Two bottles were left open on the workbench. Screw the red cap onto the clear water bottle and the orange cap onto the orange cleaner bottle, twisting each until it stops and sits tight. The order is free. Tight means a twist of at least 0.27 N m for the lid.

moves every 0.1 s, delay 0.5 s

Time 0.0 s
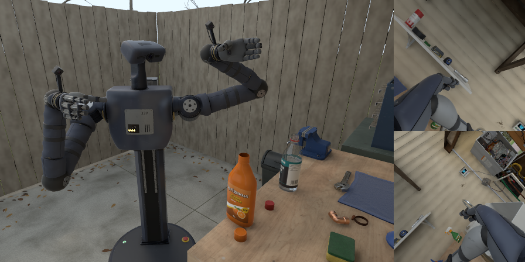C520 R421542433600504492492486401096t515488623i521606624m504606625r487607622l472604602e363624456 L531502455492500400402517508096t515512623i521394624m504394625r487393622l472396602e569551538

hold
R500497500 L500497500
R500490500e500490499 L500490500e500490500
R500482500e500482500 L500482500e500482500
R500477501e500477499 L499477501e500477501
R500476501e499476497 L499475501e499476502
R500478500e499478498 L500477500e499478501
R499482500e500483502 L500482500e501483499
R500489500e501490506 L500490500e502489497
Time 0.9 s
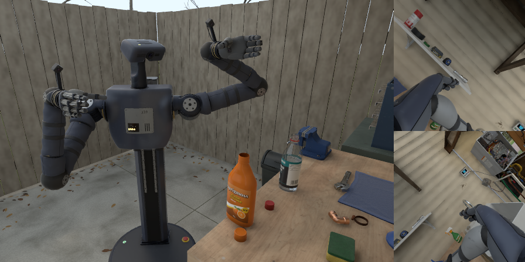C520 R421538433600504492492487401096t515488623i521606624m504606625r487607622l472604602e363619455 L532498455492500400402517508096t515512623i521394624m504394625r487393622l472396602e569546538

R500497500
hold
hold
hold
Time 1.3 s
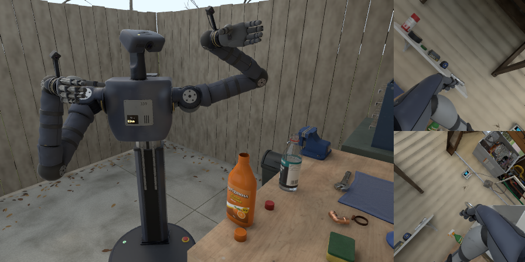C520 R421528433600504492492487401096t515488623i521606624m504606625r487607622l472604602e362610455 L531488455492500400402517508096t515512623i521394624m504394625r487393622l472396602e568536538

hold
hold
Li501500500r500508501l500501501
Li502500500m501500500r500538496l502520507
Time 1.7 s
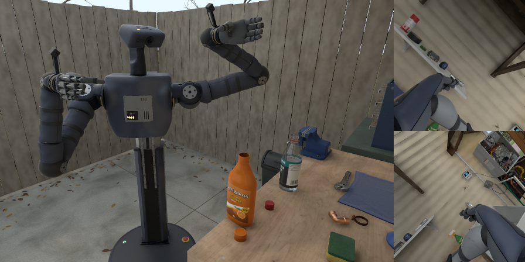C520 R421527433600504492492486401096t515488623i521606624m504606625r487607622l472604602e362609456 L531488455492500400402517508096t515512623i521394624m504394625r487393622l472396602e569536538

Lm502500500r502563471l505552498
Li502500500r502554450l507563471
Lr502527451l505542452
Lr501505472
Ll500500482
hold
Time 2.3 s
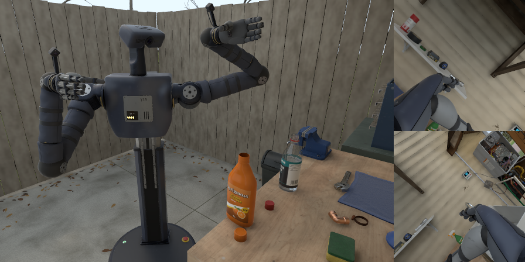C520 R421527433600504492492487401096t515488623i521606624m504606625r487607622l472604602e362609456 L531487455492500400402517508096t515512623i522395624m504394625r487418621l473408607e569536538

L500500500501501499500r500500499l501500498
L500501499502501497500
L501502499504502495500
L501502498506504492500l500499499
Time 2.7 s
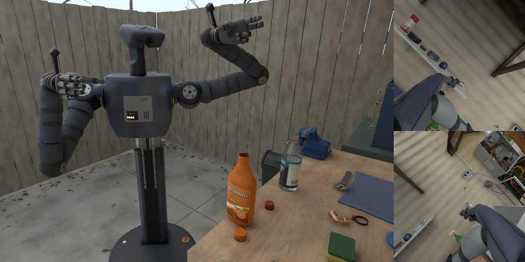C520 R421527433600504492492487401096t515488623i521606624m504606625r487607622l472604602e362609456 L531487455492500400402517508096t515512623i524395624m506394625r490460568l478462563e569536538

L502503498507506490500
L502504497509507488500
L502505496511507486500
L501505496511507486500
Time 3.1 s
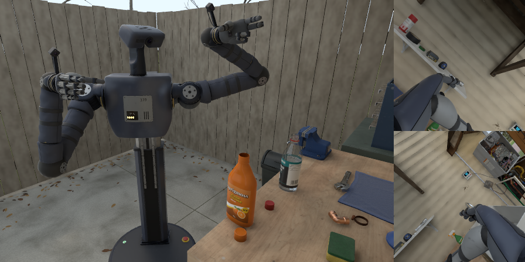C520 R421527433600504492492487401096t515488623i521606624m504606625r487607622l472604602e362609456 L531488455491502400402519509096t515512623i524395624m506394625r490460566l479462560e569536537

L501504497510508486500
L501504497510508486500
L501505496511507486500
L501504496511507486500
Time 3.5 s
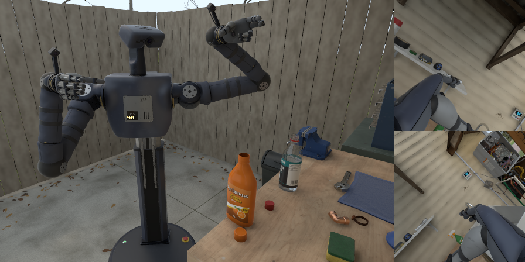C520 R421527433600504492492487401096t515488623i521606624m504606625r487607622l472604602e362609456 L532490454484515402407532520096t515512623i524395624m506394625r490460566l479461559e571542535

L501504497510507486500
L500505497510507486500
L500506495510507486500t500499500
L501508494510508486500
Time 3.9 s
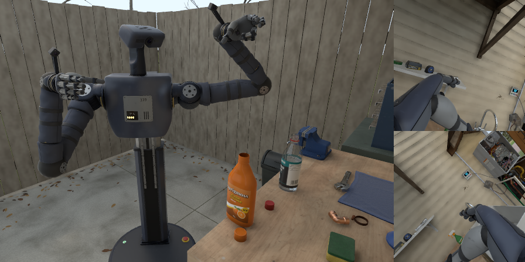C520 R421527433600504492492487401096t515488623i521606624m504606625r487607622l472604602e362609456 L532493452478535409419546537096t515512623i524395624m506394625r490460566l479461559e571546533

L501514493510508486500t500498501i500504501m500501500
L501522491510508486500t500498501i500503501m500503500
L500531488509509486500t500496501i500504501m500505500
L500539486509509486500t500496501m500505500
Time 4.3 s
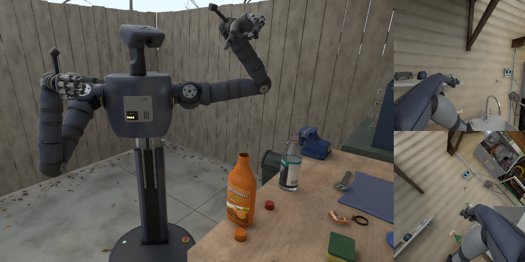C520 R421527433600504492492487401096t515488623i521606624m504606625r487607622l472604602e362609456 L533495451478554418435554553096t515512623i524395624m506394625r490460566l479461559e571544534

L501545484509509486500t500492502i500503501m500501501r500500499
L501546484508510486500t500497500i500503500m500503500
L500547484508510486500t500497500i500504500m500505500
L500548484508510486500t500500499m500504499
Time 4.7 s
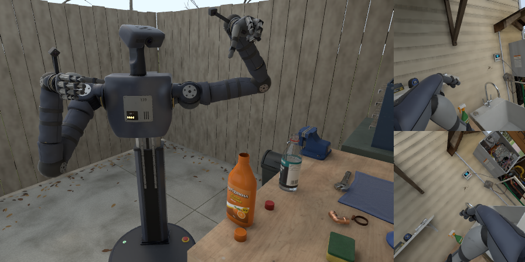C520 R421527433600504492492487401096t515488623i521606624m504606625r487607622l472604602e362609456 L533502448483570431454557568096t515510624i524397625m506395625r490460566l479461559e571544533

L500548484509510486500t500499500i500503500m500505500e498526493
L499547484509509486500t500497500i500503500m500505500
L500547484508509486500i500503499m501505500
L500548484508509486500t500497500i500503500m501505500
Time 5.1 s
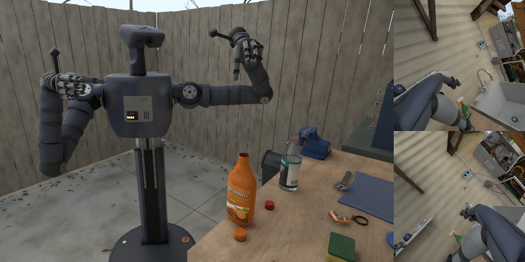C520 R421527433600504492492487401096t515488623i521606624m504606625r487607622l472604602e362609456 L534524441491582444480553582087t515504625i524402626m506400626r490460566l479461559e572561524

L500546486507509488500t500492500i500504500m500505500r500500501
L501540489506507490500t500497499i500505500m500505500
L501532491504505492500t500498500
L500522494503504495500t500497500i500503500
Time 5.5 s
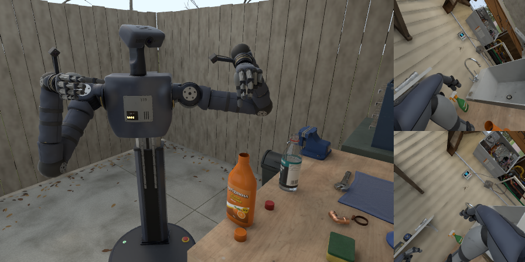C520 R421527433600504492492487401096t515488623i521606624m504606625r487607622l472604602e362609456 L534543435500589455501545589082t515502625i524405626m506405625r490460566l479461559e571568522

L500513498502502497500t500495500m500503500r500500499
Lt500498500m500501500
L500500500t500497500i500503500m500503500
Lt500501500i500501500m500499500
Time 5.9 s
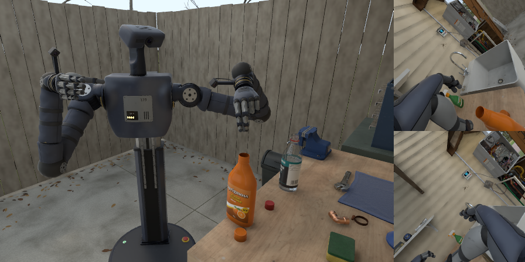C520 R421527433600504492492487401096t515488623i521606624m504606625r487607622l472604602e362609456 L535563429512593464520533592069t515495625i524410626m506412625r490460566l479461559e570576521

hold
L500500500t500501500i500499500
Lm500501500
L500503499503500502500t500495500i500502500m500503500
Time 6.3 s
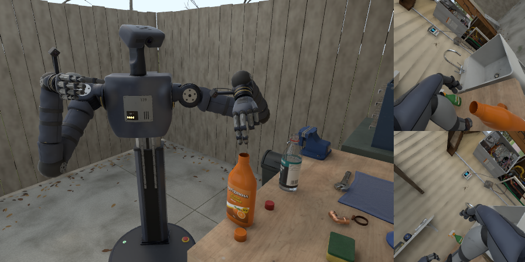C520 R421527433600504492492487401096t515488623i521606624m504606625r487607622l472604602e362609456 L535570428516593467525529593063t515493625i524414626m506415625r490460566l479461559e570577521

L501507497506500503500t500498500i500503500
L501511495510500504500t500494500m500503500
L501514494512500506500t501486499i500507500m500507499r500499498l500500498
L503515495513500507500t500499500i500501500m500501500r500500501l501500500
L503516495513500506500t500492499i500506499m500506499r500500499l500500499
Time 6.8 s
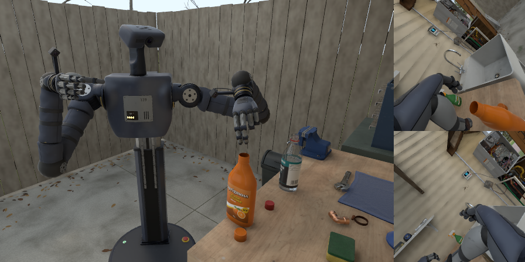C520 R421527433600504492492487401096t515488623i521606624m504606625r487607622l472604602e362609456 L535570428515593467525528593063t515493625i524414626m506414625r490460566l479461559e570577521

L502517496511500505500t499504500i500500499m500499501r500500501l500500501
L500519497508500504500i500501500
L500516498506500502500i500498500r500500501
L500510500504500501500
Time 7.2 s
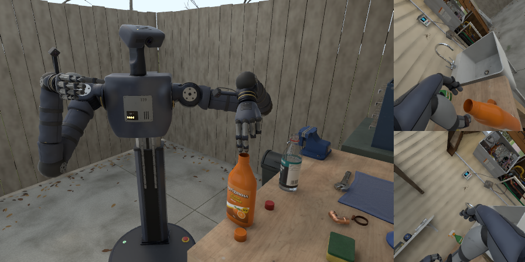C520 R421527433600504492492487401096t515488623i521606624m504606625r487607622l472604602e362609456 L536577426507599485523513597046t516482624i524420626m506421625r490460565l479461558e572565521

L500505500
hold
hold
Lt500495500i500504501m500505500
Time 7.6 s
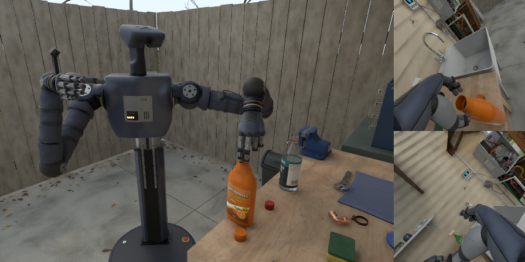C520 R421527433600504492492487401096t515488623i521606624m504606625r487607622l472604602e362609456 L536584425501600498522502597049t515485624i524421625m506420626r490460566l478461559e571569516

Lt500487500i500512501m500513500
hold
Lt500489500i500513500m500513500
Lt500502500m500506500
Lt501495499i500504499m500503499
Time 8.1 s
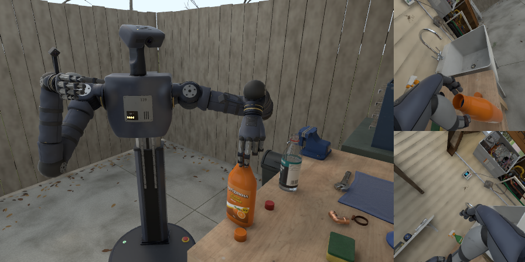C520 R421527433600504492492487401096t515488623i521606624m504606625r487607622l472604602e362609456 L536586425500600500522500597051t515486624i524420625m506420626r490460566l478461559e571571515

L499500500t502482495i499507497m499507496r500499498l501500498
Lt503469489i498511495m499511494r500500497
Lt503468488i498515495m499514493l501500497
Li498517495m500515494r500500497
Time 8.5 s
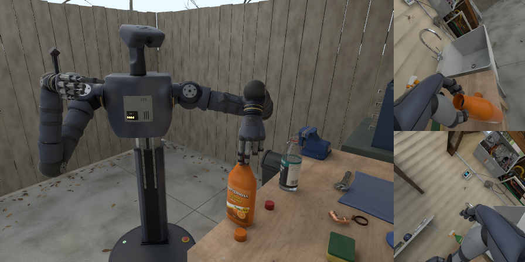C520 R421527433600504492492487401096t515488623i521606624m504606625r487607622l472604602e362609456 L536586425500600500522500598028t515476625i524433626m506433626r490460566l478461559e571570515

Lt504471490r500500497l501500498
Li497517495r500500497l500500498
Lr500500497l500500498
hold
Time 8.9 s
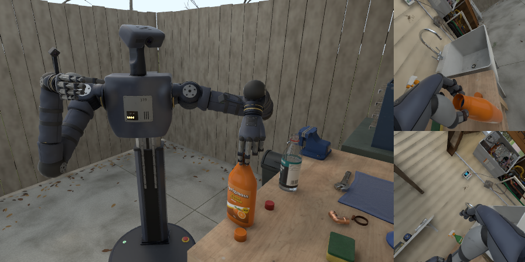C520 R421527433600504492492487401096t515488623i521606624m504606625r487607622l472604602e362609456 L536586425500600500522500598026t515474624i524433625m506434625r490460564l479461557e571571515

Lr500499497l500499498
hold
L499499501
Lr500499499l500499498
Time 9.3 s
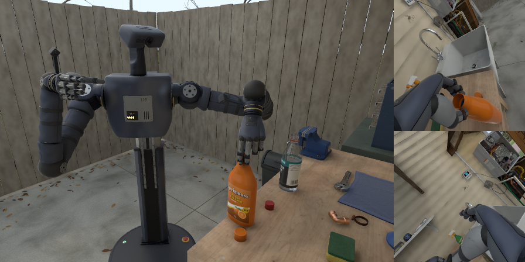C520 R421527433600504492492487401096t515488623i521606624m504606625r487607622l472604602e362609456 L536586425500600500522500598025t514474624i525433626m506434625r490460561l479460555e571571515

hold
hold
L499496501r499499499
L499492501
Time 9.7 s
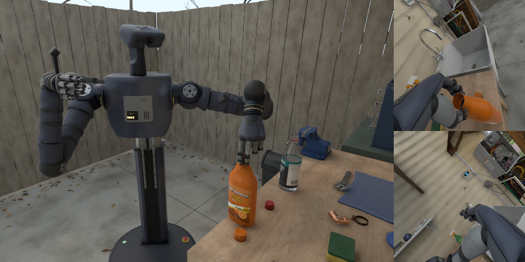C520 R421527433600504492492487401096t515488623i521606624m504606625r487607622l472604602e362609456 L536586425500600500522500597025t514474624i524433626m506434625r490459558l479460552e571570515

L499486500
L499480500
L497477498499498500500
L495475494499496500500t504472490m500514494r500499499
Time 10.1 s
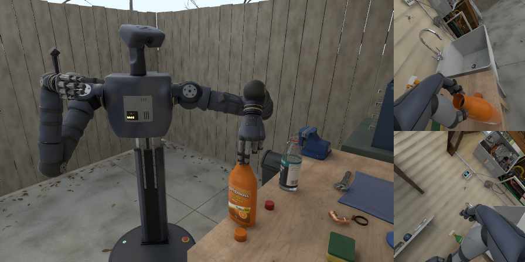C520 R421527433600504492492487401096t515488623i521606624m504606625r487607622l472604602e362609456 L536586425500600500522500597025t514474624i524433626m506434625r490458557l478459551e571570515

L491480489500492500500
L488486484500489500500
L484492479500486500500
L481495475500483500500
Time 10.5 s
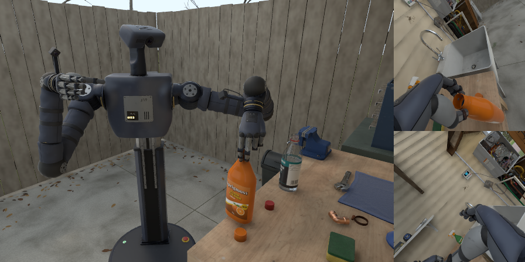C520 R421527433600504492492487401096t515488623i521606624m504606625r487607622l472604602e362609456 L536581425500600500522500598025t515474624i524433626m506434626r490458556l478459551e570571511

L479496474500482500500t503473491i497516495m499513495
L479496474499483500500
L480496475499483499500
L480497475500482499500t502473491e480493468
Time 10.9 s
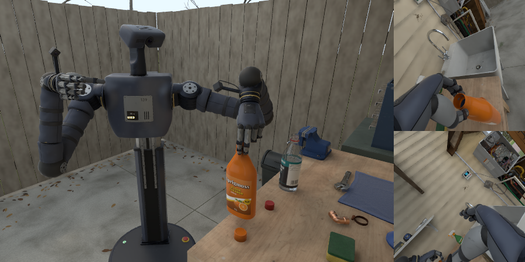C520 R421527433600504492492487401096t515488623i521606624m504606625r487607622l472604602e362609456 L532574419500600500508500600025t516474624i524433626m507434625r490457556l478459551e565574497

L481497475500482500500e481487471
L482497476499483500500e482487475
L483499479499486500500e485487480
L486502484500489500500
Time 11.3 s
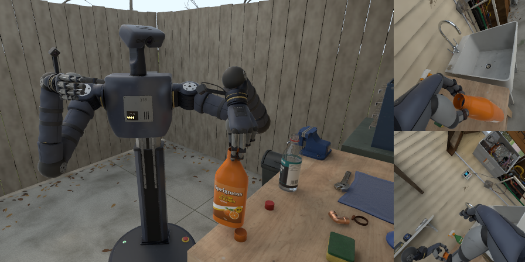C520 R421527433600504492492487401096t515488623i521606624m504606625r487607622l472604602e362609456 L525574408499600500485500599025t516474624i524433626m506434626r490457556l478459551e559575484

L491505489500492500500
L494508494499495500500
L498511498499497500500
L500513501
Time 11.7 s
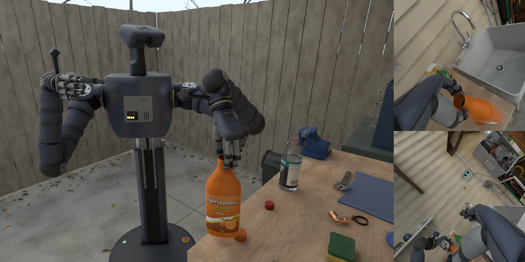C520 R421527433600504492492487401096t515488623i521606624m504606625r487607622l472604602e362609456 L517574397500600500459500591026t516474624i524433626m506434626r490457556l478459551e550571471

L500511502
L499509502
L498504501
L499502501t502474491i498515495
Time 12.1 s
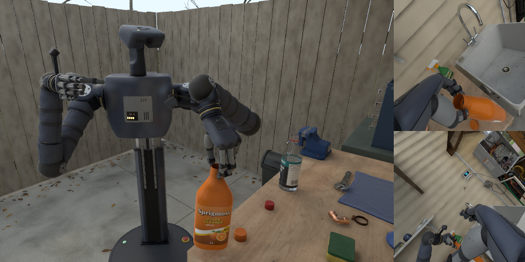C520 R421528432600504492492487401096t515488623i521606624m504606625r487607622l472604602e362609456 L512578391500600500448500585025t516474624i524433626m506435626r490457556l478459551e545570465

hold
hold
hold
hold
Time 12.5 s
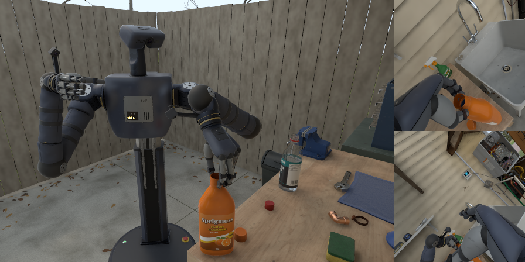C520 R421527433600504492492487401096t515488623i521606624m504606625r487607622l472604602e362609456 L513584391500600500447500585025t515474624i524433626m506435626r490457556l478459551e546573467

R504504498 L499501501t501479494i498512497m500509496
R509509494 Lt500493499i499504499m500503499
R516514489e497512512 L500500501t500501500i500499500m500499500
R523520484e496514515 L501500501t500502500i500498500m500498500
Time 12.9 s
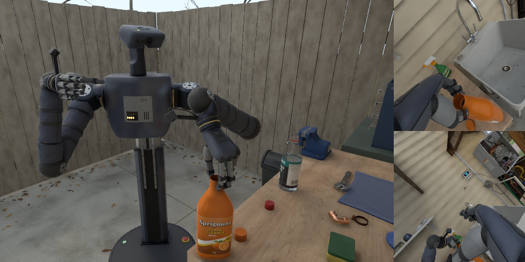C520 R421527433600504492492487401096t515488623i521606624m504606625r487607622l472604602e362609456 L512586391500600499447500585025t515474624i524433626m506435626r490457556l478459551e546574467

R528527478501501500500e505518518 Lt500503500i500497500m500497500
R532531475e502516517 L500499500t500500499i500499500m500499500
R534532475e504514515 L500494500t500505500i500495500m500494500r500501501l500500501
R533532475501500500500e505511511 L500489501t500511500i499487499m500486500r500502504l500501503
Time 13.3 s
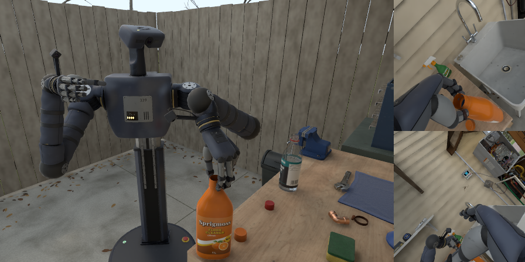C520 R423529431600504492492487401096t515488623i521606624m504606625r487607622l472604602e364611457 L512586391500600499447501585026t515475624i524433626m506434626r490457556l478459551e546574467

R533532475e504507508 L503485502499500499500t500515500i499480498m500483499r500503505l501503504
R533532475501501500500e502503504 L507484503497501499500i499487499r500501506l501502505
R534533474e505502501 L514489506494501498500i500496500
R534533474 L521497508490500497500m500498500r500500502
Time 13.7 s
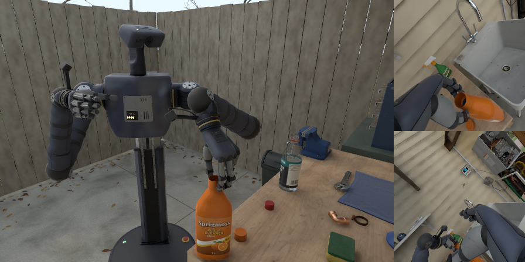C520 R437542421600504491492487401096t515488623i521606624m504606625r487607622l472604602e364619466 L512585391500600500447500585032t516477624i524429626m506432626r490457556l478459551e546574467

R533533475501500500500 L528509511487500495500r500500502l500500502
R532533476 L532520514486501495500i500501500r500500502
R528536478501499499500 L529530516487502495500r500500502
R524540480502498498500 L522535517488502495500r500500502l501500502e526505551
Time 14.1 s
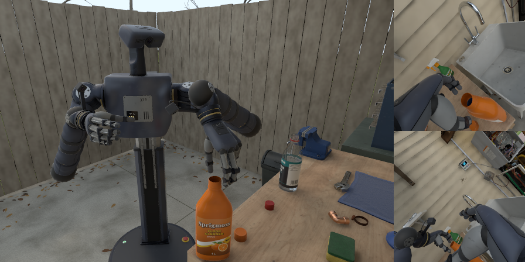C520 R452557410600504491492488401096t515488623i521606624m504606625r487607622l472604602e365621468 L514579392501600496447504585064t515492624i523411625m506415625r490460562l479461555e548572469

R520545483502497497500 L512541518491502496500
R518547486502495496500e500499499 L505545518494503497500
R518546487502495495500e497494492 L501549517496503498500
R520542489502495495500 L499549514498502498500
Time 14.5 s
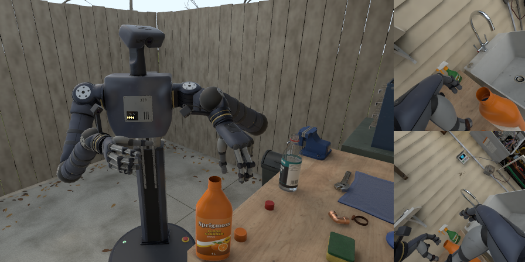C520 R466572399600504492492489401096t515488623i521606624m504606625r487607622l472604602e373623469 L527585396508597477449524583064t515493624i524413625m506414625r490460564l478461558e560577487

R521535492502496496500 L499545510499502499500
R519526493502498497500 L499538505499502499500
R517515497501498499500 L500528502
R514507499500499500500 L501518500
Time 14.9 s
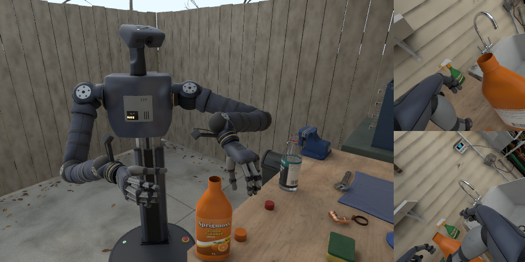C520 R476592392600499498498492400096t515488623i521606624m504606625r487607622l472604602e373622467 L532603404513593465454537581064t515493624i524413625m506414625r490460566l479461559e567578504

R508503500 L500509500
hold
hold
L500499500
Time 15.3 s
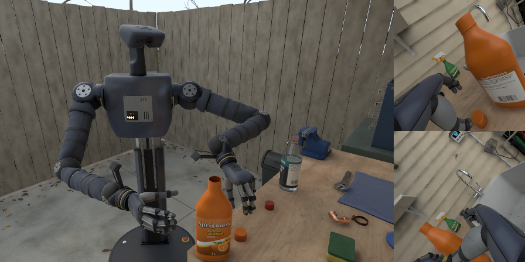C520 R485606389600493504503495400096t515488623i521606624m504606625r487607622l472604602e374615460 L532622407514592463458540581064t515493624i524413625m506414625r490460566l479461559e567582508

hold
hold
L501499499
hold
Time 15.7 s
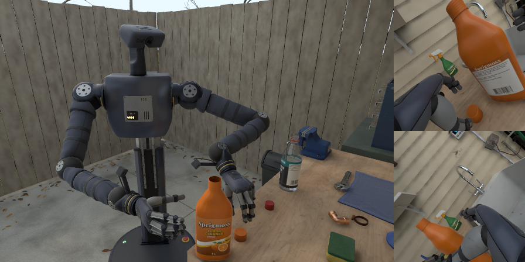C520 R488607389600493504504495400096t515488623i521606624m504606625r487607622l472604602e376615460 L532625407514592463457540581064t515493624i524413625m506414625r490460566l479461559e566583508

hold
hold
L501503499503501501500t500499500i500501500m500501500
L501507497507501502500t500498500m500500501
L502511495511502503500t500494500i500503500m500502500
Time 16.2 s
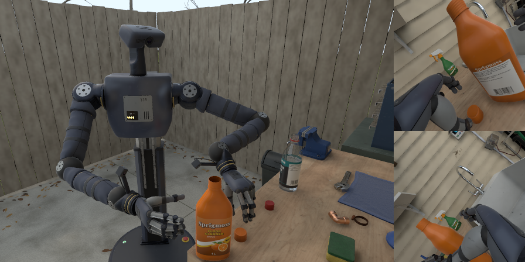C520 R488607389600493504504495400096t515488623i521606624m504606625r487607622l472604602e376615460 L532625407514592463457540581064t515493624i524413625m506414625r490460566l479461559e566583508

L502514494514502504500t500497500i500503500m500503500
L502514494515502505500t500494500i500503500
L502515494514502505500t499499500i500503500m500503500
L502516495512502504500t500494500i500503500e496500487
L501517497510502503500t500501500i500501500
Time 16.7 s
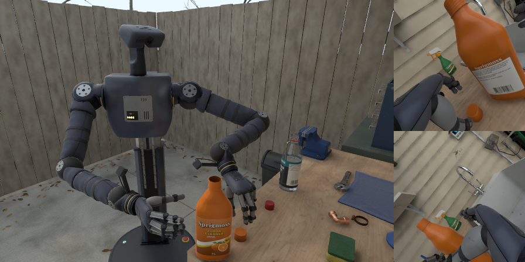C520 R488607389600493504504495400096t515488623i521606624m504606625r487607622l472604602e376615460 L533627406511594469458533585063t516492624i523414625m506414626r490460566l479461559e566583506

L501514498507501502500
L500511499504501502500
L500506500502500501500
hold
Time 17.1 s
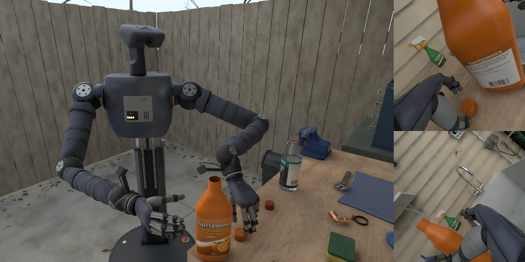C520 R488607389600493504504495400096t515488623i521606624m504606625r487607622l472604602e376615460 L533634404503599490459510591054t515487624i523418625m506418625r490460566l479461559e564584500

hold
Lt500496500i500504500m500504500
Lt500488500i500512500m500512500
Li500512500m500512500
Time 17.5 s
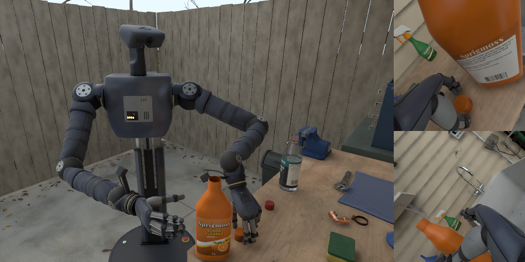C520 R488607389600493504504495400096t515488623i521606624m504606625r487607622l472604602e376615460 L534640404500600499461501592054t515487624i523419625m506418625r490460566l479461559e563585498

Lt500489500i500512500m500512500
Lt500499500i500501500m500505500
Lt500494499i500502500m500503499
Lt502477494i499509498m500509496r500500498l500499498
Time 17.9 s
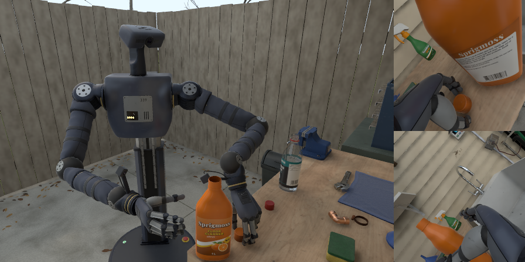C520 R488607389600493504504495400096t515488623i521606624m504606625r487607622l472604602e376615460 L533640404500600500460500592046t515484624i523423625m506423625r490460566l479461559e562585498

Lt503463487i498517495m499516493r500500497l500500497
Lt504462485i498519494m499518492l501500497
Lt504461484i497522493m499521491r500500497l501499497
Lr500500497l501499498
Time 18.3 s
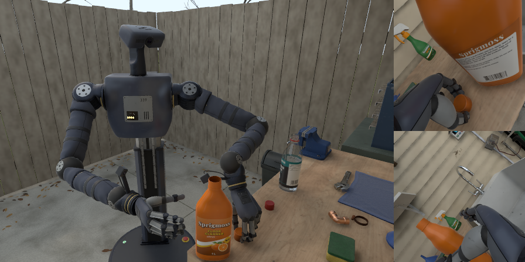C520 R488607389600493504504495400096t515488623i521606624m504606625r487607622l472604602e376615460 L533640404500600500460500592034t515480625i524430625m506431626r490460566l479461559e562585498

Ll500500498
Lt504463485i497521493m500520492r500500497l500500498
R501500500 L500499500t503466487i497519494m500518493l500500498
R509499500500499501500 L500494500t503468488i498518494r500499497l500499498
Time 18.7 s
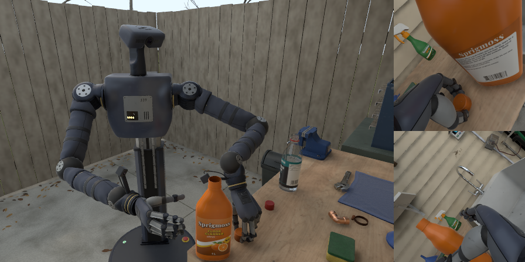C520 R488607389600493504504495400096t515488623i521606624m504606625r487607622l472604602e376615460 L534640404500600500460500592030t515476624i524430625m506431625r490460563l479461556e562585498

R519499499500499502500 L500487500t503469489i498517495m499517494l500499498
R530498498500499504500 L501478500498498500500t503470490m499516494r500499498
R537498498500498505500t500502501i500497501m500497500r500497500l500498501 L501470499497495500500i497516495r500499498l500499499
R536498500t500506502m500498500 L502461498495492500500t503471490
R530499500500500502500t500503501m500497500r500497500 L502455497493489500500i497515496r499499499
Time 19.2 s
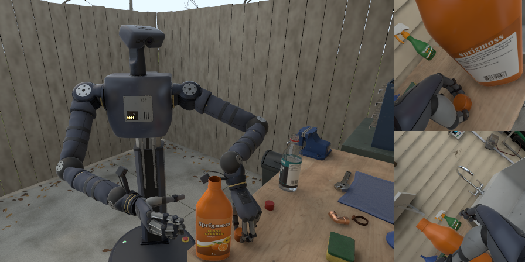C520 R488607389600494504504495400096t515488623i521606624m504606625r487607622l472604602e377614459 L533640404500600500460500592030t515476624i524431625m506431625r490460559l479460553e563585498

R521500500t500507501i500494501m500495500r500495500l500499501 L502452496491487499500r499499499
R513500501500500501500t500504500i500495500 L502451495490485499500t502470490i498516495
Rt500504500i500495500m500495500r500495500 L502452495490484500500t502469489i498517495
R501499500t500503499i500497499m500495500r500495500l500498501 L502452495490484500500e496491485
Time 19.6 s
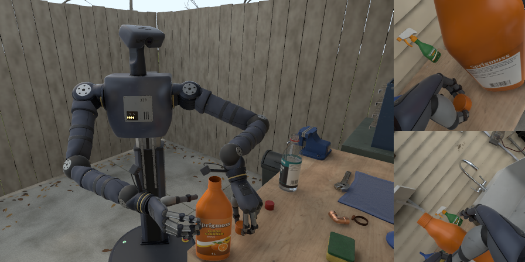C520 R502606389600499507507495400096t515489623i521604625m504605625r488605622l472603603e390610456 L534629403500600496455503589031t515477624i524431625m505431625r490458556l478459551e564582498

Rt500504500i500496500m500495500r500495500l500497501 L503452495490484499500
Rt500504500i500495500m500495500r500495500l500498501 L502452495490485499500
Rt500506500i500494500m500495500r500495500 L500456495491485500500
Ri500495500m500495500r500495500l500497502 L496459494493485500500
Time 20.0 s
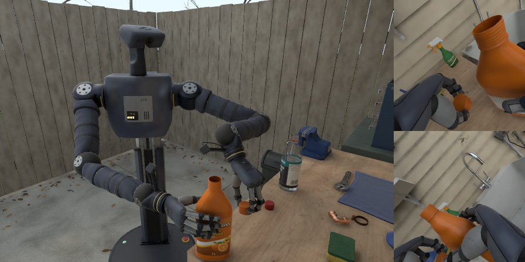C520 R510607389600500507507495400088t515496625i521598626m504600625r488600622l472602604e396608456 L535610401502599484440514579031t516477624i523430625m505431625r490457556l478458551e563580496

Rt500505500i500495500m500495500r500495500l501500500 L490467493497486500500
Rt500505500i500495500m500495500r500495500l500498501 L485475492501487501500e482477468
Rt500505500i500495500m500495500r500495500l500496502 L481482492503489501500e490452476
Rt500504500i500495500m500495500r500495500e500502500 L482487494505491500500e493441484
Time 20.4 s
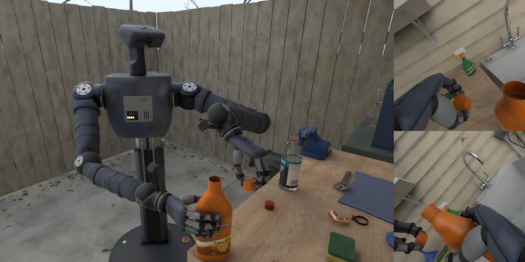C520 R510606389600501507507495400079t515500624i521593625m504595625r488594622l472599605e397608456 L537589399508595470424525559031t515477624i523431625m505431625r490457556l478458551e561576488

Rt500504500i500495500m500495500r500495500l500496502 L485491496506491501500e490446488
Rt500504500i500499500m500495500r500495500l500496502 L484493496505492502500e485451488
Rt500499500i500501500m500495500r500495500l500496501 L478495493507490502500e475451484
Rt500506500i500497500m500499500r500499500l500490501 L471497491510487502500e461451478
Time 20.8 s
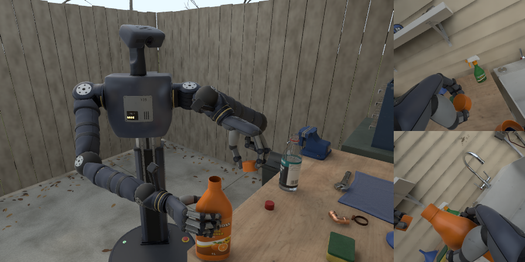C520 R510606389600501507507495400065t515507624i521586625m504588625r488587622l472597606e397608456 L532573395515594468412527538031t515477624i523431625m505431625r490457556l478458551e553565473

Rt501515499i500492500m500497500r500499500l500490500 L470498490510487502500e457460479
Rt501524497i500488499m500496499r500498500 L474501492509489502500e460473482
Rt501521497m500494499 L482504495507492502500e470485487
Rt501522497i500486499m500492499 L488504497504495501500e480493491
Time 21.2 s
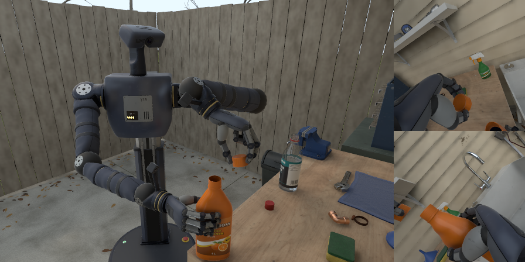C520 R510606389600501507507495400058t515510624i521583625m504583625r488582622l472591609e397608456 L525570393517596478407523528031t515477624i523431625m505431625r490457556l478458551e546542466

Rr500496499l500498500 L493503498502497501500e489498495
R500500500
hold
L500500501t501469489
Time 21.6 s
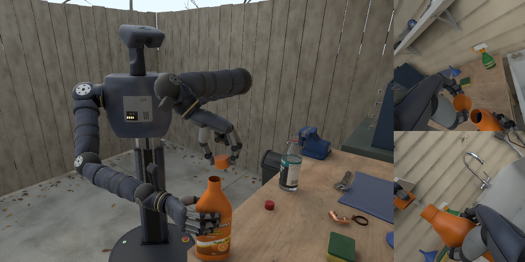C520 R510606389600501507507495400056t516512624i521582626m504583626r488583622l472580609e397608456 L514570390517598494403518514031t515477624i523431625m505431625r490457556l478458551e532530459

hold
hold
Rt500522496i499488498r500497500l501498500 L498510501499500499500e500500500
L497519502499501498500e498498500
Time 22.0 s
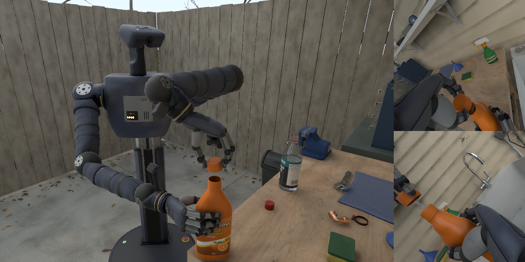C520 R510606389600501507507495400054t516512625i521581626m504582626r488582621l472580609e397608456 L510571389516599499402516509031t515477624i523431625m505431625r490457556l478458551e526528457

L497517502499500498500e497497500
L499510501e498497500
L500506500500500500500e498497500
L501504500e498496501
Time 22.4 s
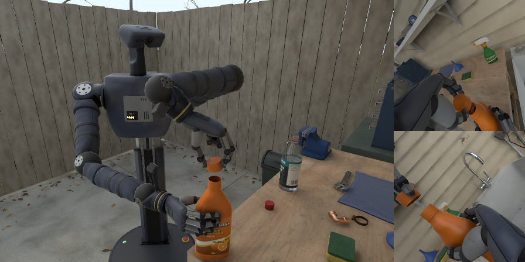C520 R510606389600501507507495400054t516512625i521581626m504582626r488581621l472579609e396608456 L510571389516599498402516509031t514476624i523431625m505431625r490457556l478458551e526528457

L503502500e499495502
L504501499e500495502
L505501499e500495502
L505501500e500495502
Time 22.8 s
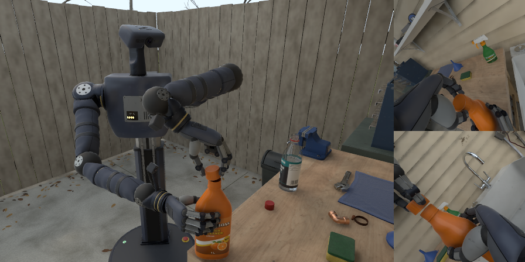C520 R510606389600501507507495400054t516512624i520581625m504581626r487581621l473579609e397608456 L509578390518598497402518509031t514476624i523431625m505431625r490457556l478458551e525527457

L504501500500500502500e502497502
Rt498523497l499499500 L503501500500500504500
L502502500501500506500
L500503500501500508500
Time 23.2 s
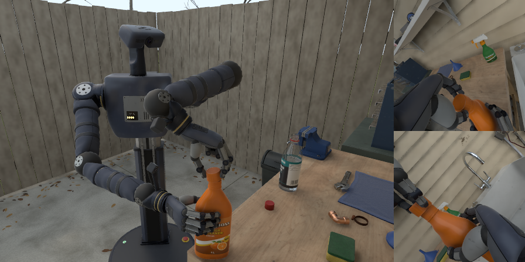C520 R510606389600501507507495400054t516512624i520581625m504581626r487581621l473578609e397608456 L510579390518598497402518510031t514476624i523431625m505431625r490457556l478458551e524525457

L500503499501500508500
L500502499501500507500
L500501500
Lt504469490i498517495m501516494
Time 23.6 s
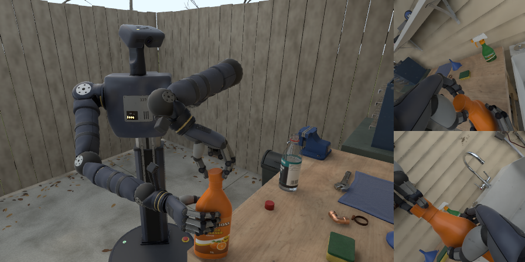C520 R510606389600501507507495400054t516512624i520581625m504581626r487581621l472578609e397608456 L511579390514599497401514510031t514477624i523431625m505431625r490457556l478458551e526524459

hold
hold
L501504500501500501500
L501508500501500502500
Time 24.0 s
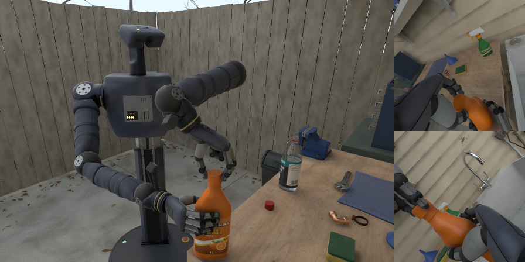C520 R510606389600501507507495400054t516511624i520581625m504581625r487581621l472578609e396608456 L511580389504600499401504510031t514476624i523431625m505431625r490457556l478458551e528526459

L501508499501500502500t503470490m499515494
L501505499501504501500
L500502500500522501500
L501501501500542500500e532497524
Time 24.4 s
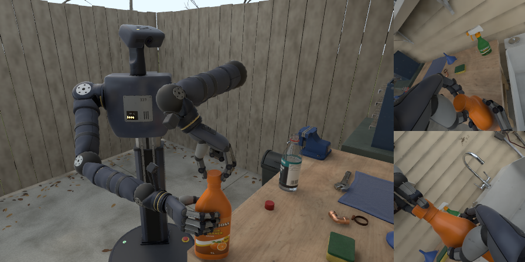C520 R510606389600501507507495400054t515511624i520581625m504581625r487581621l472578609e396608456 L511580390503600499401503510031t515477624i524431625m507431625r490457556l478458551e529526459

L502501501500551500500t503468489m499516494
L502501501500552500500
L501502500500552500500e537511531
L500502500500552500500
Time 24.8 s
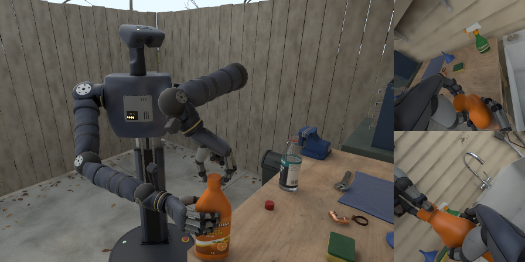C520 R510606389600501507507495400054t515511624i520580625m504581625r487581621l472578609e396608456 L511583389500600500401500512031t515477624i524431625m507431625r490457556l478458551e530527459

L500502500500550501500
L501502500500548501500e519515519
L502501500500545501500
L501501500500543500500
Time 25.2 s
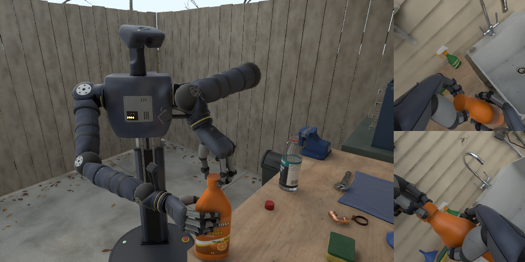C520 R510606389600501507507495400055t515511624i520580625m504581625r487581621l472578609e397608456 L511583390500600500439500580031t516477624i524431625m506431625r490457556l478458551e549529474

L500502499500543500500
Rt499523496m500494498l501499500 L500501499500544501500e498529487
L501501500500545500500t501474492i498514496m500513496e491533477
L502502500501548500500t500490498i499505499m500505499
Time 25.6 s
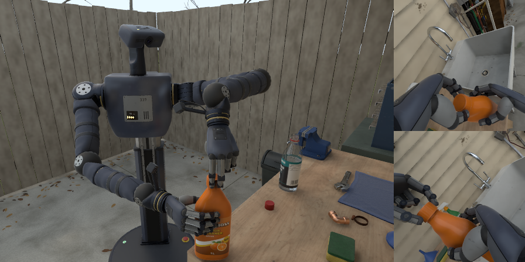C520 R510606389600501507507495400054t515511624i521580625m504581625r487581621l472579609e396608456 L511583390500600500501500600031t516477624i524431625m506431625r490457556l478458551e556534481

L501502500500549500500t500501500i500499500m500499500
L500502500500533500500t500502500i500498500m500498500
Lt500503500i500497500m500497500
L501502501500500499500t500504500i500496500m500496500
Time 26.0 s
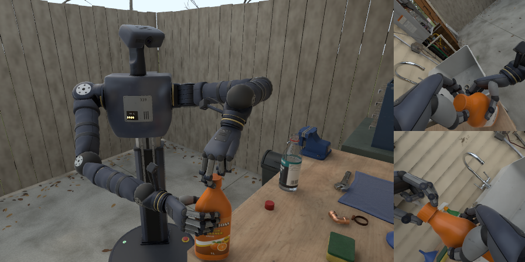C520 R510606389600501507507495400054t515511624i521580625m504581625r487581621l472579609e397608456 L511583390500600500562500579031t516477624i524431625m506431625r490457556l478458551e557543480

L502502501500495500500t499506500i500493500m500493500r500502503l500501503
L501501500500478500500t499504500i500496500m501494500r500502506
L500500499500459499500t499502500m501497500r500501505l501502506
L500499501500453500500r500500503
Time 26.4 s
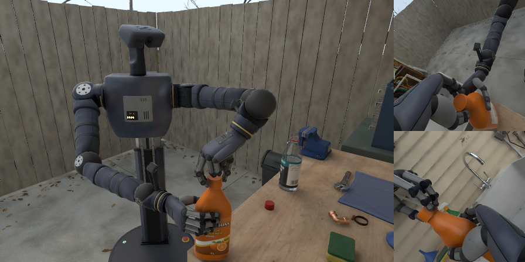C520 R510606389600500507507495400054t515511624i521580625m504581625r487581621l473579609e397608456 L511583389499600500597501526035t516479624i524428625m505429626r490457556l478458551e549550468

L500499501500454501500t500499500r500500502l500500503e515487523
L500500500500455501500r500500502l500500502
L500500500500456500500r500500502
L499500499500456500500r500500502
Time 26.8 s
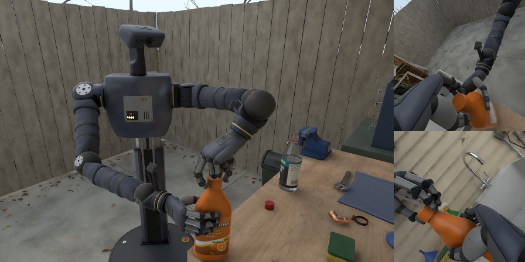C520 R510606389600501507507495400054t515512624i521581625m504581625r487581621l473579609e396608456 L511584389500600500592500540046t516484624i524423625m506423626r490459559l478459553e552550471

Rt500523496i500489499l499499501 L500499499500453500500r500500502l501500501
L500500499500451500500
L500500499500449500500r500500502e479486477
L500500499500448500500
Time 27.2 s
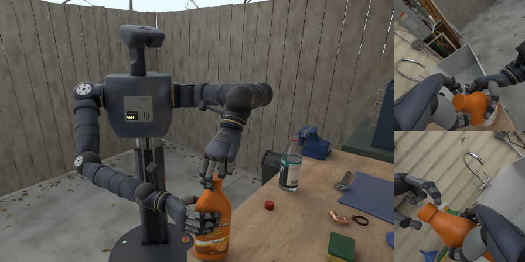C520 R510606389600501507507495400054t515512624i521581625m504581625r487581621l473579609e396608456 L511584390500600500545500589046t515484624i524423625m506422626r490459563l478460558e558546481

L500500499500448499500
L500501500501447499500t500499500i500501500m500501500e463492468
L500501500501447500500t500494499i500503499m500503499r500500499e460490470
L500501500501453500500t500499500i500501500m500501500r500501500e460485476
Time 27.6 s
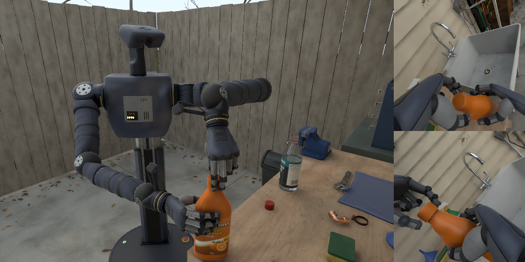C520 R510606389600501507507495400054t515512624i521581625m504582625r487581621l472579610e396608456 L511584390500600500467500595046t515484624i524423625m506422626r490459565l479461559e553540475

L500500500501472500500m500501500
hold
Rt498522497l501500500 L501500501500499500500
hold
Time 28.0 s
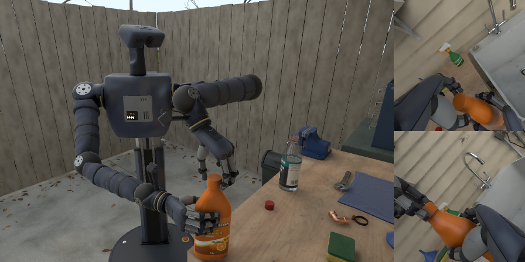C520 R510606389600501507507495400054t515512624i521581625m504582625r487581621l472579610e396608456 L511584390500600499410500543045t515483624i524423625m506423626r490459566l479461559e538535462

hold
L500501499
hold
L501501499
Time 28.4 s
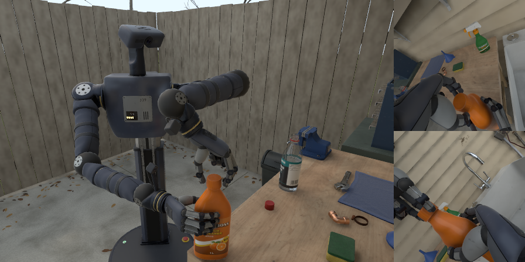C520 R510606389600501507507495400054t516512624i521581625m504582625r487581621l472579610e396608456 L510583389500600500401500510043t515482624i524424625m506424625r490460566l479461559e531533458

L501502499
hold
hold
Lt500499500i500501500m500501500
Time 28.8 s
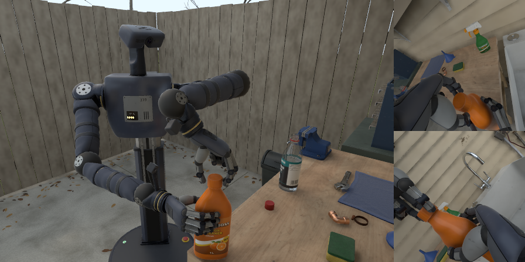C520 R510606389600501507507495400054t515512624i521581625m504581625r487581621l473579610e396608456 L511584390500600500401500510043t515482624i524424625m506424625r490460566l479461559e532533458

Lt500491500i500509500m500510500e498495500
L501500499t500496500i500502500m500502500
L501500499500501500500t501483496i499508498m500508497r500499498l500500499e498493501
L501500499500502500500t503470490i499512496m499512494r500500497l500500497e499493502
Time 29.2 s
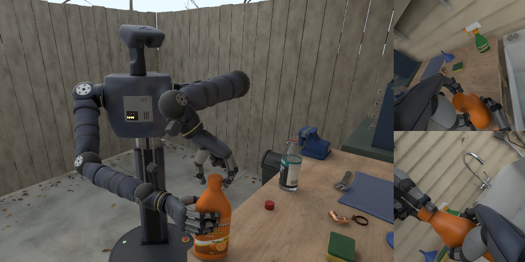C520 R510606389600501507507495400054t515512624i521581625m504581625r487581621l473579610e396608456 L511584389500600500401500510043t515482624i524424625m506424625r490460566l479461559e531533458

L501500499500504500500t504462485i498518495m499518493e501496502
L501500500500508500500t504464486r500500497e506498505
L501501500500523500500t504463485i498520495m500520493r500500497l501499498
Ri500488499r501497500l499500500 L501501500500538500500i498520494l501499498
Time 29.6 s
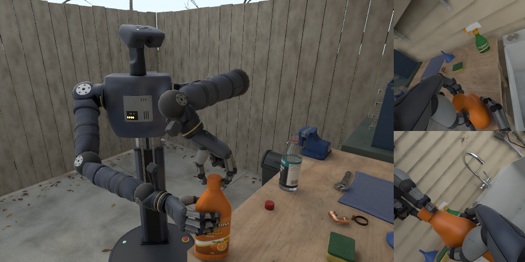C520 R510606389600501507507495400054t515512624i521581625m504582625r487581621l473579610e397608456 L511584389500600500401500511034t515478624i523428625m506429625r490460566l479461559e531531458

L501501501500544500500t503463485m500519493r500500497l501499498
L502502500500545500500i497519494l500500498
L501502500500546500500t503463485r500499497l500500498
L500502500500546500500
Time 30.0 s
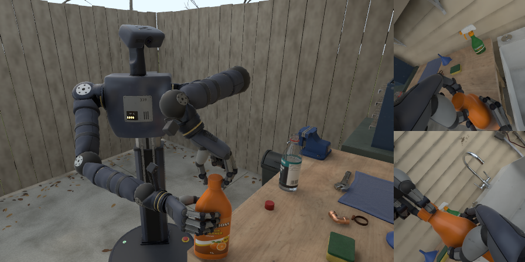C520 R510606389600500507507495400054t515512624i521581625m504582625r487581621l473579610e397608456 L511584389500600500402500522030t516475624i524429625m505429625r490460563l479461556e532530459

L500502500500545500500t502464486i498518495m500517493r500499498l500499498e524513524
L501502500500545501500
L501502500500545501500
L502502499500543500500t502465486i497517495r500499499
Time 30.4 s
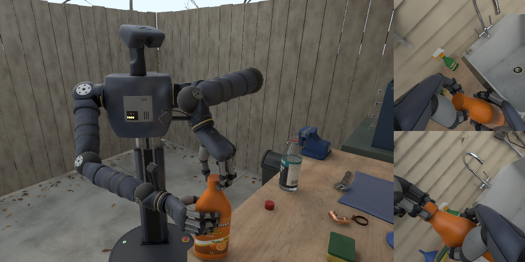C520 R510606389600501507507495400054t515512624i521581625m504582625r488581622l472580610e397608456 L511584389500600500444500583030t516476624i524430625m506430625r490460559l479460553e549533472

L501502499500540500500t502466487m499517494e503511500
L501502499500537500500m499516494r500499499
Rm501494500r500497500l501500500 L500502500500535500500t499465486r500499499
L500502500500535500500t496464486i499518495
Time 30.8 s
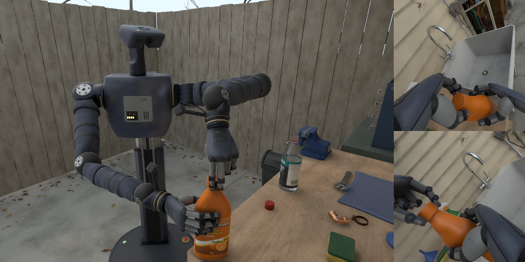C520 R510606389600501507507495400054t515512624i521581625m504582625r488581622l472580610e396608456 L511585389500600500500500600030t516476624i524430625m506430625r490459557l478459552e556538480

L500501500500536500500
L500501500500535500500t491465486i499519495r499499500e485504479
L499501501500523500500
L498501501500510499500t487466486m502512495
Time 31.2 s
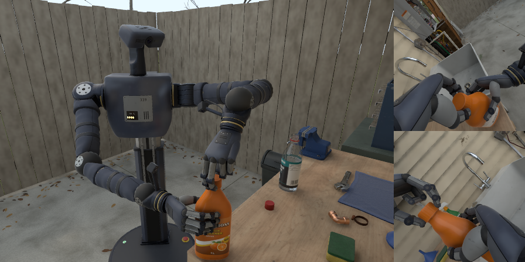C520 R510606389600501506507495400055t515512624i521581625m504581625r488581622l472580610e397608456 L511585389500600500555500584030t521476624i522429625m505432624r490458556l478459551e558543481

Lt485466486i500520494
Lt484467486
Rt499519497i499492499m500496499r500498500 L500502501501501499500t490471490i500516496m501510497
R499501501500498500500t500507500i500497500m500498500r500499500 L500501501501496499500t494489498i500506499m500504499
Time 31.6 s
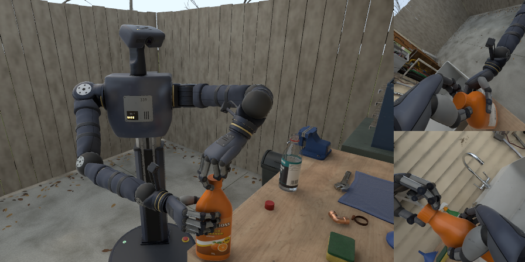C520 R511606389600500506506495400055t515511625i521580625m505581625r488581622l473580610e398609457 L511585389499600499588501547028t526475624i522429625m504433624r490457556l478459551e553547473

Rt500499500i500501500m500501500r500501500l500501500 L500501501500491500500t500501500i499499500m499500500
Rt500498500i500502500m500502500r500502500l500502500 L499501501500489500500t500502500i499498500m500498500
Rt500497500i500503500m500503500r500503500l500504500 L500500500501488499500t500502500i499497500m500497500
Rt500496500i500504500m500504500r500504500l500505500 L500500500500489499500t500503500i500496500m500495500
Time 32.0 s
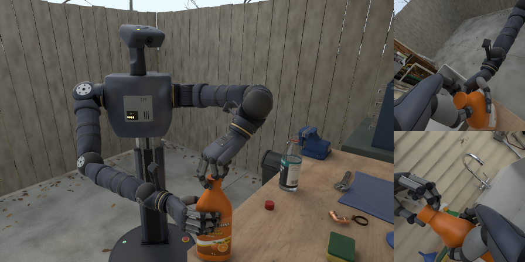C520 R511606389600500505505495400055t514511625i521580625m505581625r488581622l473580610e398609458 L511585389499600499589501546029t526475624i522429625m505433624r490457556l478459551e553547473

Rt500490499i499511500m500510500r500511500l500512498 L499499500500488500500t495512500i501489500m501487500r500500503l500501503
R499498500t500484499i499520499m499517500r500515500l499517495 L499499500500477500500t492512500i502492500m501487501r500500504
Rt500483498i499521497m499518499r500516500l500516494 L500499501500464500500t491508500i502496500m502491501r500502504l501503504e507487513
Ri500511499m499513500 L500499501500459500500t494502500r501504505l501501504
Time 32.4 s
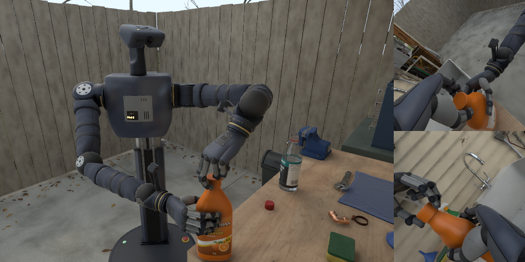C520 R511607389600500507507495400061t515508625i522584625m505584625r488583622l473582610e397608456 L511585389500600500580500560034t526478624i521426625m504431624r490457556l478459551e555546476

Rm500506500r500508500l500505497 L499499501499458500500i501500500m501500500r501503504l501501504
R494500499 L499500500500457500500t498499500
R486500499 L499500499500456500500r500500502l500500502e489483491
R475501498 L499499499500454500500t499500500
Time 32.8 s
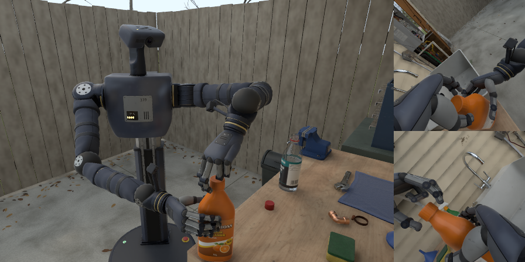C520 R510607389600500507507495400094t515493624i521603624m504601625r488599622l472599605e396607456 L511585389500600501554499584056t519489624i523417625m505418625r490458560l478460554e558543480

R465500498 L498499500500453500500l500500501
R461500498 L498499500500454500500r500499501e473485475
R461500498 L499500499500454500500
R466500498 L500500499500453500500
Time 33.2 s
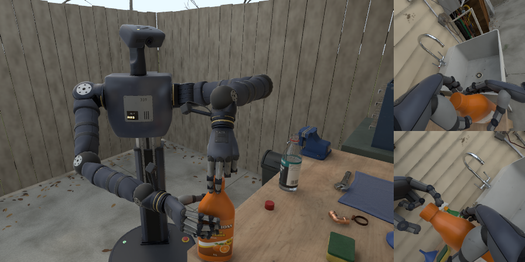C520 R508606389600500507507495400096t515488623i521606624m504607625r488607622l472604602e394609456 L511585390500600500492500600056t516489624i524418625m506418625r491461564l479461558e556537480

R474500498 L500501500501454500500e465495472
R485499499 L500500501501466500500
L500500501501485499500
L500501501501496500500
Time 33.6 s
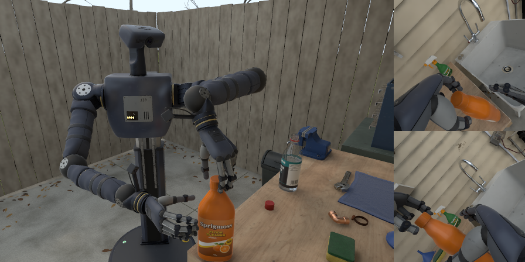C520 R494606388600501507507495400096t515488623i521606624m504607625r488607622l472604602e383611456 L511584389500600499437500577056t515489624i524418625m506418625r491460565l479461559e549532473

R502500502
hold
hold
hold
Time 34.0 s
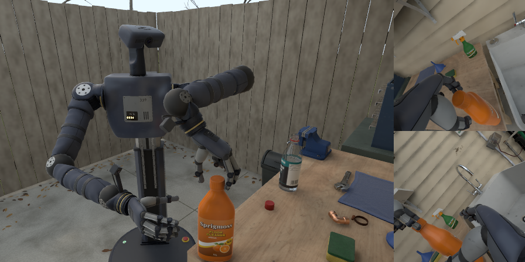C520 R484606387600500507507495400096t515488623i521606624m504607625r488607622l472604602e371609455 L511584389501600500405501531056t515489624i524418625m506418625r491460566l479461559e535530462

hold
hold
hold
hold
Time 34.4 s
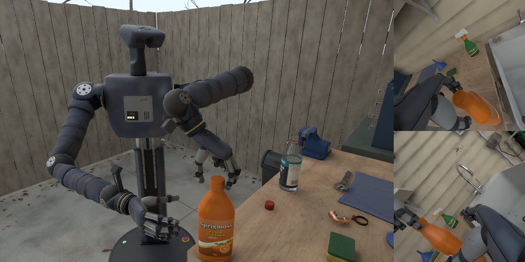C520 R484606387600500507507495400096t515488623i521606624m504607625r488607622l472604602e371609455 L511585389500600500405500530056t515489624i524418625m506418625r491460566l479461559e535530462

hold
hold
hold
R500500500
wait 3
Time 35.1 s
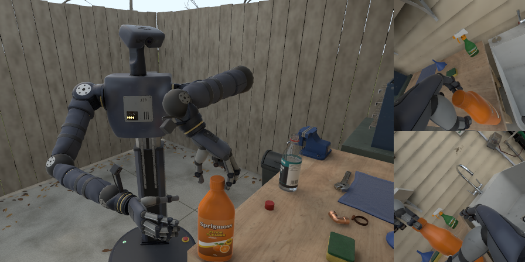C520 R484606387600500507507495400096t515488623i521606624m504607625r488607622l472604602e371609455 L511585389500600500405500530056t515489624i524418625m506418625r491460566l479461559e535530462

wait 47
L503499498t500497500i500503500m500503500
L506500495t500493500
Lt500497500i500503500m500503500
L501500499t500491500i500510500m500510500
Lt500489500i500512500m500512500
Li500512500m500512500
Lt500499500i500505500m500505500
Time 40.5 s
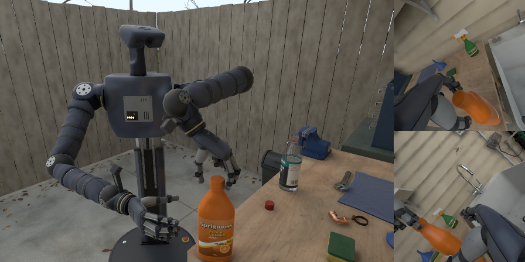C520 R484606387600500507507495400096t515488623i521606624m504607625r488607622l472604602e371609455 L511584389500600500405500530055t515488624i524418625m506418625r491460566l479461559e535530462

Lt501487497i499507498m500506497r499500499l500500499
Lt502471491i498513496m499513494r500500497l501500498
Lt504459484i497519494m499518492l501500497
Lt504461484i497519494r500500497
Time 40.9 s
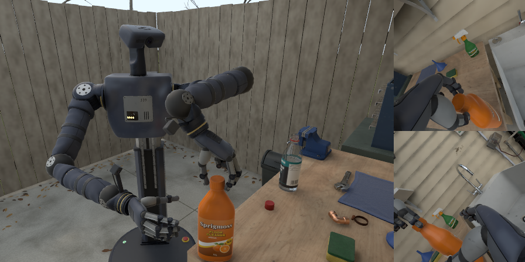C520 R484607387600500507507495400096t515488623i521606624m504607625r488607622l472604602e371609455 L512585388500600500405500530035t515478625i524429626m506429626r491460566l479461559e535530461

Lt505460484i497521493m500521492r500500497l501500497
Lt505461484i497522493
L500499500t505462484i497521493m500520492r500500497l500500498
Lt504464485i497520494m499519492r500500497l500500498
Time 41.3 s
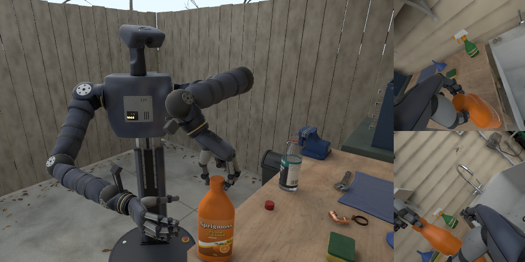C520 R484607387600500507507495400096t515488623i521606624m504607625r488607622l472604602e371609455 L512585388500600500405500530031t515477624i524430625m506430625r490460564l479461558e535530461

Lt504466487i498519494m499518493l500500498
L499499500t503468489i498518495m499517494r499499498l500499498
L498498501t503469489
Lt503470489i497517495m500516494
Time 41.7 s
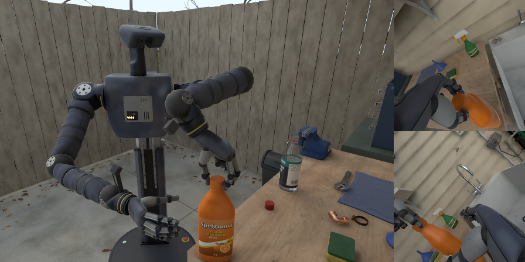C520 R484606387600500507507495400096t515488623i521606624m504607625r488607622l472604602e371609455 L512585388500600500405500530031t515476624i524431625m506431625r491460561l479461555e535530461

L499498500t503471490i497516495r500499499l500499499
Lm501515494
hold
Lr500498499l500499499
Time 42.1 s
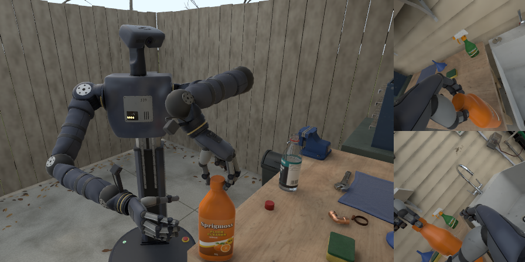C520 R484607387600500507507495400096t515488623i521606624m504607625r488607622l472604602e371609455 L512585388500600500405500530031t515476624i524430625m505430625r490460558l479460552e535530461

hold
hold
L499496501
L500492502500501500500
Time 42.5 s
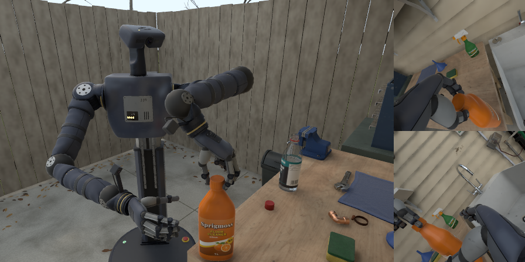C520 R484607387600500507507495400096t515488623i521606624m504607625r488607622l472604602e371609455 L512584388500600500405500530031t516476624i523430625m506431625r490459557l478459551e535530461

L503489505500503500500
L506486509499506500500
L511487516499509500500
L514486521500512500500
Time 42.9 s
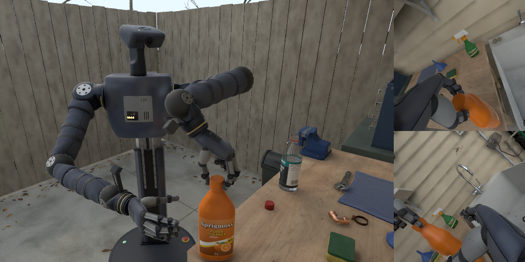C520 R484607387600500507507495400096t515488623i521606624m504607625r488607622l472604602e371609455 L512584388500600500405500530031t516477624i523430625m506431625r490457556l478458551e535530461

L517490526500515500500t500470490
L519494528500517500500e534502536
L520496529500518500500e533505539
L520496529500518500500e531510540
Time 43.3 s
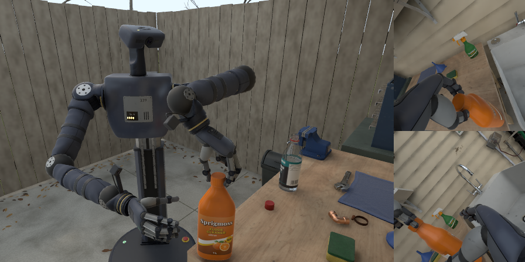C520 R484607387600500507507495400096t515488623i521606624m504607625r488607622l472604602e371609455 L514581390500600500407500537031t516477624i523430625m506431625r490457556l478458551e540529466

L519497529500518500500e529514541
L519496528500518500500e526516542
L518496528500517500500e523519542
L517498527500516500500e519521540
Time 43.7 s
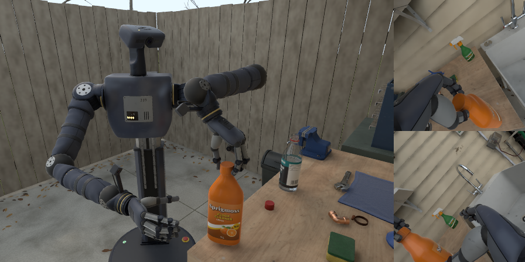C520 R484607387600500507507495400096t515488623i521606624m504607625r488607622l472604602e371609455 L521579400500600500416500554031t515477624i523430625m506431625r490457556l478458551e551529477

L514501522500513500500e514519534
L511503517500510500500
L506505511500507500500
L503505505500504500500
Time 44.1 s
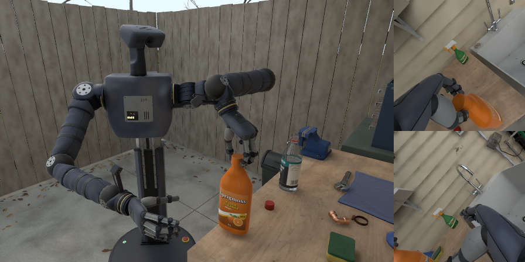C520 R484607387600500507507495400096t515488623i521606624m504607625r488607622l472604602e371609455 L531579414500600500437500578031t515477624i523431625m506431625r490457556l478458551e566538500

L500504502
L499502501t503470490
hold
L499497501
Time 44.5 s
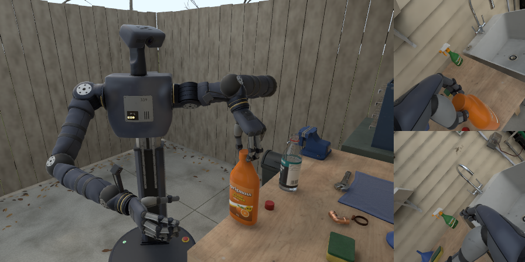C520 R484607387600500507507495400096t515488623i521606624m504607625r488607622l472604602e371609455 L537581422500600500451500587031t514477624i523431625m506431625r490457556l478458551e570544510

hold
hold
L499497501
hold
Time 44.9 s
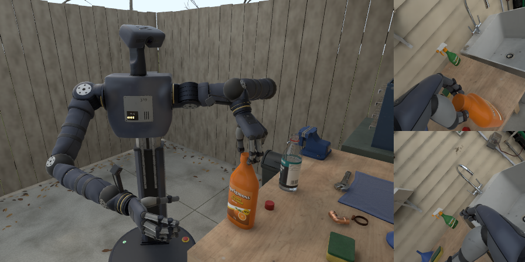C520 R484607387600500507507495400096t515488623i521606624m504607625r488607622l472604602e371609455 L538584423500600500454500589031t515477624i523431625m506431625r490457556l478458551e571547513

L499497502
hold
L499497502t503469489m499516494
hold
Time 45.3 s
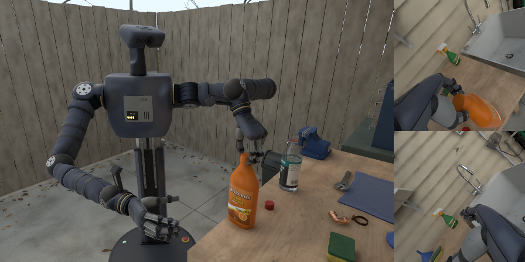C520 R484607387600500507507495400096t515488623i521606624m504607625r488607622l472604602e371609455 L538584423500600500454500589031t515477624i523431625m506431625r490457556l478458551e571546513

hold
hold
hold
hold
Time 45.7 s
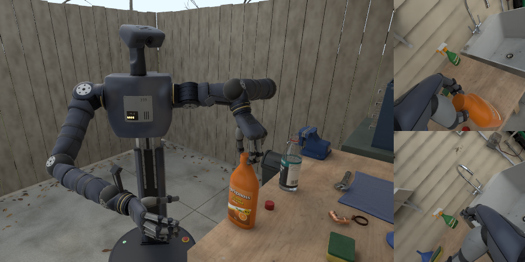C520 R484607387600500507507495400096t515488623i521606624m504607625r488607622l472604602e371609455 L538584424500600500454500589031t515477624i523431625m506431625r490457556l478458551e571547513

hold
hold
hold
hold
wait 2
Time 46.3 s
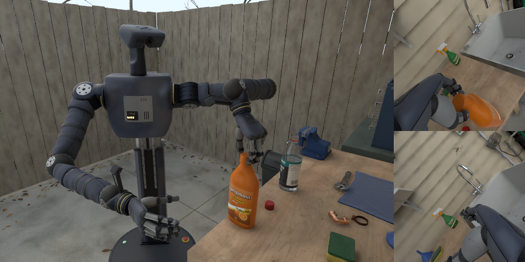C520 R484607387600500507507495400096t515488623i521606624m504607625r488607622l472604602e371609455 L538584424500600500454500589031t515477624i523431625m505431625r490457556l478458551e571547513

hold
hold
hold
hold
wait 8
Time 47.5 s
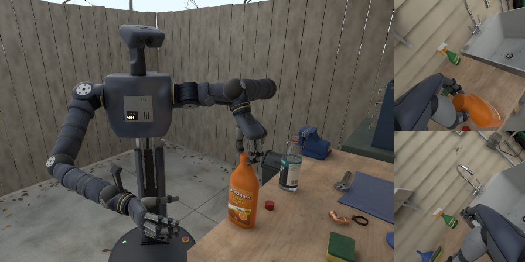C520 R484607387600500507507495400096t515488623i521606624m504607625r488607622l472604602e371609455 L538584424500600500454500589031t515477624i523431625m505431625r490457556l478458551e571547513

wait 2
L499500501t502473491i499514496m500513495
Lt500488498i500506499m500506499
Lt500501500i500499500m500499500
Lt500502500i499498500m500498500
Lt500503500i499497500m500497500
Lt500504500i499497500m500497500
Lt500509500i500490500m500490500r500501504l500501503
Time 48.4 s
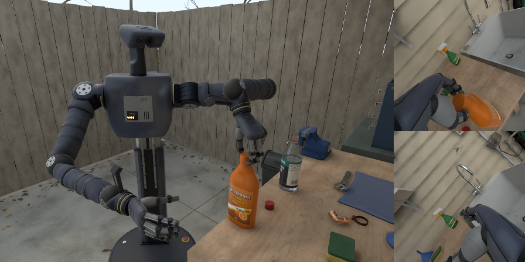C520 R484607387600500507507495400096t515488623i521606624m504607625r488607622l472604602e371609455 L538584424500600500454500589031t515477624i524430625m505431625r490457556l478458551e571547513

Lt500510499i500486499m501487499
Li500487499m501491499r500502507l501502506
Lt500504500i500497500m501497500l500501504
Lt500501500i500502500r500499503l500500503
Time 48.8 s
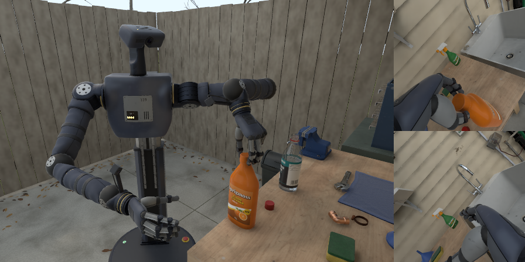C520 R484607387600500507507495400096t515488623i521606624m504607625r488607622l472604602e371609455 L537584424500600500454500589037t515480625i523427626m505427626r490457556l478458551e571547513

Li500504500m500501500r500500502l500500502
Li500502500r500500502
L500499500
Lt500501500i500499500m500499500l501500501
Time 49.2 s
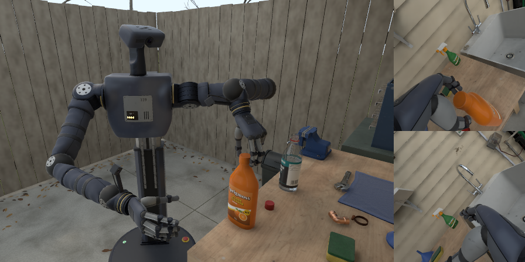C520 R484607387600500507507495400096t515488623i521606624m504607625r488607622l472604602e371609455 L537584424500600500454500589060t515490624i523413625m506416625r490459562l478460555e571547513

L500495500i500499500r500501501
L500490500
L502484502500499499500l500501501
L505479504499498498500
L510478509497497497500
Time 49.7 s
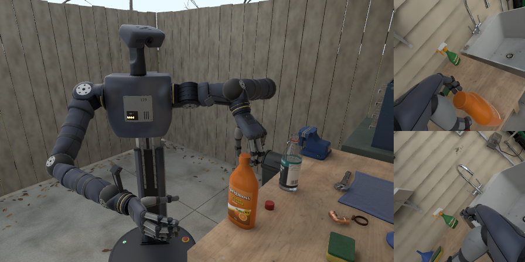C520 R484607387600500507507495400096t515488623i521606624m504607625r488607622l472604602e371609455 L537584424500600500454500589058t515490624i523416625m506417625r490459565l478460558e571547513

L516479514496495495500
L524484519495492492500
L529491524494490490500
L532495527493489489500
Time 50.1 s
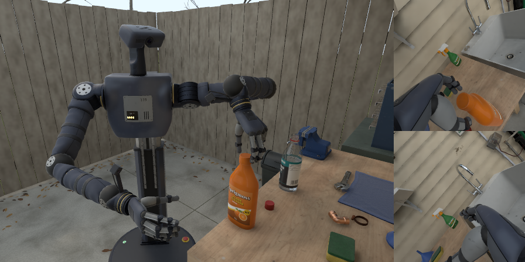C520 R484607387600500507507495400096t515488623i521606624m504607625r488607622l472604602e371609455 L538579424501600499453501588060t515491624i523416625m506416625r490460566l479461559e571546513

L533496528493489490500
L533495531494490491500
L533494534495492493500e496531531
L533493536496493495500e494534532
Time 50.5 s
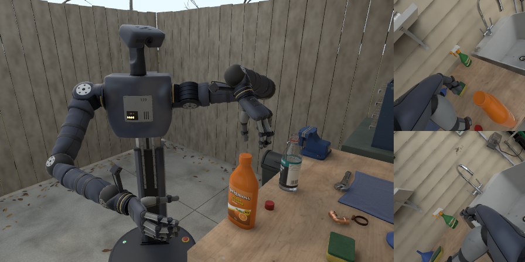C520 R484607387600500507507495400096t515488623i521606624m504607625r488607622l472604602e371609455 L547571431511599493446512583060t515491624i523416625m506416625r490460566l479461560e572550521

L532493538497494497500e491534530
L532492540498495499500e489533529
L532492540498495499500e487530525
L531496537498495499500e486527523
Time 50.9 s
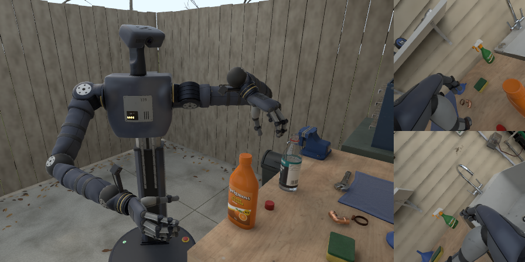C520 R484607387600500507507495400096t515488623i521606624m504607625r488607622l472604602e371609455 L560569442525596486437527573060t515491624i523416625m506416625r490460566l479461560e572559531

L529501533498495499500e485524521
L524507526499496499500e486521518
L518511518499497499500
L511512510
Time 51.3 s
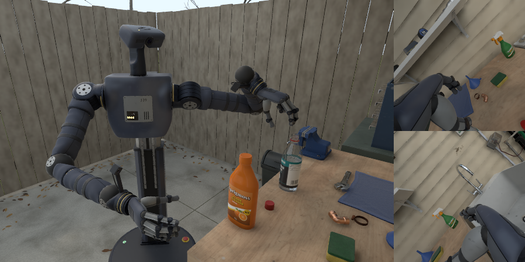C520 R484607387600500507507495400096t515488623i521606624m504607625r488607622l472604602e371609455 L577565461531594484432534564060t515491624i523416625m506416625r490460566l479461560e567577548

L506512503500499500500
L502508500500499500500
hold
hold
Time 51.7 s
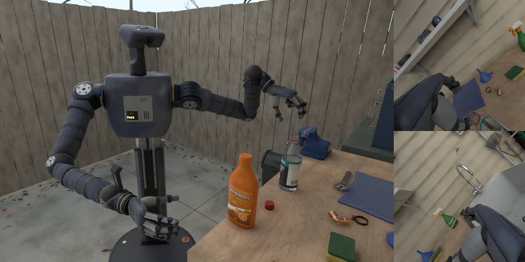C520 R484607387600500507507495400096t515488623i521606624m504607625r488607622l472604602e371609455 L588567474533593483428536559060t515491624i523416625m506416625r490460566l479461560e560587556

hold
hold
L500500500
L501500499
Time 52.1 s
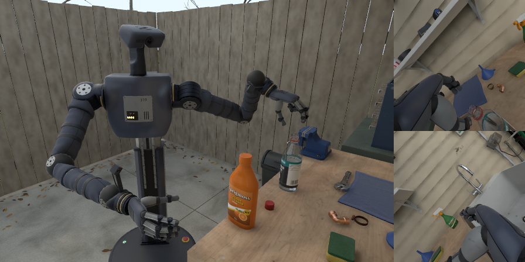C520 R484606387600500507507495400096t515488623i521606624m504607625r488607622l472604602e371609455 L591571476534593483427537558060t515491624i523416625m506416625r490460566l479461560e558589558

hold
hold
hold
hold
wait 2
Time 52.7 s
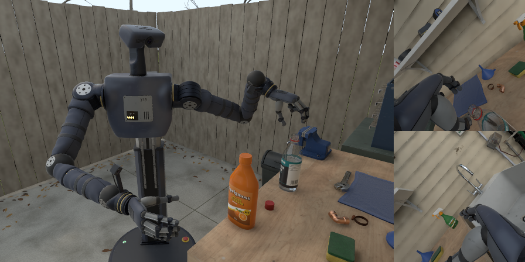C520 R484606387600500507507495400096t515488623i521606624m504607625r488607622l472604602e371609455 L591571476534593483427537558060t515491624i523416625m506416625r490460566l479461560e559589558

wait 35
L501503499501500503500t500498500i500501500m500501500
L503506499503500506500t500497500i500503500m500503500
L505511499505500510500t500493500
L506514499506500512500t500496500i500503500m500503500
L507516498507500513500t500494500i500503500m500503500e506494491
L506516498507500513500t501488499i500507500m500507499r500500497l501499498
L505517499505500511500t500499500i500501500m500501500r499500500l500499500
L503517500504500509500t500492499i500505500m500505499r500500499l500500499
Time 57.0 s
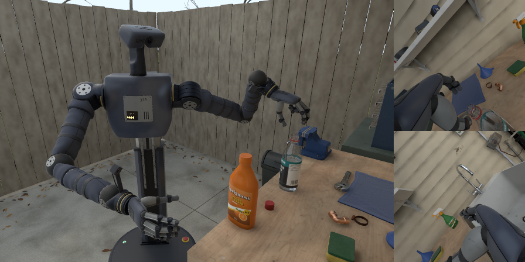C520 R484606387600500507507495400096t515488623i521606624m504607625r488607622l472604602e371609455 L592573476528595486425530559056t515489624i523417625m506418625r490460566l479461560e560587557

L502514500503500506500t499506501i500499501m500499501r500500502l500500501
L500511500502500503500i501500500r500500501
L500506500i500498500
Lm500499500
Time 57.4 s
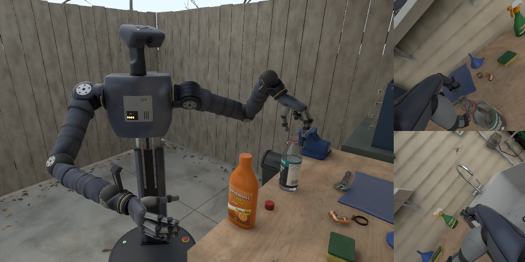C520 R484607387600500507507495400096t515488623i521606624m504607625r488607622l472604602e371609455 L594580475508600496421509561041t516479624i523423625m506423625r490460565l479461559e562584554

hold
Lt500495500i500504500m500505500
Lt500487500i500512500m500512500
Li500512500m500513500
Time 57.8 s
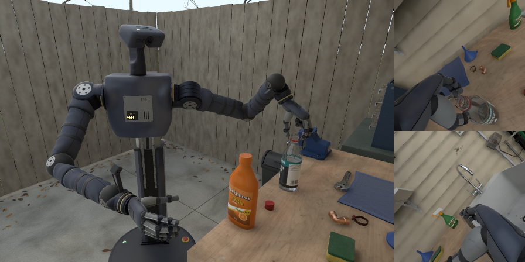C520 R484607387600500507507495400096t515488623i521606624m504607625r488607622l472604602e371609455 L594586475500600500421500561045t515483624i524423626m506423626r490460566l479461559e562584555

Lt500488500i500512500m500512500
Lt501496499i500502500m500503499
Lt502485496i499505498m500506497r500499498l500500498
Lt503474490i498510496m499511494r500500497
Lt503471488i498514495m499514493l501500497
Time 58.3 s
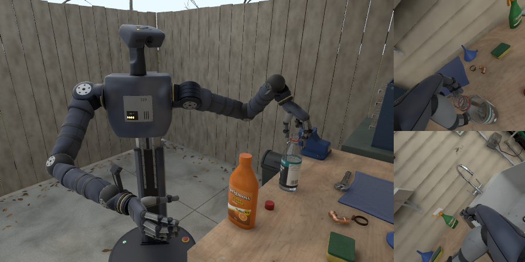C520 R484606387600500507507495400096t515488623i521606624m504607625r488607622l472604602e371609455 L594586475500600500421501561032t515477625i524429626m506430626r490460566l479461559e562584555

Lt503471488i498516495m499516493r500500497
Lt502475491i498515496m500514495r500500497l501499498
Lt501481494i499512497m500511496l501499498
Lr500500497l500500498
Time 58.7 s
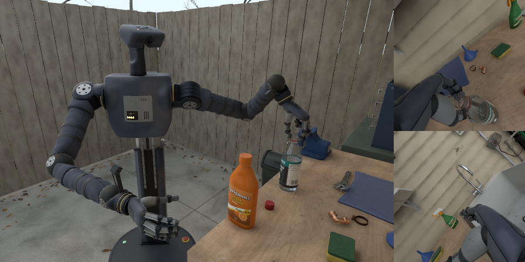C520 R484606387600500507507495400096t515488623i521606624m504607625r488607622l472604602e371609455 L594586475500600500421501561022t515471624i523434625m506435625r490460565l478461558e562584555

Ll500500498
Lt501479493i498511497r500499497l500500498
hold
Lr500499498l500499498
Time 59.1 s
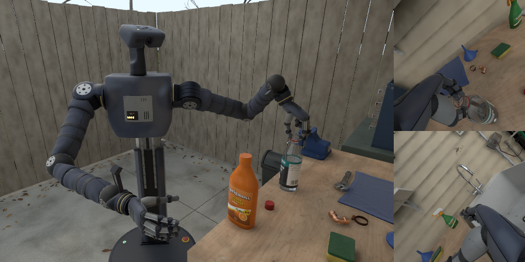C520 R484607387600500507507495400096t515488623i521606624m504607625r488607622l472604602e371609455 L594587475501600500421501561020t516470624i523434625m505435625r490460562l479460556e562584555

hold
L499497500
L499494500t503480493r500499499l500499499
L499490498
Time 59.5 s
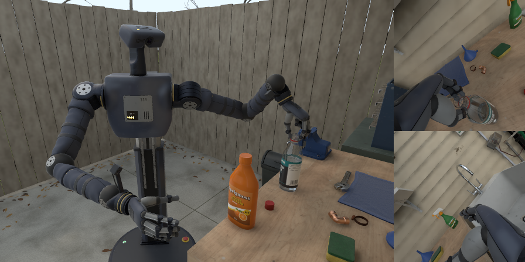C520 R484607387600500507507495400096t515488623i521606624m504607625r488607622l472604602e371609455 L594586475501600500421501561020t515471624i524435625m505435625r490460559l479460553e562584555

L499487494
L497485487t503477492i498512496m500512495r499499499e509490485
L495487479t503474490i498514495m500513494
L493491470t503471489i498515495m500514494
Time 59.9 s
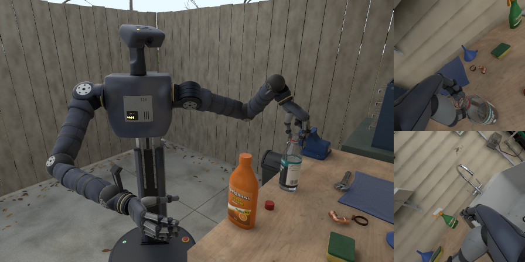C520 R484607387600500507507495400096t515488623i521606624m504607625r488607622l472604602e371609455 L594586475500600500421501561020t514471624i524435625m505435625r490459557l478459552e562584555

L491495462r500499500
L490497458
L490498456m500515494
L490499456
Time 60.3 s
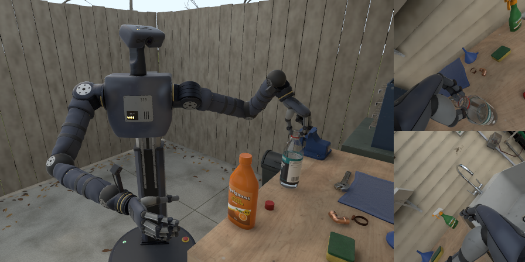C520 R484606387600500507507495400096t515488623i521606624m504607625r488607622l472604602e371609455 L594581471501600500421501561020t515471624i524435625m505435625r490458556l478458551e566579549

L489499456
L489499456
L488499456
L485499458
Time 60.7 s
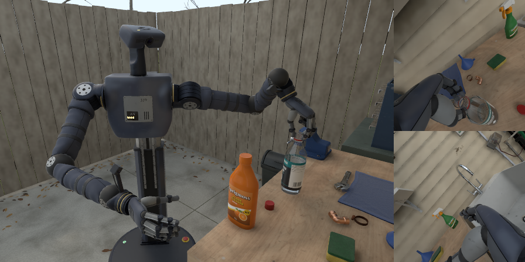C520 R484606387600500507507495400096t515488623i521606624m504607625r488607622l472604602e371609455 L591579457500600500421500561020t514470624i524435625m506435625r490457556l478458551e570570542

L482498460e495471467
L477498463e493472466
L473497465
L470500466t505472489m499514494
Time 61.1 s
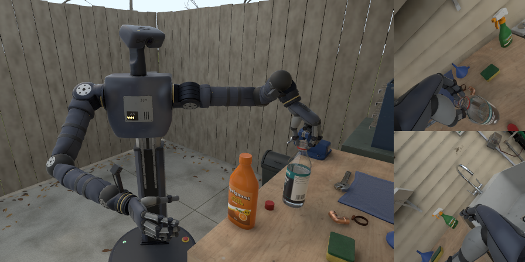C520 R484607387600500507507495400096t515488623i521606624m504607625r488607622l472604602e371609455 L586579434500600500421500561020t514471624i524435625m506435625r490457556l478458551e572554524

L469499467
L467498469
L465498472
L463499478e484487472
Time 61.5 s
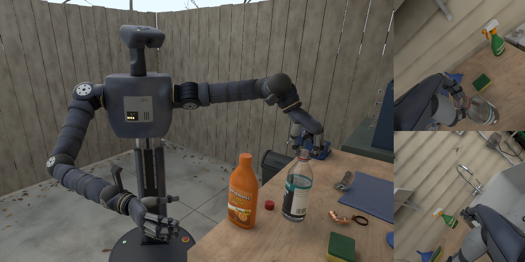C520 R484606387600500507507495400096t515488623i521606624m504607625r488607622l472604602e371609455 L577579417500600500421500561020t514471624i524435625m506435625r490457556l478458551e570543509

L461499483e484486476
L458498488
L456499492
L455499495500500501500
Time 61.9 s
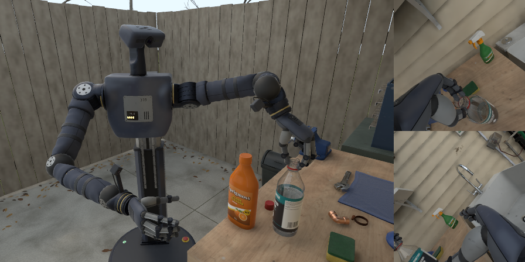C520 R484607387600500507507495400096t515488623i521606624m504607625r488607622l472604602e371609455 L563579402501600500421500561020t515470624i524435625m506436625r490457556l478458551e564536494

L455499496
L454499496e481490480
L454499496e479489480
L459500497i497516495e480492481
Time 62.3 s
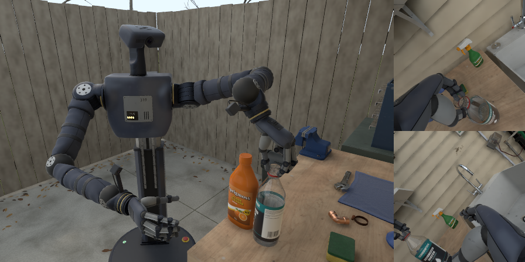C520 R484607387600500507507495400096t515488623i521606624m504607625r488607622l472604602e371609455 L546579395501600500421501561020t515470624i524435625m505436625r490457556l478458551e557531484

L466503497e482496483
L474506498
L483509499
L491511499
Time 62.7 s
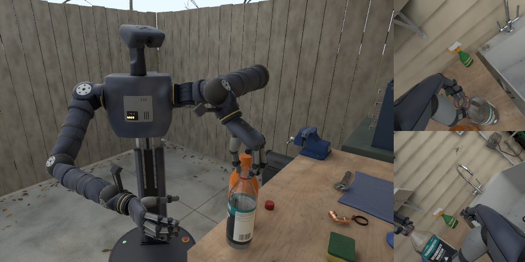C520 R484607387600500507507495400096t515488623i521606624m504607625r488607622l472604602e371609455 L526579393500600500420500561020t515470624i524435625m505436625r490457556l478458551e549528475

L497511500
L500509501
L500506501
L500503500
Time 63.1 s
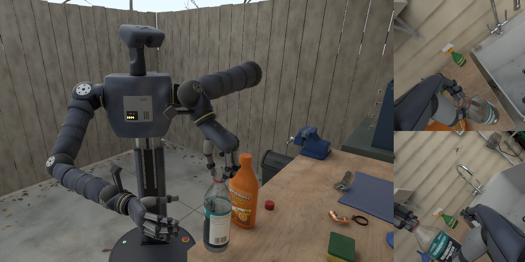C520 R484607387600500507507495400096t515488623i521606624m504607625r488607622l472604602e371609455 L513581391500600500420500561020t515470624i523435626m505436625r490457556l478458551e543527470

hold
hold
Lt503473489
hold
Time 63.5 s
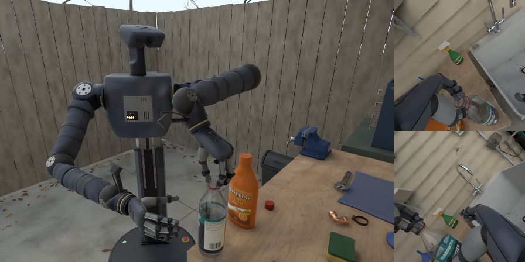C520 R484607387600500507507495400096t515488623i521606624m504607625r488607622l472604602e371609455 L510586391500600500420500561020t515470624i523435626m505436625r490457556l478458551e543529468

hold
hold
Lt503472489i498516494
hold
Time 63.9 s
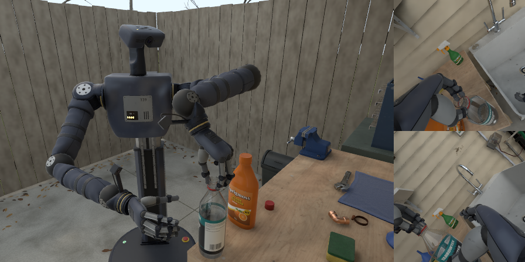C520 R484606387600500507507495400096t515488623i521606624m504607625r488607622l472604602e371609455 L510586391500600500421500561020t515470624i523435626m505436625r490457556l478458551e543529468

hold
L500500500
hold
hold
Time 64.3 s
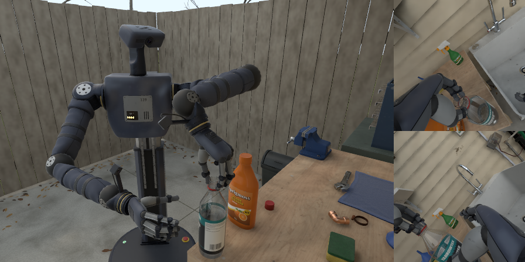C520 R484606387600500507507495400096t515488623i521606624m504607625r488607622l472604602e371609455 L510586391500600500421500561020t515470624i523435626m505436625r490457556l478458551e543529468

hold
hold
hold
hold
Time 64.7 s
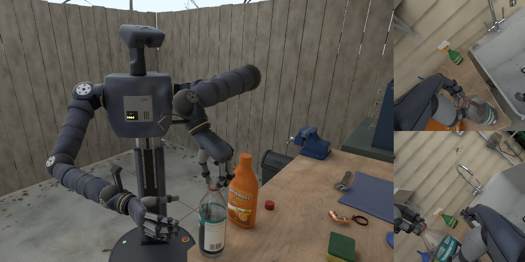C520 R484606387600500507507495400096t515488623i521606624m504607625r488607622l472604602e371609455 L510586391500600500420500561020t514471624i524436625m505436625r490457556l478458551e543529468

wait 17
Lt504471489i497517494
L500501500t503478493i498513496m500511496
Lt501492498i499504499m500504499
Lt500501500i500499500m500499500
Lt500502500i500498500m500498500
Lt500502500i500497500m500496500
Lt500503500i500496500m500496500
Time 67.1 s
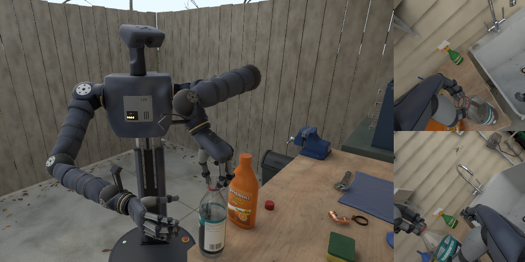C520 R484606387600500507507495400096t515488623i521606624m504607625r488607622l472604602e371609455 L510586391500600500421500561020t514471624i524436625m505436625r490457556l478458551e543529468

Lt501512500i500488500m500488500r500502503l500502504
Lt501516500i500485500m500485500r500503504l500501503
Lt501513500m501487500r500502507l501502506
Lr500500504l501500503
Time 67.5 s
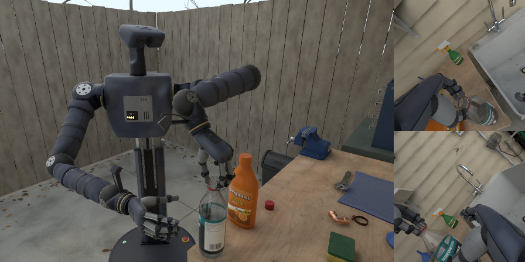C520 R484606387600500507507495400096t515488623i521606624m504607625r488607622l472604602e371609455 L510587391500600500421500561025t514474624i524434625m505434625r490457556l478458551e543529468

Lt500502500i500498500m501498500r500500503l500500503
Lr500500502l500500502
Lr500501503
Lr500500502
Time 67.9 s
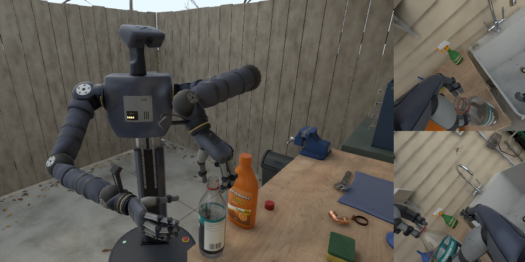C520 R484606387600500507507495400096t515488623i521606624m504607625r488607622l472604602e371609455 L510587391500600500421500561054t515488624i524419625m506419626r490460560l478460555e543529468

L500499500r500500502l501500501
hold
L500498500t500501500i500499500m500499500l500501501
L499494500l500501501
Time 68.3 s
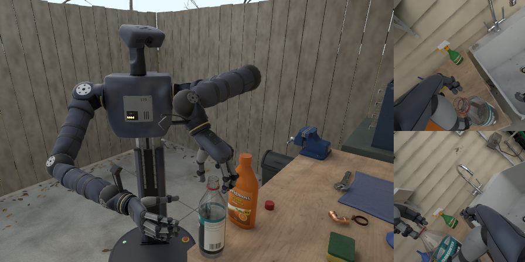C520 R484606387600500507507495400096t515488623i521606624m504607625r488607622l472604602e371609455 L510587391500600500421500561058t515490624i524417625m506416626r490460564l478460558e543529468

L500488501i500499500
L503482504499500499500
L507477508499501498500e505489511
L514476515498501497500e512489518
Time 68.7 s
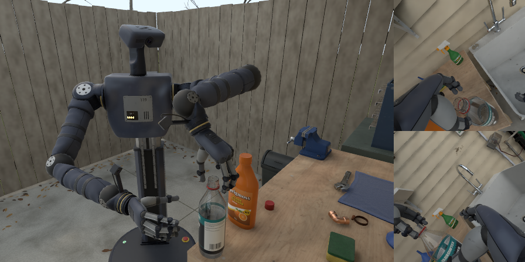C520 R484607387600500507507495400096t515488623i521606624m504607625r488607622l472604602e371609455 L511586391500600500421500561058t515490624i524417625m507416626r490460566l479460559e543529468

L521477522496502496500e520494525
L529481529495503495500e527498534
L534486534494503494500
L537489537494503494500
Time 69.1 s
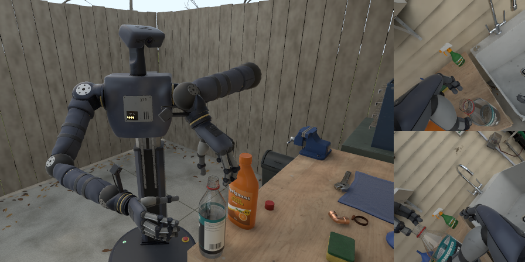C520 R484607387600500507507495400096t515488623i521606624m504607625r488607622l472604602e371609455 L512579392501600499421502561060t515491624i524416625m507416626r490460566l479461560e544526471

L538490538494503493500
L537492538494503493500
L535496537494503493500
L532506533495504494500
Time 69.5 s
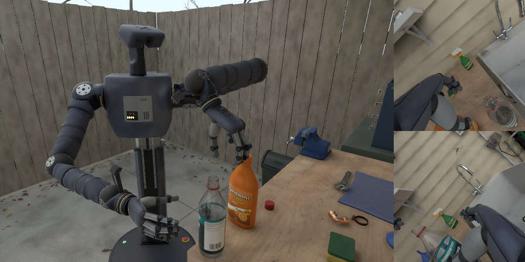C520 R484607387600500507507495400096t515488623i521606624m504607625r488607622l472604602e371609455 L524570404509599491424512564060t515491624i524416625m507416626r490460566l479461560e555525485

L528516529497505495500
L523529525499506496500
L519539521500507496500
L517545519500507496500
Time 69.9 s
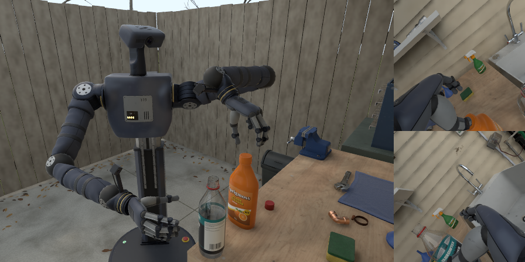C520 R484606387600500507507495400096t515488623i521606624m504607625r488607622l472604602e371609455 L541567421518596480429526565060t515491624i524416625m507416626r490460566l479461560e568537507

L515548518500507497500
L515549518501507497500
L515550517501507497500
L514550515501507498500
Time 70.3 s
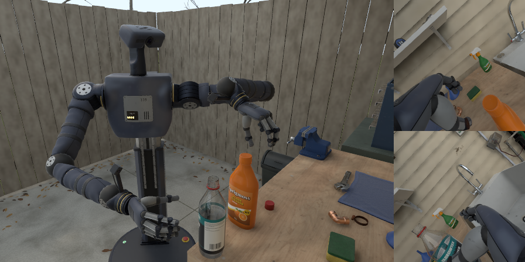C520 R484606387600500507507495400096t515488623i521606624m504607625r488607622l472604602e371609455 L550576431522595476436532570060t515491624i524416625m507416626r490460566l479461560e572551521

L513549513500507498500e492499528
L512544510500506498500e497486517
L509538507501504498500e501485504
L505527502500503499500e502489495
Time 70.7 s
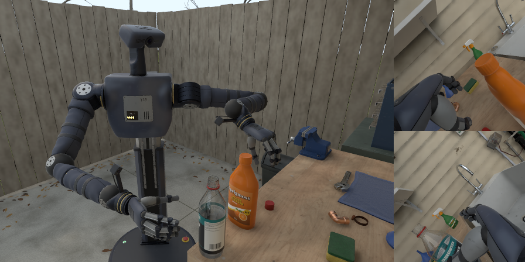C520 R484606387600500507507495400096t515488623i521606624m504607625r488607622l472604602e371609455 L558600440524593474447535577060t515491624i524416625m507416626r490460566l479461560e569569544

L503518499500502499500e503492493
L502509499e502495493
Le501497496
hold
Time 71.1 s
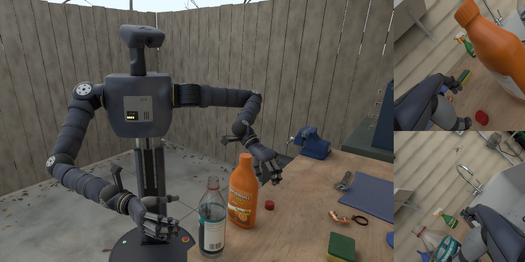C520 R484606387600500507507495400096t515488623i521606624m504607625r488607622l472604602e371609455 L563618444525593473455536582060t515491624i524416625m507416626r490460566l479461560e567567552

hold
hold
hold
hold
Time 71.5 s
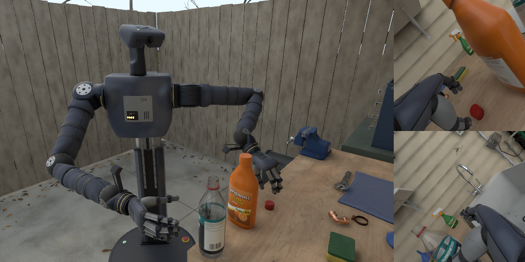C520 R484607387600500507507495400096t515488623i521606624m504607625r488607622l472604602e371609455 L564625444525593473457536583060t515491624i524416625m507416626r490460566l479461560e568563550

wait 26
L501503499502500503500t500499500i500501500m500501500
L502507498505499505500i500501500
L503511496508498507500t500494500i500503500m500503500r500500499l500500499
L504514495510498509500t500497500r500501500l501500500
L504516495511498510500t500493500i500503500m500504499r500500499l500500499
L504516495511498510500t500499500i500502500m500503500r500500501l501500500
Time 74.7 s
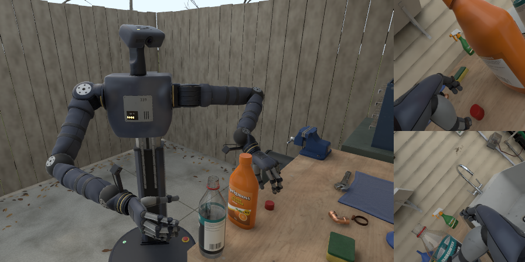C520 R484606387600500507507495400096t515488623i521606624m504607625r488607622l472604602e371609455 L564625444525593473457536583060t515491624i524416625m507416626r490460566l479461560e569563549

L503516496509499509500t500495500i500503500m500503500r500499500
L502517498506499507500t500501500i500501500m500501500l500500501
L501514499504499504500
L501511500503499502500m500499500
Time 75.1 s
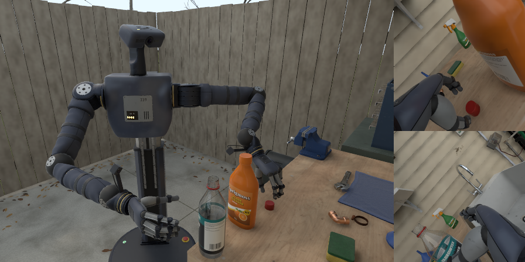C520 R484606387600500507507495400096t515488623i521606624m504607625r488607622l472604602e371609455 L565630443516597484452522585054t515487624i524418625m507418626r490460566l479461559e570561545

hold
L500501500
L499499500500500500500
Lt500491500i500508500m500508500
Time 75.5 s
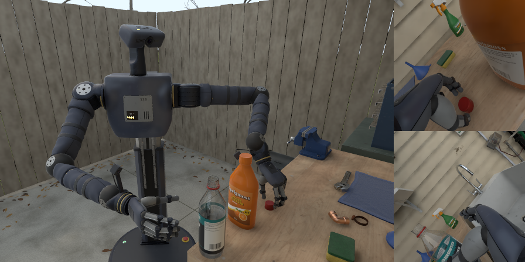C520 R484607387600500507507495400096t515488623i521606624m504607625r488607622l472604602e371609455 L566638442502600498448503585048t515484624i524421625m506421625r490460566l479461560e572560536

L500500500t500488500i500512500m500512500
L500500500t500488500i500512500m500512500
Li500505500
Lt501490497i499505498m500504498r500500499l500500499
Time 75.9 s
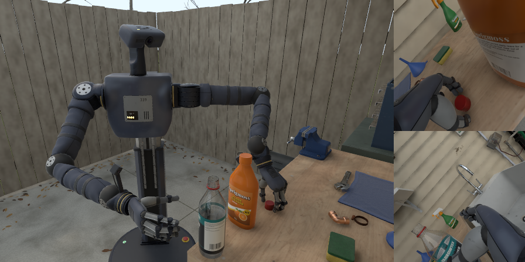C520 R484606387600500507507495400096t515488623i521606624m504607625r488607622l472604602e371609455 L566640442500600500448500585050t515486624i524421625m506421625r490459566l479461560e572560535

Lt503475491i498512496m499510495r500500497l501500497
Lt504462483i497519493m499516492
Lm499517493r500500497l501499497
Lt504464484i498521493m500518492r500500497l501500497
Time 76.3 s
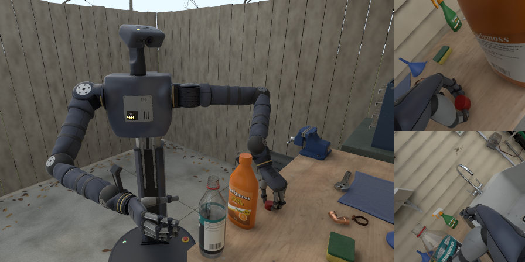C520 R484606387600500507507495400096t515488623i521606624m504607625r488607622l472604602e371609455 L566640442500600500448500585029t515476625i524431626m507432626r490459566l479461560e572560535

Lm500518493l501500498
Lr500500497l500500498
hold
Lt503466486r500499497l500500498
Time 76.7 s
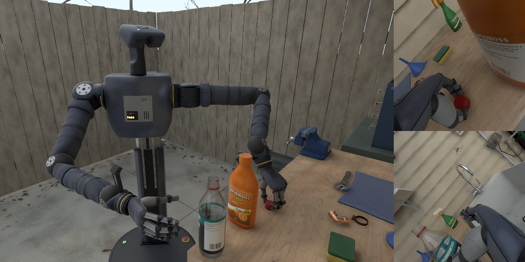C520 R484606387600500507507495400096t515488623i521606624m504607625r488607622l472604602e371609455 L566640442500600500448500585026t516472623i523431625m506432624r490459563l479461557e572560535

hold
Lt503468487i496519494m499517493r500499498l500499498
Lt503469488m499516494r499499498
Lt503470488i496518495
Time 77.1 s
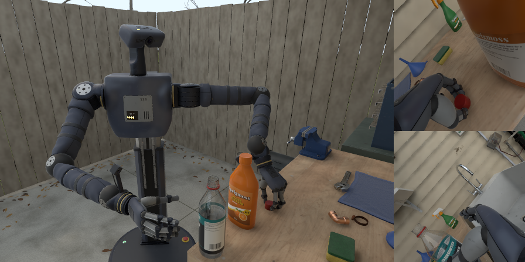C520 R484606387600500507507495400096t515488623i521606624m504607625r488607622l472604602e371609455 L566640442500600500448500585025t516472624i525432625m507432625r490460560l479461554e572560535

Lm500515494r499499499l500499499
Lt502470489r500499499
hold
Lt502471489i498518494
Li498517494m499514494l500499500
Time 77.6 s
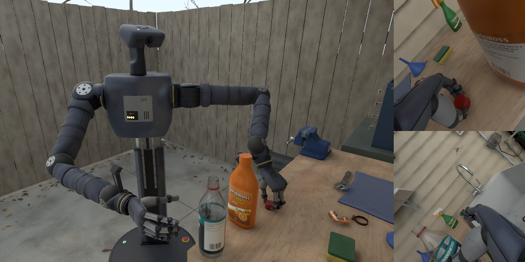C520 R484607387600500507507495400096t515488623i521606624m504607625r488607622l472604602e371609455 L566640442500600500448500585026t515473624i524432625m506432625r490458557l479460552e572560535

Lt503471490i498516495m499514495
Lt503470489i497516495
R506499501500499503500 L500496500
R516499502499497507500 L500490500
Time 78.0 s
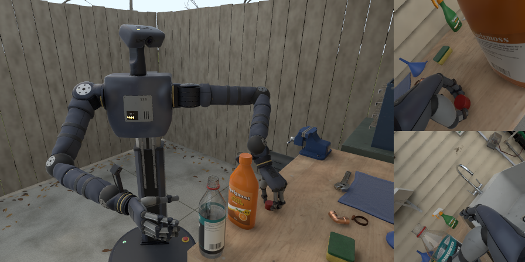C520 R484606387600500507507495400096t515488623i521606624m504607625r488607622l472604602e371609455 L566640442500600500448500585026t515473624i524432625m507432625r490457556l478459551e572560535

R527499504498495511500 L500480498499499500500
R536499506498494515500t500503501i500497501m500497500r500497500l500498501 L500472494497497499500
R540498507499494515500 L499463490495494498500
R538499506499496512500t500505501i500496501m500498500r500499500l500500501 L499455486493492497500
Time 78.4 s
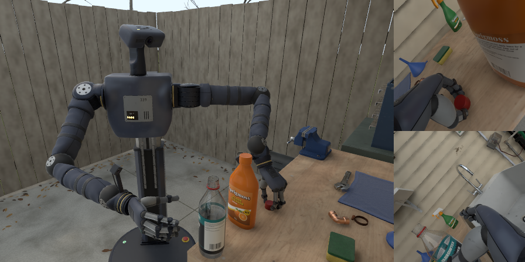C520 R485607387600502508508495400096t515488623i521606624m504607625r488607622l472604602e371609454 L566640442500600500448500585026t515473624i524432625m506433625r490457556l478458551e572560535

R529500505499498507500t500509501i500493501m500495500r499496500l500498501 L498451483491490496500
R520500503i500493500m500495500e518491497 L497451480490489495500
R510499501t500506500i500495500m500495500l500496502e509493497 L497450478489488495500
R503499500500500500500t500505500i500496500m500495500r500496500l500495503e503498499 L497450477488488495500
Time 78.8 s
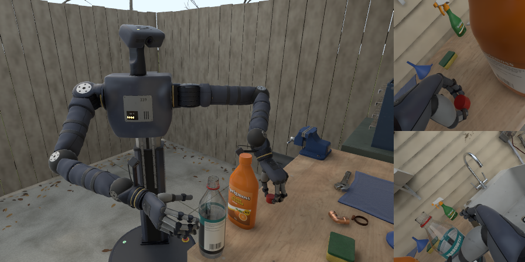C520 R500607390596521516517495402096t515490623i521604625m504605625r488604622l472603603e381600448 L566628439502600495444505582026t515473624i523432625m506433625r490457556l478458551e571560538

R500500500t500505500i500495500m500495500r500496500l500494503e501500500 L495452478489488496500
Rt500507500i500495500m500495500r500496500 L491455478491488496500
Rt500506500i500495500m500495500r500496500 L484461477494488497500
Rt500506500i500495500m500495500r500496500l500495501 L476467477496489498500e494481453
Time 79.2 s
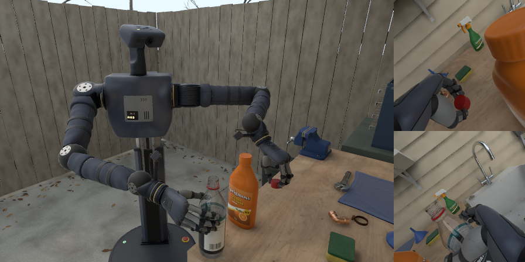C520 R509607392595527517519495402084t515499624i521596625m504599625r487601622l473598606e389596446 L566606430511598481432521570026t515473624i523432625m506433625r490457556l478458551e572559533

Rt500500501i500499500m500495500r500496500l499495501 L467474476499490500500e488475446
Rm500495500r500496500l499497500 L459480476502490502500
R499500500t500507500i500496500m500499500r500492500l499502499 L453484476504490503500
Rt500518499i500492500m500498500l499507498 L451486476505490503500
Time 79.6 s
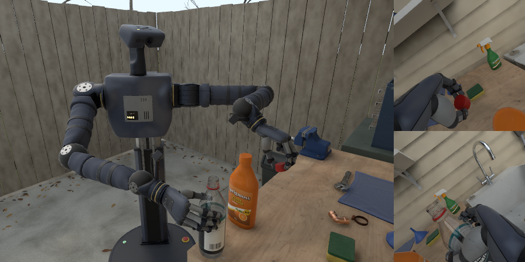C520 R510607392595528518520495402074t515504624i521591625m504594625r487596622l473591608e390595446 L564588421520594471423533555026t515473624i523432625m506433625r490457556l478458551e572556523

Rt501526498i500488500m500496500 L451487477505490503500e463476444
Rm500494500l499505499 L451487477505490503500e458469452
Ri499487500m500493500 L453489477505490504500e453465459
Rt500523498 L456493478505489504500e450466465
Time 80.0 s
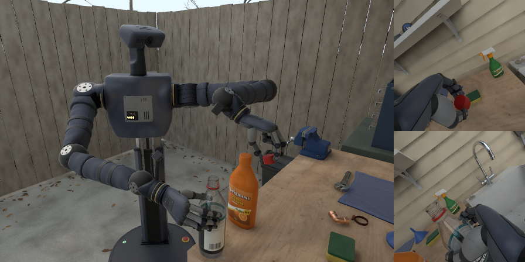C520 R510607392595528517520495402072t515503625i521590625m504590625r487591622l473583611e390596446 L548577411523594474415532542026t515473624i523432625m506433625r490457556l478458551e568546500

Rt499523498 L463498482505489504500e452472472
Rr501497500 L470502485505490504500e457480478
L479503489504492503500e467488485
L487504493502494502500e478495490
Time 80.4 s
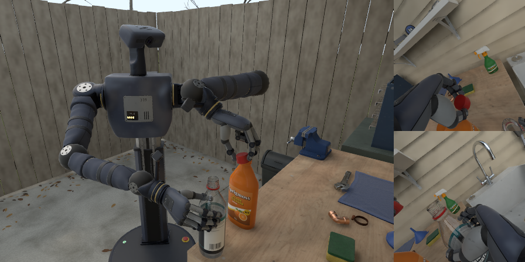C520 R509607392595528518520495402068t516507625i521589625m504591625r487588622l473589609e390596446 L525571399521597487407524528026t515473624i523432625m506433625r490457556l478458551e547531471

L494504497501497501500e489498495
Le497500498
L500500500
hold
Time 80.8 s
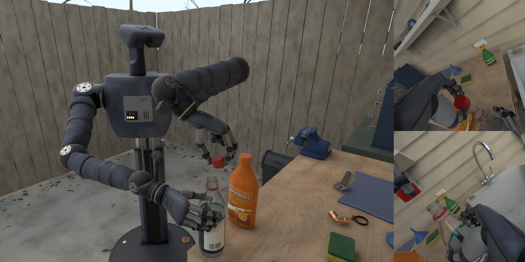C520 R509607392595527518520495402068t516507625i521589625m504590625r487588622l472589609e390596446 L512571393517598496403518516026t515473624i523432625m506433625r490457556l478458551e531523463

hold
L498507499499500501500e499499500
L496516499e497499499
L497517500i498517494m500514494e497500498
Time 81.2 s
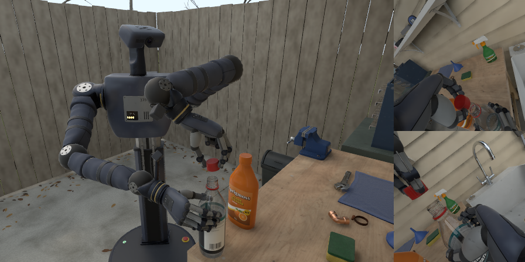C520 R509607392595528518520495402068t516507625i521589625m504590625r488588622l472589609e390596446 L509572392516599498402516512026t515473624i523432625m506433625r490457556l478458551e525521460

L499512500499500500500e499501499
L500507500
L500504500t503469488
Rt498523497i500487500 L501503500
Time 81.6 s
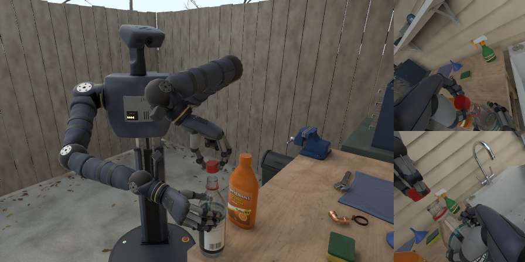C520 R509607392595528518520495402068t516507625i521589625m504590625r488588622l472589609e390596446 L509575392515599497402515512026t515473624i523432625m506433625r490457556l478458551e525521460

L503502499
L505501499
L505500500
L504501500501500502500t503468487i498518494m499515494
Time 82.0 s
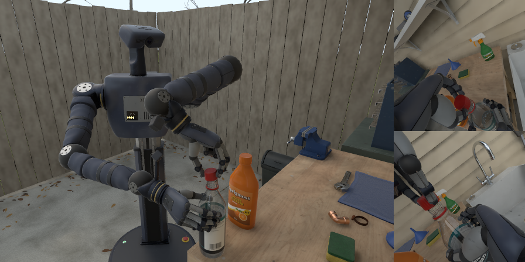C520 R509607392595528518520495402068t516507625i521589625m504590625r488588622l472589609e390596446 L508579392515599496402516512026t515474624i524432625m506433625r490457556l478458551e524521459

L502501499501500503500
L501502499501500505500
L500502500501500508500
L501502500501500508500
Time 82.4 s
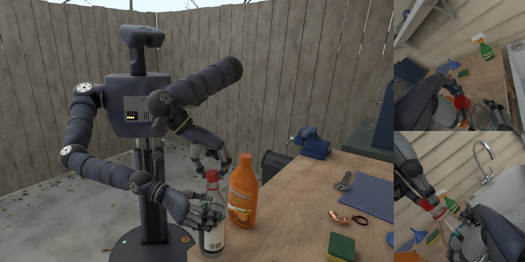C520 R510607392595528518520495402068t516507624i521590625m504591625r488589622l472589609e390596446 L509580392515599496402515512026t514474624i524433625m506433625r490457556l478458551e525522459

L500502500500500507500
L500501500500500505500
hold
hold
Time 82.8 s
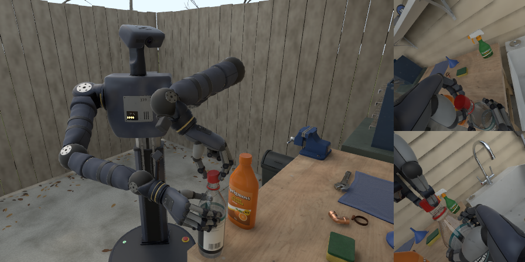C520 R509607392594528518520495402068t516507624i521590625m504591625r488589622l472589609e390596446 L510581391509600498401509512025t514473624i525433625m506433625r490457556l478458551e527523460

hold
hold
L500503500
L499505500501500499500
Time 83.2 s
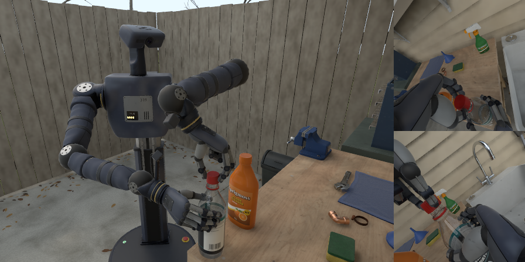C520 R509607392594528518520495402068t515507624i521589625m504591625r488589622l472589609e390596446 L510582392499600498401500512025t514473624i525433625m506433625r490457556l478458551e530524461

L500505500
L500504500501503500500
L500503500501522500500e515497511
L500501500500542500500
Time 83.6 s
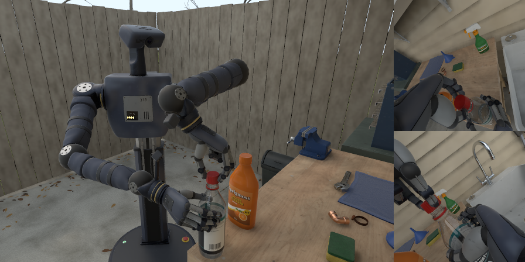C520 R509607392594528518520495402068t515507624i521589625m504591625r488589622l472589609e390596446 L510582392499600498401500512025t514473624i525433625m506433625r490457556l478458551e530524461

L501501501500551500500
L501501501500553500500e539508531
L501501500500553500500
L500501500500552501500
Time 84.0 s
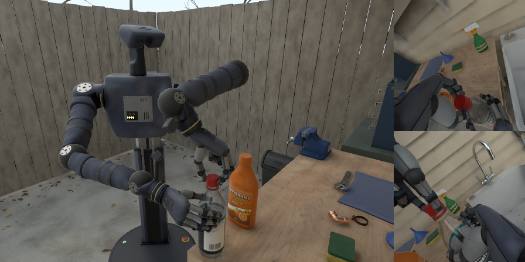C520 R509607392595528518520495402068t515507624i521590625m504591625r488589622l472589609e390596446 L509584391500600500402500518025t514473624i525433625m505433625r490457556l478458551e530525461

L500501500500549501500e526517525
L501501500500545500500
Rt500522498i499486500 L500501500500543500500
L500501500500542500500t504468488i496518494
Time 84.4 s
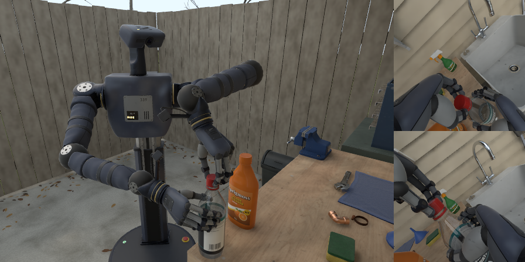C520 R509607392594528517520495402068t515508624i521590625m504591625r488589622l472589609e390596446 L510584392500600500450500587025t514473624i525433625m505433625r490457556l478458551e549528475

L500501499500541500500
L500501499500542500500e500527490
L500501500500545500500t503471489i498516495m500513495e494533481
L501501500500548500500t501486496i499507498m501506498
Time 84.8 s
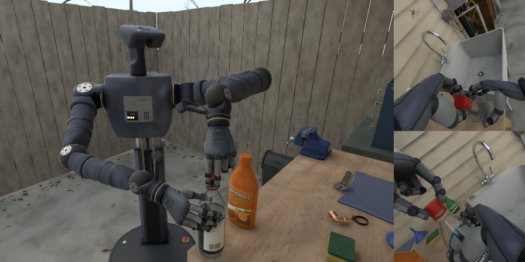C520 R509607392594528517519495402068t515507624i521590625m504591625r488589622l472589609e390596446 L510584392500600500510500600025t514473624i525433625m505433625r490457556l478458551e556533482

L501501499500550500500t499500500i501500500m500499500
L499501499500537500500t499502500i500498500m500498500
L498502500t499503500i500497500m500497500
Lt499503500i499496500m500496500
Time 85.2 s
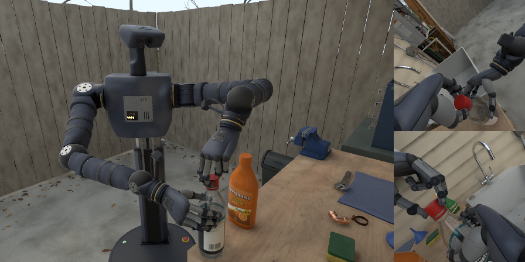C520 R509607392595528517519495402068t515507624i521589625m504591625r488589622l472589609e390596446 L510584392500600500573500568025t515474624i523433625m505433625r490457556l478458551e557546479

L502500501500497500500t500508500i500493500m500492500r500502502l500501501
L501500500500482500500t500506500i500496500m500494500r500502506l501502505
L500500500500462499500t500503500m501497500r500500505l500501503
L500499501499453499500r500501503l501501505e522490529
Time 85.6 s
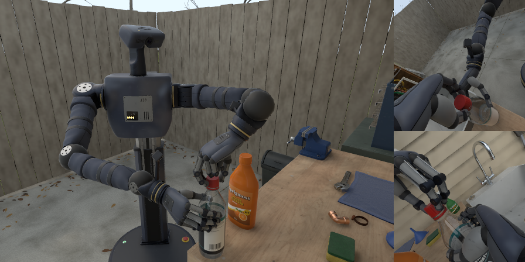C520 R509607392595527517520495402068t515507624i521589625m504591625r488589622l472589609e390596446 L509584391500600500597500524031t515476624i524430625m505431625r490457556l478458551e550550469

L499498501499455500500r500500502l500500503
L499499501500457501500r500500502l500500502
L499501500500457501500r500500502l500500502
L499500499500456500500r500500502e499485503
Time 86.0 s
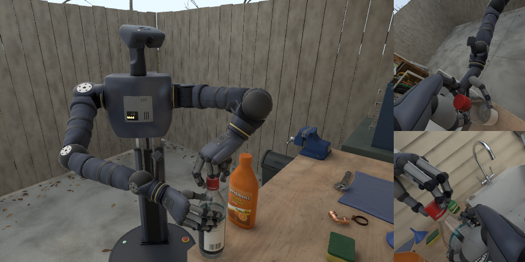C520 R510607392595528518520495402068t515507624i521589625m504591625r488589622l472589609e390596446 L510585391500600501591500542043t515482624i524425625m505424625r490459560l478460554e552550472

L499499500500455500500r500500502
L499499500500453500500r500500502
L499500499500451500500l501501501
L499500498500449500500e474485472
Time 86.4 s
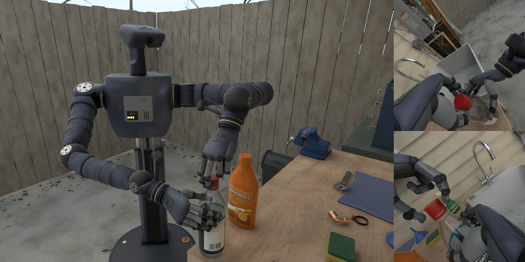C520 R509607392595528518520495402068t515507624i521589625m504591625r488589622l472589609e390596446 L510585392500600500544500590042t515482624i524425625m506424625r490459563l478460557e559546482

L499501499500448500500
L499500499501448499500t500499500i500501500m500501500
L499500500501448500500t500496500e461492468
L499501500501448500500t500499500i500500501m500500501r500500501e458489471
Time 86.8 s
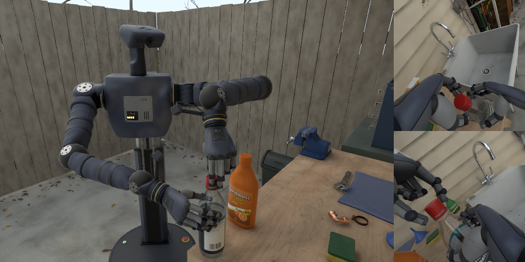C520 R509607392594528518520495402068t515507624i521589625m504591625r488589622l472589609e390596446 L510584392500600500476500597042t515482624i524425625m506424625r490459565l478460559e557540480

L499500500501463499500t500496500i500502500m500502500r500501500
L499499500501484499500t500501500i500501500m500500501e485495492
Lm500501500
Lt500501500
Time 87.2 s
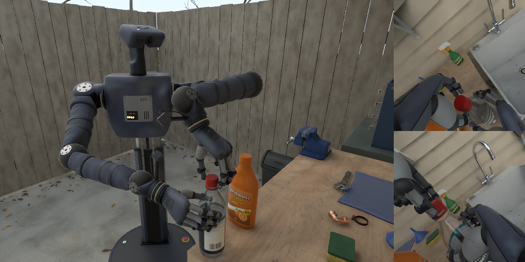C520 R509607392595528518520495402068t515507624i521589625m504591625r488589622l472589609e390596446 L509585392500600499410500544041t515481624i524425625m506425625r490459565l479461560e540534464

hold
hold
L499501499
L499501499
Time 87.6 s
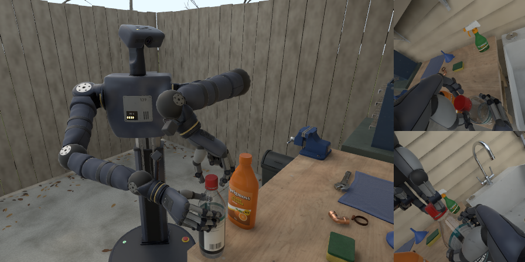C520 R509607392595527518520495402068t515507624i521589625m504591625r488589622l472589609e390596446 L509584392501600500401501511039t515480624i524427625m506425626r490460566l479461560e532531459

hold
hold
L499500500t500499500i500501500m500502500
L497500500500501500500t500490500i500510500m500510500e498495501
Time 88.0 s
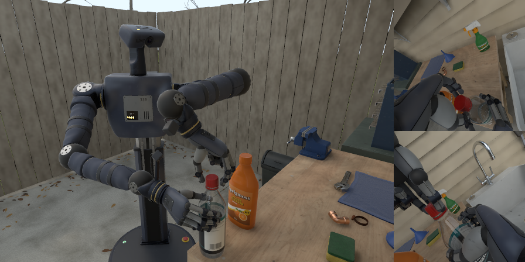C520 R509607392595528518520495402068t515507624i521589625m504591625r488589622l472589609e390596446 L509584392501600500401501512039t515480624i524427625m506426625r490460566l479461560e532531459

Lt500496500i500502500m500502500e498493502
L499500500500502500500t501483496i499508498m500508497r500499498l500500498
L500501500500504501500t503471490i498513496m499513494r500500497e502495503
L501501500500509501500t504463484i498519494m499518492r500500497l501500497
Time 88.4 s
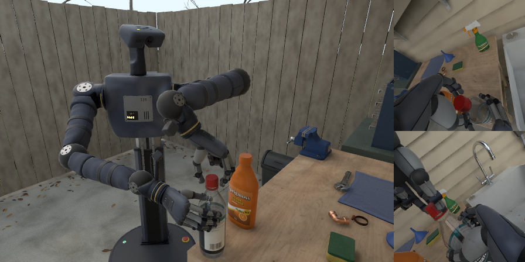C520 R509607392595528518520495402068t515507624i521589625m504591625r488589622l472589609e390596446 L509585391501600500401501512039t515480624i524427625m506426625r490460566l479461560e532532459

L501500500500524500500t504465485r500500497
L500501500500538500500t504464485i497520494m500519493r500500497l501499497
L500501501500545500500r500500497
L501501501500547500500r500500497l500500498
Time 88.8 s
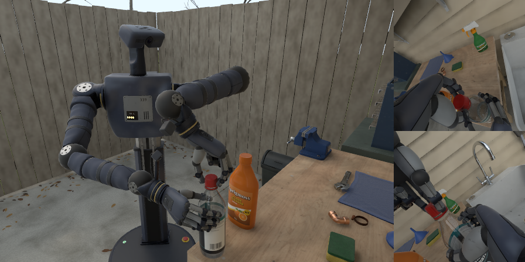C520 R509607392595528518520495402068t515507624i521589625m504591625r488589622l472589609e390596446 L508585391500600500401500516027t515473624i524431625m506431625r490460564l479461558e531529459

L501502500500547500500t503464484r500499497l500500498
L500502500500547501500t503465485m500518493l500500498
L500502500500547501500t502466486i498519494m500517493l500499498e525513526
L500502500500546500500
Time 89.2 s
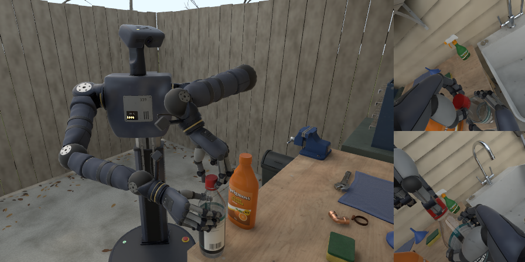C520 R509607392595528517520495402068t516507624i521589625m504591625r488589622l472589609e390596446 L508585392500600500421500561025t516472624i524432625m506432625r490460560l479460555e542530467

L500502500500545500500t502467486i498518494r499499499l500499499
Rt500522498m501493499r499497500 L500502499500543501500t502468487m499517493l500499499
L500502499499540501500m499516493
L500502499499537500500t502469488r500499499l500499499
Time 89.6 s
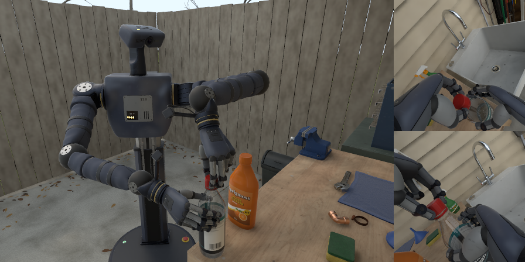C520 R509607392595528517519495402068t516507624i521589625m504590625r488589622l472589609e390596446 L509585392500600500481500598025t516472624i524432625m506432625r490459558l479460553e555536479

L500502500500535500500t500469488m500515494
L499502500501535500500e492507487
L498502500501536500500t495468487r500499500
L499502500500535500500
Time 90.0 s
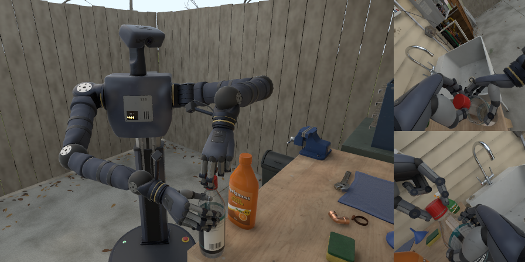C520 R509607392595528517519495402067t516507624i521589625m505590625r487589622l472589609e390596446 L509585392500600500537500593025t516472624i524432625m506432625r490459557l478459551e559540483

L499502500500524501500t491468487i498520494
Rt499523498i500489500m500496500r501496500 L499502501501511501500
Lt488468486i498521493
hold
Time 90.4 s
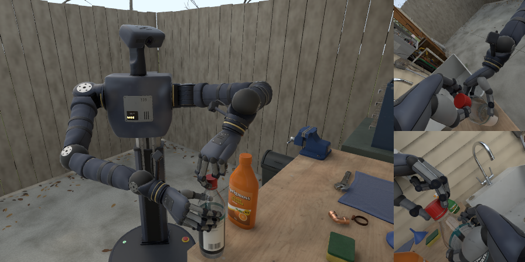C520 R510607392595528517519495402067t516507624i521588625m505589625r486589622l472589609e390597447 L509585392500600500582500557024t523472624i524431625m505434624r490458556l478458551e556546477

Lt487469487
L500502501500507499500
L500502501500514499500t486469487i498520494
L500502501501512500500
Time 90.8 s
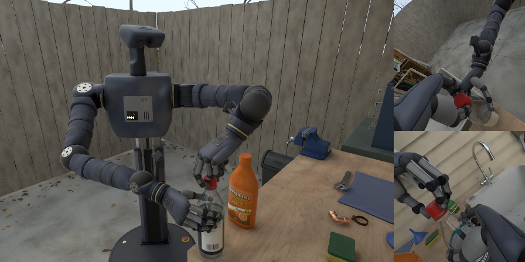C520 R510607392595528516518495402066t516507624i521588625m505589625r487589622l472589609e390597447 L509585391499600500592501538024t524471624i524430625m505434625r490457556l478458551e553547473

Rt497520498i500491500m500496500r501494500l500499500 Lt488470487
Rl500498501
hold
Rt498516498i500493500l500498501 Lt492475490i498517495m501514495
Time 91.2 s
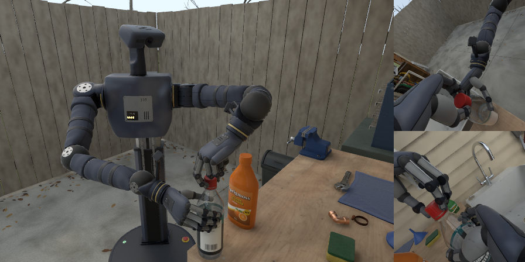C520 R510607392595527516519495402063t516509624i521586625m505588625r487589621l472590609e391597447 L509585391499600499595501530025t520471624i524431625m505433625r490457556l478458551e551548471

Rt499507500i500497500m500499500r500498500l500499500 L501502501501497498500t496489497i499507498m501506498
Rt500499500i500501500m500501500r500501500l500501500 L501502501501491498500t500501500i500499500m500499500
Rt500499500i500502500m500502500r500502500l500502499 L501501501500488499500t500502500i500498500m500498500e508495510
Rt500498500i500504500m500504500r500504500l500503499 L501501501500487499500t500503500i500498500m499498500
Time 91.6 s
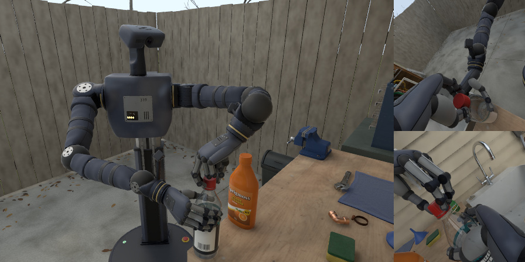C520 R510607392595527517519495402060t516511625i521585625m505586625r487588621l472589609e391597447 L508585391498600499596502526025t517471624i525431625m505432625r490457556l478458551e551548470

Rt500497500i500504500m500505500r500505500 L500501500501488499500t500504500i500497500m500497500
Rt499489500i500510500m500510500r500510500l501506497 L499500499501489500500t499512500i499490500m500490500r500501502l500501503
R499499500t499482498i500517499m499516500r500515500l501510495 L498500499500479500500t498512501m501488500r500502506
Rt499484498 L499500500500465499500i499494500m501493500r500501505l501502506
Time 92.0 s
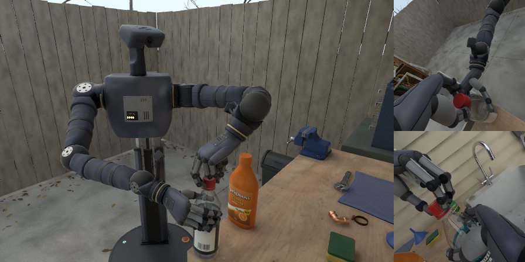C520 R510607392595527517519495402064t516507625i521586625m505587625r487589622l472590609e390597447 L508585391499600499593501537029t518473624i525428625m505429625r490457556l478458551e553547473

Rm499508500l499507497 L499499501500458500500i499500500m501499500r500501503l501501503e510485518
R499499501r500502500l498506497 L498499501499457500500t499501500i500501500r500500502l500500502
R493500499l498507497 L498499500500458500500m500502500r500500502l500500502
R486501497 L497499499500458500500r500500502
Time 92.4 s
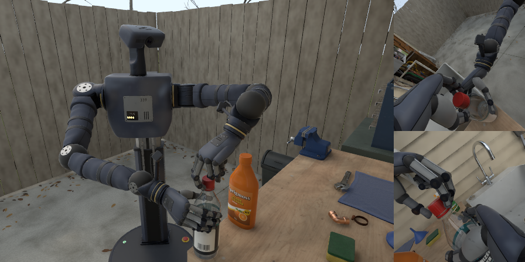C520 R509607392595527517519495402086t516497624i521598626m505598625r487600622l474594607e390596446 L508586391500600500581500558048t517483624i524420626m505420625r490458558l478459553e556546477

R476501495 L497500499500457500500r500500502
R467500494 L498500499500456500500r500500502l500500501e485484486
R462499494 L498499499500456500500
R461500494 L498498499500456500500r500501501e475484477
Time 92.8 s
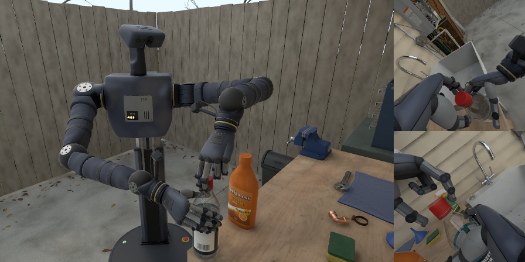C520 R508607392595528518520495402096t515488623i521605625m504606625r487607622l473601604e388596446 L508586391500600500531500595052t515486625i524419626m506419625r490459563l478460557e558539482

R466500494 L499500500500467500500r500501501l501501501
R475500495 L500500500500485499500
R486500498
hold
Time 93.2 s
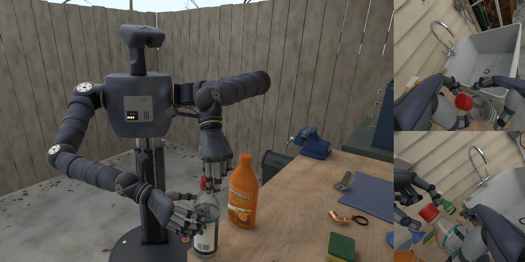C520 R495607389595528517519495402096t515488623i521605625m504606625r487607622l472604602e376594444 L507585391500600500467500594052t515486625i524419626m506420625r490459565l478460558e552533476

R500500501
hold
hold
hold
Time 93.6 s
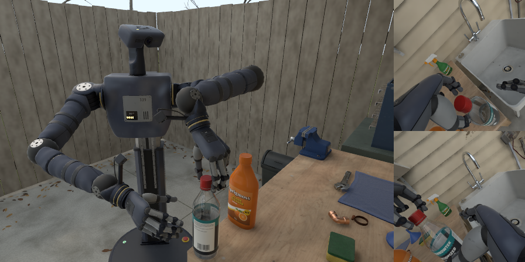C520 R484607387595527517519495402096t515488623i521605625m504606625r487607622l472604602e365588443 L507585391501600500440501580052t515486625i524419626m506420625r490460566l479461559e546530471

hold
L501500501
hold
hold
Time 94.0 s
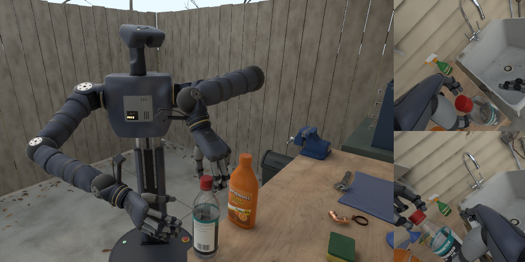C520 R484607387595527518520495402096t515488623i521605625m504606625r487607622l472604602e365588443 L507585391500600500440500580052t515486625i524419626m506420625r490460566l479461559e546530471

hold
hold
hold
hold
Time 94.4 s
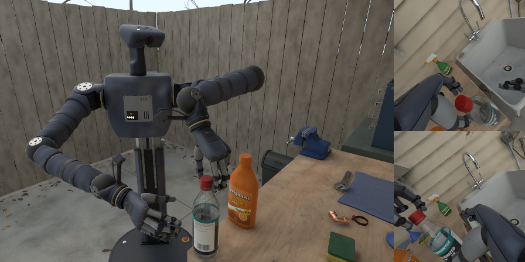C520 R484607387595527518520495402096t515488623i521605625m504606625r487607622l472604602e365588443 L507585391500600500441500580052t515486625i524419626m506420625r490460566l479461559e546530471

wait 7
L497500501t500498500i500503500m500502500
L494500502t500495500m500503500
Lt501482497i499509499m500509498r500500498l500500498
Lt500494500i500507500m500507500r500500501l500500501
L500500500t500490500i500512500m500512500r500500501l500500501
Lt499496501m500508501r500500501
Lt501486497i499507499m500506498r500500498l500500499
Lt503471489i498511496m500510495r500500497l501500497
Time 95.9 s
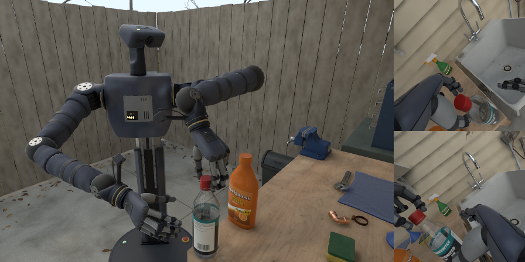C520 R484607387595527518520495402096t515488623i521605625m504606625r487607622l472604602e365588443 L506585391500600500441500580048t515485625i524421626m506421625r490460566l479461559e546530471

Lt504462483i498516494m499515492r500500497
Lt504465485r500500497l501499497
Lt504464484i497522493m499521492r500500497
Lr500500497l500500498
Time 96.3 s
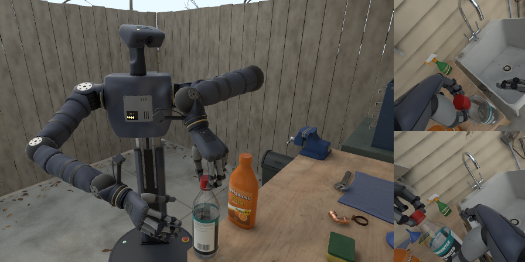C520 R484607387595527518520495402096t515488623i521605625m504606625r487607622l472604602e365588443 L506585391500600500441500580029t515475625i524432626m506432626r490460566l479461560e546530471

Lm500520492r500500497l500500498
hold
Lt503466485i498520494m501517493r500499497l500499498
Lt502467486i498519494l500499498
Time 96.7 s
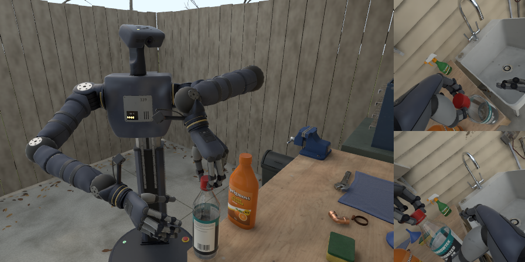C520 R484607387595527518520495402096t515488623i521605625m504606625r487607622l472604602e365588443 L505586391500600500441500580025t516471624i524431625m505431625r490460562l479460556e546530471

Lt502468486l500499498
Lt502468487i497518494m500516493r499499498
L500498500t502469488l500499499
L500495500
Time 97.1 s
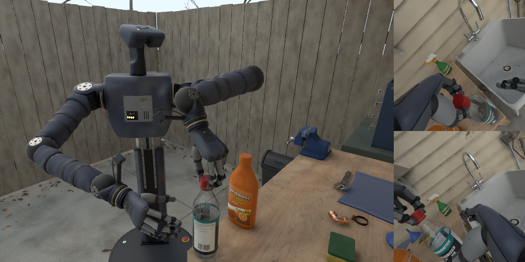C520 R484607387595527518520495402096t515488623i521605625m504606625r487607622l472604602e365588443 L505586391500600500441500580025t516472624i523431625m505432625r490460559l479460554e546530471

L503492501i498517495m499516494r500498499
L510491502500499500500m499515494
L518490502
R500499500 L527490502500499500500t503469488
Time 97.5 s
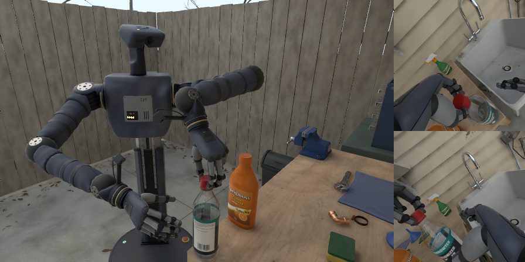C520 R484607387595527518520495402096t515488623i521605625m504606625r487607622l472604602e365588443 L506586391500600500441500580025t516472624i524432625m506432625r490459557l478459552e546530471

L535493503500498500500e515501518
L542496504500497500500e517502521
L546498504500497500500e518507521
L547499504500498500500e518509521
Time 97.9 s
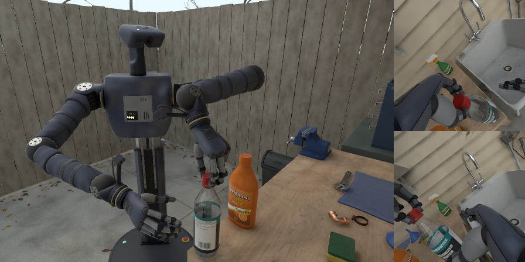C520 R484607387595527518520495402096t515488623i521605625m504606625r487607622l472604602e365588443 L507583392500600500440500580025t515472624i524432625m506432625r490457556l478458551e547530472

L546500505500498500500e516509520
L546499504499497500500e513508518
L545499506499497499500e512508518
L543498509500498499500e512508520
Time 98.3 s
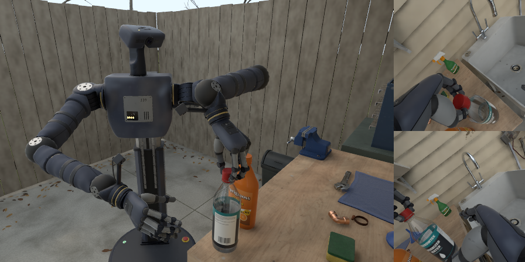C520 R484607387595527518520495402096t515488623i521605625m504606625r487607622l472604602e365587442 L525580393500600500437500578025t515472624i524432625m505432625r490457556l478458551e555532482

L541499515500498500500e512509521
L539499521500497500500
L536499526500497500500
L533498531500498500500
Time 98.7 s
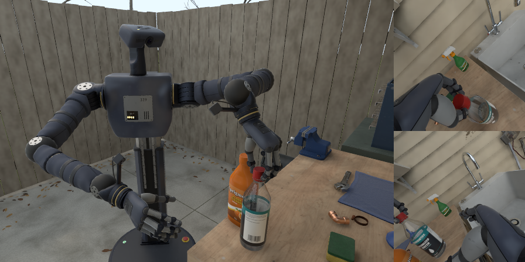C520 R484607387595528518520495402096t515488623i521605625m504606625r487607622l472604602e365587442 L543581395500600500435500576025t515472624i524432625m505432625r490457556l478458551e560535488

L532499534500498499500
L530499535500497499500
L528498536500497500500
L525499537500498500500
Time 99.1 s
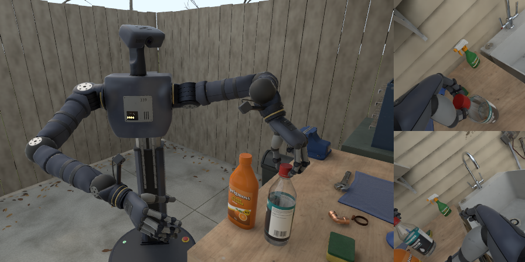C520 R484607387595527518520495402096t515488623i521605625m504606625r487607622l472604602e365587442 L564581402500600500432500573025t515472624i524432625m505432625r490457556l478458551e567540501

L521499540500498500500
L515499543500497500500t504470488
L512499545501497500500
L510499545501498500500e497527532
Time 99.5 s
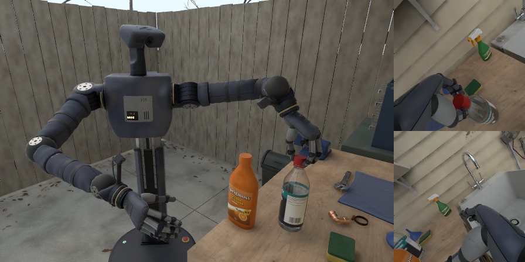C520 R484607387595527518520495402096t515488623i521605625m504606625r487607622l472604602e365587442 L578580418500600500429501570025t515472624i524432625m505432625r490457556l478458551e571549516

Re500498499 L509499545500498500500e494530530
L509499546500497500500e492530528
L509499545501497500500e490528527
L509500544501498500500e489525524
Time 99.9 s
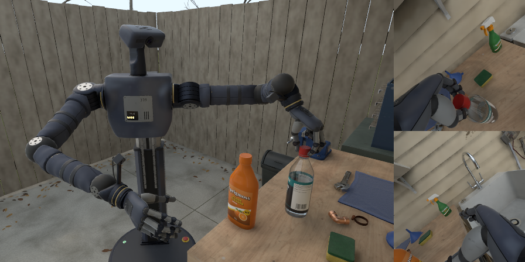C520 R484607387595528518520495402096t515488623i521605625m504606625r487607622l472604602e365587442 L586581436500600499426501568025t515472624i524432625m505432625r490457556l478458551e572559531

L508501540501498500500e489521522
L507504533e490518519
L505506524500499500500e491514515
L502508515e493510510
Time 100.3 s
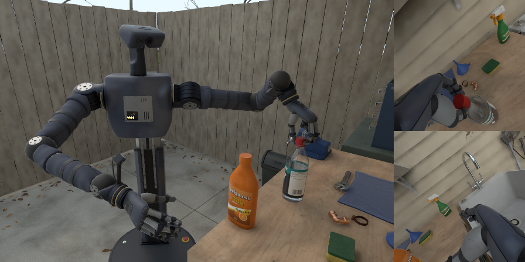C520 R484607387595527518520495402096t515488623i521605625m504606625r487607622l472604602e365587442 L590580453500600499424501565025t516472624i524432625m505432625r490457556l478458551e570569542

L501508508
L500506503501499500500
L500503500
L500501499500500500500
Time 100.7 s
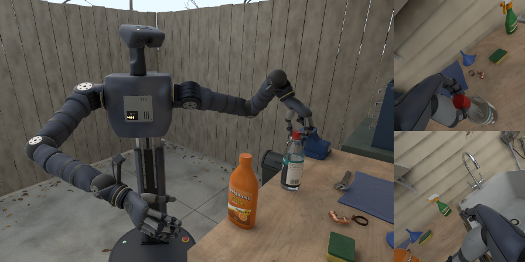C520 R484607387595528518520495402096t515488623i521605625m504606625r487607622l472604602e365587442 L594582472501600499422501563025t516472624i524432625m505432625r490457556l478458551e564581553

hold
hold
hold
hold
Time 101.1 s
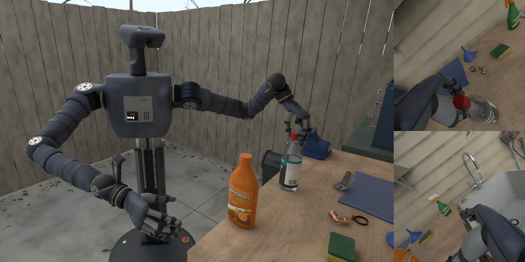C520 R484607387595528518520495402096t515488623i521605625m504606625r487607622l472604602e365587442 L594585475500600500421500562025t516472624i524432625m505432625r490457556l478458551e562583555

hold
hold
hold
hold
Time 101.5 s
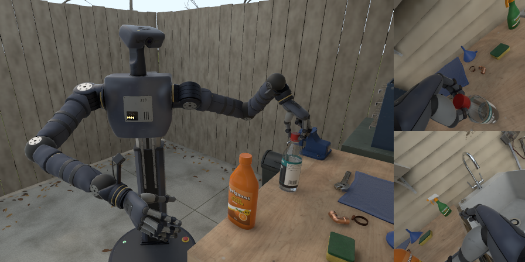C520 R484607387595527518520495402096t515488623i521605625m504606625r487607622l472604602e365587442 L594586475500600500422500562025t516472624i524432625m505432625r490457556l478458551e562583555

hold
Lt503472490i497516495m500513495
Lt501487496i498507498m500506498
Lt500501500i500499500m500499500
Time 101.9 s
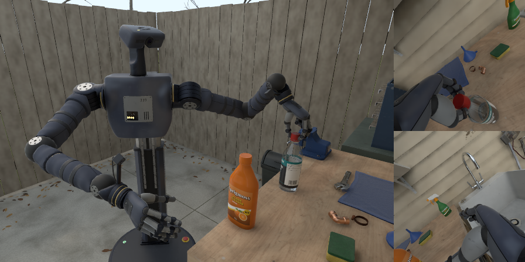C520 R484607387595527518520495402096t515488623i521605625m504606625r487607622l472604602e365587442 L594586475500600500422500562025t516472624i524432625m505432625r490457556l478458551e562583555

Lt500502500i501498500m500498500
Lt500502500i501497500m500497500
Lt500503500i500497500m500496500
Lt500511500i500492500m500491500r500501502l500501501
Lt500515500i499487500m500487500r500502506l500500503
Li499491500m501491500r500501505l500501504
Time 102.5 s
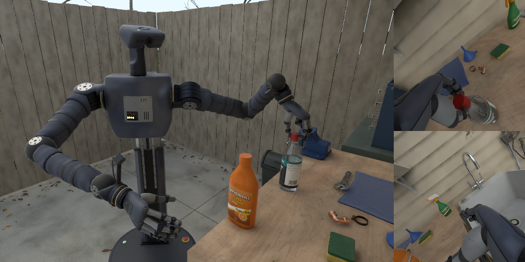C520 R484607387595527518520495402096t515488623i521605625m504606625r487607622l472604602e365587442 L594585475500600500422500562029t516474624i524430625m505431625r490457556l478458551e562583555

L499500500t499506500r500501503l501503504
Lr500500502l501502505
Lr500500502
Lr500500502
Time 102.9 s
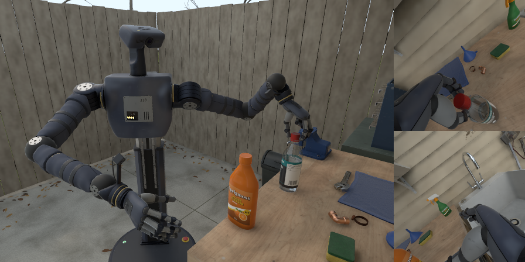C520 R484607387595527518520495402096t515488623i521605625m504606625r487607622l472604602e365587442 L595586475500600500422500562042t516481624i524424625m505423625r490458557l478459552e562583555

Lr500500502l500500502
Lr500500502
Lr500500502
hold
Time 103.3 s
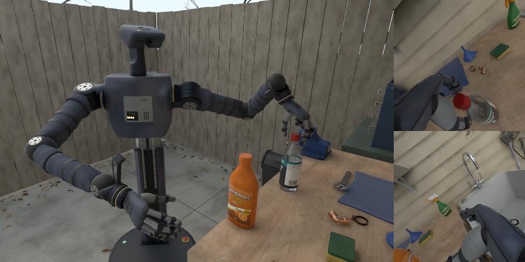C520 R484607387595527518520495402096t515488623i521605625m504606625r487607622l472604602e365587442 L594586475500600500422500562058t515490624i523417625m506417625r490459562l479461557e562583555

L500496500r500501501
L500491500
L499484500
L499478500500501499500
L498473498499502497500
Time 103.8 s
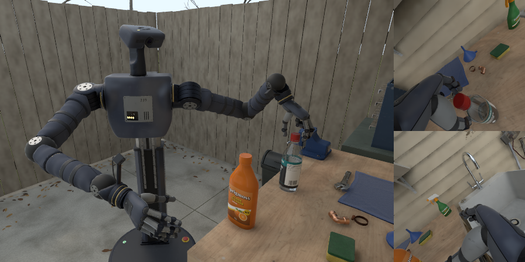C520 R484607387595527518520495402096t515488623i521605625m504606625r487607622l472604602e365587442 L594586475500600500422500562058t515490624i523417625m506417625r490459565l478461560e562583555

L495468497498503495500e506493488
L493466495497504492500
L492467493496505490500
L491471493496506490500
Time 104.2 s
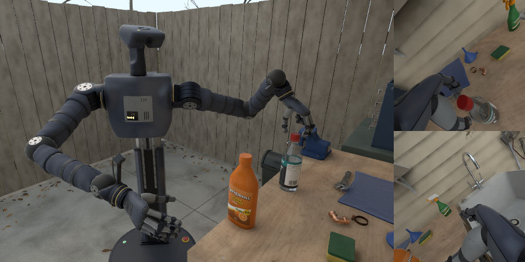C520 R484607387595527518520495402096t515488623i521605625m504606625r487607622l472604602e365587442 L594580475501600500422501562058t515490624i523417625m506417625r490460566l478461560e563581554

L491475494496506490500
L493481495497505492500
L496488497498503495500
L498493498498501497500
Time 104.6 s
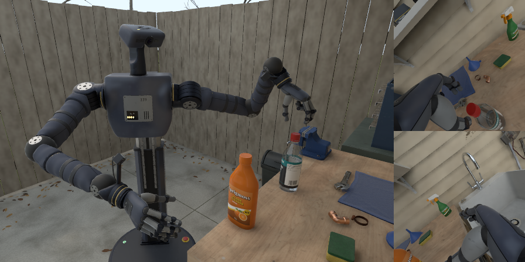C520 R484607387595527518520495402096t515488623i521605625m504606625r487607622l472604602e365587442 L593567473510599496425511566058t515490624i523417625m506417625r490460566l478461560e566577549

hold
L500500500500500500500
hold
hold
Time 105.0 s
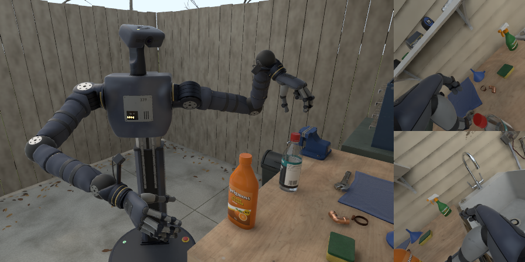C520 R484607387595527518520495402096t515488623i521605625m504606625r487607622l472604602e365587442 L590557470523597489433523571058t515490624i523417625m506417625r490460566l478461560e567574547

hold
hold
hold
hold
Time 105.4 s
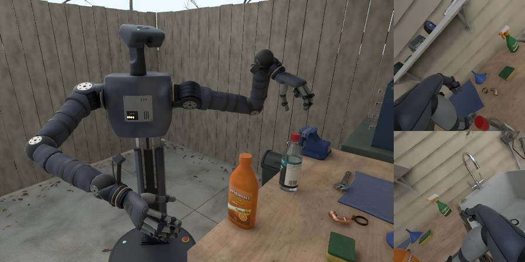C520 R484607387595527518520495402096t515488623i521605625m504606625r487607622l472604602e365587442 L590555470524596488434525571058t515490624i523417625m506417625r490460566l478461560e568574547

hold
hold
hold
hold
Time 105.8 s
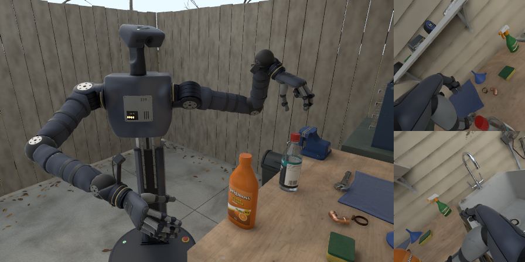C520 R484607387595527518520495402096t515488623i521605625m504606625r487607622l472604602e365587442 L590556470524596488434525571058t515490624i523417625m506417625r490460566l478461560e568574547

hold
hold
hold
hold
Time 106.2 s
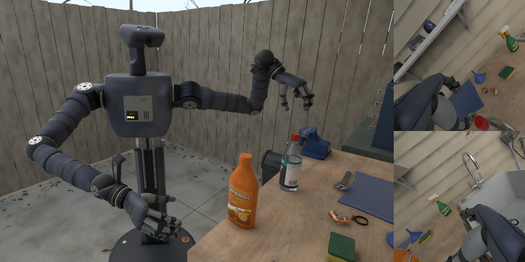C520 R484607387595527518520495402096t515488623i521605625m504606625r487607622l472604602e365587442 L590556470524596488434525571058t515490624i523417625m506417625r490460566l478461560e568574547

hold
hold
hold
hold
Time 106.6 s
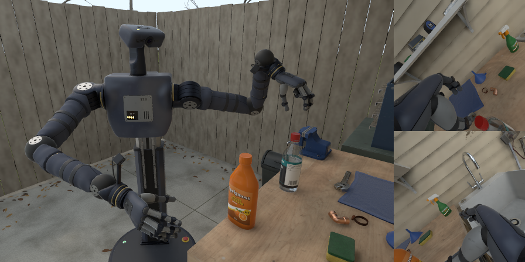C520 R484607387595527518520495402096t515488623i521605625m504606625r487607622l472604602e365587442 L590556470524596488434525571058t515490624i523417625m506417625r490460566l478461560e568574547

hold
hold
hold
hold
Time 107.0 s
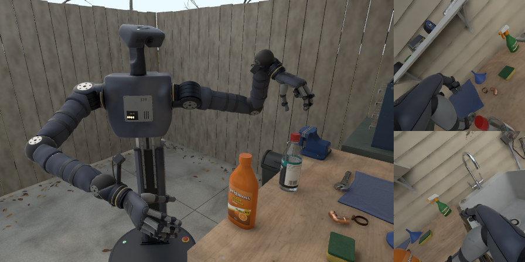C520 R484607387595527518520495402096t515488623i521605625m504606625r487607622l472604602e365587442 L590556470524596488434525571058t515490624i523417625m506417625r490460566l478461560e568574547

hold
hold
hold
hold
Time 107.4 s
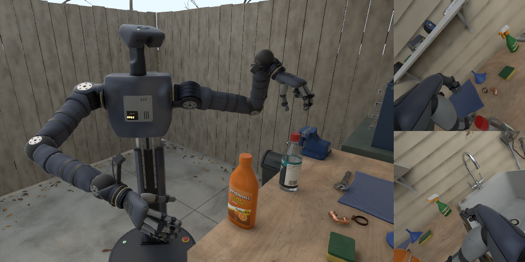C520 R484607387595527518520495402096t515488623i521605625m504606625r487607622l472604602e365587442 L590556470524596488434525571058t515490624i523417625m506417625r490460566l478461560e568574547

hold
hold
hold
hold
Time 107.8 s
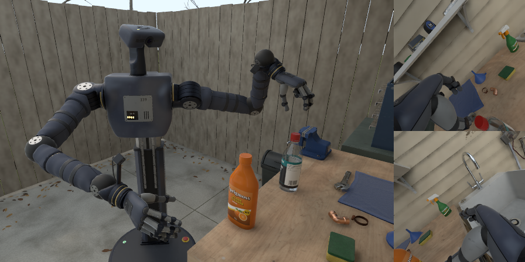C520 R484607387595527518520495402096t515488623i521605625m504606625r487607622l472604602e365587442 L590556470524596488434525571058t515490624i523417625m506417625r490460566l478461560e568574547

hold
hold
hold
hold
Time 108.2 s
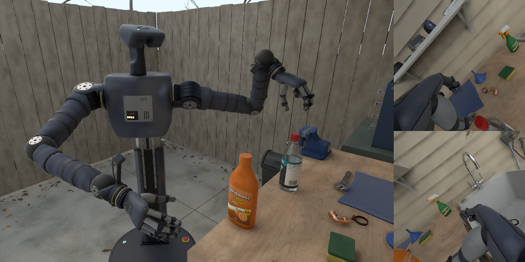C520 R484607387595527518520495402096t515488623i521605625m504606625r487607622l472604602e365587442 L590556470524596488434525571058t515490624i523417625m506417625r490460566l478461560e568574547

done
